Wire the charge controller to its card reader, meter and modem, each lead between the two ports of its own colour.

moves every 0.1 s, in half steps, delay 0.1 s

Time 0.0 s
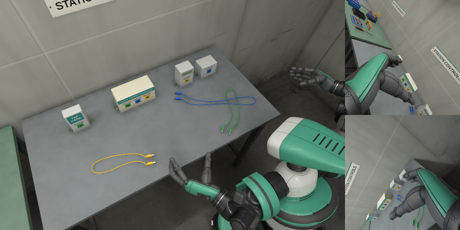C557 R637684419400507505507527596096t515488623i521606624m504606625r487607622l472604602e728743416 L515669318482511598598497518096t515512623i521394624m504394625r487393622l472396602e547744245

hold
R501494498 L501494496
R502480494502500501500e507482492 L504482495502500501500e497486497
R504464493e514466481 L504468493e496472493
R505450489e518452474 L505454489e500456487
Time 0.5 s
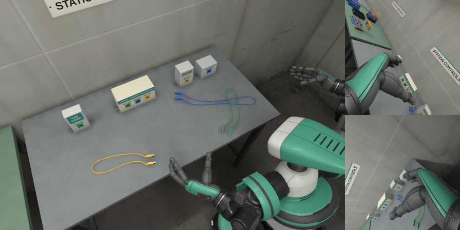C557 R637680419400506505507526596096t515488623i521606624m504606625r487607622l472604602e728739414 L516666317482510598598498518096t515512623i521394624m504394625r487393622l472396602e546741245

R504446493500500500500e510448480 L505448491e500446487
R501446498e508448481 L501446498500500500500e499442489
R499454502e510452480 L498452501e500448487
R499456502e513454479 L499454502e502450486
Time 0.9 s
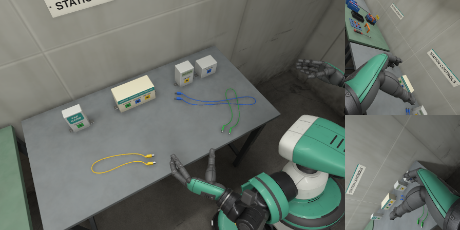C557 R638669417400506505506526596096t515488623i521606624m504606625r487607622l472604602e731728410 L516655315482510598598498518096t515512623i521394624m504394625r487393622l472396602e546729242

R500454500e513454479 L500454500e505450485
R500458500e513454479 L500458500e505452485
R499460502e513456479 L499460502e507452483
R499458504e512454481 L499458504e507450483
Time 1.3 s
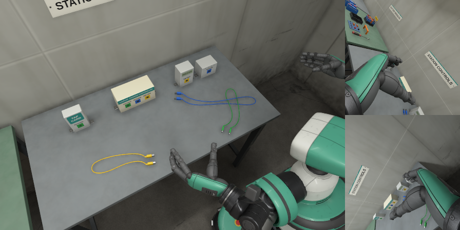C557 R638660417400506505506526596096t515488623i521606624m504606625r487607622l472604602e733718406 L516645316482509598598498518096t515512623i521394624m504394625r487393622l472396602e547719239

R499460504e510456482 L499460502e507452483
R499462502e510456482 L499460502e507450483
R499458502e509454484 L499456504e507446483
R499462504e507456483 L496460505498500499500e509448484
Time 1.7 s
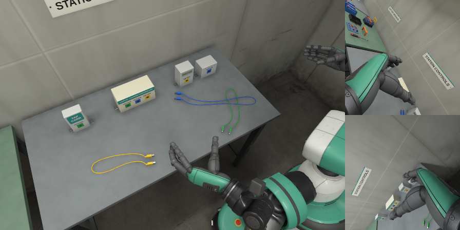C557 R638651418400506505506526596096t515488623i521606624m504606625r487607622l472604602e735708402 L516636316482509598598498518096t515512623i521394624m504394625r487393622l472396602e548708236

R498474506498500499500e509464484 L496472505e512456481
R496488507e511474485 L498486508e514470481
R496496505 L498496506e509486490
Le505496497
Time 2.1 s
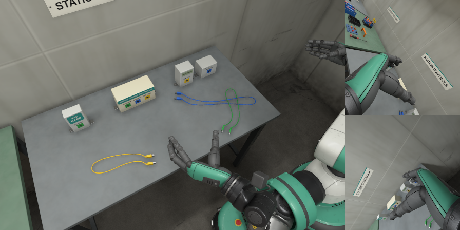C557 R637647419400506505506527596096t515488623i521606624m504606625r487607622l472604602e737703399 L516633317482510598598498518096t515512623i521394624m504394625r487393622l472396602e551701232

hold
hold
hold
L501498496500500500500
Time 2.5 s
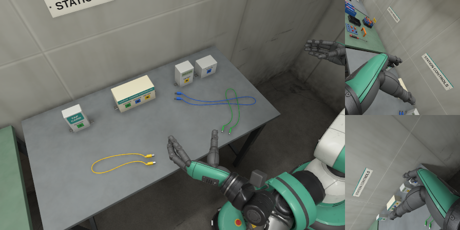C557 R637648419400506505507527596096t515488623i521606624m504606625r487607622l472604602e737703400 L515633318482510598598498518096t515512623i521394624m504394625r487393622l472396602e551701232

Li501500500r500507501l500501500
Li502500500m501500500r500533498l502518507
Lm502500500r502561474l505549500
Li502500500r502554453l507562474
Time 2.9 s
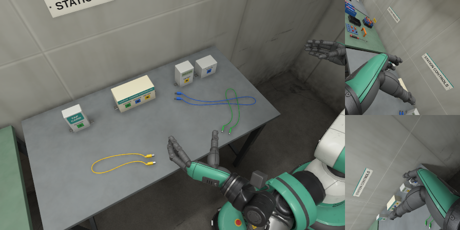C557 R637648419400506505507527596096t515488623i521606624m504606625r487607622l472604602e737703399 L515633318482511598598498518096t515512623i523395624m505394625r486431617l473418609e551701232

Lr504530452l505543455
Lr502507473l503514462
Ll501500480
Lr500500495
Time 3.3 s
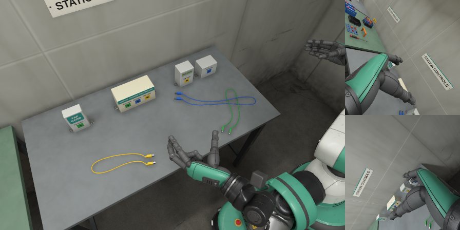C557 R637648419400506505507527596096t515488623i521606624m504606625r487607622l472604602e737703400 L515633317482510598598498518096t515512623i524395624m506394625r490460570l478461563e551701232

L502498501l501500496
Ri501500500r500494501l500499500
Ri502500500m501500500r500467498l502482507 Ll500500499
Rm502500500r502439474l505451500
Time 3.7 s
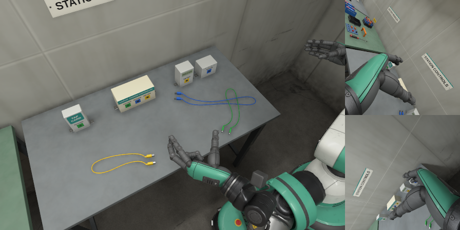C557 R637648419400506505507527596096t515488623i522605624m504606625r487595623l472599604e737703400 L515633318482510598598498518096t515512623i524395624m506394625r490460567l479461560e551701232

Ri502500500m502500500r502445453l507438474
Rr504470452l505457455
Rr502495472l503486462
Rr500499489l501500480
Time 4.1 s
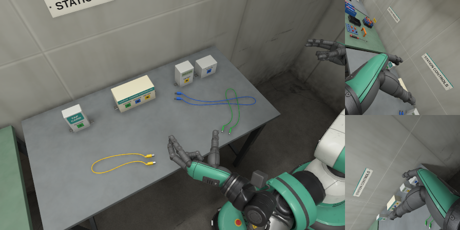C557 R637648419400506505507527596096t515488623i524605624m506606625r490540571l478539567e737703400 L515633318482510598598498518096t515512623i524395624m506394625r490460567l479461560e551701232

Rr500500495
R500502500499498498500t500505501i500492501m500495500l501500496 L500502500499500502500t500495501i500508501m500505500
R497506497500494494500t500510501i500486501m500489500 L501506504496504505500t500490501i500514501m500511500
R491512495502490488500t500511501i500486500m500488500 L501514511495510511500t500489501i500514500m500512500
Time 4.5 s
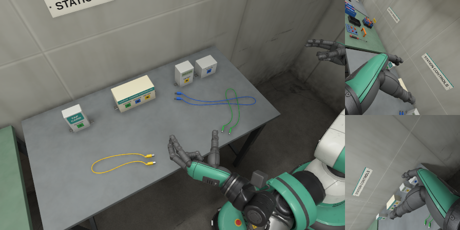C557 R637648419400508503505527596091t515493624i524597626m506601625r490540566l479539560e737703400 L516633318483511598599499517091t515507624i524403626m506399625r490460567l479461560e551702232

R483522495503482482500t500513500i500489500m500488500 L500524519490514518500t500487500i500511500m500512500
R477532493503476478500t500513500i500488500m500488500 L501534525487518523500t500488500i500512500m500512500
R473540492504472474500t500512500i500487500m500488500 L503540530486520525500t500488500i500513500m500512500
R469546491506472473500t500513500i500488500m500488500 L504544535485522527500t500487500i500512500m500512500
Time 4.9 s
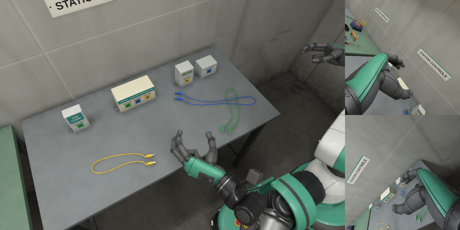C557 R633655417404523488494525597059t515509624i524581625m506585625r490540566l479539560e734704402 L516640323493518598599515504060t515492624i524419625m506415625r490460567l479461560e553707231

R467550490508472473500t500511500i500488500m500488500 L505550537485522527500t500488500i500512500m500512500
R464556487510472474500t500510500i500488500m500488500 L507552540485522527500t500490500i500505500m501512500
R463560484512472474500t500509500i500495500m500488500 L506554542485522527500t500491500i500505500m501510500
R463564484511472476500t500509500i500495500m500495500 L505556544485522527500t500496500i500504500m500505500
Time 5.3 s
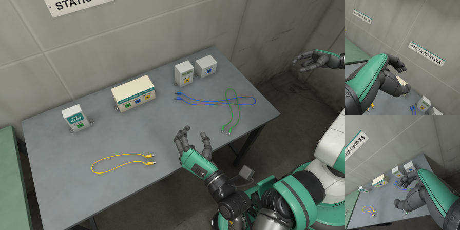C557 R626668413414542471478520595032t515521624i524567625m506570625r490540566l479539560e729707404 L518652332505528596593534485034t515479624i524429625m507430625r490460567l479461560e555713231

R461568484513472477500t500505500m500495500 L505560545485522527500t500497500m500503500
R459570485515472477500t500504500m500497500 L507562546485522527500i500501500
R457572483517472478500i500498499m500498499 L508562549485522527500t501489498i499505499m500506498r500499498l500500499
R455576482517472478500t501512497i499494498m500494498r500500498l500500498 L508562550485522529500t500499500i500501500m500501500r500499499l500501500
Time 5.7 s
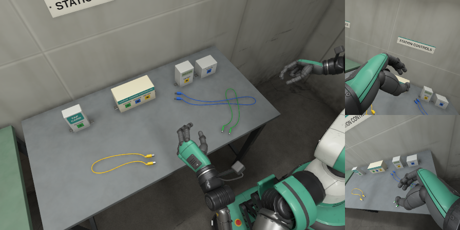C557 R618683409430559460461515591022t515527624i524564625m506565625r490540566l479539560e724710407 L520665342513540591581549467025t515474624i524433625m507434625r490460566l479461559e554716231

R456578480519472481500t500502500i500499500m500499500r500500499l500499500 L508564550485522529500t499500500i500499500m500499500l500500501
R458578481520472481500t500508498i499497500m500496499r500500499l500500499 L508566550485522527500t499503501l500500501e480508517
R458578481522472482500t499496501i500503501m500502501r500500501l500500501 L509566551485522527500
R458580481522472484500 L509566553485522527500
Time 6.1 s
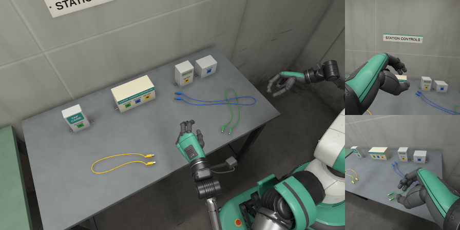C557 R609701405448574457445509583012t515534623i523561625m506562624r490540565l479539559e717715410 L522680352518553583563559449026t515474624i524433625m507433625r490459566l479461560e551718234

R458578481523472486500 L509564553485522529500
R460578479525472487500 L509564551485522529500
R461576478524472489500 L510564549485522527500
R462576480524472491500 L510564549485522527500
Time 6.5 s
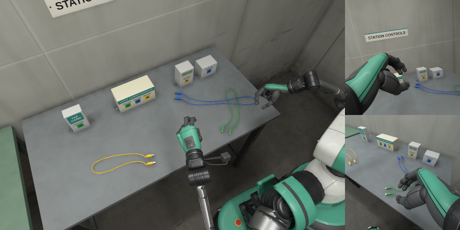C557 R601718401464585462429501570019t515530624i523564625m506564625r490540566l479539560e710719411 L524694363519565573541563434026t515474625i524433625m507433625r490459566l479461560e544715239

R464574481526472491500 L508562549485520527500
R466572481527472494500 L510560549485520527500
R468570482527474494500 L511558547485522529500
R472564483526474496500 L509556545485522529500
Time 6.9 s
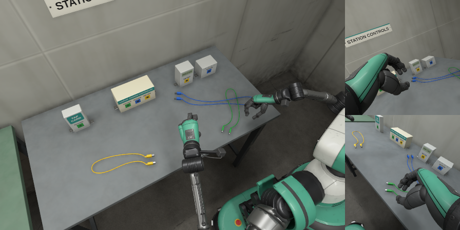C557 R594734397476593473416494554019t515530624i523564625m506564625r490540566l479539560e705724411 L525707373516576563517560422026t515474625i524433625m507433625r490459566l479461560e537712246

R474558484526474497500 L509554545485522527500
R479548487521478498500 L510552543485522527500
R486534491516484501500 L511548539485522527500
R493518496510490501500 L510544536485520527500
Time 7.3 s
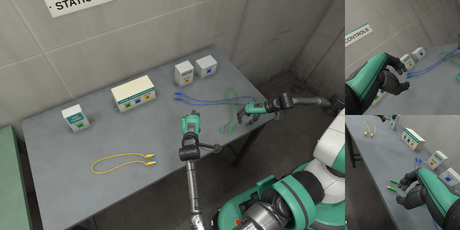C557 R590744395480597484408487538019t515530624i523564625m506564625r490540566l479539560e702727410 L527719382509585551492552415026t515474625i524432625m507433625r490459566l479461560e530707255

R499508498 L509538532488520526500
L507530525489518522500
L505520518491512516500
L503512509495506509500
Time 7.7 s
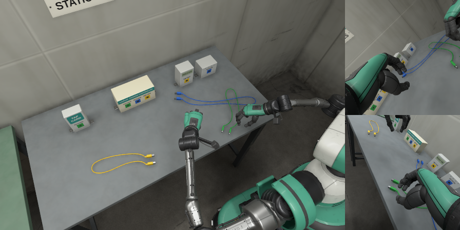C557 R590745395481597486408487536019t515530624i523564625m506564625r490540566l479539560e702727410 L528726387501590543474542413026t515474625i524432625m507433625r490459566l479461560e526704263

L501504502499504504500
hold
hold
hold
R485510500
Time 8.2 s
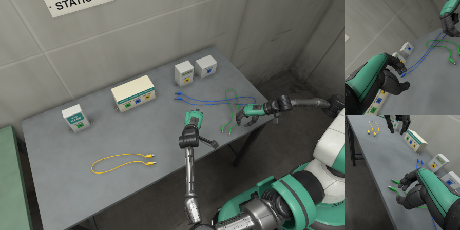C557 R590745394481597486408487536019t515530624i523564625m506564625r490540566l479539560e702727410 L528727387500590543471541413026t515474625i524432625m507433625r490459566l479461560e526704264

R470522501
R458542502
R455558503t500502500i500498500m500497500
R465564504t501503500m500498500
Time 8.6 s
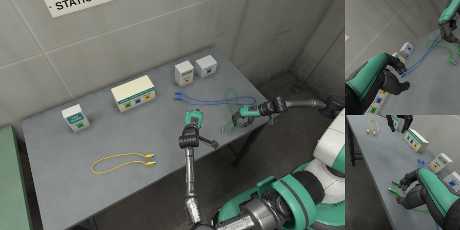C557 R583752395481597486408487536019t515530624i523564625m506564625r490540566l479539560e695731410 L528727387500590543471541413026t515474625i524432625m507433625r490459566l479461560e526704264

R478558504t501511497i500495498m500495498r500501498l500500498
R491542501t500502500i500499500m500499500r500501500l501500500
R496526501t501507498i499496499m500496499r500500499l500500499
R500512500t501512496i499494499m500493498r500500497l500500497
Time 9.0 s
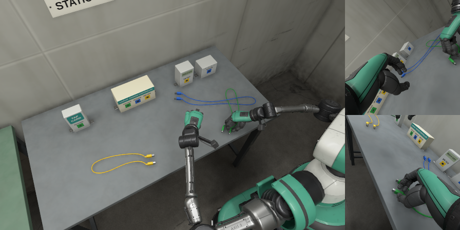C557 R579762395481597486408487536010t515536623i523561625m506561625r490541565l479539559e694735408 L528727387500590543471541413026t515474625i524432625m507433625r490459566l479461560e526704264

Rt500496502i500501501m500501501r500500501l500500501
Rt499493502i501503501m500503501
Rt500497501i500501500m500500501
Rt501511496i499494498m500493497r500500499l500500499
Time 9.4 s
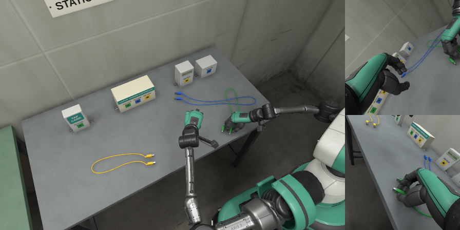C557 R579763395481597486408487536013t515534624i523561625m506561625r490540566l479539559e694735408 L528727387500590543471541413026t515474625i524432625m507433625r490459566l479461560e526704264

Rt502521492i498489496m500489495r500500497l501500497
Rt499499501i501497501m500500501r500500501l501500500
Rt500503500i500499500m500498500r500500501l500500501
Rt501512496i499495498m499494497r500500498l500501499
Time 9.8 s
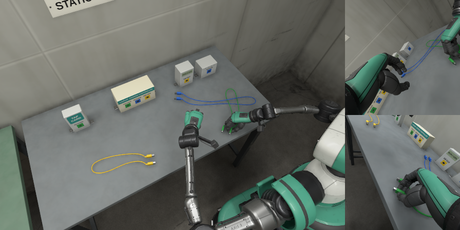C557 R579763395480597486408487536007t515537624i523558625m506558625r490540565l479539558e694735408 L528727387500590543471541413026t515474625i524432625m507433625r490459566l479461560e526704264

Rt503522491i498492496m499490495l500500497
Rl501500497
Ri499490496m499489495r500500497l501500498
Rl501501498
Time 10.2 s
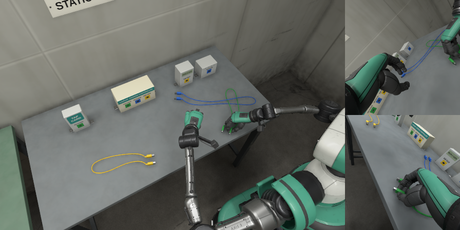C557 R579763395481597486408487536004t516539623i523558625m506557624r490540562l479539556e694735408 L528727387500590543471541413026t515474625i524432625m507433625r490459566l479461560e526704264

Rt502520492r500500497l500500498
R500496500r500500497l500500498
R500478500500502500500
R500454500498504501500r500501498l500501498
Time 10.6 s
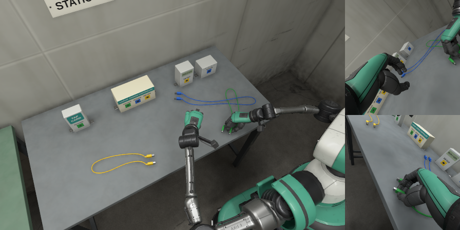C557 R579763395481597486408487536004t516539623i523558625m505557624r491540559l479540553e694734408 L528727387500590543471541413026t515474625i524432625m507433625r490459566l479461560e526704264

R503438503489510501500
R506434508481516500500
R507448511473522500500r499501499l500501499
R507466512471526499500
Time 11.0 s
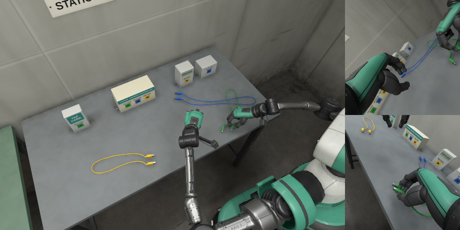C557 R580750396478595478411490545004t516539623i523558625m505557624r491541557l479541552e693730410 L528727387500590543471541413026t515474625i524432625m507433625r490459566l479461560e526704264

R507476512469526499500
R509478513469526499500r500501499
R510482514471526499500
R510482516471526499500
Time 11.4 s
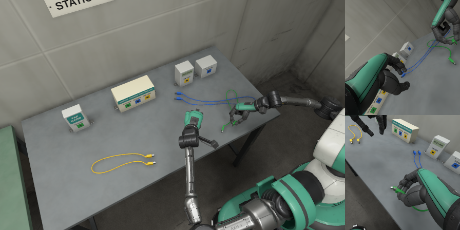C557 R581745398473589462422503562004t516539623i523558625m505557624r490542556l478541551e694730410 L528727387500590543471541413026t515474625i524432625m507433625r490459566l479461560e526704264

R510482516471526499500
R510484516469526499500
R510486516469526499500
R510486516471526499500
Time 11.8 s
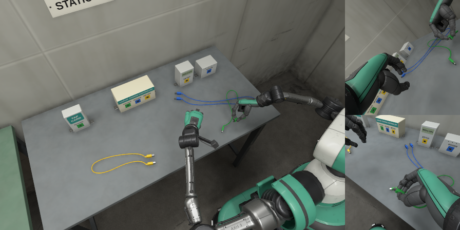C557 R583741401466579449435519574004t516539623i523558625m505557624r490542556l478541551e695731410 L528727387500590543471541413026t515474625i524432625m507433625r490459566l479461560e526704264

R512486514470526501500
R512488514470526501500
R512490514471526499500
R512492516471526499500
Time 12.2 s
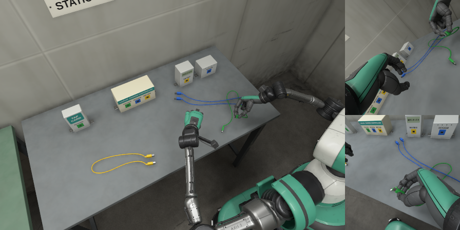C557 R584738404455567441450535579004t516539623i523558625m505557624r490542556l478541551e698732409 L528727387500590543471541413026t515474625i524432625m507433625r490459566l479461560e526704264

R512492516469526499500
R512492514471524499500
R509494511477520501500
R506498506483514501500
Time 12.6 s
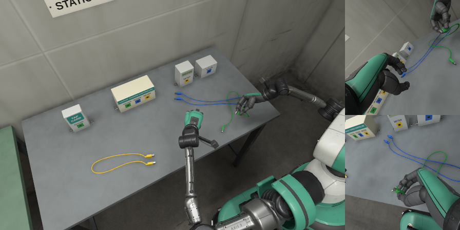C557 R586736407444554438464552577004t516539623i523558625m505557624r490542556l478541551e700733408 L528727387500590543471541413026t515474625i524432625m507433625r490459566l479461560e526704264

R503498503490508499500
hold
hold
hold
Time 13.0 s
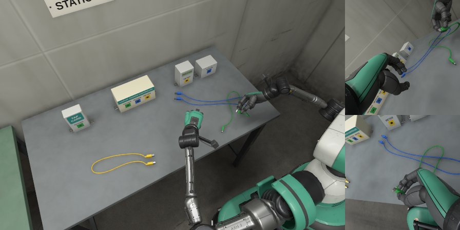C557 R587736408441551437469557576004t516539623i523558625m505557624r490542556l478541551e701733408 L528727387500590543471541413026t515474625i524432625m507433625r490459566l479461560e526704264

B501502500
Rt501520491 B502507500
B505515501
B508523501
B511531502
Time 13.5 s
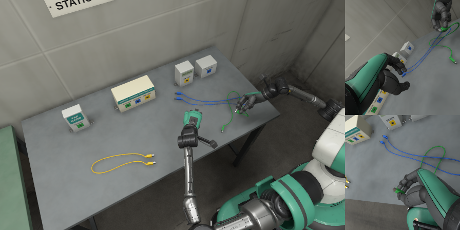C557 R583735407441550437468557576004t515539623i523558625m505557625r490542556l478541551e695733408 L525726387500590543471541413026t515474625i524432625m507433625r490459566l479461560e520704263

B513538502
B516545503
B518551503
B520556503
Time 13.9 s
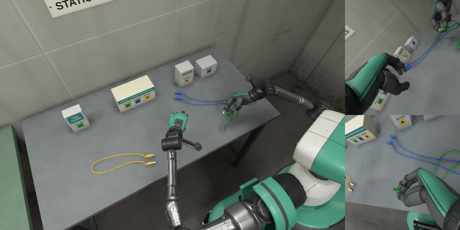C557 R564736405441551437468557575004t515539623i523558625m505557625r490542556l478541551e675733406 L506726384500590543472541413026t515474625i524432625m507433625r490459566l479461560e501704260

B521560503
B522564503
B523567503
B524568503
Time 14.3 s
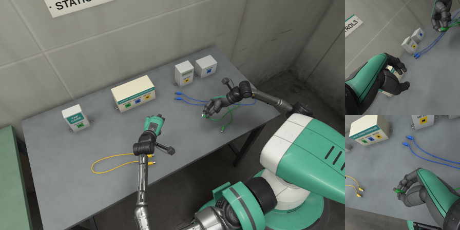C557 R536736400442551436467557575004t515539623i523558625m505557625r490542556l478541551e646733402 L478727379499590543473541413026t515474625i524432625m507433625r490459566l479461560e474704255

B524569504
B524569504
B523568504
B522565503
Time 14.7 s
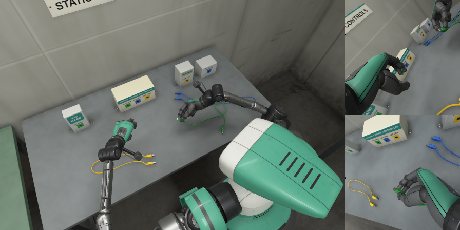C557 R504736395443551436466557575004t515539623i523558625m505557625r490542556l478541551e614733398 L446727373499590543474541413026t515474625i524432625m507433625r490459566l479461560e444704249

B521562503
Ri498489496m501490496 B520558503
B519553503
B517548503
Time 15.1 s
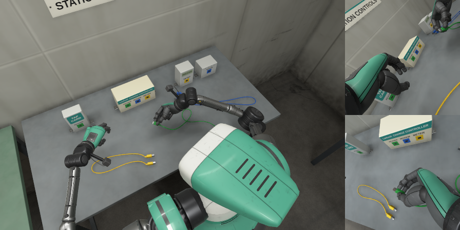C557 R476736390444551435466557575004t515539623i523558625m507557625r490542556l478541551e587733394 L418727368499590543475541412026t515474625i524432625m507433625r490459566l479461560e418704244

B515542502
B512534502
B509526501
B506519501
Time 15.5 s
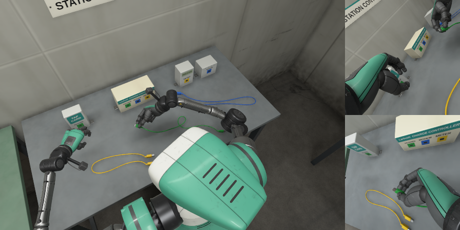C557 R458736387444551435465557574004t515539623i523557625m508557625r490542556l478541551e571733392 L400727364499590543475541412026t515474625i524432625m507433625r490459566l479461560e403704241

B504511501
hold
hold
hold
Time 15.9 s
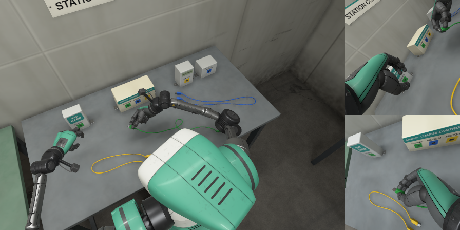C557 R454736386444551435465557574004t515539623i523557625m508557625r490542556l478541551e568733392 L396727363498590543475541412026t515474625i524432625m507433625r490459566l479461560e400704240

hold
hold
R498498501496504499500
R501494504493508496500
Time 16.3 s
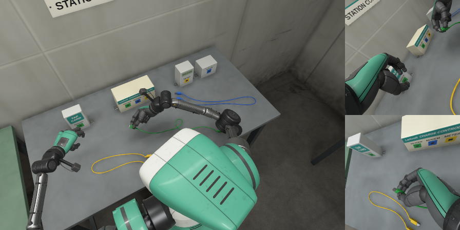C557 R454736386444551435465557574004t515539623i523557625m508557625r490542556l478541551e568733392 L396727363498590543475541412026t515474625i524432625m507433625r490459566l479461560e400704240

R503490509485516493500
R502490513480520492500
R502494515476524490500
R501496517476526490500
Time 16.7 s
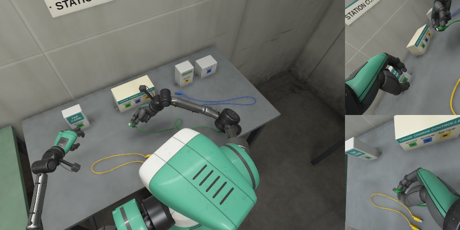C557 R454734389439546436477567570004t515539623i523557625m508557625r490542556l478541551e566732392 L397727363498590543475541412026t515474625i524432625m507433625r490459566l479461560e400704240

R502500521473528492500
R504504522473526492500t503520492i498490496m498489494
R503510524473526494500
R503514524474526496500
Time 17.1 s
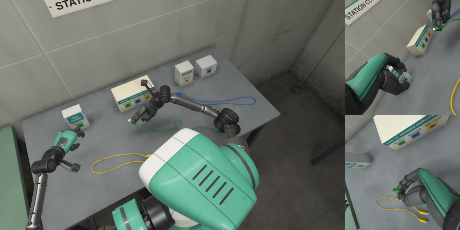C557 R454734393429539441495581559004t516539623i523557625m507557625r490542556l478541551e566732392 L397727363498590543475541412026t515474625i524432625m507433625r490459566l479461560e400704240

R503518524473526498500
R504522522473526500500
R504524522472528502500
R504528522472528504500
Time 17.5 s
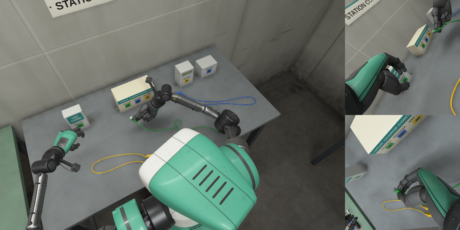C557 R454738398419528449506591541004t516539623i523558625m507557625r490542556l478541551e568735391 L396727363498590543475541412026t515474625i524432625m507433625r490459566l479461560e400704240

R502530520472526504500
R501534517473526506500
R501536517475526507500
R501538517477524508500
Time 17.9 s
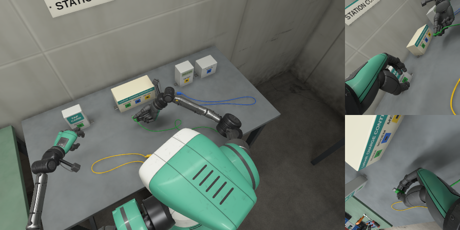C557 R454744403409516461509597521004t516539623i523558625m507557625r490542556l478541551e571741388 L396727363498590543475541412026t515474625i524432625m507433625r490459566l479461560e400704240

R496538520484518505500
R492538520491510503500
R490530518496504501500
R494520513
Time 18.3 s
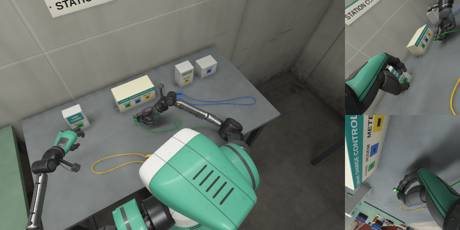C557 R453752408405509470507599509004t516539623i523558625m507557625r490542556l478541551e571744386 L397727363498590543475541412026t515474625i524432625m507433625r490459566l479461560e400704240

R496508507
hold
hold
hold
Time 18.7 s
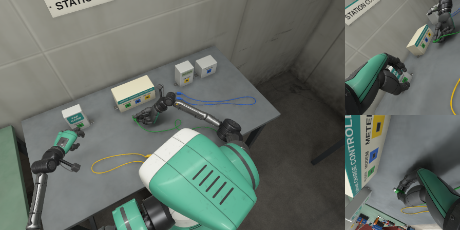C557 R452754409405510470507599509004t516539623i523558625m507557625r490542556l478541551e571744386 L396727363498590543475541412026t515474625i524432625m507433625r490459566l479461560e400704240

hold
hold
R502496501
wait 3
R496502507
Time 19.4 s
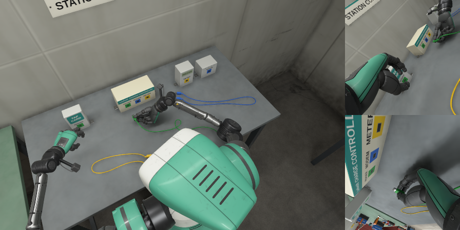C557 R452753409405510470507599509004t516539623i523558625m507557625r490542556l478541551e571744386 L397727363498590543475541412026t515474625i524432625m507433625r490459566l479461560e400704240

R493504517498500499500
R486508531496500499500
R481510542496500499500
R478508545496500499500
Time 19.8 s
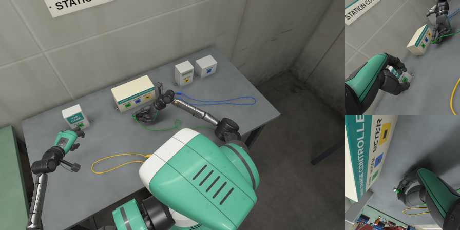C557 R450755415405510470508599507004t516539623i523558625m507557625r490542556l478541551e566743387 L397727363498590543475541412026t515474625i524432625m507433625r490459566l479461560e400704240

R480508546494502498500
R480506544494502498500
R482504538
R486502525498500499500
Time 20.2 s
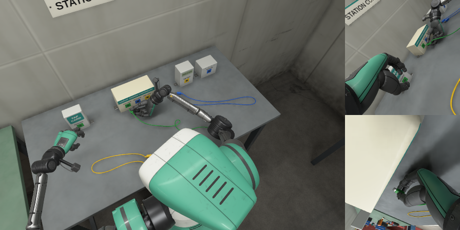C557 R445756424405509470509600503004t516539623i523558625m507557624r490542556l478541551e557740388 L397727363498590543475541412026t515474625i524432625m507433625r490459566l479461560e400704240

R493500515
R498500508
hold
hold
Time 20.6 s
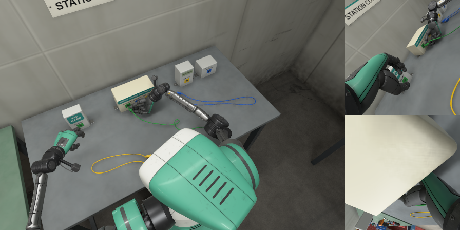C557 R444756426405510470509600503004t516538623i523558625m507556624r490542556l478541551e555739389 L397727363498590543475541412026t515474625i524432625m507433625r490459566l479461560e400704240

hold
Rt501521491m499491496
hold
R500502500
hold
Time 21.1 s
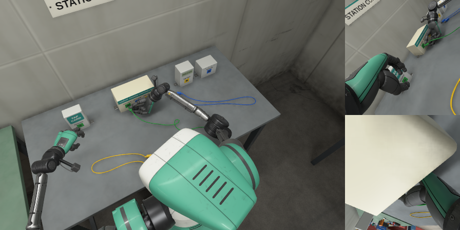C557 R444756426405510470509600503004t516538623i523558625m506556625r490542556l478541551e555739389 L397727363498590543475541412026t515474625i524432625m507433625r490459566l479461560e400704240

hold
R498502499501500498500
hold
R494502505
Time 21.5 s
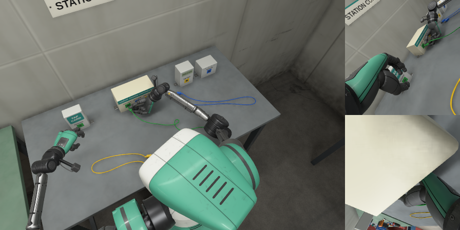C557 R444756426405511470510599504004t516538623i523558625m506556625r490542556l478541551e555738389 L397727363498590543475541412026t515474625i524432625m507433625r490459566l479461560e400704240

R493502508
R493502510
R495502509500502500500
hold
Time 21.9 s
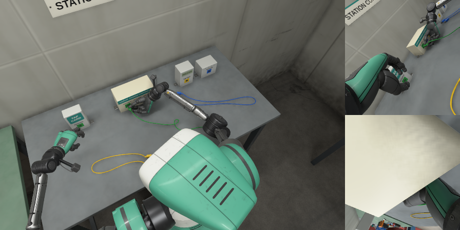C557 R443757428405511470510599503004t515538623i523557624m506556625r490542556l478541551e553738389 L397726363498590543475541412026t515474625i524432625m507433625r490459566l479461560e400704240

hold
hold
R496502507t504532484i498485494m499485492
R495502509t506539476i497481491m499481488
R492500512t507540475i497481491m499480488r500501500
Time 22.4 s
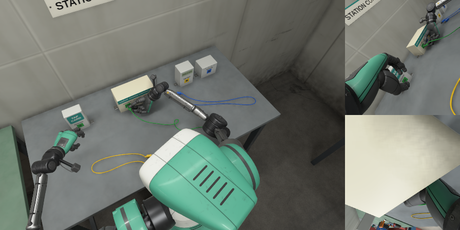C557 R443757428405511470510599503003t514539623i522557624m505556625r490542556l478541551e552737389 L397726363498590543475541412026t515474625i524432625m507433625r490459566l479461560e400704240

R491500516t507541475i497480491m499479488
R490500518t508540475
R490498520
R488496526
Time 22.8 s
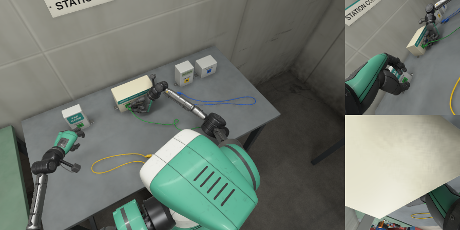C557 R443757428406512469512599502002t516538623i527555624m507556625r490543556l478542551e550736389 L397726362498590543475541412026t515474625i524432625m507433625r490459566l479461560e400704240

R485494529
R485494529
R484494531
hold
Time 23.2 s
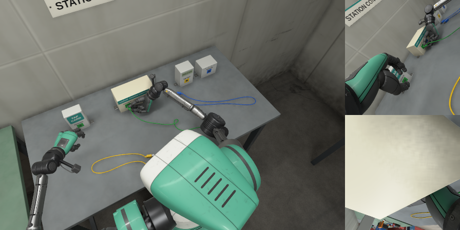C557 R442757428406513469513599501002t515538623i526555624m507556625r490543556l478542551e549735389 L397726362498590543475541412026t515474625i524432625m507433625r490459566l479461560e400704240

hold
R489496524
R491496516
R495498511
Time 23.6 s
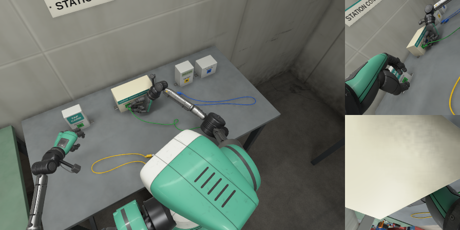C557 R442757428406512469512599502002t515538623i527555624m507556625r490543556l478542551e550736389 L397726362498590543475541412026t515474625i524432625m507433625r490459566l479461560e400704240

R496498507
R496498507
hold
hold
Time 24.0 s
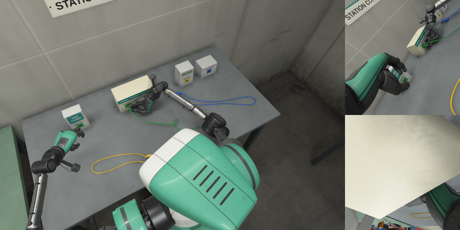C557 R443757428405512470512599502002t516538623i527555624m508556625r490543556l478542551e551737389 L397726363498590543475541412026t515474625i524432625m507433625r490459566l479461560e400704240

R496500505
R498500501t504534482i493485493m497483490
Rt501512495i497495498m499494497
Rt500499500i501500500m500501500
Rt500499500i502501500
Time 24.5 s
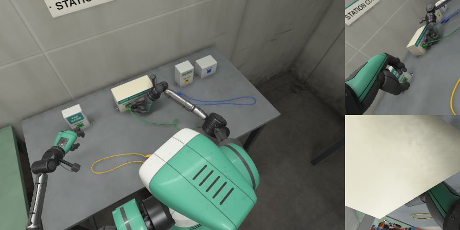C557 R443757428405511470511599503004t516537624i526556625m508556625r490543556l478542551e552737389 L397727363498590543475541412026t515474625i524432625m507433625r490459566l479461560e400704240

Rt500499500i501501500m500502500
Rt500499500i501502500m500503500
Rt499496500i501505500m500507500r500499501l500499501
Rt499496500i499506500r500500503l501498503
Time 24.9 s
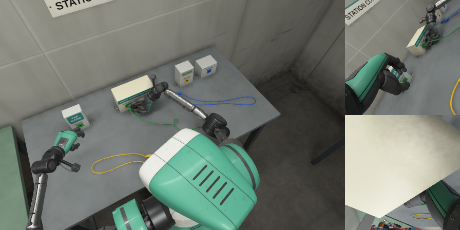C557 R443757428405511470511599504007t517535624i527558625m508557625r490543556l478541551e552737389 L397726363498590543475541412026t515474625i524432625m507433625r490459566l479461560e400704240

Ri499506501m499508500r500498506l500498505
Rt499499500i497505501r500499503
Ri496504501m498507500r500497504
R502510499r500498503l501500502
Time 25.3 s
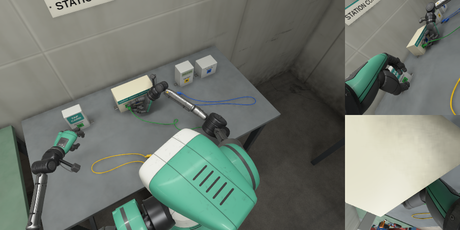C557 R442756428405511471510599504016t516531624i525564625m507560624r490541561l478539556e552737389 L397727363498590543475541412026t515474625i524432625m507433625r490459566l479461560e400704240

Ri499498500m498507501r500499503
Ri501496500r500500502l501500502
Rm498508502l500500502
Rr500501502
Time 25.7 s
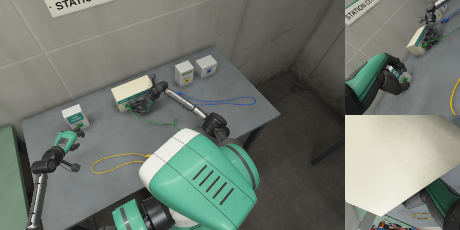C557 R442756428405511471510599505015t515531624i523563626m506560624r490540565l479539558e552737389 L397727363498590543475541412026t515474625i524432625m507433625r490459566l479461560e400704240

Rt500501500i500497499m500505501
Rt500503501i500494500m501502501l500500501
Ri500499500
Rt500504500
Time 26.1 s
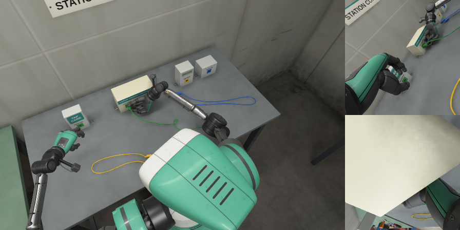C557 R442756428405511471511599504011t515533625i524560626m506559625r490540566l479539560e552737389 L397727363498590543475541412026t515474625i524432625m507433625r490459566l479461560e400704240

Rt500506499
Rt500506500
Rm500504500
Rt500507497i499495498m500496498r500500499l500500499
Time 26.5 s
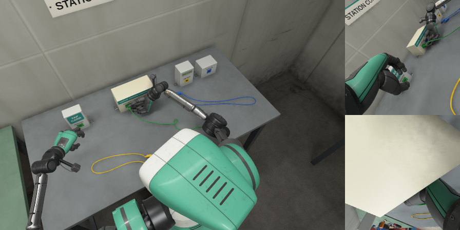C557 R442756428405511471511599504007t515538625i524561626m506559625r490541566l478539560e552737389 L397726363498590543475541412026t515474625i524432625m507433625r490459566l479461560e400704240

Rt503525488i498486495m499487494r500500497l500500498
Rt506539475i496478490m499480489l501500497
Rt507543471i496479490m498479488r500500497
R498504499t507543472i498479490r500500497l501501497
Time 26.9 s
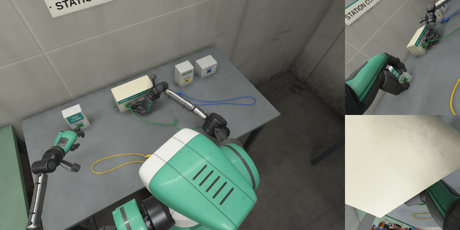C557 R442756428405511471510599504003t515539623i521557624m505556624r490540563l479539557e552737389 L396727363498590543475541412026t515474625i524432625m507433625r490459566l479461560e400704240

R500504500
R498504508m498479487r500500497l500500498
R495504509r500500497l500500498
R493502510
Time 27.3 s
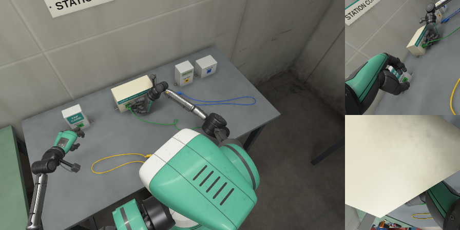C557 R442756429405511470510599504002t514540623i521557624m506557624r491540560l479540554e551737389 L397726363498590543475541412026t515474625i524432625m507433625r490459566l479461560e400704240

R492502512r499501497l500501498
R491500514
R493498517
R492500519r500501499l500501499
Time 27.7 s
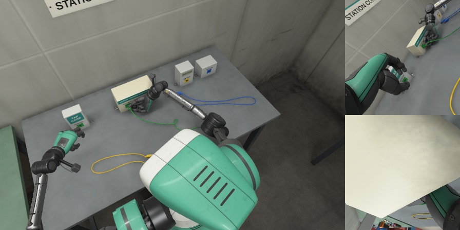C557 R442756429405511470511599503002t513540623i521557624m505557624r490541557l478541552e550736389 L397726363498590543475541412026t515474625i524432625m507433625r490459566l479461560e400704240

R492500519
R490500520
R489500522i499478490r500501499l500500499
R487498523501502502500
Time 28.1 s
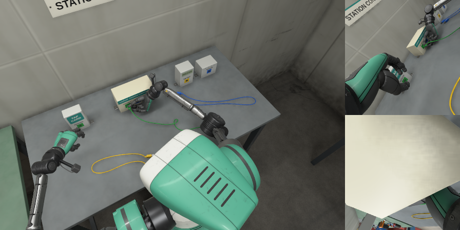C557 R442756430406512469511599503002t512540623i520557624m505557625r490542556l478542551e549735389 L397726362498590543475541412026t515474625i524432625m507433625r490459566l479461560e400704240

R487498523
R487496523
R489496524
R489496524
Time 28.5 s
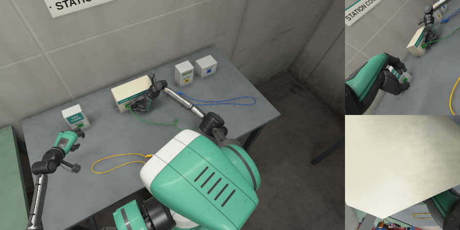C557 R441756430406512469511599503002t510541623i519558625m505558625r490543556l478541551e548735390 L397726362498590543475541412026t515474625i524432625m507433625r490459566l479461560e400704240

R491498522
R493500515
R498502508
R500504500
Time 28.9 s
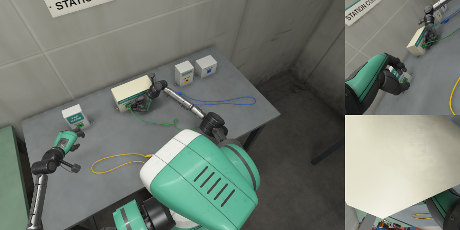C557 R442756430405511469511599503002t511540623i519558625m506558625r490543556l478541551e549735390 L397726363498590543475541412026t515474625i524432625m507433625r490459566l479461560e400704240

R502504494
R502504494
hold
hold
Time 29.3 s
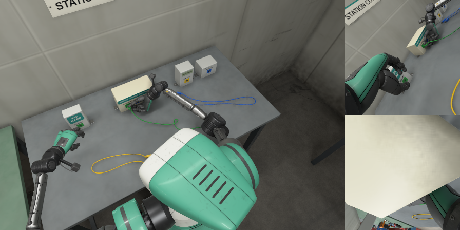C557 R442756429405511470510599504002t513540623i520558625m506557625r490543556l478541551e551736390 L396727363498590543475541412026t515474625i524432625m507433625r490459566l479461560e400704240

Rt506533482i500482492m499483491
Rt502512496i500494498m500494498
Rt500499500i500501500m500501500
Rt500499500i499501500
Rt500499499i499502500m500502499
Rt500499500i499502500m500503500
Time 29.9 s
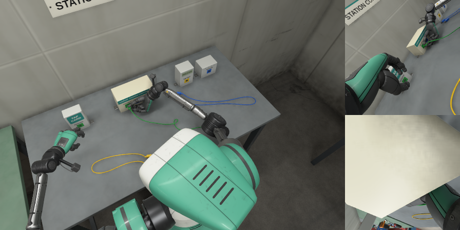C557 R442756429405511470510599504007t513537624i520559625m506558625r490543556l478541551e551736389 L397727363498590543475541412026t515474625i524432625m507433625r490459566l479461560e400704240

Rt500495500i500505500m500507500r500499501l500499501
R501506498t501493500i502506500m500508500r500497503
Rt502494500i502504500m500509500r500498506l500499504
Rt502497501i503500501m500509501l501499503
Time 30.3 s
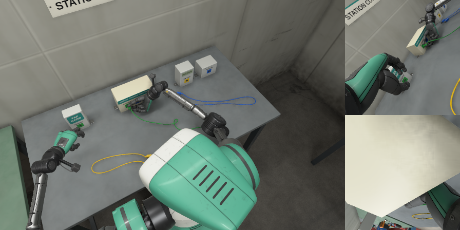C557 R442756429405511470510599504015t513532624i521564625m506560624r490540558l478541552e551736389 L397726363498590543475541412026t515474625i524432625m507433625r490459566l479461560e400704240

Rm500509501r500500503l501499506
R508510502i502498500m500509501r500500502
R515508505m500510501r500500502l501500504
R529504507m500511501r500500502l500500502
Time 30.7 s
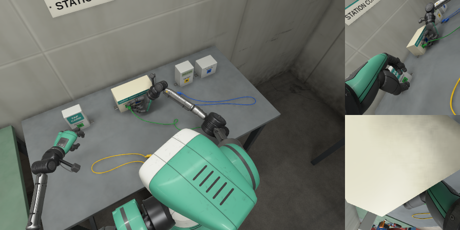C557 R442755429405511470510599504018t515530625i523564626m506561624r490540563l478539558e552736390 L396727363498590543475541412026t515474625i524432625m507433625r490459566l479461560e400704240

R543498509r500500502
R553488506500500500500r500500502e540510500
R556474501503498497500t500498500i500502500m500509501
R555458492509494492500
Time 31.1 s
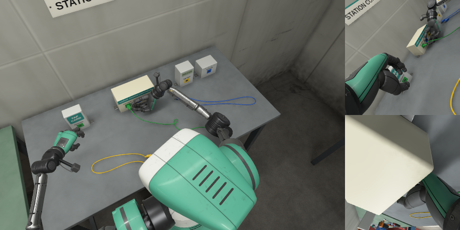C557 R451754430405512470511599504022t515530625i524563625m506571625r490540565l478539559e560737390 L397727363498590543475541412026t515474625i524432625m507433625r490459566l479461560e400704240

R551448482512488487500i500502500m500496500
R548444479517484480500m500493500
R548446479522482477500m500493500
R550450482524480476500
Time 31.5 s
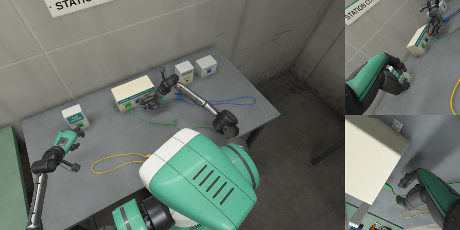C557 R462744427410526464521596516024t515528625i524565625m506568626r490540566l478539559e567731393 L397727363498590543475541412026t515474625i524432625m507433625r490459566l479461560e400704240

R549454484524480476500
R550456488524480476500
R549462490526480477500
R550468492525482479500
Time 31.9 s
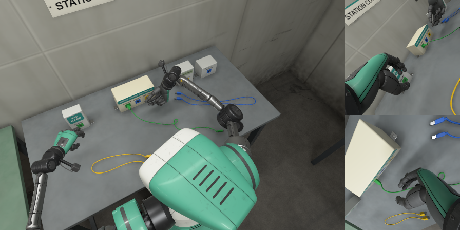C557 R473735424422547459533587537023t515528625i524565625m506566626r490540566l478539559e571723395 L397727363498590543475541412026t515474625i524432625m507433625r490459566l479461560e400704240

R550472492525482479500
R551476497525482479500
R549480498527480479500
R548486500527480481500e534466500
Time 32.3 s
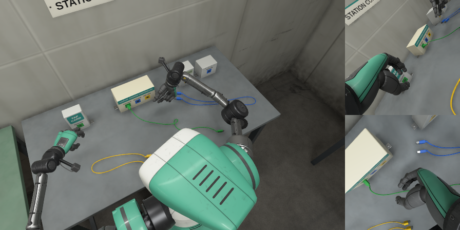C557 R484730423436566461539572557023t515528625i524565625m506566626r490540566l478539559e576717396 L397727363498590543475541412026t515474625i524432625m507433625r490459566l479461560e400704240

R547490502527482481500e536468498
R548494506527482481500
R545498510529482482500
R543502511528482483500
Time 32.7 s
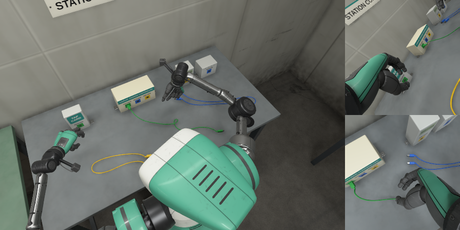C557 R494729424451581468539554575023t515528625i524565625m506566626r490540566l478539559e583712395 L397727363498590543475541412026t515474625i524432625m507433625r490459566l479461560e400704240

R541508510530480484500
R538514514530480484500
R536518517530482484500
R533522521530482484500
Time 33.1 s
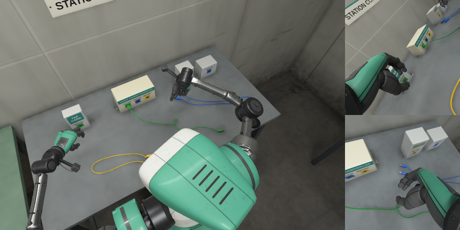C557 R503732427464591481532531589023t515528625i524565625m506566626r490540566l478539559e590712392 L397727363498590543475541412026t515474625i524432625m507433625r490459566l479461560e400704240

R530526520529482486500
R526532523531482487500
R524536524531482487500
R517538526531484488500
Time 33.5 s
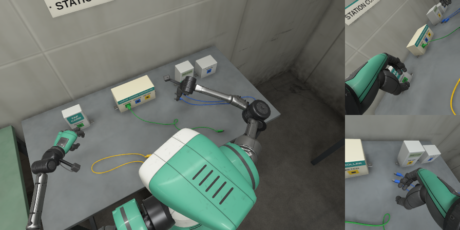C557 R510738433475597498521507597023t515528625i524565625m506566626r490540566l478539559e598713389 L397727363498590543475541412026t515474625i524432625m507433625r490459566l479461560e400704240

R513540525528486492500
R509532519521488494500
R505520512514492496500
R503510505507496498500
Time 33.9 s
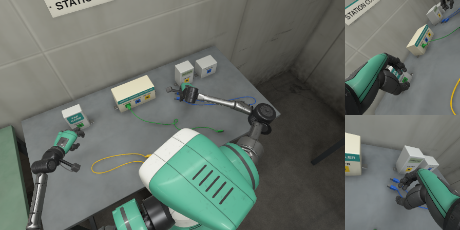C557 R512745438481597513511489599023t515528625i524565625m506566626r490540566l478539559e602714386 L397727363498590543475541412026t515474625i524432625m507433625r490459566l479461560e400704240

hold
hold
hold
R496508513
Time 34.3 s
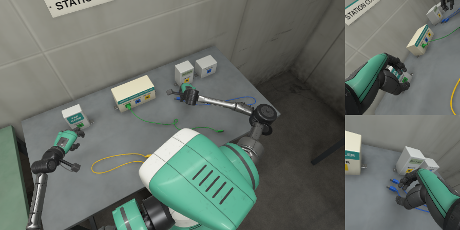C557 R513746438481597514510487599023t515528625i524565625m506566626r490540566l478539559e602714386 L397727363498590543475541412026t515474625i524432625m507433625r490459566l479461560e400704240

R491522529502500501500
R490542539
R489556543t500503500i500498500m500497500
R492562533t501504499i500499500m500498499
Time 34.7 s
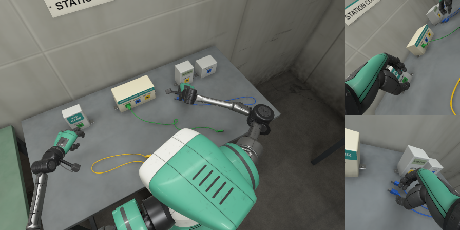C557 R511754446481597515510487599022t515529625i524565625m506565626r490540566l478539559e599717387 L397727363498590543475541412026t515474625i524432625m507433625r490459566l479461560e400704240

R495556522t501512497i499495499m500494498r500500498l501500498
R499540510t500502500i500499500m500498500r500500501l501500500
R501524504t501507498i499496499m500496499r500500499l500500499
Rt500494502i500501501m500501501r500500501l500500501
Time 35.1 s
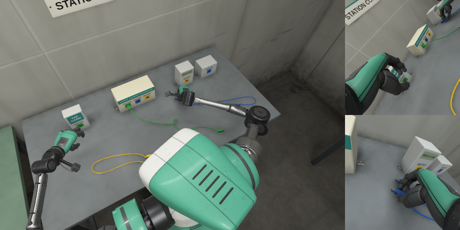C557 R510763449481597515510487599012t515535623i523562625m506561625r490540565l479539559e598720387 L397727363498590543475541412026t515474625i524432625m507433625r490459566l479461560e400704240

Rt500495501
R500500500i501501501m500502501
Rt499503500i501495500m500495500
Ri500494500m500495500
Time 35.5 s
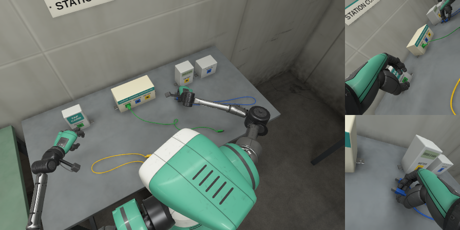C557 R510764449481597515510486599014t515533624i524562626m506562626r490540566l479539559e598720387 L397727363498590543475541412026t515474625i524432625m507433625r490459566l479461560e400704240

Ri500494500m500495500
Rt500499500i500498499m500499499
Rt501509498i499495498m500495498r500500499l500500499
Rt502518494i498491497m499492496r500500497l500500497
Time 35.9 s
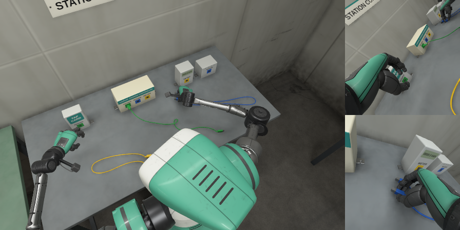C557 R510764449481597515510486599009t515534624i524558625m507558625r490540566l479539559e598720387 L397727363498590543475541412026t515474625i524432625m507433625r490459566l479461560e400704240

Rt503524490i497489496m499489495l501500497
Rr500500497
Rt502523491i498487495m499488495r500500497l501501498
Rt502522491l500500498
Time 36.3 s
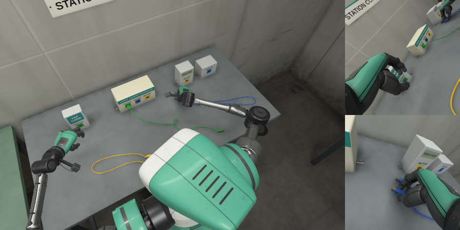C557 R510764449481597515510487599007t515536624i523558626m506558625r490540562l479540556e598720387 L397727363498590543475541412026t515474625i524432625m507433625r490459566l479461560e400704240

Rr500500497l500500498
Rr500500497l500500498
hold
R500496500r500501498l500501498
R500486500
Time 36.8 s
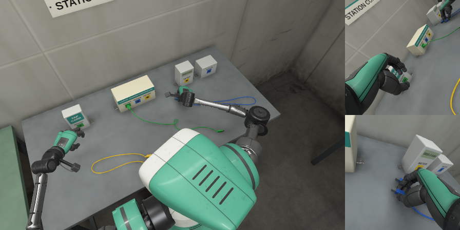C557 R510764449481597515510486599007t515536624i525557626m505557625r490540558l479540553e598720387 L397727363498590543475541412026t515474625i524432625m507433625r490459566l479461560e400704240

R499472498
R497460495495502503500r499501499l500501499
R494454494488506507500
R486454490479512513500
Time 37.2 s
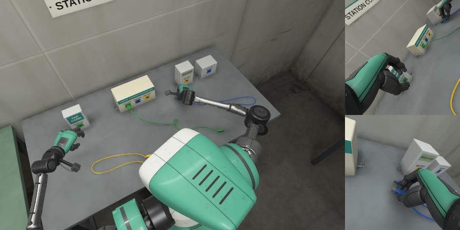C557 R510758448480597513511489599007t515536624i525557626m505557625r490541557l478541552e597718388 L397727363498590543475541412026t515474625i524432625m507433625r490459566l479461560e400704240

R479456485474514517500r500502499
R477462480471516518500
R474466477471516520500
R472468477471516520500
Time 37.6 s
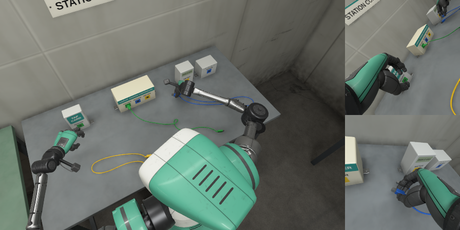C557 R505749444469595498522509597007t515536624i525557626m505557625r490543556l478542551e593717390 L396727363498590543475541412026t515474625i524432625m507433625r490459566l479461560e400704240

R470470476469516520500
R468476474469516520500
R467480471471516520500
R467482471471516520500
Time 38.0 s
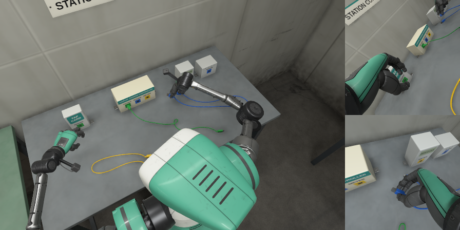C557 R498743438454587482530534589006t515536624i525557626m505557626r490543556l478542551e588717392 L396727363498590543475541412026t515474625i524432625m507433625r490459566l479461560e400704240

R467486471469516520500
R465488470469516520500
R464494468469516520500
R464496468471516520500
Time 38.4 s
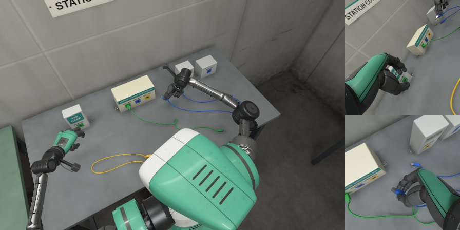C557 R490740432440574471534557575006t515536624i525557626m505557626r490543556l478542551e584719393 L397727363498590543475541412026t515474625i524432625m507433625r490459566l479461560e400704240

R466500469471516520500
R466502469469516520500
R466508469469516520500
R465510470471516518500
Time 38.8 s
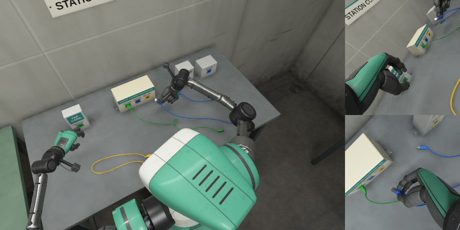C557 R482739424426557464532577556006t515536624i525557626m505557626r490543556l478542551e582723393 L397727363498590543475541412026t515474625i524432625m507433625r490459566l479461560e400704240

R467514471471516520500
R470518470469516520500
R471522472469518520500
R472526475471518520500
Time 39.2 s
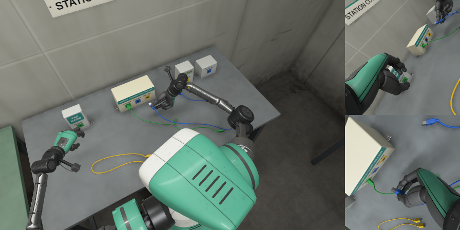C557 R475742418415538463526590534006t515536624i525557626m505557625r490543556l478542551e582728391 L397727363498590543475541412026t515474625i524432625m507433625r490459566l479461560e400704240

R475530478471516520500
R477534480473514519500
R480536490477512514500
R481536500484508510500
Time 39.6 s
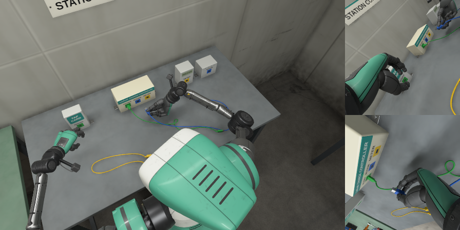C557 R469748414407519468516598512006t515536624i525557626m505557625r490543556l478542551e583735388 L397727363498590543475541412026t515474625i524432625m507433625r490459566l479461560e400704240

R484532510491506508500
R490526514
R495514511
hold
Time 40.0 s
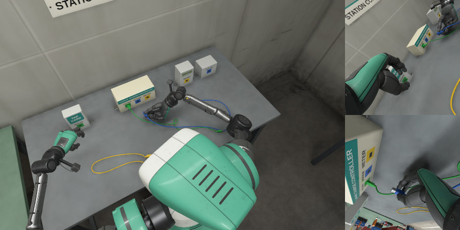C557 R466754416405513470512599505006t515536624i525557626m505557625r490543556l478542551e581738387 L396727363498590543475541412026t515474625i524432625m507433625r490459566l479461560e400704240

R500500500
hold
hold
R495502509
R492504519499500498500
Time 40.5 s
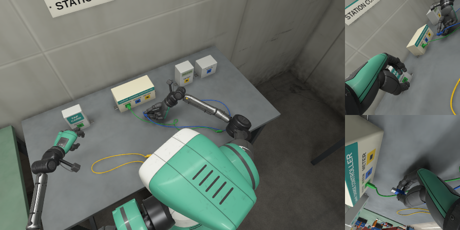C557 R466754417405513470512599505006t515536624i525557626m505557625r490543556l478542551e581738388 L397727363498590543475541412026t515474625i524432625m507433625r490459566l479461560e400704240

R486506531
R481506540499500498500
R478508544499500498500
R478506545499500498500
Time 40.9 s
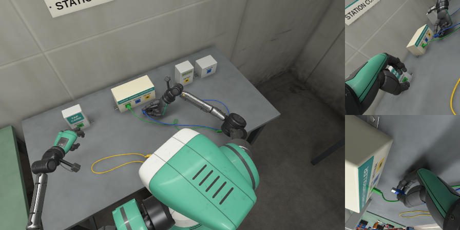C557 R462756425406514470514599504006t515536624i525557626m505557625r490543556l478542551e573737390 L397727363498590543475541412026t515474625i524432625m507433625r490459566l479461560e400704240

R479506542499500498500
R481504536499500498500
R489500524499500498500
R493500515
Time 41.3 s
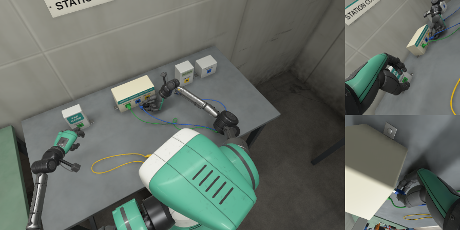C557 R458757432406516469516599503006t515536624i525557626m505557626r490543556l478542551e564735391 L396727363498590543475541412026t515474625i524432625m507433625r490459566l479461560e400704240

Ri496487495m500488494
R499500502
hold
hold
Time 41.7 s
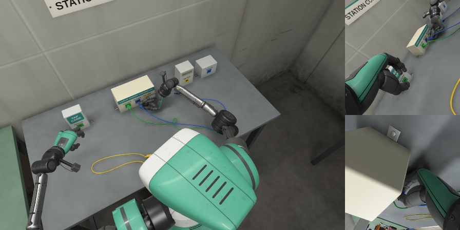C557 R458757433406516469516599503006t515536624i522557626m506557625r490543556l478542551e564734392 L397727363498590543475541412026t515474625i524432625m507433625r490459566l479461560e400704240

R500500500501502502500
R499500502503502503500
R496500505
R495500509
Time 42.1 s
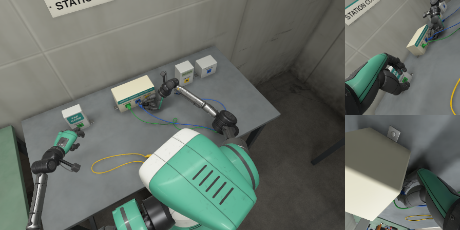C557 R457757433406515470515599504006t515536624i522557626m506557625r490543556l478542551e564735391 L397727363498590543475541412026t515474625i524432625m507433625r490459566l479461560e400704240

R493500510
R495500509
R496500505
R499500504
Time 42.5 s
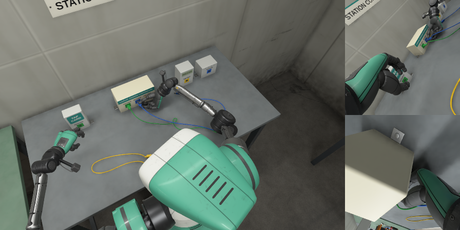C557 R456757435406515470515599504006t514536624i522557626m506557625r490543556l478542551e562734392 L397726363498590543475541412026t515474625i524432625m507433625r490459566l479461560e400704240

R499500504
hold
Rt503528488i499485494m499486493
R498500506t506541476i497478489m499479487
R495500509t507546471i496475487m499477485
R493498515t507547470i494474486m499476484
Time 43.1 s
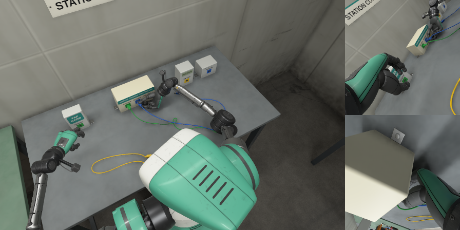C557 R456757435406515470515599504006t514536624i524556625m505557625r490543556l478542551e561734392 L397727363498590543475541412026t515474625i524432625m507433625r490459566l479461560e400704240

R490498518
R490496520
R487496523
R487496523
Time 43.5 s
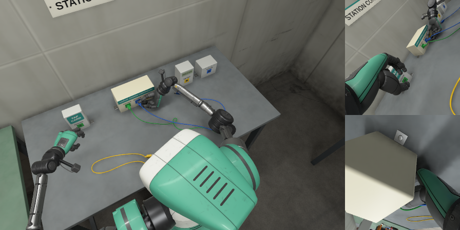C557 R455757436406516469516599504005t513537623i524556625m506557625r490543556l478542551e558732392 L397726363498590543475541412026t515474625i524432625m507433625r490459566l479461560e400704240

R489494524
R485494527
R485494529
R484492531503504505500
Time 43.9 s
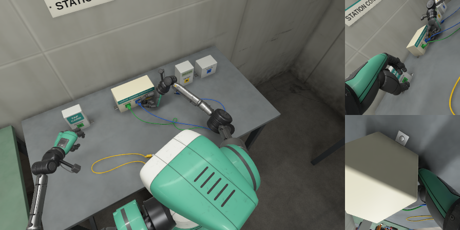C557 R455757437407516468516599503005t512537623i523556625m506557625r490543556l478542551e556732392 L397726362498590543475541412026t515474625i524432625m507433625r490459566l479461560e400704240

hold
R482492530
R496506507500500500500
hold
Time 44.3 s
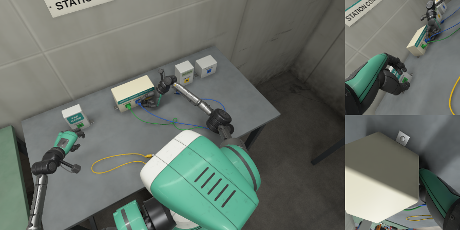C557 R455757437407516468516599503005t512537623i522556625m506557625r490543556l478542551e557732392 L397726362498590543475541412026t515474625i524432625m507433625r490459566l479461560e400704240

hold
R493506510502502501500
hold
R493506510
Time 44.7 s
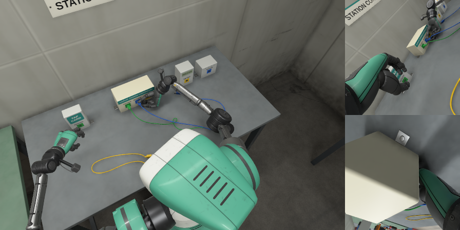C557 R455757437407517468517599502005t513536624i523555625m506556625r490543556l478542551e556732393 L397726363498590543475541412026t515474625i524432625m507433625r490459566l479461560e400704240

R496504507
hold
R498502506
R499502504
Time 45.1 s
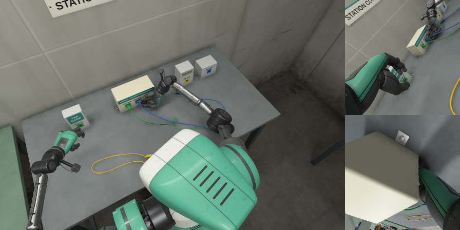C557 R455757437407516468517599502005t513536624i524556625m506557625r490543556l478542551e557732392 L397726363498590543475541412026t515474625i524432625m507433625r490459566l479461560e400704240

R499502502
R500500500
R499500502t509546471i495476487m498477485
Rt508545472i495476488m498477486
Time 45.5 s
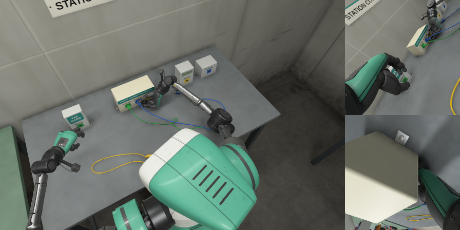C557 R455757437407516468517599502005t514536624i524556625m507557625r490543556l478542551e558732392 L396727363498590543475541412026t515474625i524432625m507433625r490459566l479461560e400704240

Rt504525490i498487495m499488494
Rt501500500i501500500m501500500
Rt500499500i501501500m500501500
R499502504t499499500i500501500m500501500
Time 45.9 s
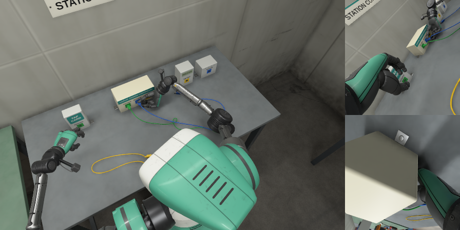C557 R456757436407516468516599502009t514534624i524557626m507558626r490543556l478542551e558732392 L397726363498590543475541412026t515474625i524432625m507433625r490459566l479461560e400704240

R499502504t499499499i500502499m500502499
Rt500498499i500503499m500503499
Rt501495500i500506500m500507499r500498503l500499501
Rt501497500i500506500m500507499r500497504l501498505
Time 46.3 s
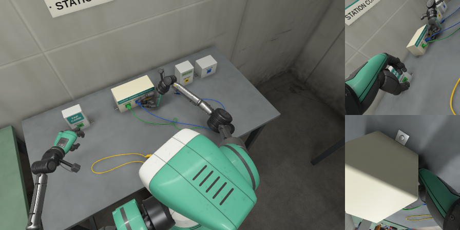C557 R455757436407517468517599503013t514531623i524560625m506560625r490542557l478541551e558732392 L397726363498590543475541412026t515474625i524432625m507433625r490459566l479461560e400704240

Rt501498501i500506501m500507500r500498506l500499504
Rt501500501i500505501m500506500l500499503
R504510499i500504501m500506500r500500502l500500502
R507510490t500501500m500507500r500500502
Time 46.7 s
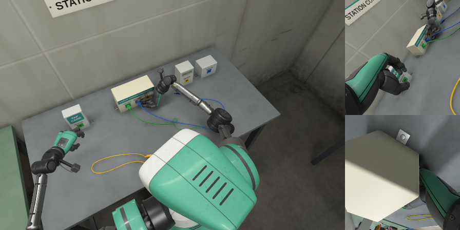C557 R455756436407517468516599503019t515530625i523565625m506562625r490540562l478540556e558732393 L396727363498590543475541412026t515474625i524432625m507433625r490459566l479461560e400704240

R509510486r500500502l501500502
Ri500498500m499507501r500500502
Ri500497500r500500502l500500502
Rr500500502
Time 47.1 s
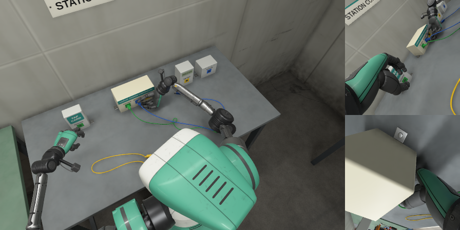C557 R456756435407517468517599504018t515530624i523565626m506562624r490540565l479540558e560732392 L397727363498590543475541412026t515474625i524432625m507433625r490459566l479461560e400704240

Rt500505500i500495500m500503501
Ri500494500m500502501l501499501
R503510497t500505500i500494500
Rt500504500i500499500
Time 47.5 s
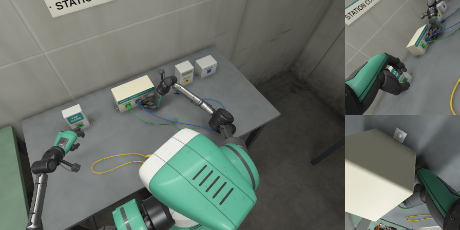C557 R456756435407517468517599504011t515535624i524560626m507560625r490540566l479539560e560732392 L397727363498590543475541412026t515474625i524432625m507433625r490459566l479461560e400704240

Rt500504500i500500499
Rt501507498i499493498m500498499
Rt503524489i497484494m499489495r500500498l500501498
Rt505538478i496476490m499482491r500500497l500500497
Rt506542473i496476488m499482490l501500497
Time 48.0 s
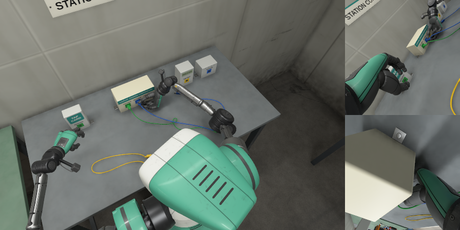C557 R456757435407517468517599503006t515537624i523558625m506557624r490540565l479539559e560733392 L397727363498590543475541412026t515474625i524432625m507433625r490459566l479461560e400704240

R500504500t506542474i497476489r500500497l501500497
R499504504r500500497
R498504506i497475489r500500497l500500498
R495502509t507542474m504483491r500500497l500500498
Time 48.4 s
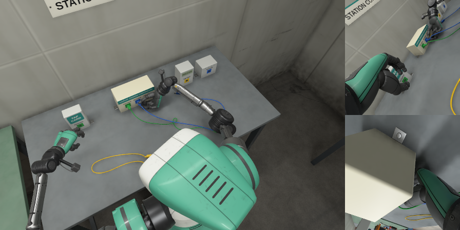C557 R456757435407516468516599503004t514538624i524557626m501556623r490540561l479539555e559733392 L397726363498590543475541412026t515474625i524432625m507433625r490459566l479461560e400704240

R493500510
R492500512t508543474m503482490r500501497l500501498
R490498518
R490498520
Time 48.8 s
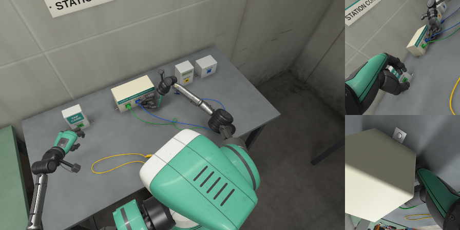C557 R456757435407517467517599502004t514538624i524558626m505557624r490540558l479540553e558732392 L397726363498590543475541412026t515474625i524432625m507433625r490459566l479461560e400704240

R491498522t508543474i494474488m500480490r499501499l500501499
R491500522
R489500524
R485498527t509544474i494474487m499480489r500501499l500501499
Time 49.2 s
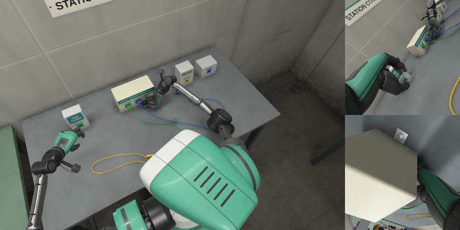C557 R456757435407517466517598502004t513538624i524557626m505557624r490541557l478541552e557732392 L397726362498590543475541412026t515474625i524432625m507433625r490459566l479461560e400704240

R483498528
R483496528
R482494530
R484494531
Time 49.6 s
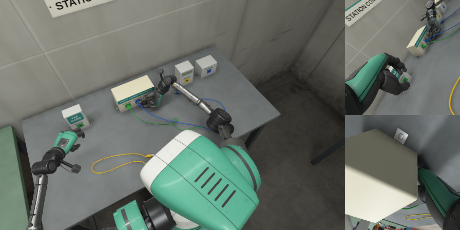C557 R455757436407517467517598502005t509538623i524557626m507559625r490542556l478542551e555731393 L397726362498590543475541412026t515474625i524432625m507433625r490459566l479461560e400704240

R489496524
R492498519
R497500510
R499502502
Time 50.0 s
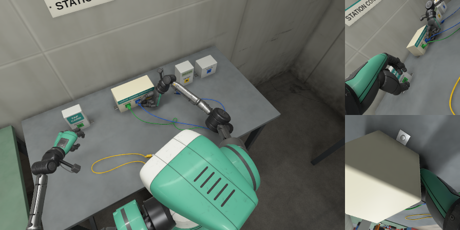C557 R455757437407517467517598501005t508538623i523557626m508558625r490542556l478542551e556731393 L397726362498590543475541412026t515474625i524432625m507433625r490459566l479461560e400704240

R504502495
R505502491
hold
hold
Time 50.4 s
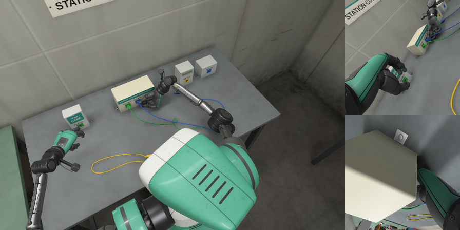C557 R456757436407516468516599502005t511538624i524557626m509558626r490542556l478542551e559732393 L396727363498590543475541412026t515474625i524432625m507433625r490459566l479461560e400704240

hold
Rt505525490i497486495m497488494
Rt499500500i500499500m500499500
Rt500499500i500501500m500501500
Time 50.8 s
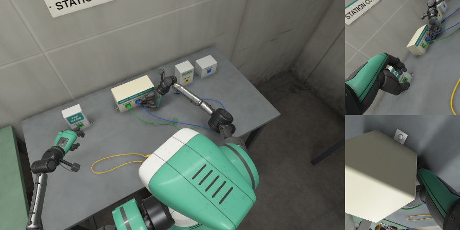C557 R456757436406516468516599502006t511537624i525558627m509559626r490542556l478542551e559732392 L396727363498590543475541412026t515474625i524432625m507433625r490459566l479461560e400704240

Rt500499500i499501500m500502500
Rt500499499i499502499m500502499
R501504496t500498499i499502499m500503499
Rt501492500i500508499m500509499r500500503l500499503
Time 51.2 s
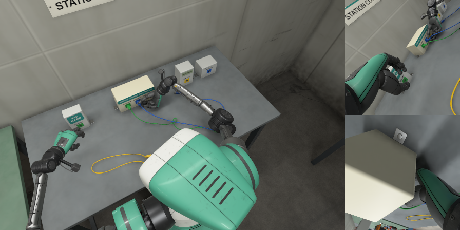C557 R456757435407516468516599503011t511534624i524560626m509560626r490542556l478542551e560732392 L397727363498590543475541412026t515474625i524432625m507433625r490459566l479461560e400704240

Rt503493500i500506499m499510499r500499504
Rt503496501i500503500m498510500r500497505l501498506
Rm498509500r500499506l500499503
R508512500t501501500m498509500l500500503
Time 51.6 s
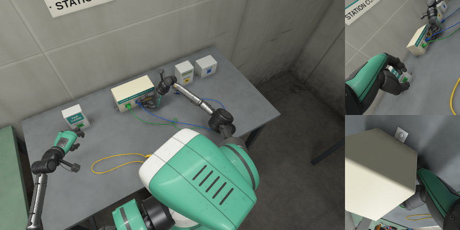C557 R455756435407517468516599504022t514528624i524566626m508563624r490540561l478540556e559732392 L396727363498590543475541412026t515474625i524432625m507433625r490459566l479461560e400704240

R514510502t501501500m497510501r500501503l500500502
R525506506m497510501r500500502
R539502508m497510501
R548494506m498509501l501500501
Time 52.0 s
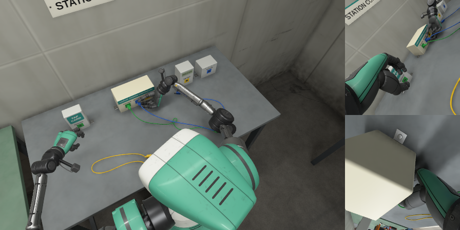C557 R458755436407517468517599503022t515529624i524565626m505566624r490540565l478540558e562732393 L396727363498590543475541412026t515474625i524432625m507433625r490459566l479461560e400704240

R552484499501504498500
R545474491504510495500t500499500m500505501
R529466480507516492500m502498501l500499501
R516470469510522486500m502493500
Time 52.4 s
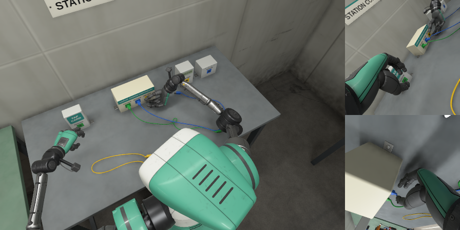C557 R468752436406520473520598504026t515529624i524565626m504574626r490540566l479540559e573731392 L397727363498590543475541412026t515474625i524432625m507433625r490459566l479461560e400704240

R507474464512526483500m502492500
R503478461512530481500
R500480458511532478500
R499480456509532478500
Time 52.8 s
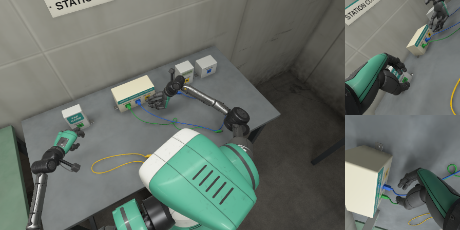C557 R469747429406534495533594507023t514528624i524565626m506566626r490540566l478539560e579728392 L396727363498590543475541412026t515474625i524432625m507433625r490459566l479461560e400704240

R499480456507530477500
R500482454506530475500
R498484451504532474500
R499486449503532476500
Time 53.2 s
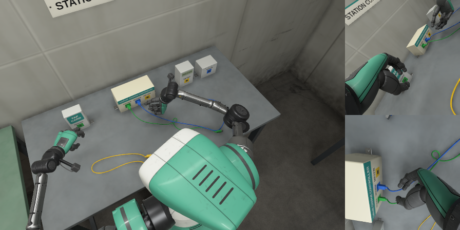C557 R470744420415549517551586503023t514528624i524565626m506566626r490540566l478539560e573724395 L397727363498590543475541412026t515474625i524432625m507433625r490459566l479461560e400704240

R499486449501532477500
R497486449499532477500
R496488446497530474500e439460508
R496490446495530475500e443442510
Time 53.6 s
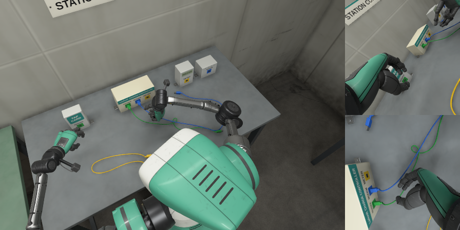C557 R470741410431563536564576490023t514528624i524565626m506566626r490540566l478539560e561719396 L397727363498590543475541412026t515474625i524432625m507433625r490459566l479461560e400704240

R497490447493532475500e446438506
R497492447491532476500e444442499
R497490449491530476500e445442494
R497494449490530478500e449446491
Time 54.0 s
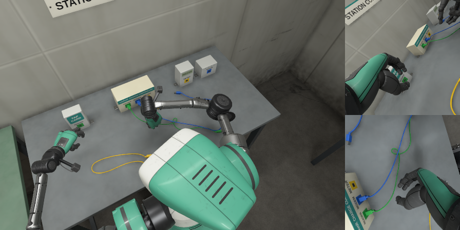C557 R470740399453575546572563472023t514528624i524565626m506566626r490540566l478539560e550706397 L396726363498590543475541412026t515474625i524432625m507433625r490459566l479461560e400704240

R497496447487532479500e452450487
R497498449486532479500e452454485
R496498451485530481500e457454483
R498500453482530482500e462460482
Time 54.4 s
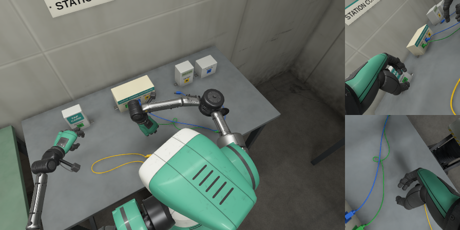C557 R471740389477585548572548450023t514528624i524565626m506566626r490540566l478539560e540696394 L397727363498590543475541412026t515474625i524432625m507433625r490459566l479461560e400705240

R498498453482530482500e464462481
R500502454480530483500e470468482
R497504455479530485500e476468482
R498504460479532487500e482470484
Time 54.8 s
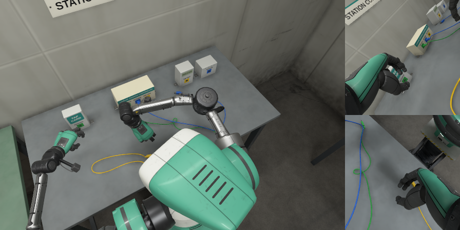C557 R471740379498592539564531430023t514528624i524565626m506566626r490540566l478539560e534688390 L396727363498590543475541412026t515474625i524432625m507433625r490459566l479461560e400705240

R500506460479532487500e482492490
R499508462476530489500e488514498
R498510464476530490500
R500510466475530492500
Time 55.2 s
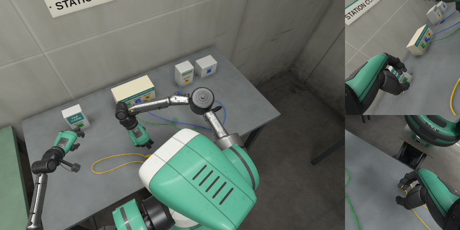C557 R472742370514596523548513413023t514528624i524565626m506566626r490540566l478539560e531689388 L396727363498590543475541412026t515474625i524432625m507433625r490459566l479461560e400704240

R503512470476530495500
R502512471476530497500
R501512475476530497500
R501510482480524498500
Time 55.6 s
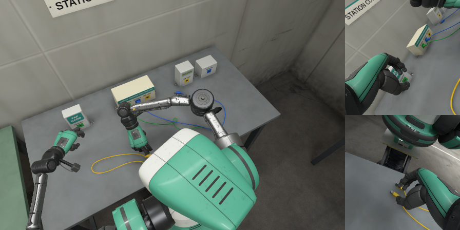C557 R472744362521598502528496404023t514528624i524565626m506566626r490540566l478539560e534695391 L397727363498590543475541412026t515474625i524432625m507433625r490459566l479461560e400704240

R502508486485518500500
R500506492492510500500
hold
hold
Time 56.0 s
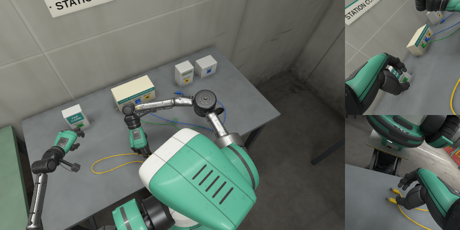C557 R472746359522597491517487402023t514528624i524565626m506566626r490540566l478539560e536697392 L397727363498590543475541412026t515474625i524432625m507433625r490459566l479461560e400704240

hold
R502510488
R503526476500502500500
R504546466
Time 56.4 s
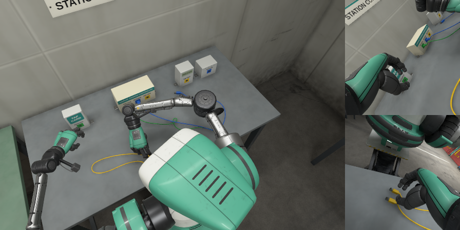C557 R472747358522597491517487402023t514528624i524565626m506566626r490540566l478539560e536698392 L396727363498590543475541412026t515474625i524432625m507433625r490459566l479461560e400704240

R503560463500502500500t501502500i500498500m500497500
R502562471t501503499i499497499m500497499
R501556484t501511497i499493498m500494497r500500498l501501498
R500540492t500501500i500498500m500498500r500500501l501500500
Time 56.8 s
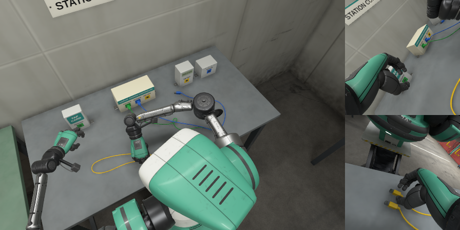C557 R473759351522597490516487402018t515531624i524563625m506563625r490540566l478539560e535704392 L396727363498590543475541412026t515474625i524432625m507433625r490459566l479461560e400704240

R501524496t500506498i500496499m500496499r500500499l500500499
R501510498t500504499r500500498l500500498
R501502498500502500500t500497501i500502500m500502500r500500501l500500501
Rt499494502i500504501m500503501
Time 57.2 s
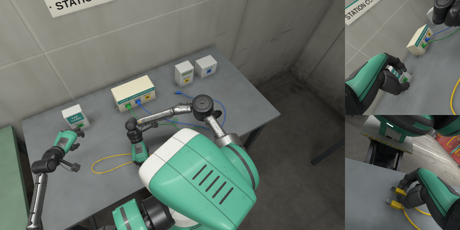C557 R473764351522597490516487402010t516535623i524560624m506560624r490540564l479539558e535705392 L397727363498590543475541412026t515474625i524432625m507433625r490459566l479461560e400704240

Rt500502500i499498500m500498500r500500501l500500501
Rt501512496i499492498m499492497r500500497l500500498
Rt502520492i498488496m499488495l501500497
Rr500500497
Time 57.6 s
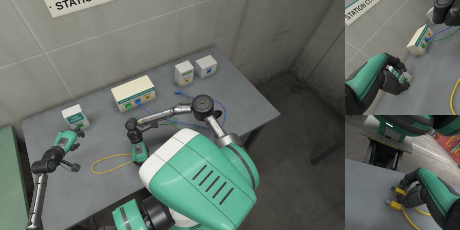C557 R473764350522597490515487402008t516536623i523559625m506559624r490540564l479539558e535705392 L397727363498590543475541412026t515474625i524432625m507433625r490459566l479461560e400704240

Rt502518493r500500497l501501497
Ri499490497r500500497
Rm500491497r500500497l500500498
Rr500500497l500500498
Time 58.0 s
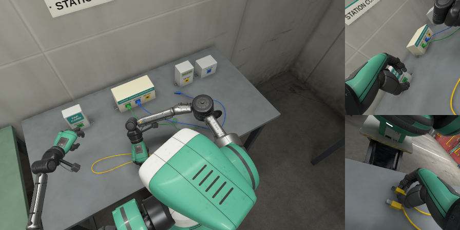C557 R473764350522597490515487402007t516537622i523559625m506559624r490540561l479540555e535705392 L396727363498590543475541412026t515474625i524432625m507433625r490459566l479461560e400704240

hold
R502496501t501518493r500501498l500501498
R502488501
R501476502499498502500
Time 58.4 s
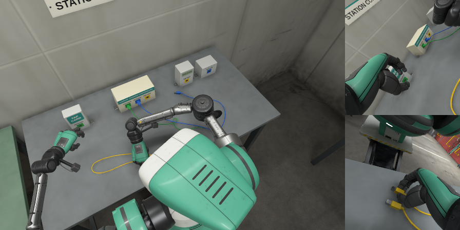C557 R473763350522597490515487402007t516537623i523559625m506558625r490540558l479540552e536705392 L396727363498590543475541412026t515474625i524432625m507433625r490459566l479461560e400704240

R501462504503496505500r499501499l500501499
R501456509505490510500
R504458514507484517500
R508464521510480522500r500501499
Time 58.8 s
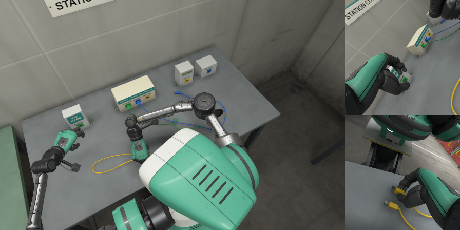C557 R473756352517598493521490403007t516537623i523558625m506558625r490541557l478541551e538700393 L396727363498590543475541412026t515474625i524432625m507433625r490459566l479461560e400704240

R508468528513478525500
R508470530515476527500
R509472532513474527500
R510474535513474527500
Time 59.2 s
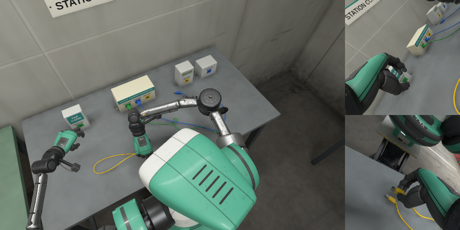C557 R474749358498600504537504407007t516537623i523558625m506558625r490542556l478542551e544696395 L396727363498590543475541412026t515474625i524432625m507433625r490459566l479461560e400704240

R510476536513476525500
R509478538515476526500
R509480540515476526500e543482505
R510482543513476527500
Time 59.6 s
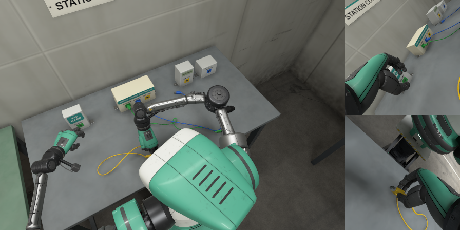C557 R475745366477597511551521417007t516537623i523558625m506558625r490542556l478542551e552692396 L396727363498590543475541412026t515474625i524432625m507433625r490459566l479461560e400705240

R509482545513476527500
R511486545513476527500
R511488545515476526500
R511492547515476526500
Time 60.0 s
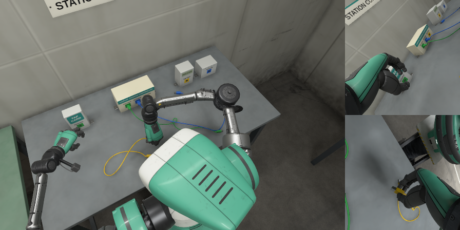C557 R476741376456589514558540429007t516537623i523558625m506558625r490542556l478542551e563692397 L396727363498590543475541412026t515474625i524432625m507433625r490459566l479461560e400705240

R509492547515474527500
R511494547513474527500
R510496549513476525500
R510498549513476525500
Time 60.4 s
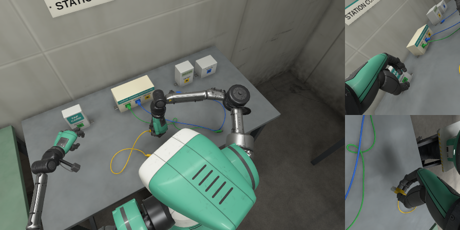C557 R477739386437577512560558445007t516537623i523558625m506558625r490542556l478542551e573695397 L396727363498590543475541412026t515474625i524432625m507433625r490459566l479461560e400705240

R509502547515476527500
R509504547515476527500
R509504547515476527500
R508506549513476527500
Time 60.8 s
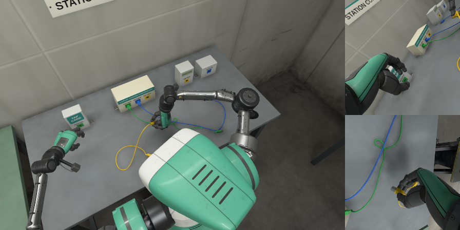C557 R478739396422562506555574462007t516537623i523558625m506558625r490542556l478542551e584700395 L397727363498590543475541412026t515474625i524432625m507433625r490459566l479461560e400705240

R509510547513476525500
R509512545515476526500
R507514544515476527500
R506516542513474527500
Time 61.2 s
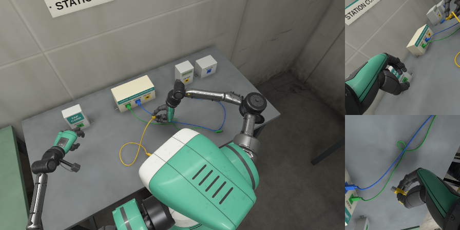C557 R479741405411545497545587479007t516537623i523558625m506558625r490542556l478542551e592705392 L396727363498590543475541412026t515474625i524432625m507433625r490459566l479461560e400705240

R507518540513474527500
R507520540515476527500
R505522537515476527500
R504524535513476525500
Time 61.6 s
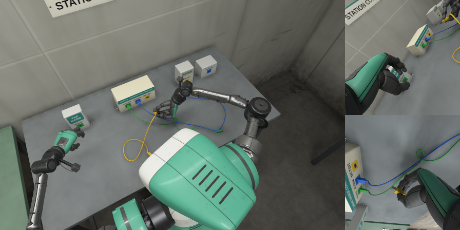C557 R480744413405528483529596494007t516537623i523558625m506558625r490542556l478542551e597710390 L397727363498590543475541412026t515474625i524432625m507433625r490459566l479461560e400705240

R501526532513476525500
R499530531511482520500e496520499
R495534530508488515500e486516504
R492530525504492507500
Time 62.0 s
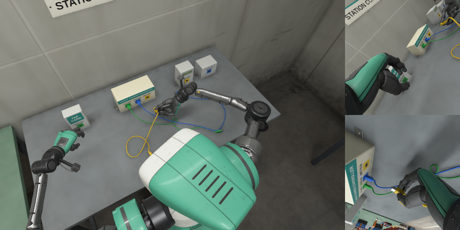C557 R480750420405514471513599505007t516537623i523558625m506558625r490542556l478542551e596714390 L397726363498590543475541412026t515474625i524432625m507433625r490459566l479461560e400704240

R490524518
R493512510502500501500
hold
Rt501517494m499491495r500501499
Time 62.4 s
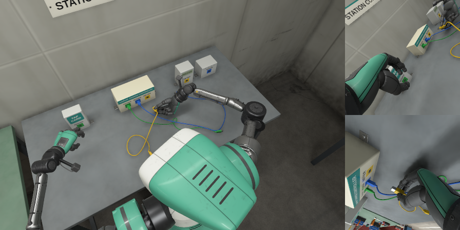C557 R478754423406512469510599507007t516537623i523558625m506558625r490542556l478542551e593716390 L396727363498590543475541412026t515474625i524432625m507433625r490459566l479461560e400704240

hold
hold
R500500500
R499500502
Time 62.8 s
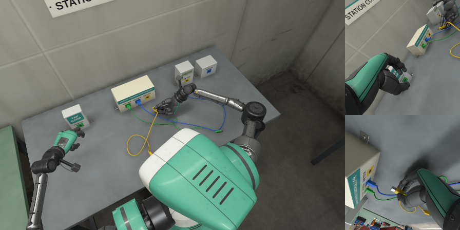C557 R479754423406512469511599507007t515536623i523558625m506558624r490543556l478542551e593716390 L397727363498590543475541412026t515474625i524432625m507433625r490459566l479461560e400704240

R498502508498500499500
R493504517
R487506529498500499500
R482508538498500499500
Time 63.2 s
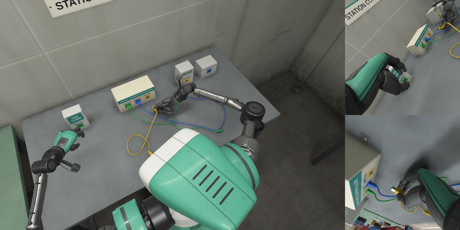C557 R478755426406512469511599506007t515536623i523558625m506558624r490543556l478542551e590717392 L397727363498590543475541412026t515474625i524432625m507433625r490459566l479461560e400704240

R480510544496502499500
R480508546496502499500
R481504542496502499500
R483504535496502499500
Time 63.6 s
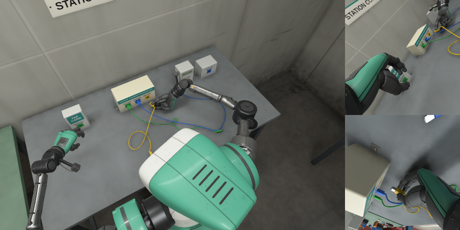C557 R473756435406512469512599503007t515536623i523558625m506558624r490543556l478542551e580718394 L397727363498590543475541412026t515474625i524432625m507433625r490459566l479461560e400704240

R487504523
R491504514
hold
hold
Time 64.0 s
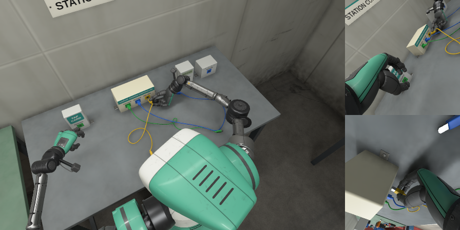C557 R471757439406512469512599502007t515536623i523558625m505557624r490543556l478542551e576718395 L397727363498590543475541412026t515474625i524432625m507433625r490459566l479461560e400704240

Rt501519492m500493496
hold
hold
R501506502501500502500
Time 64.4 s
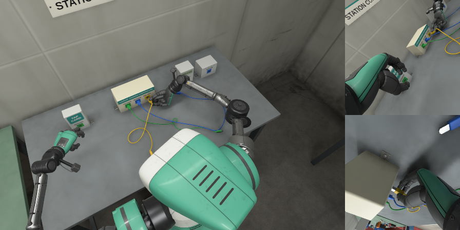C557 R471757439406512470512599502007t515536623i523558625m505557624r490543556l478542551e576718395 L397727363498590543475541412026t515474625i524432625m507433625r490459566l479461560e400704240

R499506502503500503500
R499506502
R499506504
R498506506
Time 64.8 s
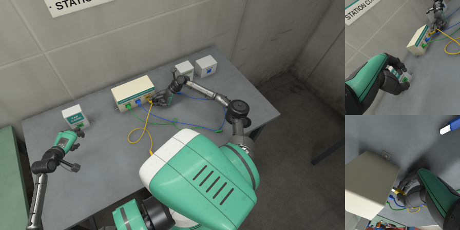C557 R471756440405512470512599503007t515536623i523558625m505557624r490543556l478542551e576719395 L397726363498590543475541412026t515474625i524432625m507433625r490459566l479461560e400704240

R498506508
R497506510
R495506509
R498506508t500519493i499490496m500494497
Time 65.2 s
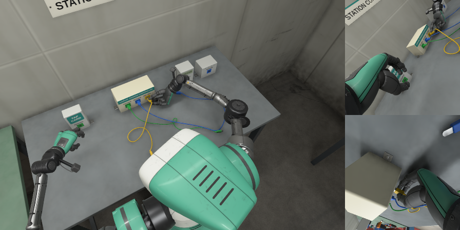C557 R470757441406512469512599503007t515536623i523558625m505557624r490543556l478542551e574719396 L397726363498590543475541412026t515474625i524432625m507433625r490459566l479461560e400704240

hold
hold
R498504508t502524490i498488495m500492496
R497504510t505538478i496481490m500485491r500500501
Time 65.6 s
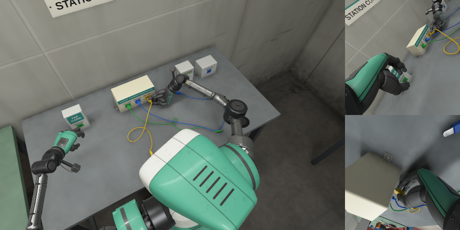C557 R470757441406512469512599503007t515536623i523558625m505557624r490543556l478542551e574719396 L397726363498590543475541412026t515474625i524432625m507433625r490459566l479461560e400704240

R493504515t506542474i496478489m500482489
R492502520t507544472i498476488m498480488
R490502520r500501500
R490502520t509543473m500479488
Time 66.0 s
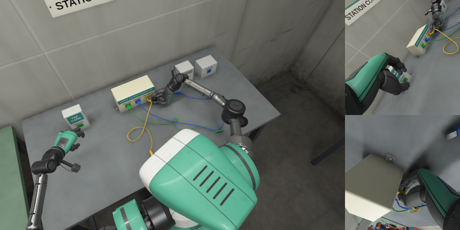C557 R469757443406513469513599503005t513538623i524558625m506557624r490543556l478542551e571719396 L397726363498590543475541412026t515474625i524432625m507433625r490459566l479461560e400704240

R489502524i495476489m498478487
R488500526
R488500526
R487500528
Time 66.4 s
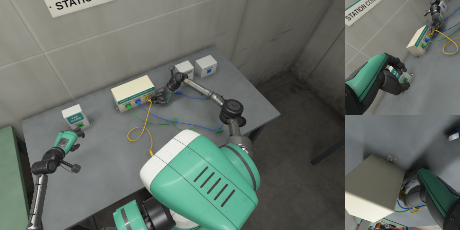C557 R469757444406513468513599502005t512537623i524557625m507557625r490543556l478542551e568719396 L397726362498590543475541412026t515474625i524432625m507433625r490459566l479461560e400704240

R486498525
R485498527
R485498529
R485498529
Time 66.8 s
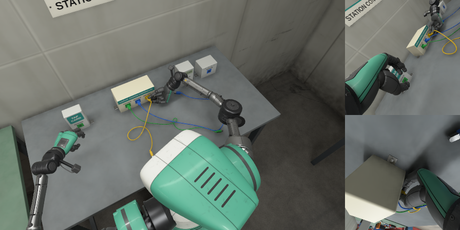C557 R469757444406514468514599502005t512537623i523557625m507557625r490543556l478542551e567719396 L397726362498590543475541412026t515474625i524432625m507433625r490459566l479461560e400704240

hold
hold
R489498522
R494500513
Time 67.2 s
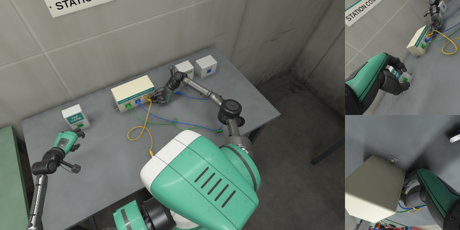C557 R469757444406514468514599502005t512537623i523557625m507557625r490543556l478542551e567719396 L397726362498590543475541412026t515474625i524432625m507433625r490459566l479461560e400704240

R496500505
R500502500
R500502500
hold
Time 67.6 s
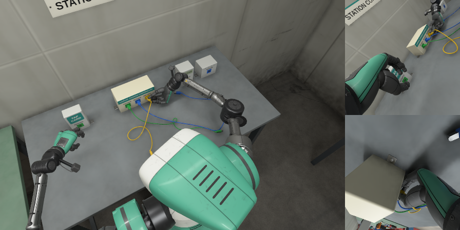C557 R469757444406513469513599503005t514537623i525557625m508557625r490543556l478542551e571719396 L396726363498590543475541412026t515474625i524432625m507433625r490459566l479461560e400704240

hold
Rt505534482i495482491m497483490 Li500501500
Rt501513496i498494498m499494498
Rt500499500i501500500m499500500
Rt500499500i502501500m499501500
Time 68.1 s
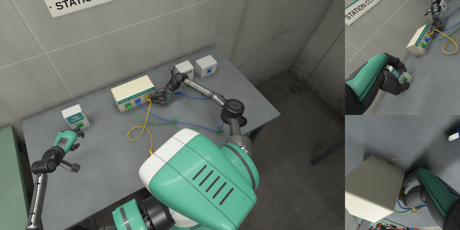C557 R469757444406513469512599503007t514536623i523558625m509557625r490543556l478542551e571719396 L397727363498590543475541412026t515474625i524433625m507433625r490459566l479461560e400704240

Rt500499499i501502499m499502499
Rt500499499m500503499
Rt500495500i500505500m500507499r500499501l500499501
Ri500506501m499508500r500499502l500499504
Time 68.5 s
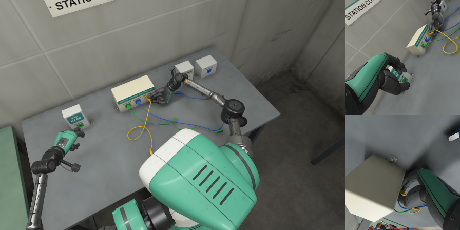C557 R469757443406513469512599504011t514534623i525561625m508559625r490543556l478542551e571719396 L397726363498590543475541412026t515474625i524433625m507433625r490459566l479461560e400704240

Rt501496502i499506501m498508500r500499503l500499503
Rt501498501i499505500m498508500r500498507l501499506
Rm498508500 L501500502t500498500i500501500m500501500
R508510502m498508500r499500503l501499504 L508500502498504499500t501495499i500502500m500502500l500500499
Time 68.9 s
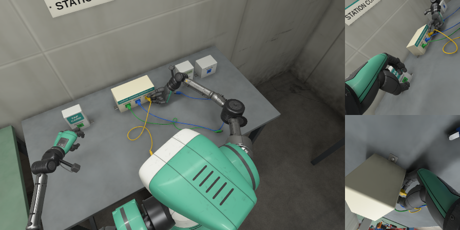C557 R468756444406512469511599504020t515529624i523565625m507563625r490541562l478540557e571718396 L397727363498590543475541412025t515474625i524433625m507433625r490459566l479461560e400704240

R516508503r500500502 L518498501497512497500t500499500i500501500m500501500
R529506507i501502501m499508501r500500502 L537498501493520496500
R543502509i501500501m499507501 L556500502490526493500l501500500
R553490506500500500500i501498500 L575504502486532491500
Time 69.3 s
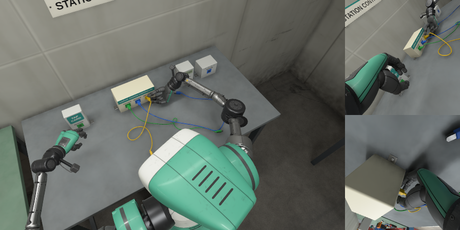C557 R471755444406512470512599504023t515529624i524568626m505565625r490541565l479539559e574718396 L402727363504592539467539414022t515472624i524435625m507434625r490459566l478461559e399703243

R555476498502496501500t500497501i500499500m500508501 L585508501485534493500
R545462489507490496500t500497500 L592514499485536493500
R536452480513484491500m501498500e533468495 L597518498485536493500
R525448474518478489500m501495500e521462498 L599522499485536495500
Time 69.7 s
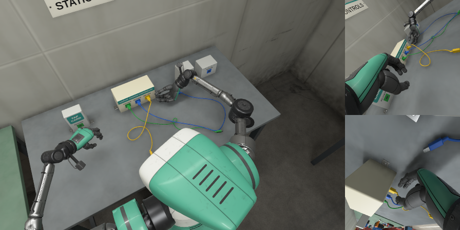C557 R482750444407515466513599508029t515527624i524567626m505573626r490541566l479539559e582714395 L421729363518595526448532420023t515472625i524435625m507434625r490459566l479461559e396701251

R518450474521474487500 L603528498484534497500
R516454474521474486500 L602530500484534497500
R515454473524472484500 L601532499485536500500e491486570
R514454475524472484500 L596532500485536500500e495484578
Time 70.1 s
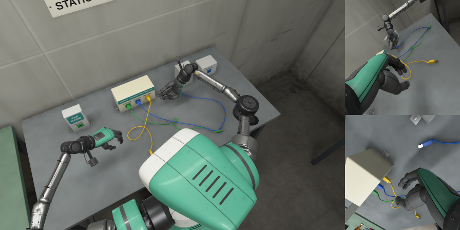C557 R486740438417530454520595526027t515526624i524567626m506568626r490541566l479539559e584708395 L442735362524597510430524433023t515472625i524435625m507434625r490459566l479461559e394699264

R514456475521472486500 L592534499485534502500e499486579
R512456474521474486500 L582534500485532502500
R511460476524474484500 L569532500487530502500
R511462476524472484500 L548524500491522501500
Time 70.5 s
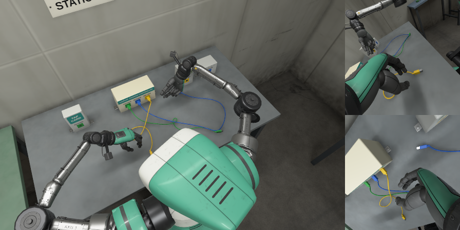C557 R490732432431547445523586545027t515526624i524567626m506568626r490541566l479539559e584702395 L461742362523597493415516450023t515472625i524435625m507434625r490459566l479461559e394697281

R509464478521472486500 L530516499495516503500
R509466478521474486500 L513506500
R509468478524474484500
R509470478524472484500
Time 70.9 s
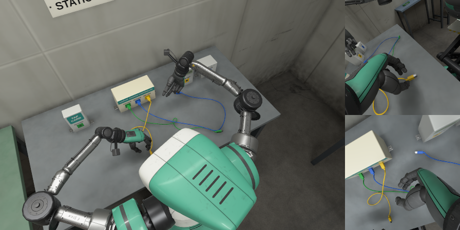C557 R492725428448563442521575563027t515526624i524567626m506568626r490541566l479539559e583697395 L466745361520597487410513458023t515472625i524435625m507434625r490459566l479461559e395697286

R506472479521472486500 L501500498
R506474481521474486500
R505476483521474486500 L500500500
R505478483524472484500
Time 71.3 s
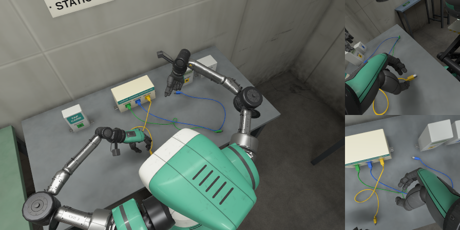C557 R495720424467577445514561578027t515526624i524567626m506568626r490541566l479539559e581692395 L466745361520597488410514458023t515472625i524435625m507434625r490459566l479461559e395697286

R505482485524472484500
R505484485523474486500
R504486487521474486500
R504490489522474484500
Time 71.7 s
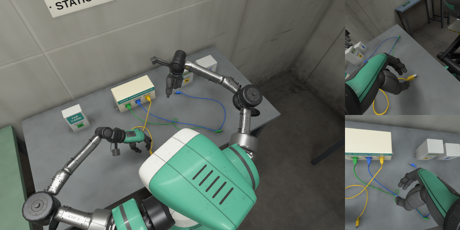C557 R496716421486588455503546589027t515526624i524567626m506568626r490541566l479539559e580689394 L466745361521597488410514458023t515472625i524435625m507434625r490459566l479461559e395697286

R501492490524474484500
R501494490523474486500
R500498492521472486500
R500502494522472484500e499486496
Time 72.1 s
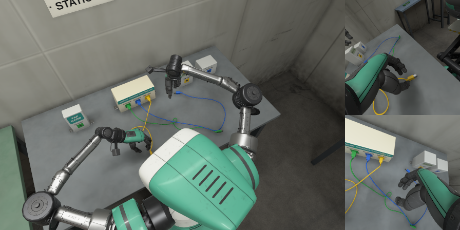C557 R498715419503595469489531594027t515526624i524567626m506568626r490541566l479539559e579687394 L466745361521597488410514458023t515472625i524435625m507434625r490459566l479461559e395697286

R499504496524474484500
R497506495523474486500
R497508497523474486500
R496512499523474486500
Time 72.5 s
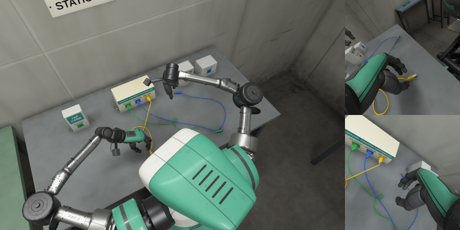C557 R498717419518598487473517595027t515526624i524567626m506568626r490541566l479539559e579685393 L466745361521597488410514458023t515472625i524435625m507434625r490459566l479461559e395697286

R496516501521474486500
R494518505521472486500
R494522506524474484500
R494524506523476486500
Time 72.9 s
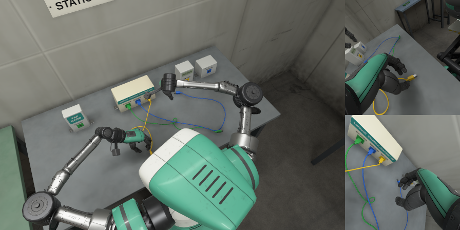C557 R497720421529595508456506589027t515526624i524567626m506568626r490541566l479539559e579686394 L466745361521597488410514458023t515472625i524435625m507434625r490459566l479461559e395697286

R492524506521476487500
R494518506513482491500
R497514503508488494500
R499506502505494497500
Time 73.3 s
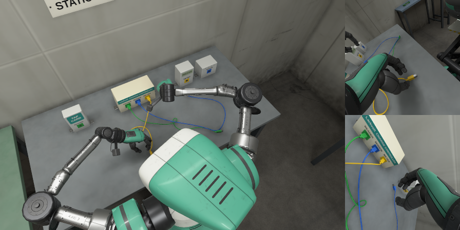C557 R496724423534591524443499582027t515526624i524567626m506568626r490541566l479539559e579687394 L466745361521597488410514458023t515472625i524435625m507434625r490459566l479461559e395697286

hold
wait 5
R501498498
hold
hold
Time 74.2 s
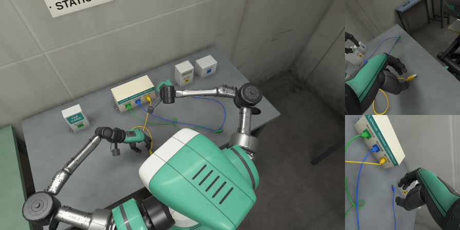C557 R496725423534590527442498581027t515526624i524567626m506568626r490541566l479539559e579687394 L466745361521597488410514458023t515472625i524435625m507434625r490459566l479461559e395697286

hold
L510512503
R500500500 L519526508
L524548510e505508525
L526562510t500497500i500503500m500502500e506514527
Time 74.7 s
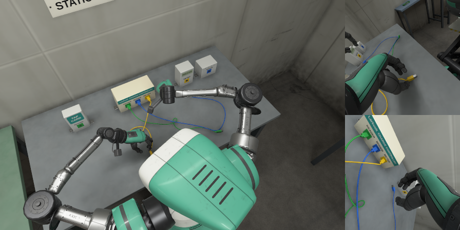C557 R496725423534590527442498581027t515526624i524567626m506568626r490541566l479539559e579687394 L468749362520597488410514458023t515472625i524435625m507434625r490459566l479461559e396698289

L521562506t500496499i500501500m500501500e507518525
L513552504t501488497i499505499m500505499r500500498l500500499
L506538502500500500500t500498500i500501500m500501500r500501500l500500501
L504524501t501493498i500504499m500503499r500500499l500500499
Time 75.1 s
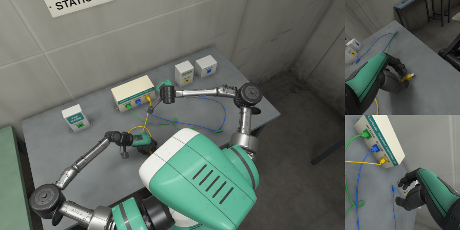C557 R496725423534590527442498581027t515526624i524567626m506568626r490541566l479539559e579687394 L472761364520597487410513458012t516465623i523438625m507437625r490459565l479461559e397702293

Lt499505502i501499501m500500501r500500501l500500501
hold
Li500501500m500501500
Lt500503500i500506500m500505500
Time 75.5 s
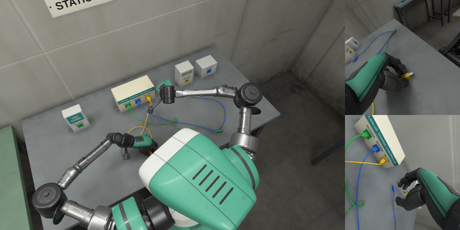C557 R496725423534590527442498581027t515526624i524567626m506568626r490541566l479539559e579687394 L473763364520597487410513458015t515467624i524438626m507437625r490460566l479461560e397703294

hold
Li500505500m500505500
Lt500501500i500506500m500505500
Li500506500m500505500
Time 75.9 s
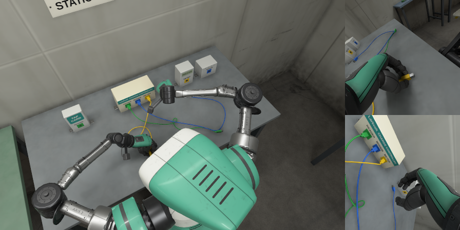C557 R496725423534590527442498581027t515526624i524567626m506568626r490541566l479539559e579687394 L472763364520597487410513458011t515469624i524444626m507443625r490460566l479461560e397703294

Lt500496499i499502499m500502499
Lt501486496i498505497m499504497r500500498l500500498
Lt503477492i497508495m499508495r500500497l501500497
Lt503476491i497510495m499509495
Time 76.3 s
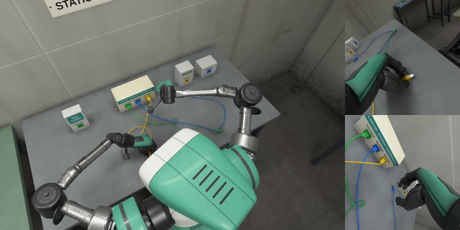C557 R496725423534590527442498581027t515526624i524567626m506568626r490541566l479539559e579687394 L472763364520597487410513458008t515468624i524446625m506445625r490460565l479461559e397703294

L500500500i497512495m499510495r500500497l501499497
Lr500500497
Ll500500498
Lt502478492r500500497l500500498
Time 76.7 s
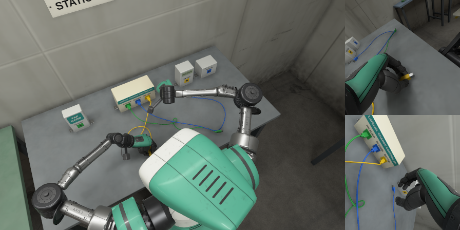C557 R496725423534590527442498581027t515526624i524567626m506568626r490541566l479539559e579687394 L472763364520597487410513458006t515466623i523445625m506445625r490460561l479460555e397703294

hold
Lr500499497l500499498
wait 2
L502498499r499499499l500499498
hold
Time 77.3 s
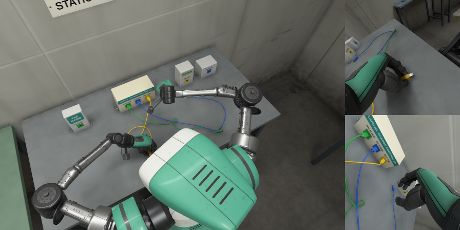C557 R496725423534590527442498581027t515526624i524567626m506568626r490541566l479539559e579687394 L473763364520597487410513458006t515466624i523445625m506445625r490459557l479459552e397703294

hold
L500500500r500499499
hold
L500488500
L501466498500498500500
L503446497497492503500
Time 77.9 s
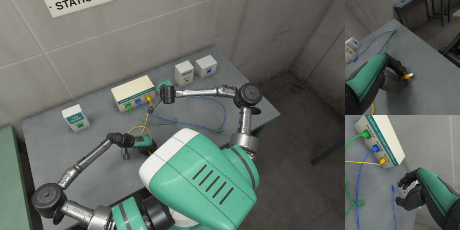C557 R496725423534590527442498581027t515526624i524567626m506568626r490541566l479539559e579687394 L473761364520597487410513458006t515466624i523445625m506445625r490458556l478459551e397702293

L505432497494482506500e501452490
L509432497491474510500
L511446497488470511500
L513460498486468512500
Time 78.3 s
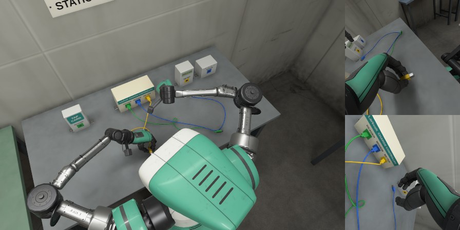C557 R496725423534590527442498581027t515526624i524567626m506568626r490541566l479539559e579687394 L474748363517597485417507445006t515466624i523445625m506445625r490458556l478459551e397692291

L513468500486466512500
L513472500486464512500
L512472502486466510500e518446503
L511472504484466510500t501478492r500499500
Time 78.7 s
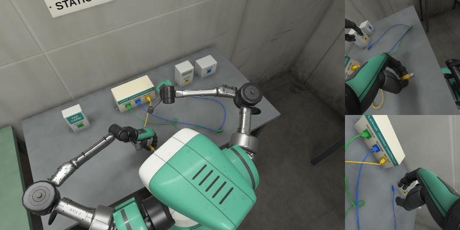C557 R496725423534590527442498581027t515526624i524567626m506568626r490541566l479539559e579687394 L476742363513597479433493426006t515466624i523445625m506445625r490458556l478459551e400681292

L511474505483466509500
L509476505483466507500
L508476507483466507500
L508476509483464507500
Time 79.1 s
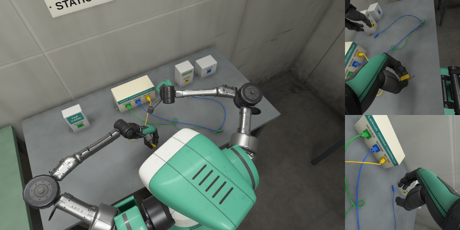C557 R496725423534590527442498581027t515526624i524567626m506568626r490541566l479539559e579687394 L478736364514595472454481413006t514467624i523446625m506445625r490457556l478459551e405672295

L510478509484464505500e529462515
L509482511482466505500e529464515
L507482512482466503500e529468515
L507484512480466502500e527472515
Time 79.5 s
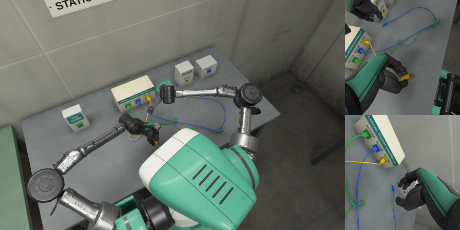C557 R496725423534590527442498581027t515526624i524567626m506568626r490541566l479539559e579687394 L480732366519591464479468408006t514467624i523446625m506445625r490457556l478459551e411665298

L506484514481466500500
L506486514483466501500
L504486514484466499500
L504488516482466499500
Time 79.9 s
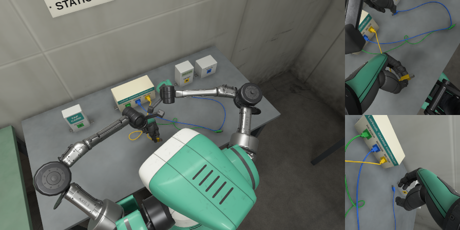C557 R496725423534590527442498581027t515526624i524567626m506568626r490541566l479539559e579687394 L481729369528586459502456410006t514467624i523446625m506445625r490457556l478459551e416661301

L503490518482466497500
L503490518482466497500e521488515
L503492518483466495500e519490514
L502494513487474496500
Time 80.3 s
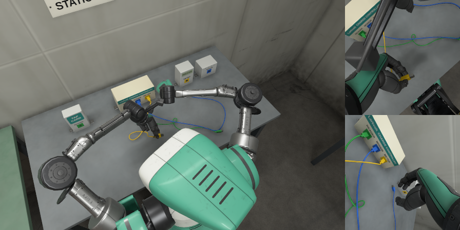C557 R496725423534590527442498581027t515526624i524567626m506568626r490541566l479539559e579687394 L482726372542580457523445420006t514467624i523446625m506445625r490457556l478459551e420659304

L500498506492486498500
hold
hold
hold
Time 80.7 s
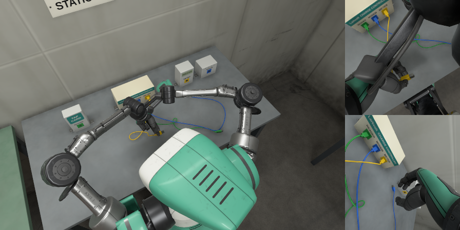C557 R496725423534590527442498581027t515526624i524567626m506568626r490541566l479539559e579687394 L483726374547577457529441425006t514467624i523446625m506445625r490457556l478459551e421659305

L502498507494486498500
L502496515487472494500
L500496519484466491500e497516516
L500498521484466491500e495520517
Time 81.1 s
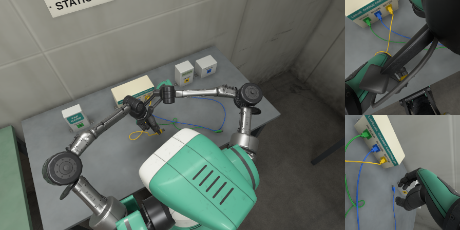C557 R496725423534590527442498581027t515526624i524567626m506568626r490541566l479539559e579687394 L483725376557572460538434435006t514467624i523446625m506445625r490457556l478459551e421660307

L498500520484466491500
L500500521486466490500
L500500521487464488500e491520510
L500502521487464488500e486526510
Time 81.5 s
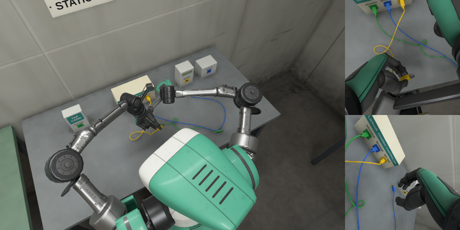C557 R496725423534590527442498581027t515526624i524567626m506568626r490541566l479539559e579687394 L484725381571563470547425453006t514467624i523446625m506445625r490457556l478459551e420663310

L498506520487466488500e489520507
L497506522488466486500e488522507
L498508520490466486500e482528505
L498508520490466484500e483524501
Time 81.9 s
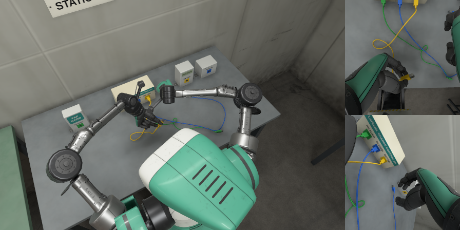C557 R496725423534590527442498581027t515526624i524567626m506568626r490541566l479539559e579687394 L484726386583554484548417472006t514467624i523446625m506445625r490457556l478459551e417669311

L497510522490464484500
L495512522492464485500e485522500
L497512522495466484500e480530498
L497514522495466484500
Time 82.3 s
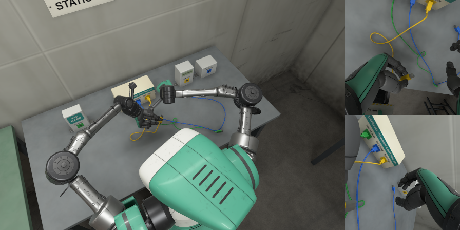C557 R496725423534590527442498581027t515526624i524567626m506568626r490541566l479539559e579687394 L484728392590543503543411489006t514467624i523446625m506445625r490457556l478459551e414674311

L495516522495464484500
L498518520495464482500
L497520522497466482500
L495520522497466482500
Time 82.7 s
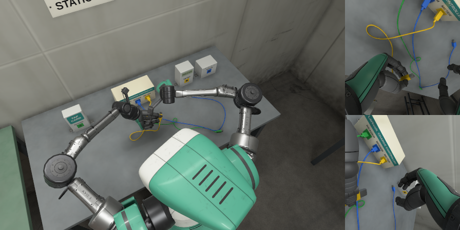C557 R496725423534590527442498581027t515526624i524567626m506568626r490541566l479539559e579687394 L483732398591532526533406501006t514467624i523446625m506445625r490457556l478459551e411677310

L495522522497466482500e487522496
L495524524499464483500e485526495
L497526522501464482500e492514498
L497524522501466482500e498504499
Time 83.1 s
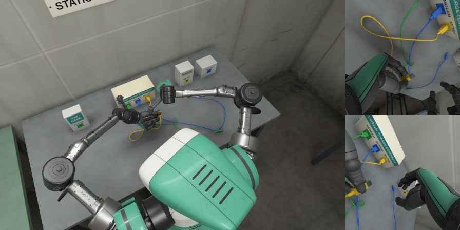C557 R496725423534590527442498581027t515526624i524567626m506568626r490541566l479539559e579687394 L482736404585520548519402508006t514467624i523446625m506445625r490457556l478459551e409681309

L497522516500472485500e500500500
L498514512500480492500
L498506506501490496500
L499504502
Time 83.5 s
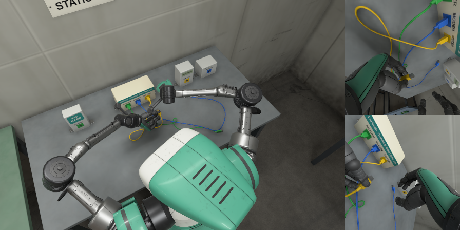C557 R496725423534590527442498581027t515526624i524567626m506568626r490541566l479539559e579687394 L481739407578514561510401509006t514467624i523446625m506445625r490457556l478459551e409681310

hold
hold
hold
B499494500
B499485500
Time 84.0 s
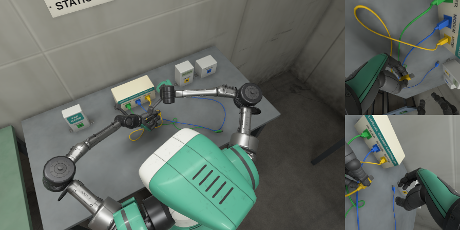C557 R496725423534590527442498581027t515526624i524567626m506568626r490541566l479539559e580687394 L481740407578513561510401509006t514467624i523446625m506445625r490457556l478459551e410681310

B500474500
B500464500
B500455500
B500448500
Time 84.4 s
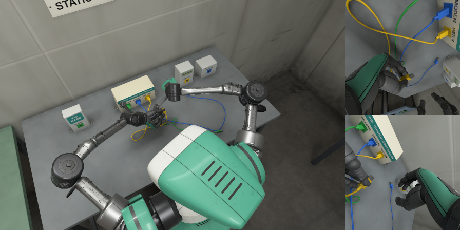C557 R506725428535590527442498581027t515526624i524567626m506568626r490541566l479539559e592687401 L491740412578513561510401509006t514467624i523446625m506445625r490457556l478459551e422681317

B500444500
B500441500
B500440500
B500441500
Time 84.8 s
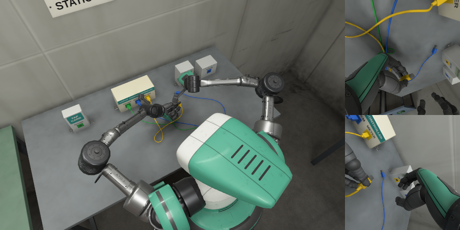C557 R528725440534590527442498581027t515526624i524567626m506568626r490541566l479539559e614687413 L513740424578513561510401509006t514467624i523446625m506445625r490457556l478459551e443681328

B500445500
B500451500
L497498497 B500458500
B499466500
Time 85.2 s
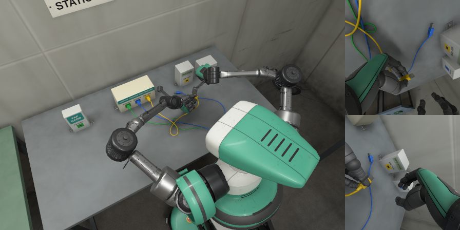C557 R548725451534590526442498581027t515526624i524567626m506568626r490541566l479539559e633687423 L533740435578514561510401510006t514467624i523446625m506445625r490457556l478459551e462681339

B500476500
B500487499
hold
hold
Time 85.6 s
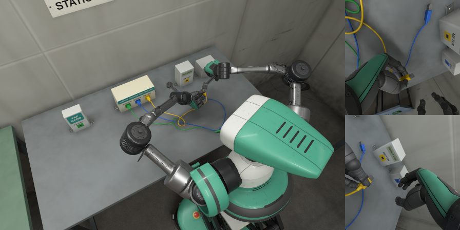C557 R556725456534590526442498581027t515526624i524567626m506568626r490541566l479539559e639687426 L541740440578514561510401510006t514467624i523446625m506445625r490457556l478459551e468681342

hold
hold
hold
L498506512500498500500
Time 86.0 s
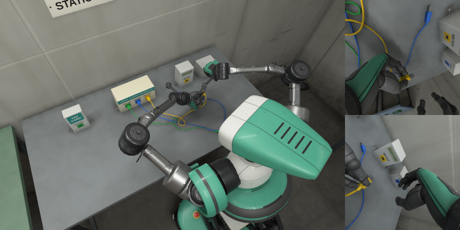C557 R555725455535590527442498581027t515526624i524567626m506568626r490541566l479539559e638687426 L540739439578513561510401509006t514467624i523446625m506445625r490457556l478459551e468681342

L488516526501496498500
L481532540501494498500
L477548549501494498500
L478554550501496498500
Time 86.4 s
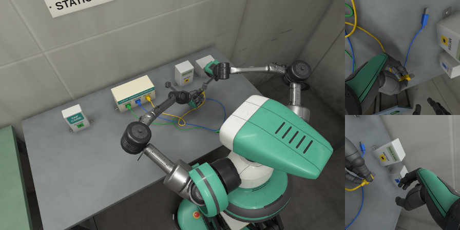C557 R555725455534590527442498581027t515526624i524567626m506568626r490541566l479539559e638687426 L537744445577513563509401509006t514467624i523446625m506445625r490457556l478459551e469687347

L481552542501496498500
L485536527
L490520514
L496506505
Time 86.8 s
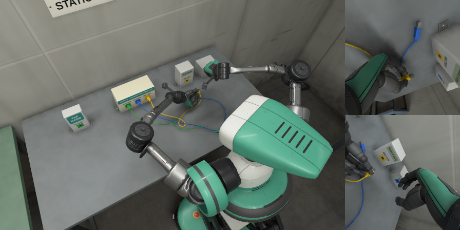C557 R555725455534590527442498581027t515526624i524567626m506568626r490541566l479539559e638687426 L533754453576512564508401509006t514467624i523446625m506445625r490457556l478459551e470695351

L499502502
hold
L500500500
hold
hold
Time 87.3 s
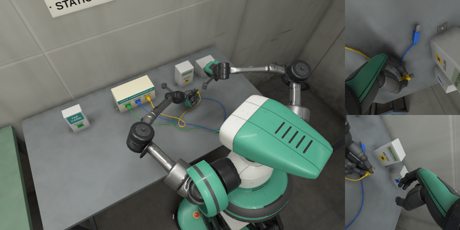C557 R555725455534590527442498581027t515526624i524567626m506568626r490541566l479539559e638687426 L533754454576512564508401509006t514467624i523446625m506445625r490457556l478459551e470695351

hold
L498498499
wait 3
L496500507498500499500
L490502518
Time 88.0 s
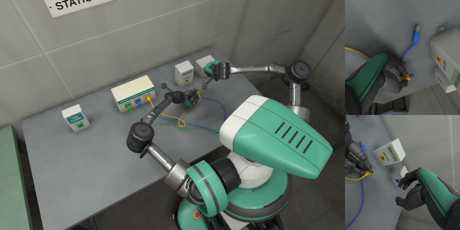C557 R555725455534590527442498581027t515526624i524567626m506568626r490541566l479539559e638687426 L533754454576512564508401509006t514467624i523446625m506445625r490457556l478459551e470696351

L483506528496500499500
L476508539494498498500
L474506544494498498500
L474506544493500496500
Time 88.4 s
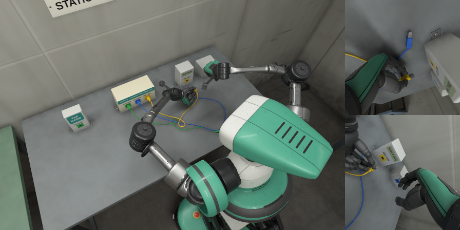C557 R555725455534590527442498581027t515526624i524567626m506568626r490541566l479539559e638687426 L529756460575513564507401513006t514467624i523446625m506445625r490457556l478459551e474701355

L477506541493500496500t504477492i498513495m500511495
L479504535494498498500
L486500525496498499500
L491500514t503476491i497513495m499512494
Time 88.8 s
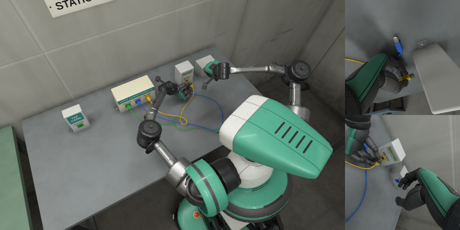C557 R555725455534590527442498581027t515526624i524567626m506568626r490541566l479539559e638687426 L524757469575515564505402517006t515467624i524446625m507445625r490457556l478459551e479705360

hold
hold
L500498500
hold
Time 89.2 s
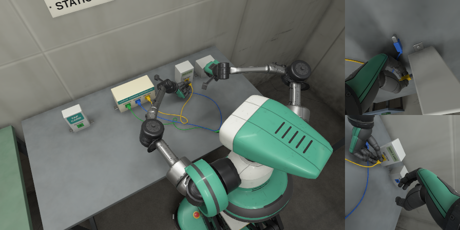C557 R555725455534590527442498581027t515526624i524567626m506568626r490541566l479539559e638687426 L523757470575515564504402518006t515467624i523446626m507445625r490457556l478459551e480706361

hold
hold
hold
L501500498
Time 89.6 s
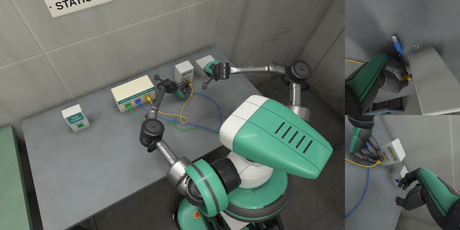C557 R555725455534590527442498581027t515526624i524567626m506568626r490541566l479539559e638687426 L523756470575515564504402518006t515467624i523446626m507445625r490457556l478459551e480706361

hold
L498500501
L496500507e505516504
L495500509e508520509
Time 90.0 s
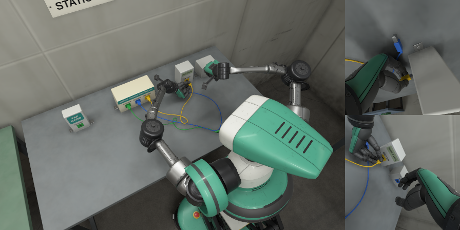C557 R555725455534590527442498581027t515526624i524567626m506568626r490541566l479539559e638687426 L523756470575515564504402518006t515467624i523446626m507445625r490457556l478459551e480707361

L495500509e508516507
Le505508506
L496498505
hold
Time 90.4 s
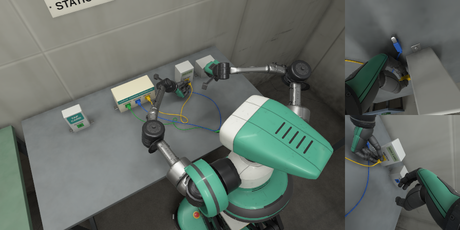C557 R555725455534590527442498581027t515526624i524567626m506568626r490541566l479539559e638687426 L523757471576515564504402518006t514467624i523446626m507445625r490457556l478459551e481709362

L497498503500500500500
hold
hold
hold
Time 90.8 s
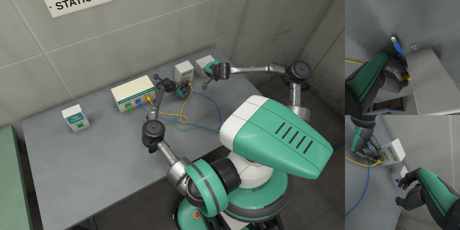C557 R555725455534590527442498581027t515526624i524567626m506568626r490541566l479539559e638687426 L523757471576515563504402518006t514467624i523446626m507445625r490457556l478459551e481709362

L496498507t504470488i497516493m498515493
L495498509t507457476i495523488m497522487l500500501
L491498514t508452471i493526486m495524485
L486496519t508452470m494525485
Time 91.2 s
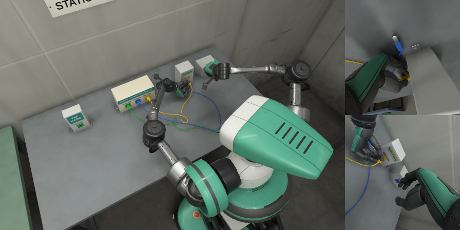C557 R555725455534590527442498581027t515526624i524567626m506568626r490541566l479539559e638687426 L522757472576515563504402519005t513466624i524447626m507445625r490457556l478459551e482709363

L485496521i493527486m497526484
L485496521t510452470l500500499
L485496523
L484496524i493528485m498528483
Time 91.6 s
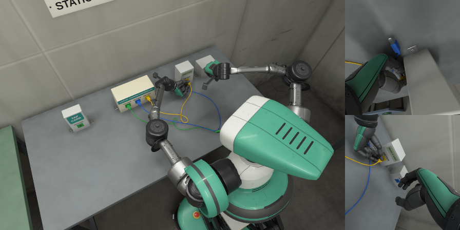C557 R555724454534590527442498581027t515526624i524567626m506568626r490541566l479539559e639687426 L521757473577516562505402519004t510465623i523447626m506444626r490457556l478458551e485711364

L482494524
L484496524
L482494524
L482494526
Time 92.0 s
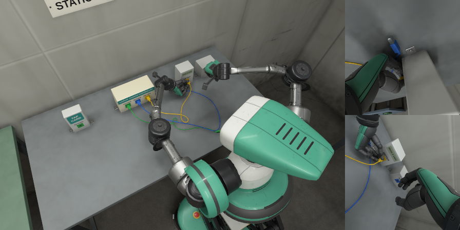C557 R555724454534590527442498581027t515526624i524567626m506568626r490541566l479539559e639687426 L521757474577516562505402520004t510465623i523447626m506444626r490457556l478459551e488711366

L481494528504494499500t512451470i492529485
L479494527
hold
L481494528t512451469i492529484m497529482
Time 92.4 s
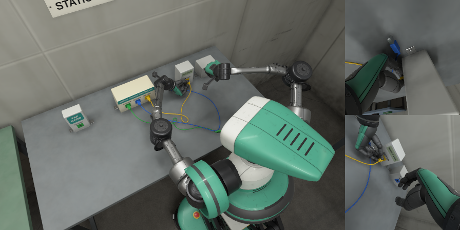C557 R556724454534590527442498581027t515526624i524567626m506568626r490541566l479539559e639687426 L521757474578516561504402520004t510465624i523448626m506444626r490457556l478459551e489712366

L485494521
L492496512
L496496505
L500496500
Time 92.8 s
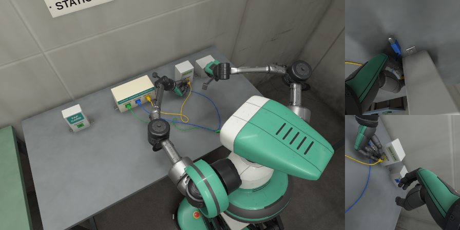C557 R555725455534590527442498581027t515526624i524567626m506568626r490541566l479539559e638687426 L521757474576515563504402519004t511466624i524448626m507445627r490457556l478459551e485711364

L502496501
hold
hold
hold
Lt510452472i491526486m496526483l500500501
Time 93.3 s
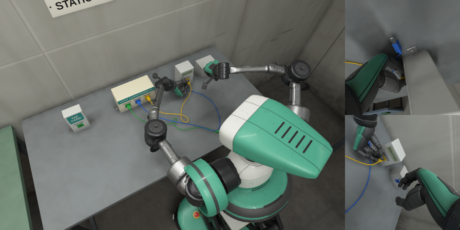C557 R555725455534590527442498581027t515526624i524567626m506568626r490541566l479539559e638687426 L521757473576515563504402519004t512466624i525448626m507445627r490457556l478459551e484711363

Lt506468487i496513494m498514491r500502503l501501503
Lt503494498i499496498m499497497r500504505l501502507
Lt502505500i499488499m500491498r500502508l501501505
Lt503507500i500486499m499491499r500501506l500501503
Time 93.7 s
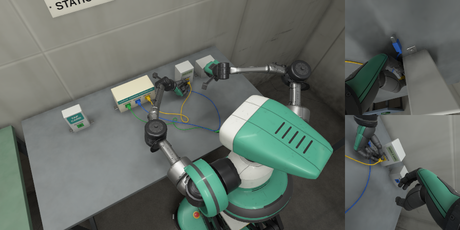C557 R555725455534590527442498581027t515526624i524567626m506568626r490541566l479539559e638687426 L521756474576515564504402518009t513465624i524441626m507441625r490460561l478460556e484710363

Lt502508501i499490499m499492500r500500504l500500502
Lt501504501i499497500m499493500r500500502
Lt500501500i499502500m498493500l501500502
Ri500498499m500499499 L497508495t500499500m499493500
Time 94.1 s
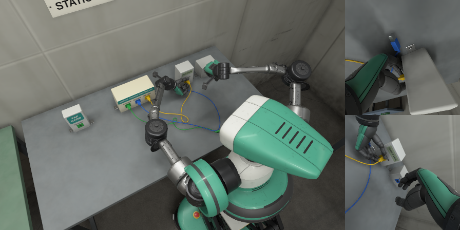C557 R555725455534590527442498581027t515526624i524567626m506568626r490541566l479539559e639687426 L521755474576515564504402518022t515472625i523433625m506437625r490460566l478460558e484710364

Rt501507499i499495499m500496499r500500499l500500499 L492508491m499492500
Rt501500500i500499500m500499500r500499500l500500501 L484506485
Rt501508498i500496499m500496499r500500499l500500499 L475500473
Rt500498501i500502501m500501501r500500501l500500501 L467492463500500500500
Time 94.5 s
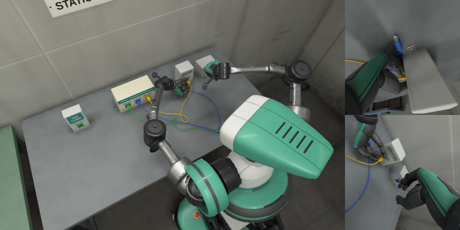C557 R555725455534590526442498581020t515529624i524564625m506565625r490540565l479539559e639687426 L519755472575515564504402518021t515472624i523435625m505435624r490460566l479461559e481709361

Ri500502500m500501500 L465478456503502503500m500494501
L472460454506506506500t500502500i501498500m500494501
Rt500499500 L481444454511510512500m501499500
L486436458516516517500i500498500m501503500
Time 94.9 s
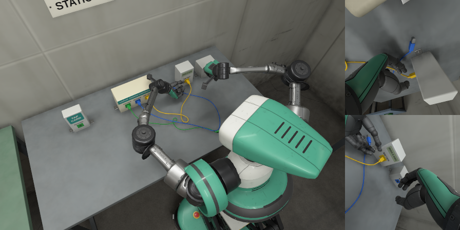C557 R555725455534590527442498581023t515528624i523566625m506566625r490540566l479539560e638687426 L513748462577516562509401514027t515473624i524434625m506428625r490460566l479461559e470704352

L487434460520520523500
L486434462521520525500m500503500
L486436462521520525500
L485438462522522524500m500501500
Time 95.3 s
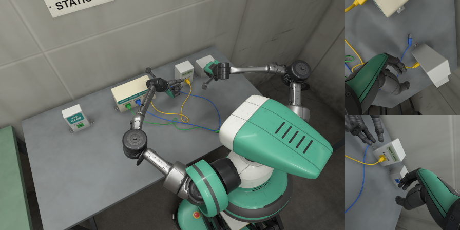C557 R555725455534590526442498581023t515528624i524566625m506566625r490540566l479539560e639687426 L510734454582521554527404497026t515473624i523433625m506432625r490460566l479461559e464696343

L485440462521522525500
L483444461521522525500
L481446461521520525500
L479450460521520525500e484480457
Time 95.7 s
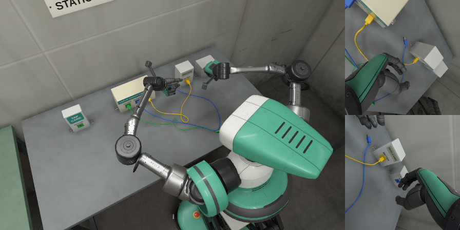C557 R555725455534590526442498581023t515528624i524566625m506566625r490540566l479539560e639687426 L507723445585529545543412477026t515473624i523433625m506433625r490460566l479461559e460692334

L479450460523520526500e484482455
L476454461524522524500e486482456
L474458461522522524500e487490454
L474460461521520525500
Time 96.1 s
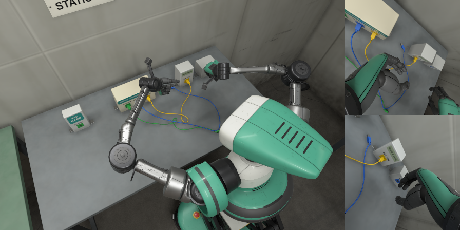C557 R555725455534590527442498581023t515528624i524566625m506566625r490540566l479539560e639687426 L502713436585538537552427456026t515473624i523433625m506433625r490460566l479461559e457688324

L474464461521520525500
L474466461521520525500
L472468460521520525500
L476476468519516520500
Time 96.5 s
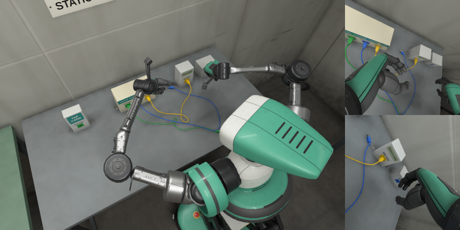C557 R555725455534590526442498581023t515528624i524566625m506566625r490540566l479539560e638687426 L496707428581549532557446438026t515473624i523433625m506433625r490460566l479461559e455689315

L486488483510510509500
hold
hold
hold
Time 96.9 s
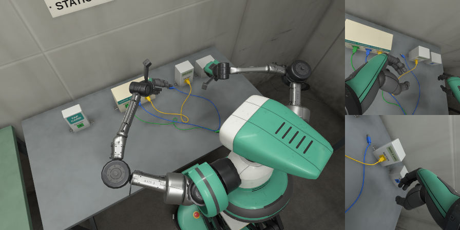C557 R555725455534590526442498581023t515528624i524566625m506566625r490540566l479539560e639687426 L495705426581551530556451434026t515473624i523433625m506433625r490460566l479461559e454689313

hold
hold
R499498498
R496500499
R498500499
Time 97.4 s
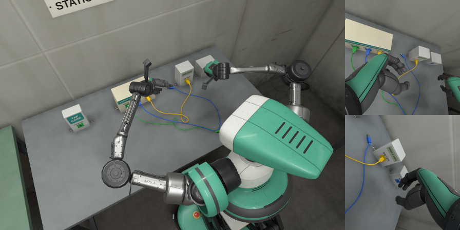C557 R555725455534590527442498581023t515528624i524566625m506566625r490540566l479539560e638686426 L495705426581551530556450434026t515473624i523433625m506433625r490460566l479461559e454689313

hold
hold
L490490484509508511500
R498498499 L476482468518516522500
R487498494 L468478461523520526500
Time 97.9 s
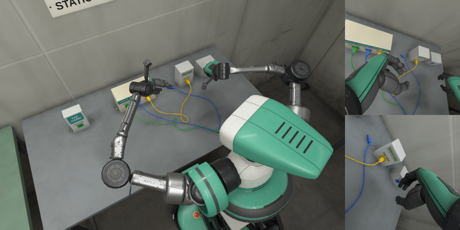C557 R555725455534590526442498581023t515528624i524566625m506566625r490540566l479539560e638686426 L493704424579554529556456430026t515473624i523433625m506433625r490460566l479461559e454690309

R473498485499502502500 L468482461523520526500
R454498480499504504500 L467486463521520525500
R440500477500504506500 L469490465521520525500
R434502478500504506500 L469494465521520525500
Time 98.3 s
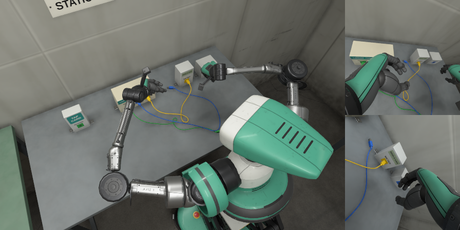C557 R548725452533591525443498582023t515528624i524566625m506566625r490540566l479539560e629685427 L486701416572564528551479417026t515473624i523433625m506433625r490460566l479461559e453693300

R433504479500504506500 L469496465521520525500
R432506481498504508500 L468498467521522525500
R433510486498506508500 L470500470522522524500
R433514492500506508500 L470506470522520524500
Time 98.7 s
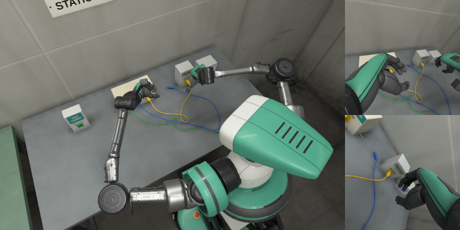C557 R533726448530593523446496584023t515528624i524566625m506566625r490540566l479539560e616685427 L479701409563572528539501408026t515473624i523433625m506433625r490460566l479461559e453697292

R434518497500504506500 L469508472523520526500
R435520501500504508500 L469514472523520526500
R436522505500506508500 L468516474521520525500
R438528510500506508500 L470520476521520525500
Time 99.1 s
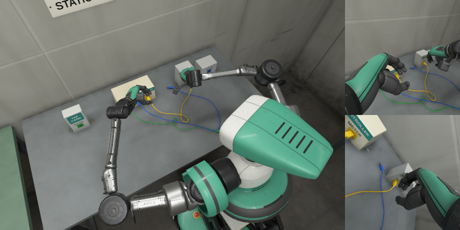C557 R519730447526594522450494586023t515528624i524566625m506566625r490540566l479539560e603687425 L473704403554578532523522405026t515473624i523433625m506433625r490460566l479461559e455700284

R441530515500506508500 L469522478521520525500
R444534520500504508500 L470526480521520525500
R447536523500504508500 L470530480521522525500
R452538527501504509500 L472536483521522525500
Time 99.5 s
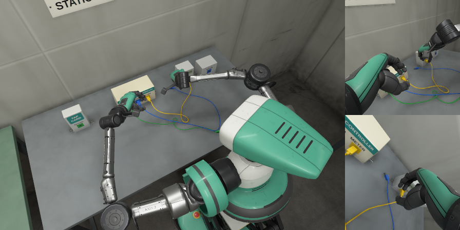C557 R506737450522595520454492588023t515528624i524566625m506566625r490540566l479539560e592692422 L466709398544582537503539408026t515473624i523433625m506433625r490460566l479461559e456702279

R455538530502506507500 L471538485523520526500
R465532527500504506500 L472542487523520526500
R476524522 L472544489521520525500
R490512512 L475546492521520525500
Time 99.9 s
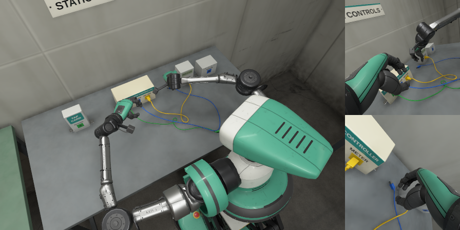C557 R498744456519596519458491590023t515528624i524566625m506566625r490540566l479539560e585696419 L459717396535583544482552417026t515473624i523433625m506433625r490460566l479461559e457704276

R497504503 L477546493520518523500
R500498500 L483536495516514517500
L489524496509508511500
L496512501504504507500
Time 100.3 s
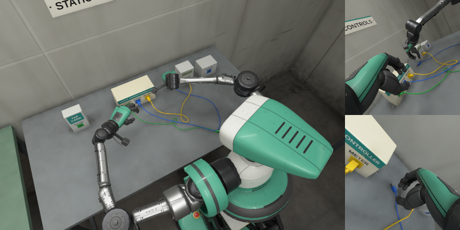C557 R497745457518596519457490590023t515528624i524566625m506566625r490540566l479539560e585696419 L455726395529581551464558427026t515473624i523433625m506433625r490460566l479461559e457704276

hold
hold
hold
hold
Re499484498
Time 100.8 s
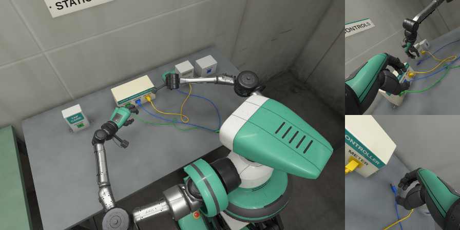C557 R497745457518596519457490590023t515528624i524566625m506566625r490540566l479539560e585696419 L454727395527581551462558428026t515473624i523433625m506433625r490460566l479461559e457704276

Re497474495
R501502504500504500500e494478492
R501506511499510502500e488494492 L501498498
R503514524499518502500
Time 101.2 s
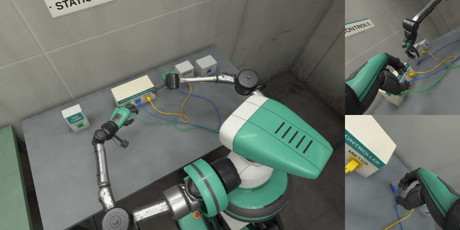C557 R497746458518596519459490591023t515528624i524566625m506566625r490540566l479539560e583693418 L454727395527581551462558428026t515473624i523433625m506433625r490460566l479461559e457704276

R503524537499526502500
R502530540499532502500e459538477
R504536535500534500500
R504540528500534500500
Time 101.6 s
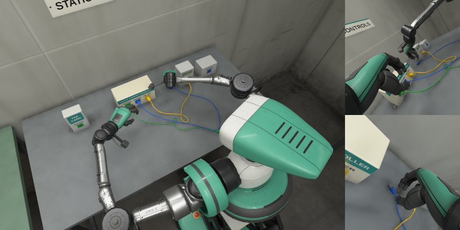C557 R497751465520597514478490597023t515528624i524566625m506566625r490540566l479539560e575699413 L454727395527582551462558428026t515473624i523433625m506433625r490460566l479461559e457705276

R501538523501534502500
R502538515501530502500
R501536509502520501500e442540424
R505532504502512501500e457534437
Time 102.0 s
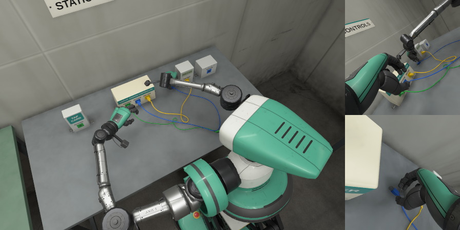C557 R498759469522597509500491600023t515528624i524566625m506566625r490540566l479539560e563708400 L454727395527582551462558428026t515473624i523433625m506433625r490460566l479461559e457705276

R506522502e479520466
R504514501
hold
hold
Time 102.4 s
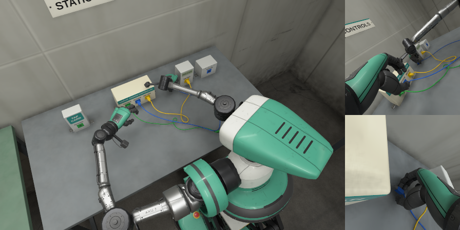C557 R498763469522597509504490599023t515528624i524566625m506566625r490540566l479539560e560710395 L454727395527581551462558428026t515473624i523433625m506433625r490460566l479461559e457704276

Rt500502500i500499500m500498500
Rt500504500i500496500m500496500
Rm500496500
Rt500504500i500496500m500496500
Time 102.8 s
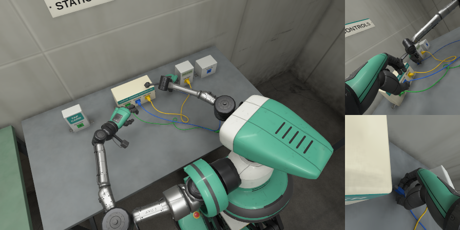C557 R498763469522597509504490599019t515530624i524564625m506564625r490540566l479539560e560711395 L454727395527581551462558428026t515473624i523433625m506433625r490460566l479461559e457704276

Rt500503500i500496500m500496500
Rt500503500i500496500m500496500
Rt500503500i500496500m500495500
Rt500504500i500496500m500495500
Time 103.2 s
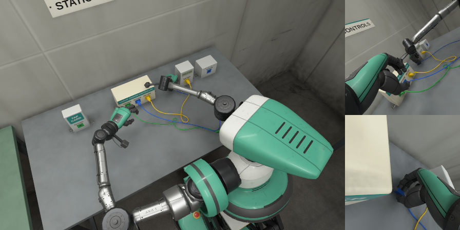C557 R498763469522597509504490599011t515534624i524559625m506559625r490540566l479539560e560711395 L454727395527581551462558428026t515473624i523433625m506433625r490460566l479461559e457704276

Rt500501500i500499500m500499500
Rt501508498i499497499m500497498r500500498l500500498
Rt502514494i499494497m500494496r500500497l501500497
Rt502517494i499493497m500493496
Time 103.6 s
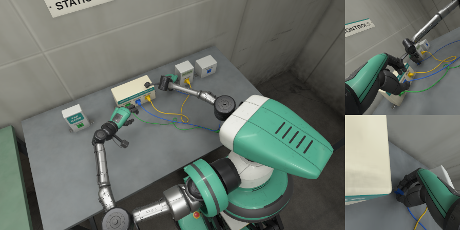C557 R498763469522597509504490599009t515534624i524558625m506558625r490540565l478539559e560711395 L454727395527581551462558428026t515473624i523433625m506433625r490460566l479461559e457704276

Rt502517494i499492497m499492496r500500497l501501497
R500498492500504500500t501516495r500500497
R501498484500508500500l500500498e501498502
R501498469500512500500r500500497l500500498e517492528
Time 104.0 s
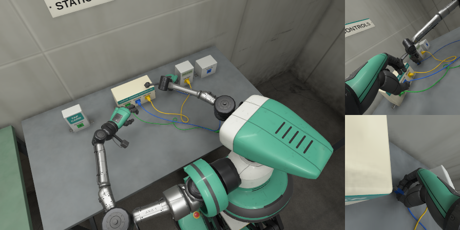C557 R498763468522597509505490599007t515536624i524558625m506558625r490540561l479540555e560710395 L454727395527582551462558428026t515473624i523433625m506433625r490460566l479461559e457704276

R506498460500514500500e526490544
R510498455500516500500r500501497l500501498e522494536
R510498453498518499500e513500519
R507500458498514499500e504504507
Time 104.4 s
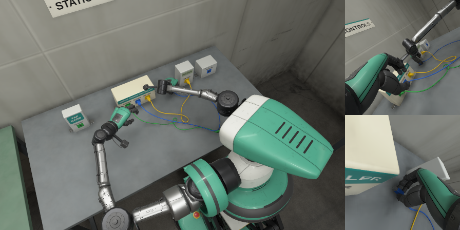C557 R499763460523597507516489598007t515536624i524558625m505558625r490541558l479540553e565709402 L455727395527582551462558428026t515473624i523433625m506433625r490460566l479461559e457705276

R505500470500510500500t501513496i498493498m500493498r500501499l500500499
R503500484500506500500t500505498i499498499m500497499r499500500
Rt500499500i500501500m500501500r500500501l500500501
Rt500499500i501501500l500500501
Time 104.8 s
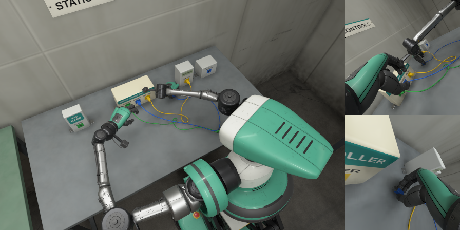C557 R500763454523597505522490597008t515535624i523558625m506558625r490541557l478540552e565710403 L454727395527581551462558428026t515473624i523433625m506433625r490460566l479461559e457704276

Rt500499500i501502500m500502500
R501500498t500498500i500503500m500502500
Rt500495500i500505500m500505500
Rt500494500i500505500m500505500r500498503l500500502
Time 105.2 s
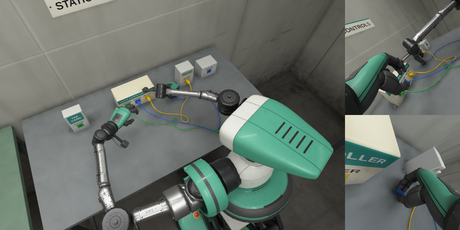C557 R500763454523597505522490597013t515533624i524561625m506561625r491541558l478540553e565710403 L454727395527581551462558428026t515473624i523433625m506433625r490460566l479461559e457704276

Rt501494500i500504500r500499505
Rl501498503
R500498500t501497500m501501500r499501503l501498503
R500490500r500500502l501499503
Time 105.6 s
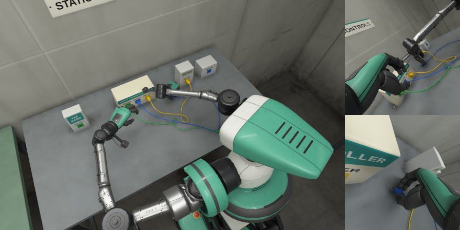C557 R500763454523597505522490597023t515528624i524566625m506565625r491540563l479539556e565709403 L454727395527581551462558428026t515473624i523433625m506433625r490460566l479461559e457704276

R500478500t500499501r500500502
R502464494502500507500t500501500r500500502l500500502
R504454487504500514500
R507452477508500523500l500500501
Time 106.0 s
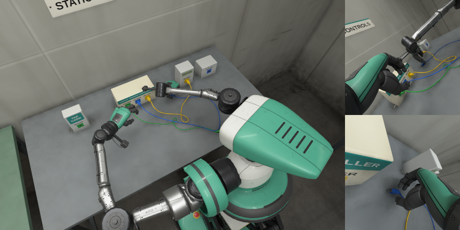C557 R500758453520598506523489597024t515527624i524566625m507566625r490540566l479539559e570706408 L454727395527581551462558428026t515473624i523433625m506433625r490460566l479461559e457704276

R507458469511500533500
R509462465514500538500
R507462464512500537500
R506468468510500530500
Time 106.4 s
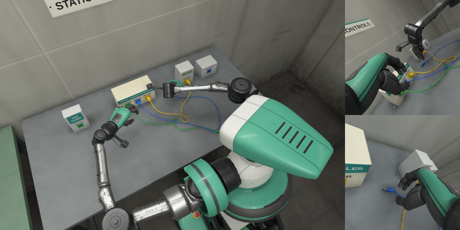C557 R501750447497599514525487596023t515527624i524566625m507566625r490540566l479539559e583703419 L454727395527581551462558428026t515473624i523433625m506433625r490460566l479461559e457704276

R505478476506500521500
R502488488503500511500
hold
hold
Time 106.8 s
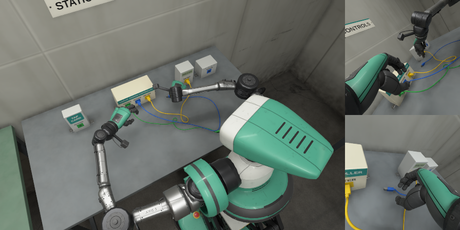C557 R501745443484597518527487595023t515527624i524566625m507566625r490540566l479539559e587702421 L454727395527581551462558428026t515473624i523433625m506433625r490460566l479461559e457704276

hold
hold
hold
R499508510500494500500
R497518522502484501500
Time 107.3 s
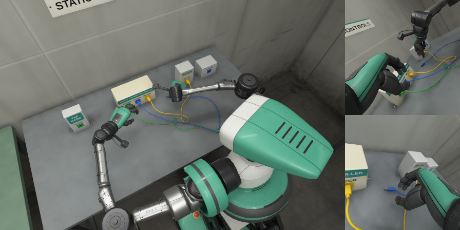C557 R501745443484597518527487596023t515527624i524566625m507566625r490540566l479539559e587703421 L454727395527581551462558428026t515473624i523433625m506433625r490460566l479461559e457704276

R496530534502474501500
R495540538500468500500
R494548534500464500500
R496550528500464500500t500501500i500498500m500497500
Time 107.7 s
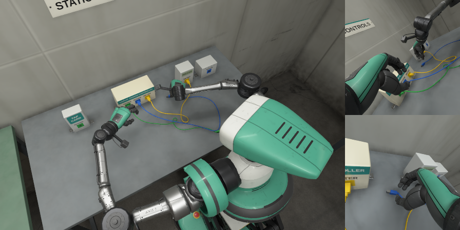C557 R500753450481597515508487599023t515527624i524566625m507566625r490540566l479539559e594706424 L454727395527581551462558428026t515473624i523433625m506433625r490460566l479461559e457704276

R499548518500470500500i499500500m500498500
R501544511502480501500t500509498i499496499m499495498r500500498l500501499
R500532506502490501500t500503500i500498500m500499500r500499500l500501500
R499520504t500506499i500497500m500496499r500500499
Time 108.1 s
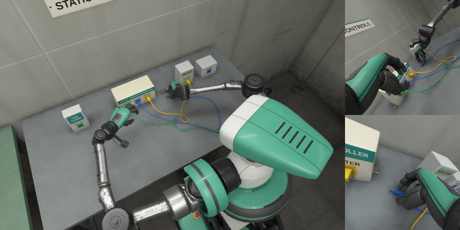C557 R499762454479597512489486598016t515532623i523563625m506562624r490540565l479539559e598709426 L455727395527582551462558428026t515473624i523433625m506433625r490460566l479461559e457704276

R499510502t500497501i500501501m500501501r500500501l500500501
Rt500502500i500499500m500498500
Rt501510497i499494498m500495498r500500498l500500498
Rt502519493i499489496m499490495r500500497l501500497
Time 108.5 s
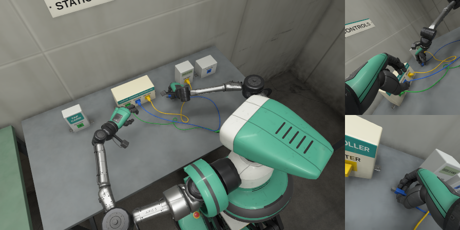C557 R499764454478597511488486598012t516534623i524562625m506561625r490540566l478539560e598710425 L455727395527581551462558428026t515473624i523433625m506433625r490460566l479461559e457704276

Rt502519493i499490497m499490496
Rt501514495i499493498m499492497r500500497l501501498
Rt500511497i499494499m500494498r500500497l501500498
Rt500510497l500500498
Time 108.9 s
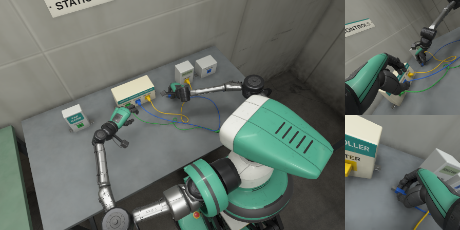C557 R499764454478597511489486598007t516537623i524560625m506559624r490540562l479540556e598710426 L454727395527581551462558428026t515473624i523433625m506433625r490460566l479461559e457704276

Rr500500497l500500498
Rt501513495i499493497m500493497l500500498
Rt501515494i499492497m500492497r500501497l500501498
R500500500t501517493i498491497m499491496l500501498
R500492500t500510496i499495498m499494497l500501498
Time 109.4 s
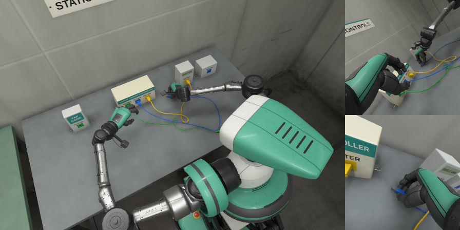C557 R499764454478597511489486598007t516537623i524559625m507559625r490540558l479541553e598710426 L454727395527581551462558428026t515473624i523433625m506433625r490460566l479461559e457704276

R501480498r499501499
R502464499500502500500l500501499
R506454495500506500500t501512496i499494498m500494498r500501499
R512452489500516500500
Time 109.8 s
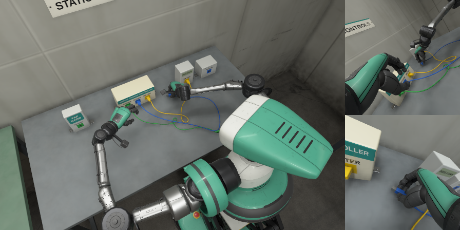C557 R499759454479597512490486598008t516536623i523559624m506558624r490541557l478542551e598707426 L454727395527581551462558428026t515473624i523433625m506433625r490460566l479461559e457704276

R517452484500524500500
R522456482500528500500t501513496i499493498m500493497r499501499
R524458482500530500500t501516494i499492497m500492496
R519466485500526500500t501518493i499491497m500491496
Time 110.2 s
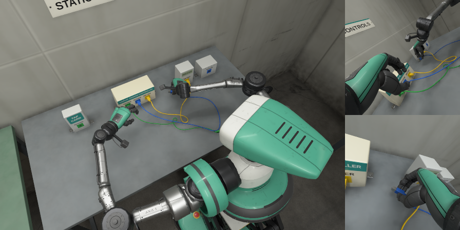C557 R503750451481597515507486599007t516537623i523559624m506559625r490542556l478542551e597703425 L454727395527581551462558428026t515473624i523433625m506433625r490460566l479461559e457704276

R512476487498518499500t501519493m499490496r500501500
R506488494498510499500t501516494i499493497m499492496
Rt501512496i499494498m499493497
hold
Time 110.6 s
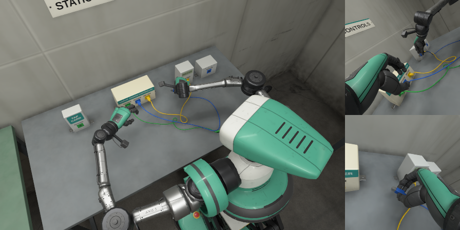C557 R506745449482597517518486597007t516537623i524559624m506559625r490543556l478542551e595701425 L454727395527581551462558428026t515473624i523433625m506433625r490460566l479461559e457704276

hold
hold
B500500501
B498495506
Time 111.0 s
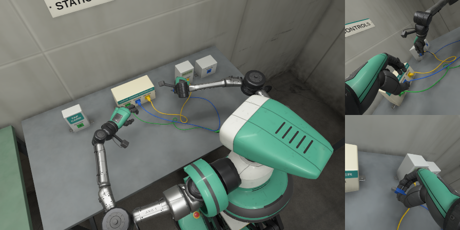C557 R506745449483597517518486597007t516536623i524559624m506559625r490543556l478542551e595701425 L454727395527581551462558428026t515473624i523433625m506433625r490460566l479461559e457704276

B493485515
R504498499 B488473526
B485463535
B483456542
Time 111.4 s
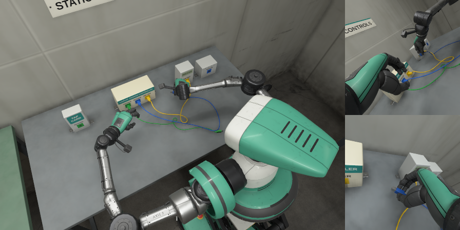C557 R507746445482597516511486598007t516536623i524559624m506559625r490543556l478542551e598701427 L459727387524581553468558425026t515473624i523433625m506433625r490460566l479461559e471704269

B481451546
B480450548
B480451548
B482455545
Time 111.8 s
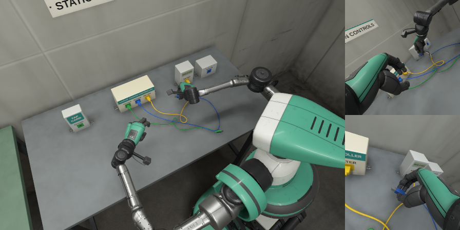C557 R513745437479597513498486599007t516536623i524559624m506559625r490543556l478542551e605701431 L474727373516581556478558422026t515473624i523433625m506433625r490460566l479461559e500704257

B484461539
B488469530
B492480520
B496491509
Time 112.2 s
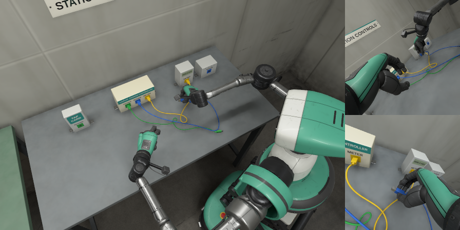C557 R517745432478597511489486598007t516536623i524559624m506559625r490543556l478542551e609701435 L484726365511582557485558420026t515473624i523433625m506433625r490460566l479461559e521704252

hold
hold
hold
hold
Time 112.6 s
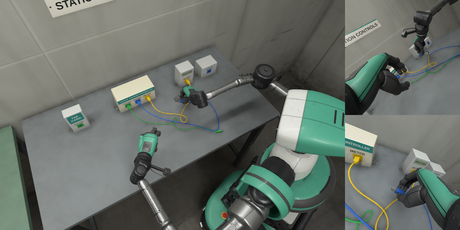C557 R516746431479597511488486598007t516536623i524559624m506559625r490543556l478542551e609701435 L483727364511581557486558420026t515473624i523433625m506433625r490460566l479461559e521704252

hold
hold
hold
hold
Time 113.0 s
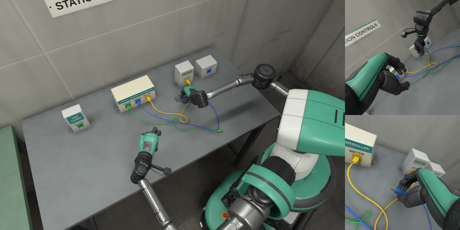C557 R516746432478597511488486598007t516536623i524559624m506559625r490543556l478542551e609701435 L483727364511581557486558420026t515473624i523433625m506433625r490460566l479461559e522704252

R501492509496504501500
R505484518489506501500
R509474532482512503500
R514466544475516505500
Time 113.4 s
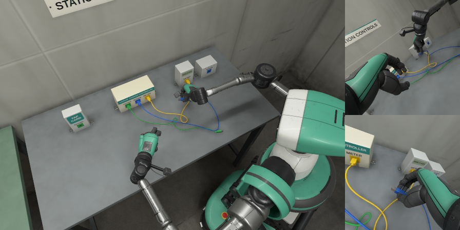C557 R517743435478597505493493600007t516536623i524559624m506558625r490543556l478542551e610701436 L483727364511581557486558420026t515473624i523433625m506433625r490460566l479461559e522704252

R517462553471520506500
R522462557469522505500
R527466554469522507500
R532470554469522507500
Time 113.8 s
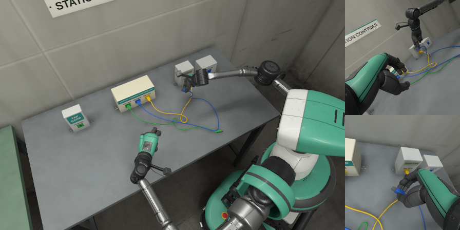C557 R521735446473595487508515598007t516536623i524559624m506558625r490543556l478542551e616700440 L483727364511581557486558420026t515473624i523433625m506433625r490460566l479461559e522704252

R536476553470522508500
R539478550470522510500
R542484546469522512500
R545488545469522512500
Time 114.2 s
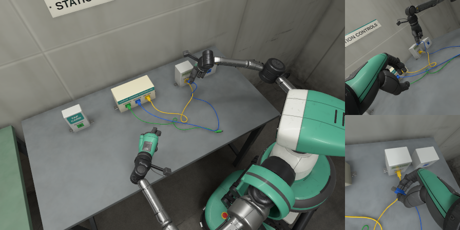C557 R528730456463589472522538590007t516536623i524559624m506558625r490543556l478542551e623700444 L483727364511581557486558420026t515473624i523433625m506433625r490460566l479461559e522704252

R547492544471520512500
R550494542471520512500t501514495i499495499
R553500539473522515500
R554502535473522515500
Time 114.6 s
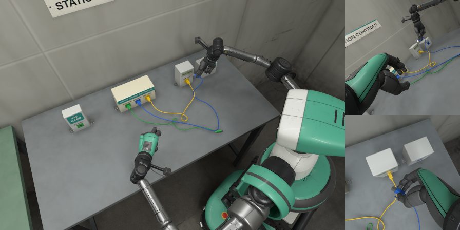C557 R538729464450577461531558576007t516537623i523559625m506559625r490543556l478542551e634704448 L483727364511581557486558420026t515473624i523433625m506433625r490460566l479461559e522704252

R555508532473522515500
R556512530472522517500
R558516524472520517500
R558518522473520519500
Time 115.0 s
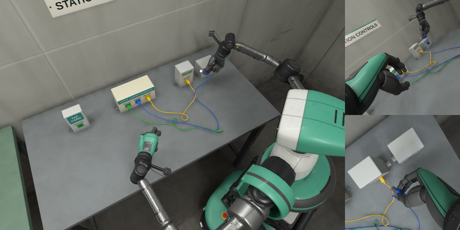C557 R549731470435562456534575557007t516537623i523559625m506559625r490543556l478542551e648709451 L483727364511581557486558420026t515473624i523433625m506433625r490460566l479461559e521704252

R559522518475522520500
R560528514475522520500t501514495i499493498
R558532509475520520500t501513495i499494498
R557534505475520521500t501515494i499493497m500492497
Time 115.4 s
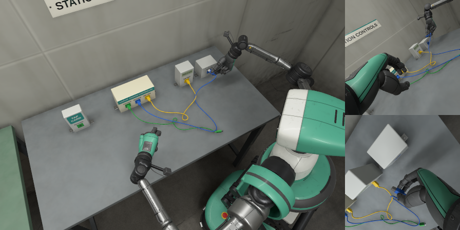C557 R561736474421544458529588537007t516537623i523559625m506559625r490543556l478542551e666715450 L483727364511581557486558420026t515473624i523433625m506433625r490460566l479461559e521704252

R557538499476522522500t502518493i498492497m500491496
R554542496476522522500t502520492i498491497
R548544494479520521500m499490495
R542548494481516519500t502520491i499489496m499489495
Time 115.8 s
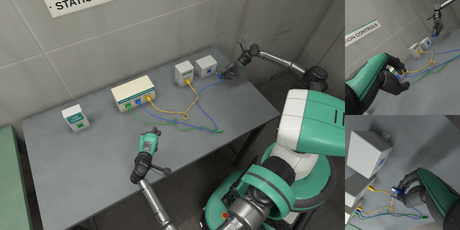C557 R571744473409524466519597517007t516537623i523559625m507559625r490543556l478542551e685715444 L484727364511581557486558420026t515473624i523433625m506433625r490460566l479461559e521704252

R527546500487512515500t502518493i499490497m499490496
R512542510491508510500t501516494i499492497m499491496
R500532515496504505500t501513495i499493498m499492497
R496520511t501514495
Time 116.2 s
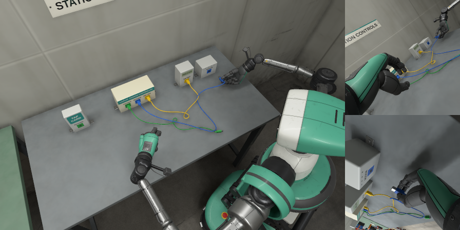C557 R574752475405514471512599509007t516537623i523559625m506559625r490543556l478542551e690715442 L483727364511581557486558420026t515473624i523433625m506433625r490460566l479461559e522704252

R496508505
R499502502
hold
hold
hold
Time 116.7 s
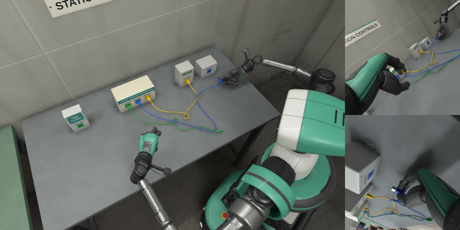C557 R574753476405514471512599509007t516537623i523559625m506558625r490543556l478542551e689716442 L483727364511581557486558420026t515473624i523433625m506433625r490460566l479461559e522704252

hold
hold
R501498502
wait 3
R494502505
R488506513498498499500
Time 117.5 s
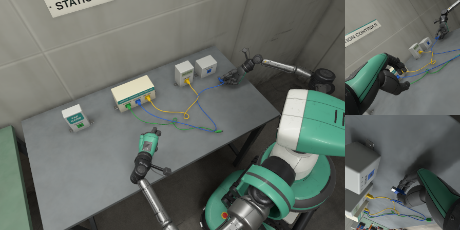C557 R574753477405514471512599509007t516537623i523559625m506558625r490543556l478542551e688716442 L483727364511581557486558420026t515473624i523433625m506433625r490460566l479461559e521704252

R480510525
R471512533498498501500
R469512539498498501500
R469510539496498501500
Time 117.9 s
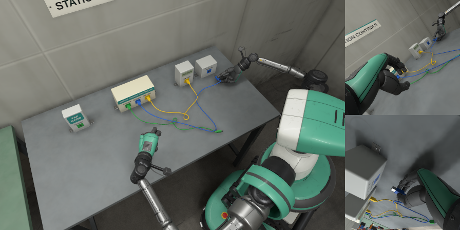C557 R568756483406513469511599507007t516537623i523559625m506558625r490543556l478542551e680721445 L483727364511582557486558420026t515473624i523433625m506433625r490460566l479461559e522704252

R472506535496498499500
R478504531498496499500
R487502523t501516494m500492496
R493502515t501518493i499492497m500491496
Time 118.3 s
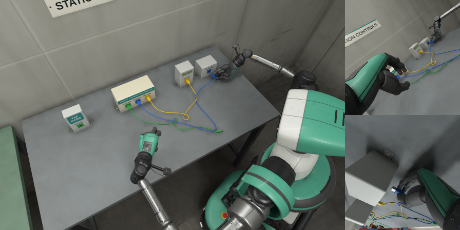C557 R564757489407513466511599506007t516536623i523559625m506558625r490543556l478542551e670724447 L483727364511581557486558420026t515473624i523433625m506433625r490460566l479461559e522704252

Rt501520492i498490496m499490495
R499502502t502521491m499490495
hold
hold
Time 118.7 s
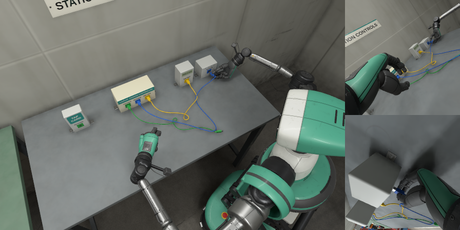C557 R563757490407513466511599506007t516537623i523559625m506557625r490543556l478542551e669724447 L483727364511581557486558420026t515473624i523433625m506433625r490460566l479461559e522704252

R498502499
R496504499501502502500
R496504501
R498502501
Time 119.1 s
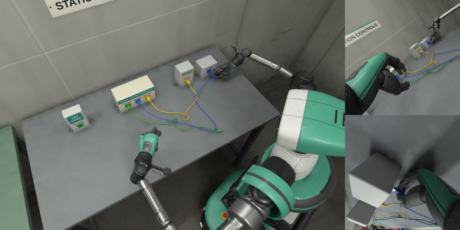C557 R563757490406512468511599506006t516537623i523559625m506557625r490543556l478542551e669724447 L484727364511581557486558420026t515473624i523433625m506433625r490460566l479461559e521704252

R496502505
R496502507
R495502509
R497502510
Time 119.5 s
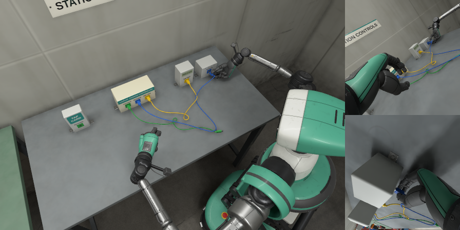C557 R562757491406512467511599506006t516537623i523559625m506557625r490543556l478542551e667725447 L483727364511581557486558420026t515473624i523433625m506433625r490460566l479461559e521704252

hold
hold
hold
R496502505t503533483i498484493m499484491
R495502509t506543473i497478490m498478487
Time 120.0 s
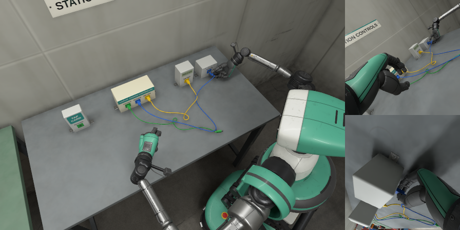C557 R562757492406512467511599506006t515537623i522559625m506557625r490543556l478542551e667725447 L484727364511581557486558420026t515473624i523433625m506433625r490460566l479461559e522704252

R492500512t506544472i497477489m498478486
R490500518t507544471i496477489m498477485
R489500522
R487500521
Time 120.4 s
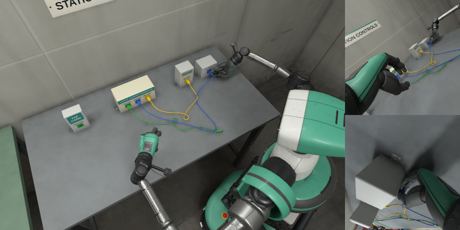C557 R561757493407513466512599506005t514538623i524558625m506557625r490543556l478542551e664725448 L484726364511581557485558420026t515473624i523433625m506433625r490460566l479461559e522704252

R487498523
R486498525
R485498527t509543472i496476488
R485498527
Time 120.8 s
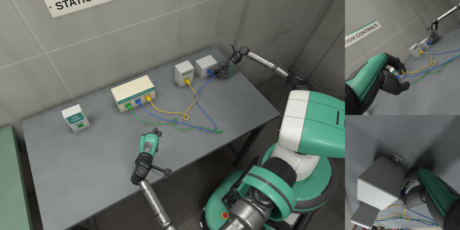C557 R560757494407513466512599506005t513538623i523558625m506558625r490543556l478542551e661725448 L484726364511581557485558420026t515473624i523433625m506433625r490460566l479461559e522704252

R487498523
R486498525
R486496525
R485496527
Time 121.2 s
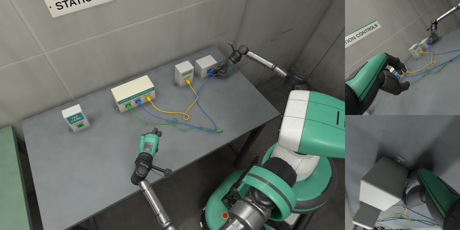C557 R560757495407514466512599506005t511538622i520558625m506558625r490543556l478542551e660725448 L484726363511581557485558420026t515473624i523433625m506433625r490460566l479461559e522704252

hold
R487498523
R491498516
R495500509
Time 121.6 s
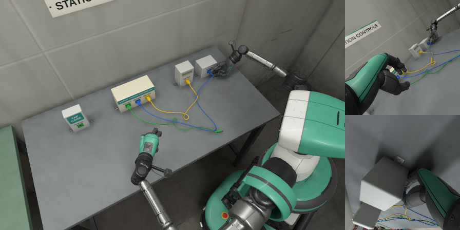C557 R560757495407514466512599506005t511538622i520559625m506558625r490543556l478542551e661725448 L484726363511581557485558420026t515473624i523433625m506433625r490460566l479461559e522704252

R498500501
R501502496
R501502496
hold
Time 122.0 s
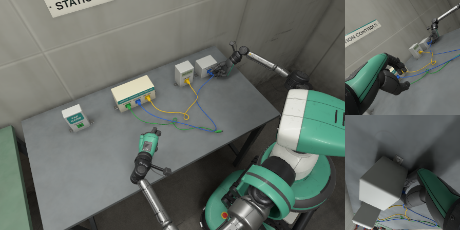C557 R560757494406513467511599507005t513538623i521559625m507558625r490543556l478542551e664725448 L483727364511581557486558420026t515473624i523433625m506433625r490460566l479461559e521704252

hold
Rt506534482i499481492m498481490
Rt502513496i500493498m499493497
Rt499500500i499500500m499500500
Rt499499500i499501500m499501500
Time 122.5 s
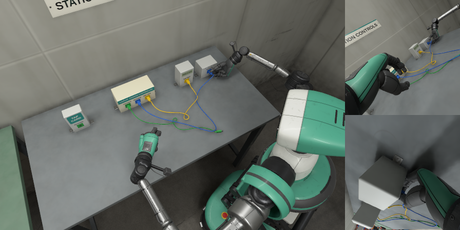C557 R561757494406513467511599507008t514537623i522560625m507558626r490543556l478542551e664725448 L484727364511581557486558420026t515473624i523433625m506433625r490460566l479461559e521704252

Rt500499499i499502499m500502499
R499502498t500499499i499502499m500503499
Rt500494500i500505500m500506499r500499501l500499501
Rt501494501i501506500m499507499r500500503l500500503
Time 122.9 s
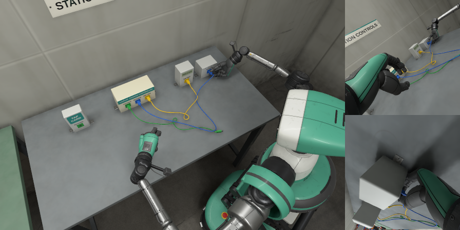C557 R560756494406513467511599507013t513534623i521563625m507561626r490543556l478542551e664725448 L484727364511581557486558420026t515473624i523433625m506433625r490460566l479461559e522704252

Ri502506500m499507499r500498506l500499504 L499498502
R508506502t501498501i501502500r500499503l501497504 L501484502498496501500
R515506505t501499501i502500501m499506500r500497504l501498505 L501464502497492503500
R529504507r500498504 L504438501494484506500
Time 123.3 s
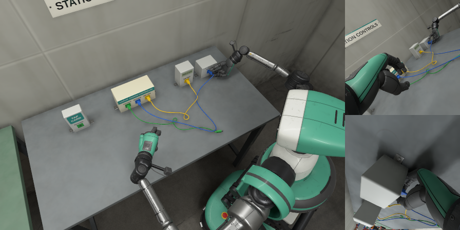C557 R561755494406513467511599507022t514529624i523568625m506564625r490541561l478539556e664724448 L483723364508582556487557419026t515473624i523433625m506433625r490460566l479461559e522704251

R543498509i502499501m499505500 L508424502491476508500
R552488508498502499500l500500502 L510430503486470510500
R549478498497504497500i500497500m500502501r500501502 L509452505484468510500
R536470486494508492500m501498500 L505490504486464510500
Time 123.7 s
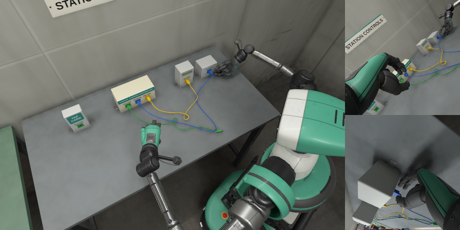C557 R570753495406513469512599505023t515529624i524566626m505568625r490539565l478539559e672722447 L484710365492587549501549413026t515473624i523433625m506433625r490460566l479461559e524702249

R520470475492514485500m501496500 L504526501487464509500
R506472466489518480500 L504558501485468508500
R498474460488522478500 L503572503488472507500
R495478456487524475500 L503566503490480505500
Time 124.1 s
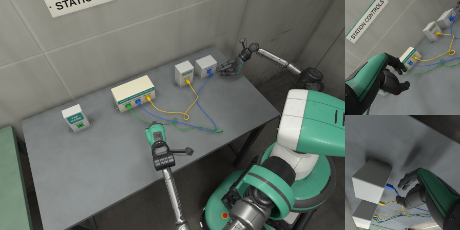C557 R572748489405524479525597496020t515529624i524564626m506564625r490540566l478539560e678718446 L484720365477590537519541411026t515473624i523433625m506433625r490460566l479461559e525703247

R491480453485524474500 L504546501495488503500
R490480451485524474500 L502524501498494501500
R491480447485524474500
R489482446485524474500
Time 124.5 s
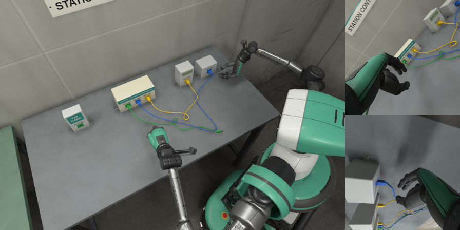C557 R571744479409541493541589481020t515529624i524564626m506564625r490540566l478539560e677715447 L485727365474591533524539411026t515473624i523433625m506433625r490460566l479461559e526703247

R490484445485524474500
R488486444487524475500
R488486442487524473500
R487486440485524473500
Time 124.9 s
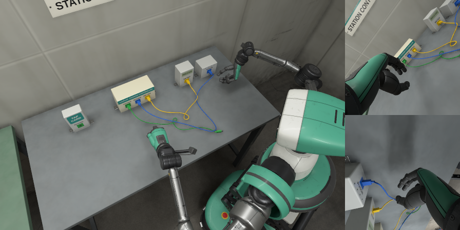C557 R569742468418557504552578465020t515529624i524564626m506564625r490540566l478539560e671714449 L485726365474591533523539411026t515473624i523433625m506433625r490460566l479461559e526703247

R487488440485524474500e460488509
R487490440485524474500
R487490440485526474500
R485492439485526474500
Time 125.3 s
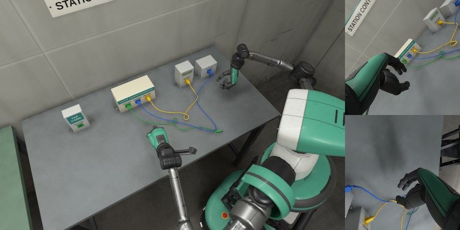C557 R567740455432572511558562447020t515529624i524564626m506564625r490540566l478539560e661712451 L485726365474591533523539411026t515473624i523433625m506433625r490460566l479461559e526703247

R485494439487524475500
R485496439487524475500
R485496439485524474500
R485496439485524474500
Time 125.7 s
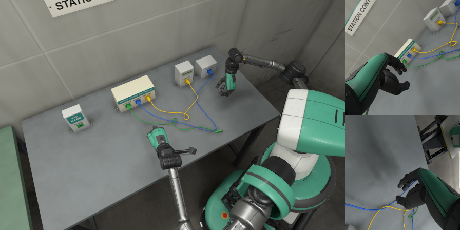C557 R565740443449585514557545432020t515529624i524564626m506564625r490540566l478539560e651711451 L485726365474591533523539411026t515473624i523433625m506433625r490460566l479461559e526703247

R487498440485524474500
R487500441487524475500e453484496
R486500443487524475500e459478496
R485500445485524474500e458486493
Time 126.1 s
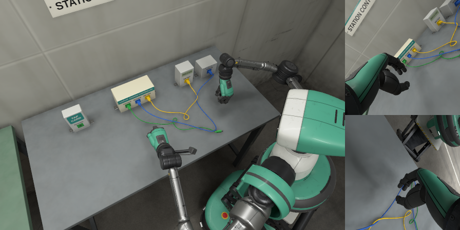C557 R563740430468594513551528419020t515529624i524564626m506564625r490540566l478539560e641709450 L484727365474591533523539411026t515473624i523433625m506433625r490460566l479461559e526703247

R487502446485524474500
R487506448487524475500
R486508450487524475500
R487508452485524474500
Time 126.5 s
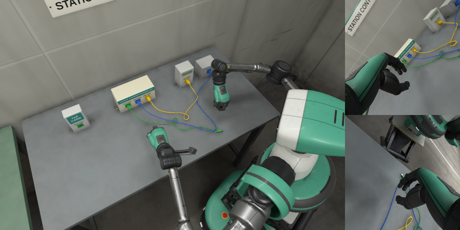C557 R561741419489599507539511409020t515529624i524564626m506564625r490540566l478539560e632709448 L484726365474591533523539411026t515473624i523433625m506433625r490460566l479461559e526703247

R489510455485524474500
R490512459487524475500
R489512461486524477500
R490512465486524477500
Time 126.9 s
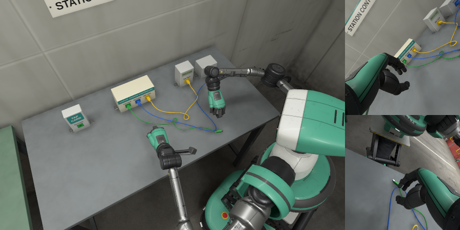C557 R559743410508600497523495403020t515529624i524564626m506564625r490540566l478539560e626711445 L484726365474591533523539411026t515473624i523433625m506433625r490460566l479461559e526703247

R490512470488522478500
R494510477491516483500
R496508486493510489500
R500504494497506497500
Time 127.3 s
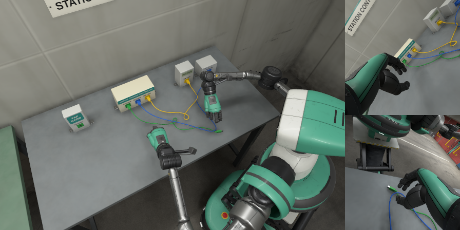C557 R558745404520597488510486401020t515529624i524564626m506564625r490540566l478539560e623714444 L484726365474591533523539411026t515473624i523433625m506433625r490460566l479461559e526703247

hold
hold
hold
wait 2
L500500500
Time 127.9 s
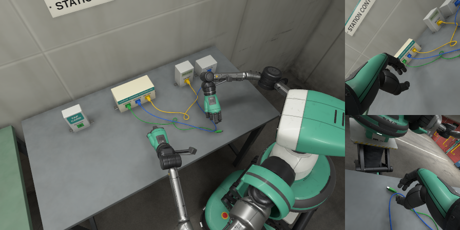C557 R558746404520597488508486401020t515529624i524564626m506564625r490540566l478539560e624714444 L484727365474591533523539411026t515473624i523433625m506433625r490460566l479461559e526703247

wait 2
R505510489
R513526477501500498500 L502500501
R521546467
R521560465t500503500i500497500m500497500
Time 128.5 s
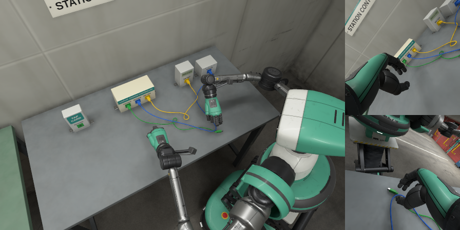C557 R560751400521597488508486401020t515529624i524564626m506564625r490540566l478539560e626717444 L485727365474591533523539411026t515473624i523433625m506433625r490460566l479461559e526703247

R515564471t500504499i499497499m500498499
R508558481501498498500t501511497i499493498m500495498r500500498l501500498
R503542490t500502500i500498500m500499500r500500499l501500500
R499526496500500500500t501507498i500496499m500497499r500500499l500500499
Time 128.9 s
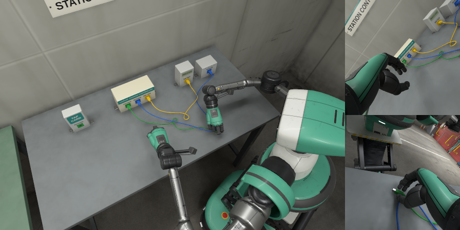C557 R563763396522597489509487401008t516536623i523559625m506560624r490540565l479539559e627722444 L485727365474591533523539411026t515473624i523433625m506433625r490460566l479461559e526703247

R501512498t501511496i499494498m499494498r500500497l500500497
Rt501510497i499494498m499495498l501500497
Rt500505499i499496499m500497500r500500497
Rt500507498i499495499m500497499r500500497l501501498
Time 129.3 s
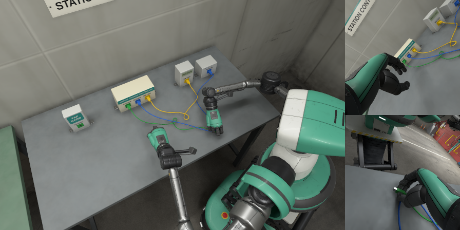C557 R563764395521597489509486401005t516538623i523558625m506559624r490540562l479539556e627722443 L485727365474591533523539411026t515473624i523433625m506433625r490460566l479461559e526703247

Rt501514495i499491497m500493497l500500498
Rt502517493i499490496m500492496r500500497l500500498
Rt502518493i498490496m500491496r500501497l500500498
Ri498490496l500501498
Rl500501498
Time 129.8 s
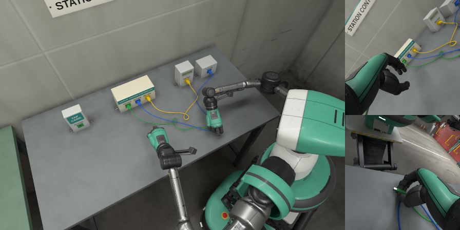C557 R563764395521597489509486401004t516539622i523557625m507558624r490540558l479540553e627722443 L485727365474591533523539411026t515473624i523433625m506433625r490460566l479461559e526703247

Rr500501498
R500498500l500501499
R500480500
R498458499501498502500t501514494i498491497m499493497r499502499l500501499
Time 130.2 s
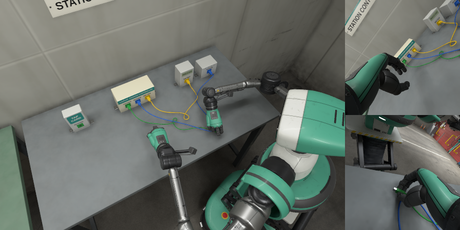C557 R563763395522597489509486401004t516539623i524557625m507558624r490542556l478541551e627722444 L485727365474591533523539411026t515473624i523433625m506433625r490460566l479461559e526703247

R494438500505490510500t501511496i499493498m499495498
R489432501507484517500
R485442502510480522500
R482458503511476524500
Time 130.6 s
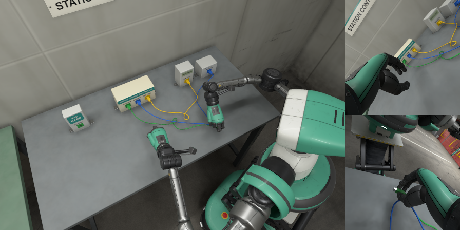C557 R560750396512599495520493402005t516538623i524557625m506558624r490543556l478542551e625716444 L485727365474591533523539411026t515473624i523433625m506433625r490460566l479461559e526703247

R478470504513474527500t501512496m499493498
R475474505515476527500
R475476505515476527500
R475478505513476527500
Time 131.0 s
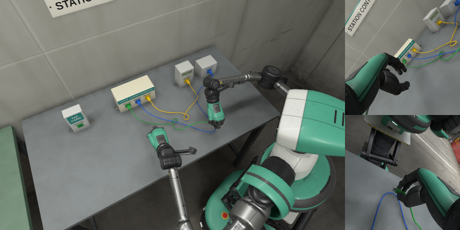C557 R554745397492600505537508407005t516538623i524557625m506557625r490543556l478542551e622711443 L485727365474591533523539411026t515473624i523433625m506433625r490460566l479461559e526703247

R474480504513476527500
R471480506513474527500
R470482508513474527500
R470484508513476527500
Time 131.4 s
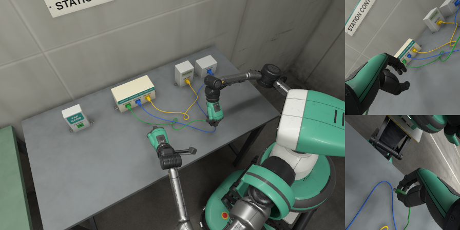C557 R547741399471595510550524417005t516538623i524557625m506557625r490543556l478542551e620708442 L485727365474591533523539411026t515473624i523433625m506433625r490460566l479461559e526703247

R469484507515476527500
R469484507515476527500
R469488507513476527500
R468490509513476527500
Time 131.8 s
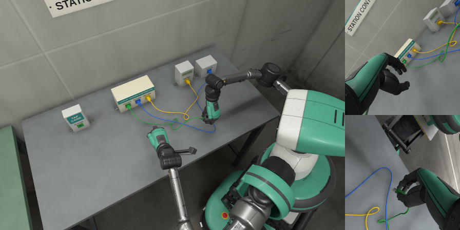C557 R540737400451586512557543430005t516538623i524557625m506557625r490543556l478542551e619706442 L485727365474591533523539411026t515473624i523433625m506433625r490460566l479461559e526703247

R466492508513476527500
R465492510513476527500
R467494511515474527500
R467496511515474527500
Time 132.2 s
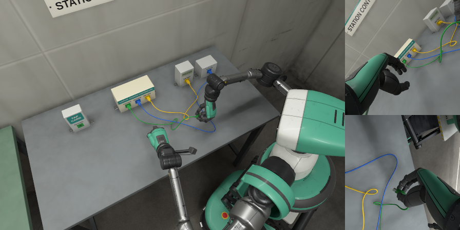C557 R532735402433574509558560445004t516538623i524557625m506557625r490543556l478542551e619706442 L485727365474591533523539411026t515473624i523433625m506433625r490460566l479461559e526703247

R468498509513476527500
R468500509513476527500
R468502509513476527500
R468504509513476527500
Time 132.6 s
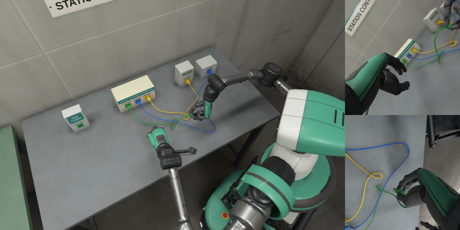C557 R524735404419558502553575462004t516538623i524557625m506557625r490543556l478542551e621707443 L485727365474591533523539411026t515473624i523433625m506433625r490460566l479461559e526703247

R470504510513476527500
R470506510513476527500
R472508510515474527500
R472510510515474527500
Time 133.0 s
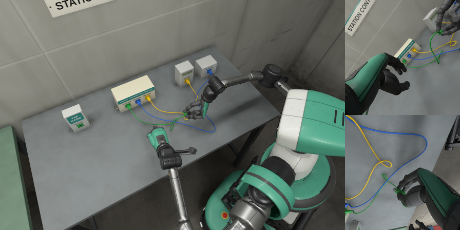C557 R517736405410542491543588478004t516538623i524557625m506557625r490543556l478542551e624711444 L485727365474591533523539411026t515473624i523433625m506433625r490460566l479461559e526703247

R474512511513476527500
R474514511513476527500
R476516509513476527500t501515494i498492497m500493496
R479516508513476527500t501513496i498493498m500494497
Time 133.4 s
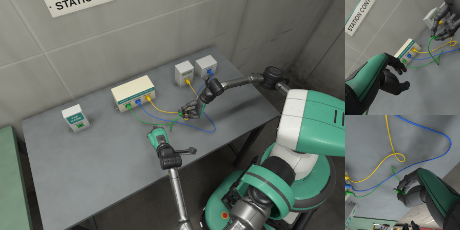C557 R511738407406525477527596493004t516538623i524557625m506557624r490543556l478542551e627716445 L485727365474591533523539411026t515473624i523433625m506433625r490460566l479461559e526703247

R483514507510480522500
R488510505508486515500t501513495
R495504503
R500502500501498502500
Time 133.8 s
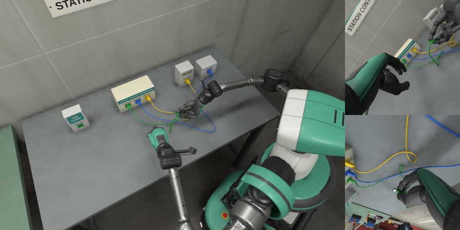C557 R508740408406515468516599501004t516538623i523557625m506557624r490543556l478542551e629720445 L485727365474591533523539411026t515473624i523433625m506433625r490460566l479461559e526703247

R500500500
hold
hold
B502504500
B505512500
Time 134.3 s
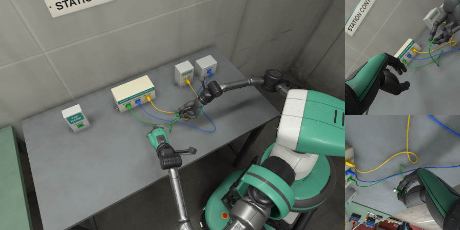C557 R508740408406515468515599501004t516538623i523557625m506557624r490543556l478542551e628720445 L485727365474591533523539411026t515473624i523433625m506433625r490460566l479461559e525703247

B509521500
B513529500
B516537500
B519544499
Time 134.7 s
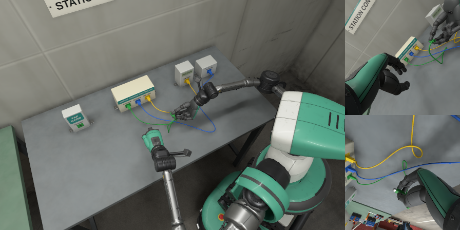C557 R499740404406515468515599501004t516538623i523557625m506557624r490543556l478542551e617720440 L475726361473591533523539411026t515473624i523433625m506433625r490460566l479461559e514703242

B522550499
B525555500
B526559500
B528562500
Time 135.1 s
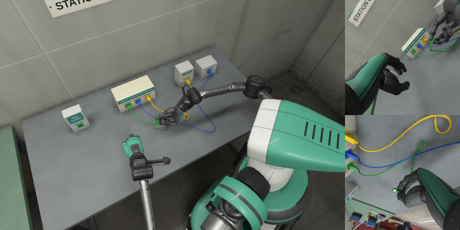C557 R477740395406515468515599501004t516538623i523557625m506557624r490543556l478542551e594720430 L453726352473591533523539411026t515473624i523433625m506433625r490460566l479461559e491703233

B529565499
B529566500
L498500499 B528565500
B528564500
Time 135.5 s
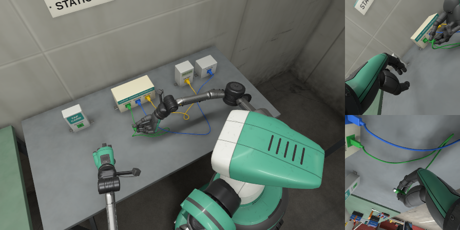C557 R449740384406515468515599501004t516538623i523557625m506557624r490543556l478542551e566720419 L425727341474591533523539411026t515473624i523433625m506433625r490460566l479461559e463703222

B527561499
B526558499
B523553500
B521547500
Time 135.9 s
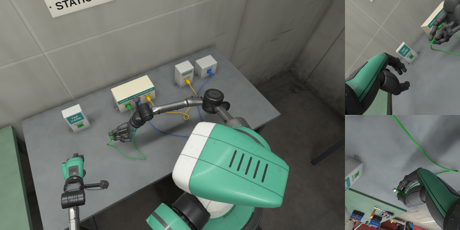C557 R424740373406515468516599501004t516538623i523557625m506557624r490543556l478542551e541720409 L399727331474591533523539411026t515473624i523433625m506433625r490460566l479461559e438703212

B518540500
B515533500
B511526500
B507517500
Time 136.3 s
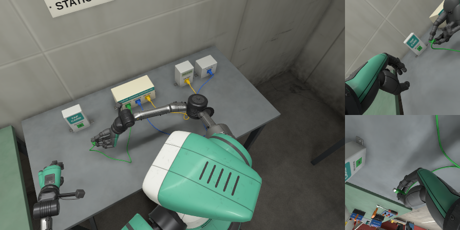C557 R407740366406515468516599501004t516538623i523557625m506557624r490543556l478542551e527720403 L383727324474591533523539411026t515473624i523433625m506433625r490460566l479461559e423703206

B503508500
hold
hold
hold
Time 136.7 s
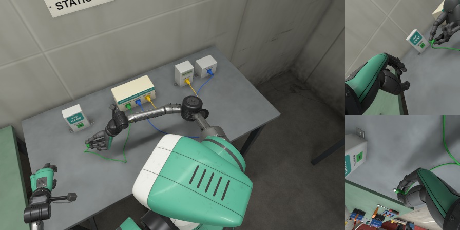C557 R404740365406515468515599501004t516538623i523557625m506557624r490543556l478542551e525720402 L380727323474591533523539411026t515473624i523433625m506433625r490460566l479461559e421703205

hold
hold
hold
hold
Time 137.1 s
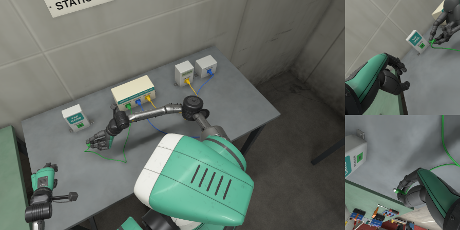C557 R404740365406515468515599501004t516538623i523557625m506557624r490543556l478542551e525720402 L380727323474591533523539411026t515473624i523433625m506433625r490460566l479461559e421703205

R496504511
R489514524
R482530538
R477542547
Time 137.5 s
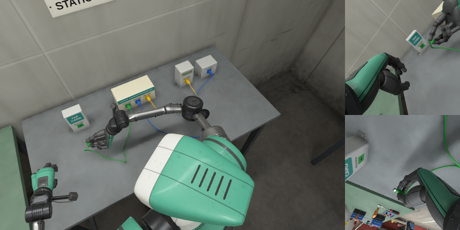C557 R403742368406515468515599501004t516538623i523557625m506557624r490543556l478542551e524721401 L380727323474591533523539411026t515473624i523433625m506433625r490460566l479461559e421703205

R477548547
R482544538
R488532526
R493518515
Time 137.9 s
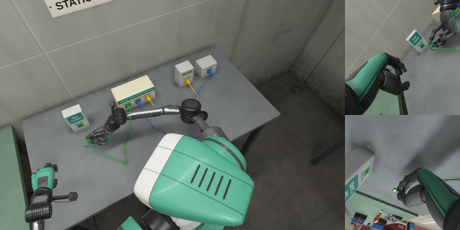C557 R398752377406515468515599501004t516538623i523557625m506557624r490543556l478542551e523724400 L380727323474591533523539411026t515473624i523433625m506433625r490460566l479461559e421703205

R496508507
R499502502
hold
hold
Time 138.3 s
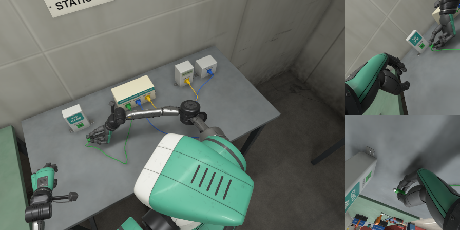C557 R397753379406515468515599501004t516538623i523557625m506557624r490543556l478542551e522725399 L380727323474591533523539411026t515473624i523433625m506433625r490460566l479461559e421703205

R494502506
R485504514
R475508526499502502500t500513496i499492497
R469510534
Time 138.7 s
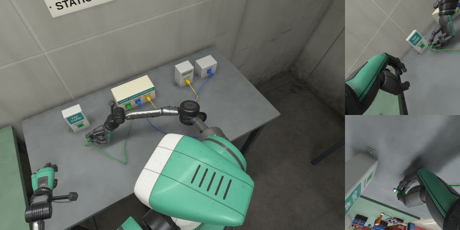C557 R395754381406515468515599501004t516538623i523557625m506557624r490543556l478542551e520725398 L380727323474591533523539411026t515473624i523433625m506433625r490460566l479461559e421703205

R465510538
R467508540500502500500
R471508539
R475506534499502502500
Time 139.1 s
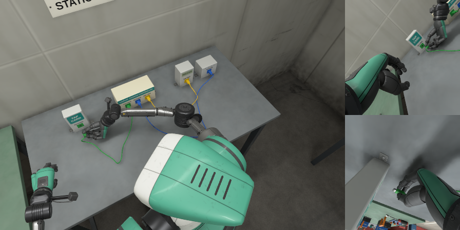C557 R388756389406514469515599501004t515537624i523556625m506557624r490543556l478542551e513725394 L380727323474591533523539411026t515473624i523433625m506433625r490460566l479461559e421703205

R484500524
R491500514500502500500t501515494
R496500507t501517493i498491497m500493497
Rt500514494i499493497m500495497
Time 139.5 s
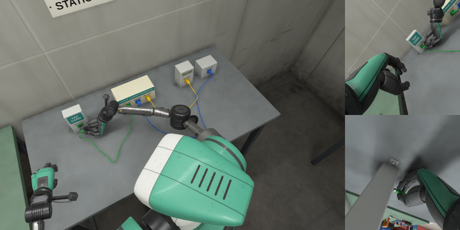C557 R385757393406513470514599500004t515538624i524556625m506557624r490543556l478542551e510725393 L380727323474591533523539411026t515473624i523433625m506433625r490460566l479461559e421703205

Rt500513495m500494497
hold
hold
R501502502
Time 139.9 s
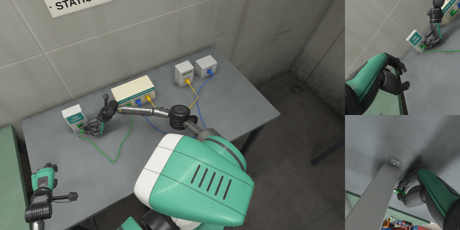C557 R385757393406514470514599500004t515538623i524556625m507557624r490543556l478542551e510725393 L380727323474591533523539411026t515473624i523433625m506433625r490460566l479461559e421703205

hold
Rt501515494
R499502504t502517493i498492497m499493497
R498502506t502520492i498491496m499492496
R495502509i498490496m499491496
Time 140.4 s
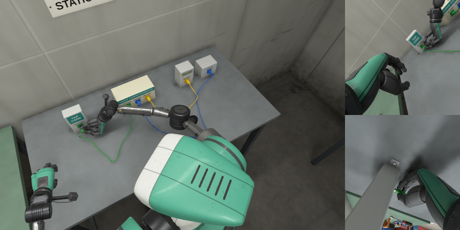C557 R385757394406514470514599500004t515538623i524556625m506557624r490543556l478542551e509725392 L380727323474591533523539411026t515473624i523433625m506433625r490460566l479461559e421703205

R495502509
R495500509
hold
hold
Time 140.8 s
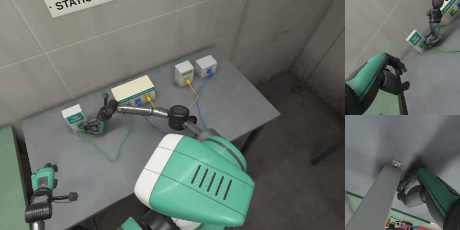C557 R384757395406514470515599500004t514538623i524556625m506557625r490543556l478542551e508724392 L380727322474591533523539411026t515473624i523433625m506433625r490460566l479461559e421703205

R498500508499500502500
Rt504521491m500491495
hold
hold
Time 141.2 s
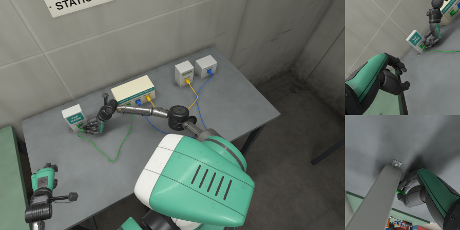C557 R384757395406514469515599500004t514538623i524556625m506557624r490543556l478542551e508724392 L380727322474591533523539411026t515473624i523433625m506433625r490460566l479461559e421703205

R499500504
R502500501
R504502495
R507502492
hold
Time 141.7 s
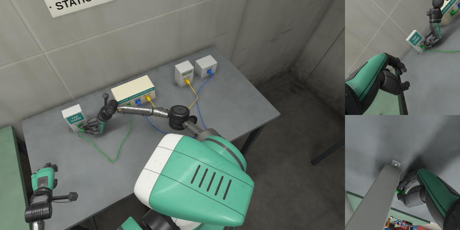C557 R385757394406513470514599500004t516538623i524556625m507557624r490543556l478542551e510725393 L380727323474591533523539411026t515473624i523433625m506433625r490460566l479461559e421703205

R501500498
hold
hold
Rt502514495i498493498m499495497
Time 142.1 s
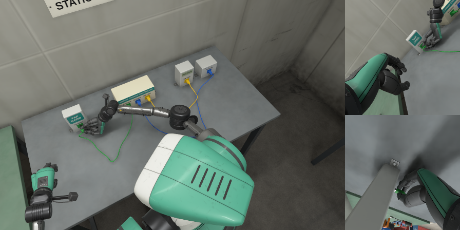C557 R385757394406514470514599500004t516538623i524556625m506557624r490543556l478542551e510725393 L380727323474591533523539411026t515473624i523433625m506433625r490460566l479461559e421703205

Rt502516494i498492497m499494497
R501502498t502519492i497490496m499492496
R501502496t502521491i498489495
R504502493i498489496
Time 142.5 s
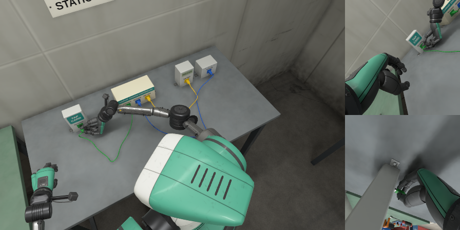C557 R385757394406513470514599500004t516538623i523557625m506556624r490543556l478542551e510725393 L380727323474591533523539411026t515473624i523433625m506433625r490460566l479461559e421703205

R508500488m500492496
R509500484
R510500480
R513498477
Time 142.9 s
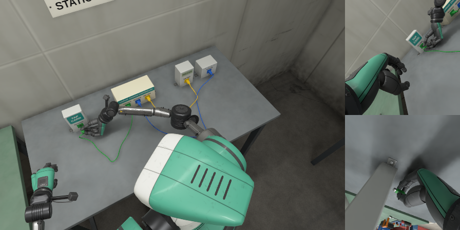C557 R386757391406514470514599500004t516538623i523557625m506556624r490543556l478542551e512725394 L380727323474591533523539411026t515473624i523433625m506433625r490460566l479461559e421703205

R519496466
R521494458t502517493i498491496m499493496
R524492455t501513495i499493497m499495497
R524492455
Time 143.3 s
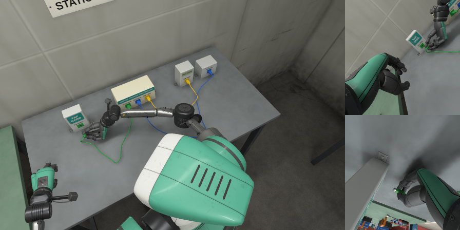C557 R390756384406513470514599500004t516538623i523557625m506557624r490543556l478542551e517726397 L380727323474591533523539411026t515473624i523433625m506433625r490460566l479461559e421703205

R520494462
R514496475
R508498488
R503498497
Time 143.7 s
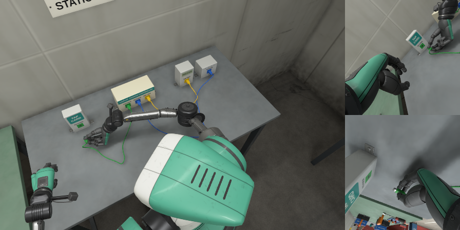C557 R394755377406513470514599500004t516538623i524557625m506557624r490543556l478542551e520726398 L380727323474591533523539411026t515473624i523433625m506433625r490460566l479461559e421703205

hold
hold
R496500507
R488502517
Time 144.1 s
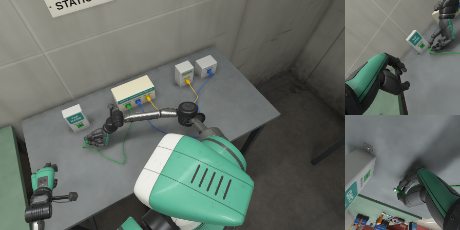C557 R394755377406513470514599500004t516538623i524557625m506557624r490543556l478542551e519726398 L380727323474591533523539411026t515473624i523433625m506433625r490460566l479461559e421703205

R482504532
R477504541
R474504544500498500500
R473504546
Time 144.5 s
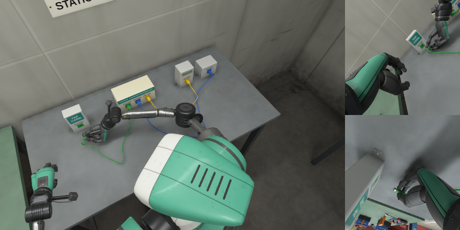C557 R389756385406513469514599500004t516538623i524557625m506557624r490543556l478542551e515726396 L380727323474591533523539411026t515473624i523433625m506433625r490460566l479461559e421703205

R476504543499500502500
R478502537499500502500
R485500527t501514495i498491497
R493500517t501517494i498490497m500493497
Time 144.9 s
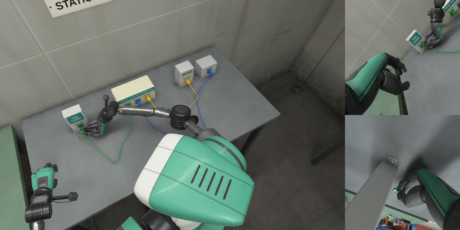C557 R385757393406513468513599499004t516538623i523557625m506557624r490543556l478542551e510725392 L380727323474591533523539411026t515473624i523433625m506433625r490460566l479461559e421703205

Rt502519492i498489496m500492496
R499500502t502521491
hold
Rt501514495i498492497m500495498
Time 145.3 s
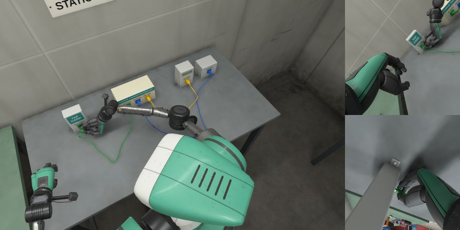C557 R384757394406513469513599500004t516538623i523557625m506557624r490543556l478542551e509725392 L380727323474591533523539411026t515473624i523433625m506433625r490460566l479461559e421703205

Rt501513495
R498500499501500502500
R496500501
hold
R499500502t501515495i499492497
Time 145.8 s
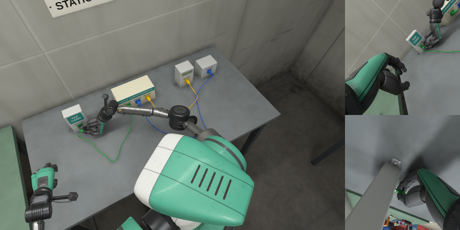C557 R384757394406512469513599500004t515538623i523557625m507557624r490543556l478542551e509725392 L380727323474591533523539411026t515473624i523433625m506433625r490460566l479461559e421703205

R498500506t501514495i499493497
R495500509
R495500509t501515494i499492497
R495500509t502517493i499491497m499493497
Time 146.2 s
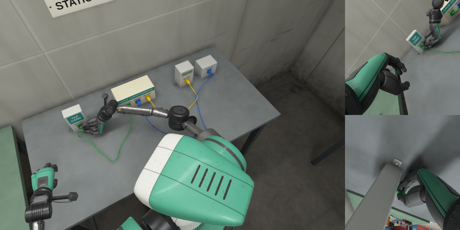C557 R384757394406512468513599500004t515538623i523557625m507557624r490543556l478542551e508725391 L380727322474591533523539411026t515473624i523433625m506433625r490460566l479461559e421703205

R495500509t503519492i499490496m499492496
Rt504520492i498489496m499491496
hold
hold
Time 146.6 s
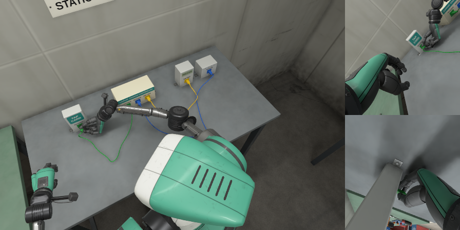C557 R383757395406512468513599500004t514538623i523556625m506557624r490543556l478542551e508725391 L381726322474591533523539411026t515473624i523433625m506433625r490460566l479461559e421703205

R499500504
R501500498
R502500492
R505500489
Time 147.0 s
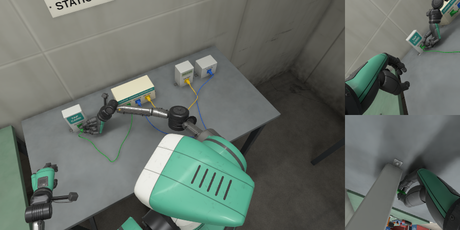C557 R384757394406512469513599500004t515538623i523556625m506557624r490543556l478542551e509725392 L380727323474591533523539411026t515473624i523433625m506433625r490460566l479461559e421703205

Rt503517493i499491496m500493496
R501498498t502514495i499493497m500495498
hold
R499500502t502514495
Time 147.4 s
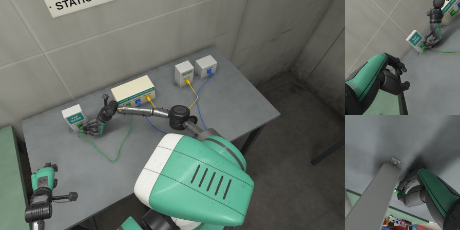C557 R384757393406512469513599500004t515538623i523557625m507557624r490543556l478542551e509725392 L380727323474591533523539411026t515473624i523433625m506433625r490460566l479461559e421703205

hold
hold
R507500504
R510500509498498499500
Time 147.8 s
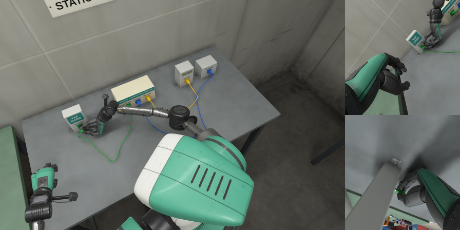C557 R384757394406512469512599500004t515538623i523557625m507557625r490543556l478542551e510725392 L380727323474591533523539411026t515473624i523433625m506433625r490460566l479461559e421703205

hold
R501500504
R497500503
R494500506t502515494i499492497m499494497
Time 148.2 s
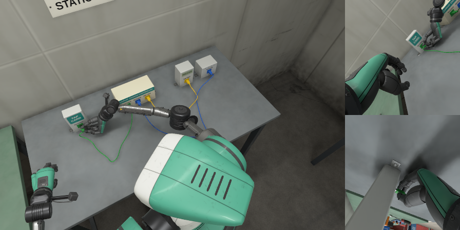C557 R385757395406512468513599499004t515538623i523557625m507557625r490543556l478542551e510725392 L380727323474591533523539411026t515473624i523433625m506433625r490460566l479461559e421703205

R493500508t502514495
R495500509t503515494
Rt504517493i499491497m500493496
R497500510t504519492i499490496m500491495
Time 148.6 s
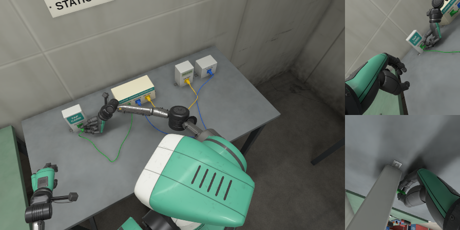C557 R385757395406512467513599499004t514538623i523557625m506557625r490543556l478542551e509725392 L380726322474591533523539411026t515473624i523433625m506433625r490460566l479461559e421703205

Rt504520492i498489496
hold
R498500508
R499500504
R502500501
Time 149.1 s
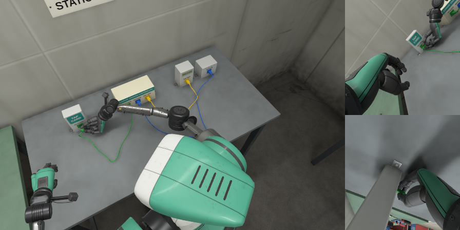C557 R385757395406512467513599499004t514538623i523557625m507557624r490543556l478542551e509725392 L380727322474591533523539411026t515473624i523433625m506433625r490460566l479461559e421703205

R504500495
R505500491
Rt504517493i499491496m499493496
Rt503514495i499493497m499495497
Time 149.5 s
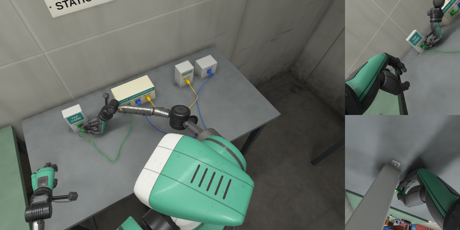C557 R385757394406512468513599499004t516538623i523557625m507557624r490543556l478542551e510725393 L380727323474591533523539411026t515473624i523433625m506433625r490460566l479461559e421703205

hold
R500500500
Rt502515494i499491497m500494497
Rt503517493i499490497m500493497
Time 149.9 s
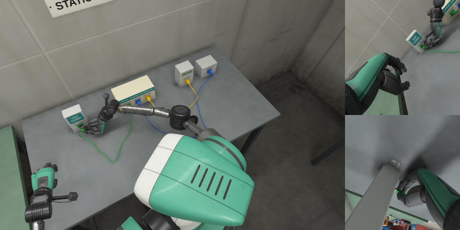C557 R385757394406512468513599499004t516538623i523557625m506557624r490543556l478542551e510725393 L380727323474591533523539411026t515473624i523433625m506433625r490460566l479461559e421703205

Rt503521491i498489496m499492496
R501500498
R504500495t502514495i498492497m499495498
R508500488t502513495i499492497
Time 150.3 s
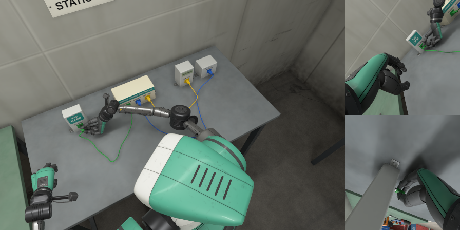C557 R386757394406512468513599500004t516538623i523557625m506557624r490543556l478542551e511725393 L380727323474591533523539411026t515473624i523433625m506433625r490460566l479461559e421703205

R509500484
R510500480
R513498477
R519496466
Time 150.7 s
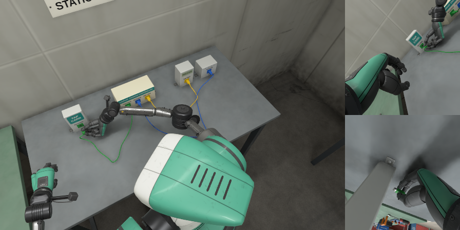C557 R388757389406512468513599499004t516538623i523557625m506557624r490543556l478542551e514726395 L380727323474591533523539411026t515473624i523433625m506433625r490460566l479461559e421703205

R523494459
R524492455
R524492455
R519494464
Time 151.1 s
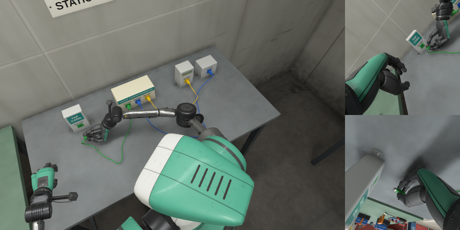C557 R393755381406512468513599499004t516538623i523557625m506557624r490543556l478542551e519727397 L380727323474591533523539411026t515473624i523433625m506433625r490460566l479461559e421703205

R512494474
R506496487
hold
hold
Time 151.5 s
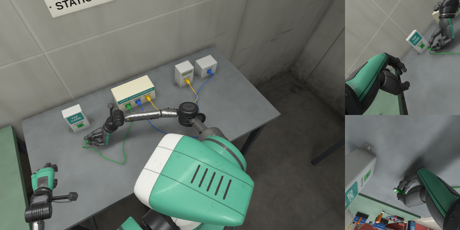C557 R395755377406512468513599499004t516538623i523557625m506557624r490543556l478542551e520727398 L380727323474591533523539411026t515473624i523433625m506433625r490460566l479461559e421703205

hold
R495500509
R490502518502500501500
R484504531
R479504542504500501500
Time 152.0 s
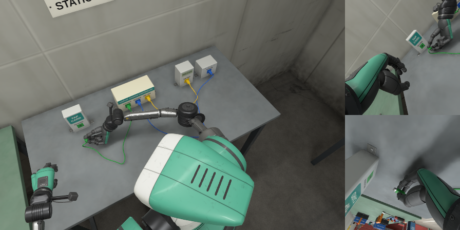C557 R393755381406512468513599500004t516538623i523557625m506557624r490543556l478542551e519726397 L380727323474591533523539411026t515473624i523433625m506433625r490460566l479461559e421703205

R475504547504500501500t501513495
R475504547504500501500
R477504541504500501500
R480504538504502501500
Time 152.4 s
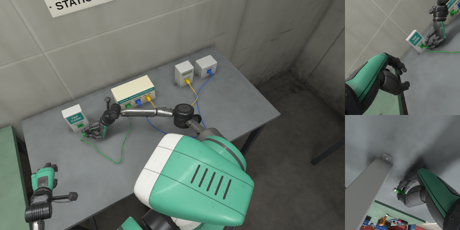C557 R387756390406512468512599503004t515538623i523557625m506557624r490543556l478542551e513726395 L380727323474591533523539411026t515473624i523433625m506433625r490460566l479461559e421703205

R487500528
R493500517
hold
hold
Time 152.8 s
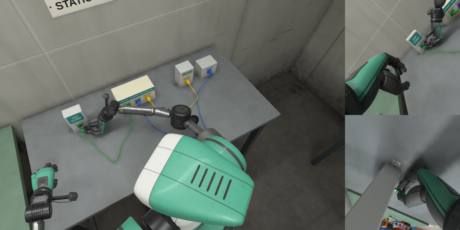C557 R385757394406512469511599504004t515538623i523557625m506557624r490543556l478542551e511725393 L380727323474591533523539411026t515473624i523433625m506433625r490460566l479461559e421703205

hold
R491502495
R483502493501502502500
Rt501515495m500494497
R498502501t501517493i498491496m500493496
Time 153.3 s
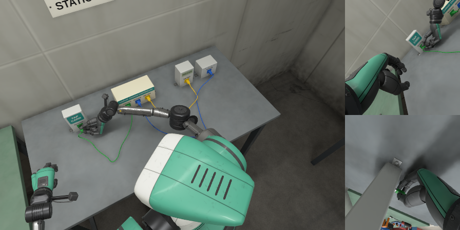C557 R383757393406511469511599504004t515538623i523557625m506557624r490543556l478542551e509725392 L380727323474591533523539411026t515473624i523433625m506433625r490460566l479461559e421703205

R500502508t502520492i498490496m500492496
R498502512i498489496
R497502510t502521491
R495502511
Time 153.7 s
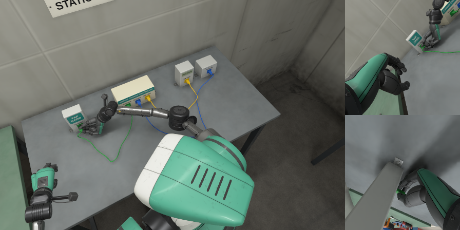C557 R383757394406512469511599504004t515538623i522557625m506556624r490543556l478542551e508725391 L380727322474591533523539411026t515473624i523433625m506433625r490460566l479461559e421703205

hold
hold
hold
hold
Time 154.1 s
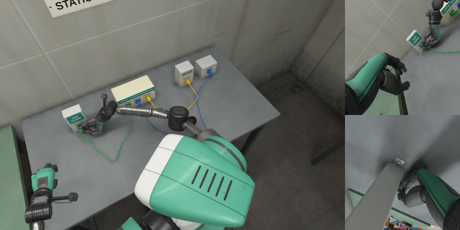C557 R383757394406512469511599504004t514538623i522556625m506556624r490543556l478542551e508725391 L380726322474591533523539411026t515473624i523433625m506433625r490460566l479461559e421703205

R501500504 L489504507501500496500
R502500501 L478510516502502492500
R504500495 L463518526502504488500
R505500491 L450522535503506484500
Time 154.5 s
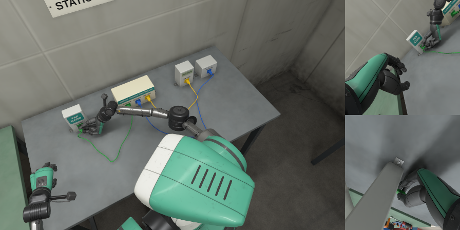C557 R383756394405512469511599504004t514538623i522557625m506557624r490543556l478542551e509725392 L378728325477591534524539411026t515473624i523433625m506433625r490460566l479461559e418704208

R506500494t503517493i499491496m499493496 L442526541505506478500
R506500500t503513495i500493497m499495497 L437528543505506476500
R507500504 L434530545505506476500
R505500506 L432532546505506478500
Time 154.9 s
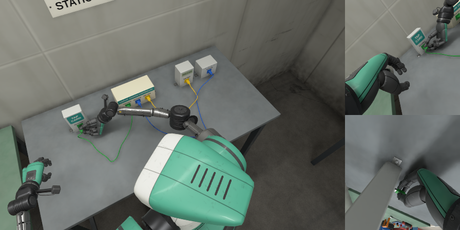C557 R384756393405511470511599504004t515538623i523557625m506557624r490543556l478542551e510725393 L366734333494593537525538411026t515473624i523433625m506433625r490460566l479461559e409706221

R503500505t502516494i498492497m500494497 L432532546505506478500
Rt502518493i498490497m500492497 L432530546505506476500
Rt503521492i498489496m500491496 L437530541505504478500e474518590
L443526537503504482500
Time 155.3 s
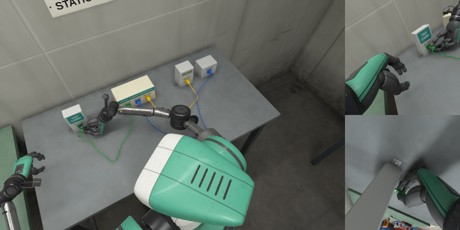C557 R384757394405512470511599504004t515538623i524557625m506557624r490543556l478542551e511725393 L352740343512591540527536411026t515473624i523433625m506433625r490460566l479461559e403711239

Rt502514495i498493497m500495497 L456518528504502487500
L471514518503500490500
L486508506
Rt502516494i499491497m499494497
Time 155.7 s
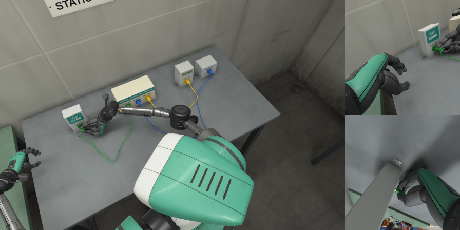C557 R384756394405511470511599504004t516538623i523557625m507557624r490543556l478542551e511725393 L345744348521588542528535411026t515473624i523433625m506433625r490460566l479461559e401713251

Rt501513495i499492497m499495497
L500498500500500500500
hold
hold
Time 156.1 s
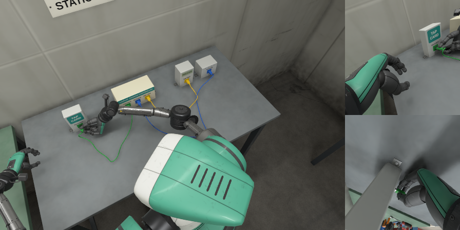C557 R384756394405511470511599504004t515538623i523557625m506557624r490543556l478542551e511725393 L344744348521588542529535411026t515473624i523433625m506433625r490460566l479461559e401713251

R502504501498498499500t502517494i498491497m500493497
Rt503520492i498490496m500492496
R501504502498498499500t503521491i498489496
hold
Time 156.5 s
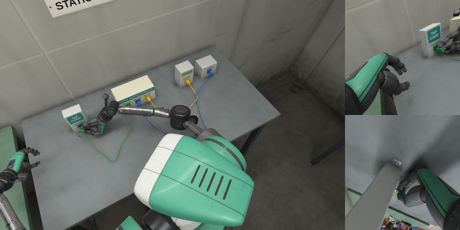C557 R385757394406511469511599504004t516538623i523557625m506556624r490543556l478542551e510725393 L344744348521588542529535411026t515473624i523433625m506433625r490460566l479461559e401713251

R498502508
R497502510
R495502511
R495502511
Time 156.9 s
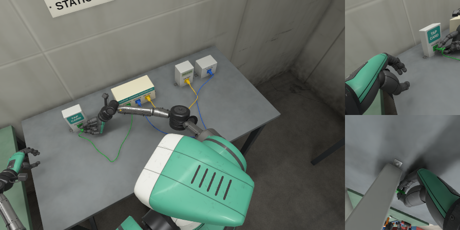C557 R384757395406512468511599503004t516538623i523557625m506556624r490543556l478542551e509725392 L344744348521588542529535411026t515473624i523433625m506433625r490460566l479461559e401713251

hold
hold
hold
R498502508t505531484i498483493m499487493r500500501l500500501
R497502510t506538477i497479490m498483490
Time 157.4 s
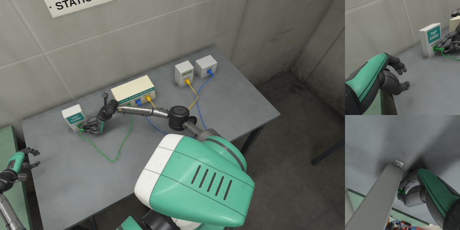C557 R384757395406512468511599503003t515538623i523557625m506556624r490543556l478542551e509725392 L345744348521588542529535411026t515473624i523433625m506433625r490460566l479461559e401713251

R496500513t506539476i496479489m498482489
R494500521t506540476i495477489m497481489r500500499l501500500
R490500524
R490500526
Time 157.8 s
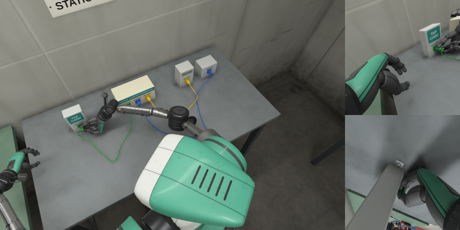C557 R383757396406512467512599503002t515539623i525556625m507556624r490543556l478542551e507724391 L345743348521588542529535411026t515473624i523433625m506433625r490460566l479461559e401713251

R490498526
R492498527
R491498529
R490498533
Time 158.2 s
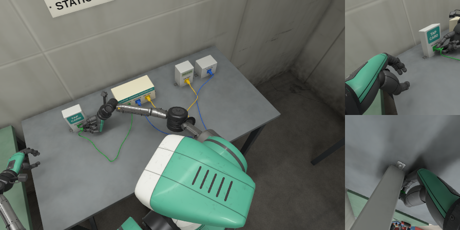C557 R383757397407513467512599503002t514539623i524556625m506556624r490543556l478542551e506724390 L345743348521588542529536411026t515473624i523433625m506433625r490460566l479461559e401713251

R490498533
R489498534
hold
hold
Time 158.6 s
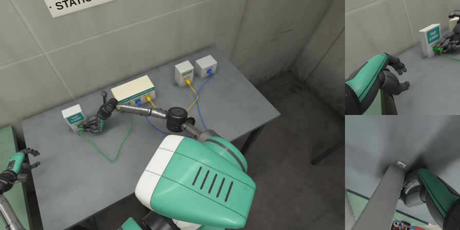C557 R383757397407513466513599502002t514539623i523556625m506556624r490543556l478542551e506724389 L345743347521588542529536411026t515473624i523433625m506433625r490460566l479461559e401713251

R492498525
R495500517
R497500510
R499500504
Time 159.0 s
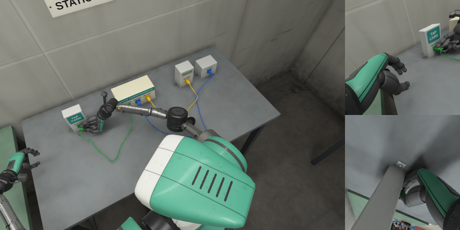C557 R383757397406512467512599503002t514539623i523556625m507556624r490543556l478542551e507724391 L345743348521588542529535411026t515473624i523433625m506433625r490460566l479461559e401713251

hold
R498502506
hold
hold
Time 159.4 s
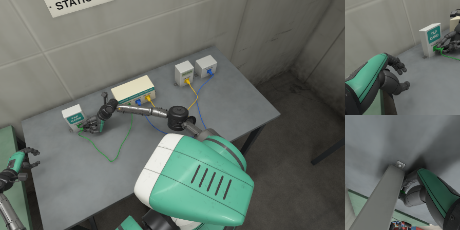C557 R383757396406512468512599503002t515539623i524556625m507556624r490543556l478542551e508725391 L345744348521588542529535411026t515473624i523433625m506433625r490460566l479461559e401713251

hold
R499500504t506541474i495477488m498480488
Rt504533483i496482492m498484492
R499502502t501512496i499494498m499494498
Rt500499500i501500500m501500500
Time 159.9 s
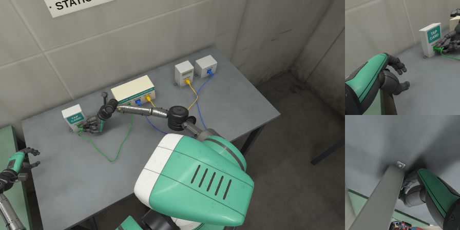C557 R383757396406512468512599503003t515538623i524556625m506556625r490543556l478542551e508725391 L344744348521588542529535411026t515473624i523433625m506433625r490460566l479461559e401713251

Rt500499500i500502500m501501500
Rt500499499i500502500m501502499
Rt500499499i500503500m500503499
Rt500498499i500504499m500505499
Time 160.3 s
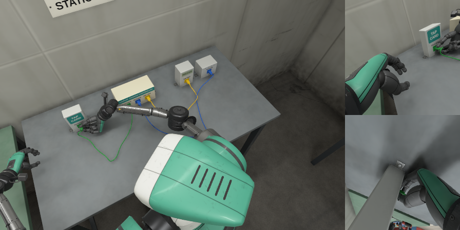C557 R383757396406512468511599503008t515536623i524559626m507557625r490543556l478542551e508725391 L344744348521588542529535411026t515473624i523433625m506433625r490460566l479461559e401713251

Ri500504500m500505500
R501504502t500498500m501505500
R504506501m501505500
R508506500m501505500
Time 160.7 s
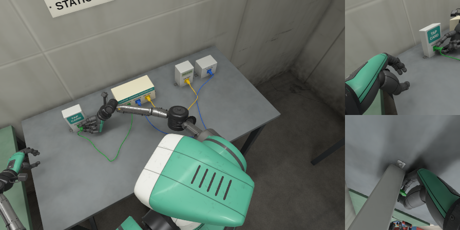C557 R383756396406512468511599503012t515534623i524562625m507559624r490543556l478542551e508724391 L344744348521588542529535411026t515473624i523433625m506433625r490460566l479461559e401713251

R508506500m500505500
Ri500499500m500505500
Rm500506500
Rt500498502i500497500m499504501r500497510l501497508
Rt500501502i500494500m499503502
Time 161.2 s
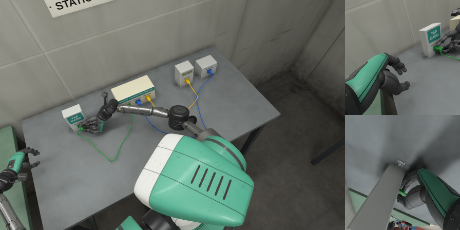C557 R383756396406511468511599504013t515533623i524562626m507560624r490543556l478542551e509725392 L344744348521588542529535411026t515473624i523433625m506433625r490460566l479461559e401713251

Ri500499500m499502501
Rt500505500
Rt500506499i499501499l500500501
Rt500505500
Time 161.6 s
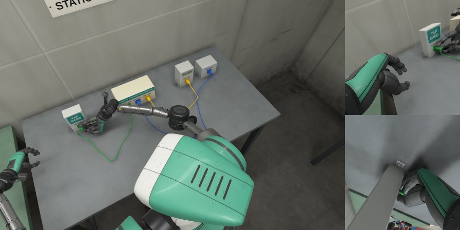C557 R384756396406512468511599504010t515536625i524561626m506559625r490540566l479539559e509725392 L344744348521588542529535411026t515473624i523433625m506433625r490460566l479461559e401713251

R502506499t500504500
Rt500507498i499496499m500497499 L500500500
Rt503524489i498487496m499488495r500501498l500501498
Rt506539476i497479491m499481489r500500497l501500497
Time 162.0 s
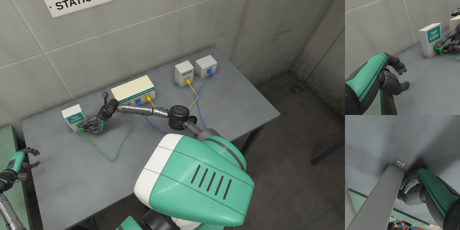C557 R384756396406512468511599504006t515539625i523560625m506558625r490540566l479539560e509725392 L344744348521588542529535411026t515473624i523433625m506433625r490460566l479461559e401713251

Rt507543471i497478490m498479488r500500497l501500497
R502504501t507543471i496478490m500479488r500500497l501501497
R501504502r500500497l501501498
R501504504i500478490r500500497l500500498
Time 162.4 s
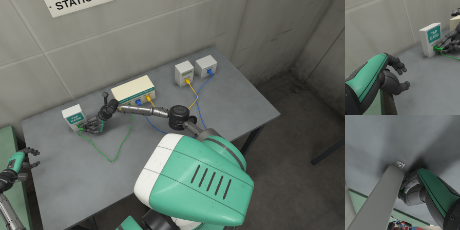C557 R384756396406511468511599504002t515540623i521558625m506557624r490540562l479540556e509725392 L344744348521588542529535411026t515473624i523433625m506433625r490460566l479461559e401713251

R497504510t507542472m499478487r500500497l500500498
R494502513
R493500515r500501497l500501498
R492500519
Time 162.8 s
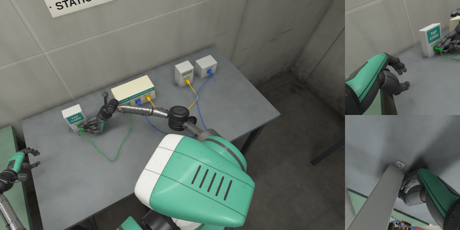C557 R384756396406512467511599503002t515541623i524558625m506558625r490540559l479540553e508725391 L345743348521588542529535411026t515473624i523433625m506433625r490460566l479461559e401713251

R494498521
R493498523m499478487r500501499l500501499
R492498527
R491500529
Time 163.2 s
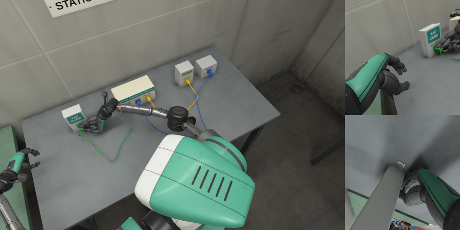C557 R383756397407512467512599503002t514541623i523558625m506558625r490541557l478541552e507724390 L345743348521588542529535411026t515473624i523433625m506433625r490460566l479461559e401713251

R491500529i496478489r499501499l500500499
R489498530
R488498532
R488496534
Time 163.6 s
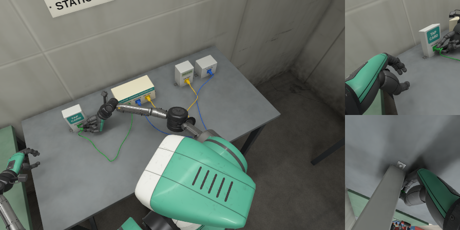C557 R383756397407512466512599503002t513541623i522558625m505558625r490542556l478542551e506724390 L345743347521588542529536411026t515473624i523433625m506433625r490460566l479461559e401713251

R489496534501504502500
hold
R491498535
R494500525
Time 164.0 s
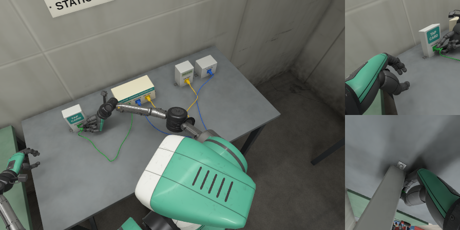C557 R383756397407513466512599502002t512541623i522558625m505558625r489542556l478542551e506724390 L345743347521588542529536411026t515473624i523433625m506433625r490460566l479461559e401713251

R497500516
R500502506
R504504501
R504504501
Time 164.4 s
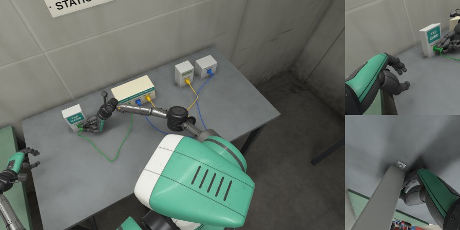C557 R383756397406512468511599503002t513541623i522558625m506558625r489542556l478542551e508725391 L344744348521588542529535411026t515473624i523433625m506433625r490460566l479461559e401713251

hold
hold
Rt505534481i498483493m499483491r500501500
Rt501512495i499494498m500494497r500501500
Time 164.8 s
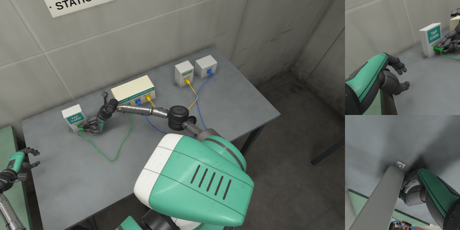C557 R383757397406512468511599503002t514540623i523558625m506558625r489542556l478542551e508725391 L344744348521588542529535411026t515473624i523433625m506433625r490460566l479461559e401713251

Rt500499500i499500500m501500500r500499500
Rt500499500i499501500m501502500r500499500
Rt500499500i500502500m500503500
Ri500502500m500504500
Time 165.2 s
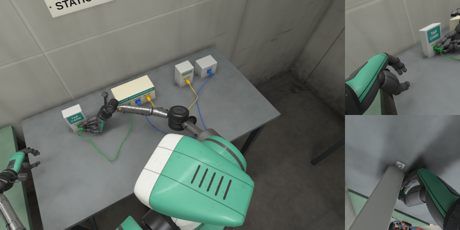C557 R384757397406512468511599503007t514537624i523559625m505558625r490542556l478542551e508725391 L344744348521588542529535411026t515473624i523433625m506433625r490460566l479461559e401713251

Rt500495500i500505500m501507500r500500501l500499501
Rt501493500i501507500m501508500r500498503
Rm501509500r500499506l500499504
Ri501501500m501509500r500499504l502498505
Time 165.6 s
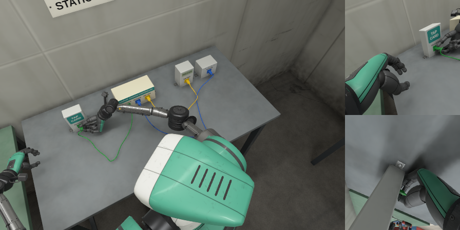C557 R383756396406512468511599503016t514532624i523565625m506560625r490541558l477541552e508724391 L344744348521588542529535411026t515473624i523433625m506433625r490460566l479461559e401713251

Ri500498500m501509500l501499506
R508508507m501509500r500501504l501500503
R518506510m501509501l500500503
R532504512m501509501
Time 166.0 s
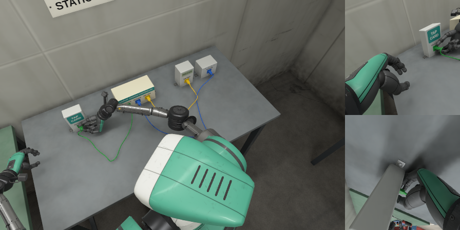C557 R384755397406512468511599503019t515530624i523565625m506563624r490541563l478539558e509724392 L344744348521588542529535411026t515473624i523433625m506433625r490460566l479461559e401713251

R543498511r500500502
R551486505501500498500i500499500m500508501r500499501
R552470495504500495500t500495500i500504500m500511501
R546452481508498488500t500489500i500510500m499511500
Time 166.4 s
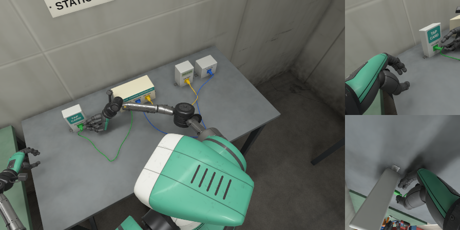C557 R393754398406513469513599503023t515530624i523564625m507571625r490541566l478539559e519724398 L344744349521588542529535411026t515473624i523433625m506433625r490460566l479461559e401713251

R538442466510498480500t500485500i500515500m499509500
R530438457515500471500m500503500
R525436453518500468500
R521438452519500466500m500498500
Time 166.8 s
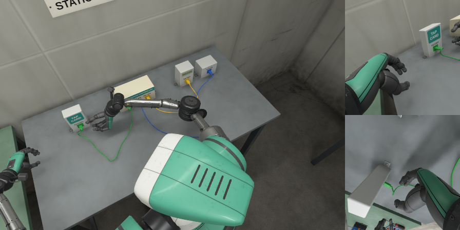C557 R400743391410531470528595513049t515516624i523579625m506581625r490540566l478539559e519713401 L344744348521588542529535411026t515473624i523433625m506433625r490460566l479461559e401713251

R520442456516500467500
R515456465512500474500
R511470476509500484500
R505486489
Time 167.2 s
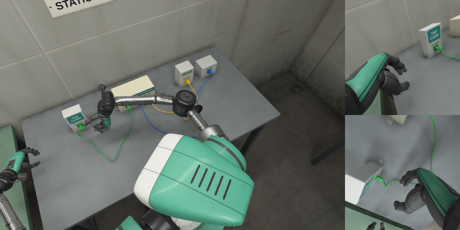C557 R404733384418551475546586522050t515514624i523580625m506579625r490540566l478539559e513703398 L344744348521588542529535411026t515473624i523433625m506433625r490460566l479461559e401713251

R501494496
hold
hold
hold
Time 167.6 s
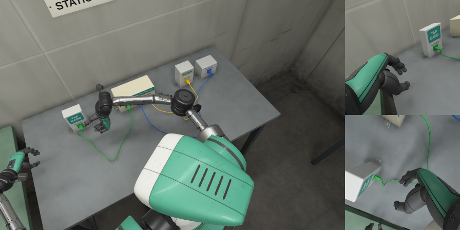C557 R405732383419553476548585524050t515514624i523580625m506579625r490540566l478539559e513703398 L344744348521589542529535411026t515473624i523433625m506433625r490460566l479461559e401713251

hold
R501500498
hold
hold
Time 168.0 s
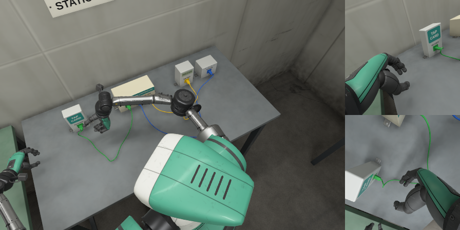C557 R405732383419553475548585524050t515514624i523580625m506579625r490540566l478539559e513703398 L344744348521589542529535411026t515473624i523433625m506433625r490460566l479461559e401713251

R500500500
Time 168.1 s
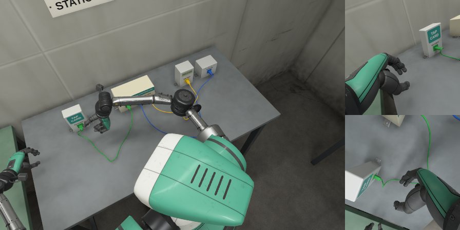C557 R405732383419553475548585524050t515514624i523580625m506579625r490540566l478539559e513703398 L344744348521588542529535411026t515473624i523433625m506433625r490460566l479461559e401713251

hold
hold
hold
hold
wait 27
done
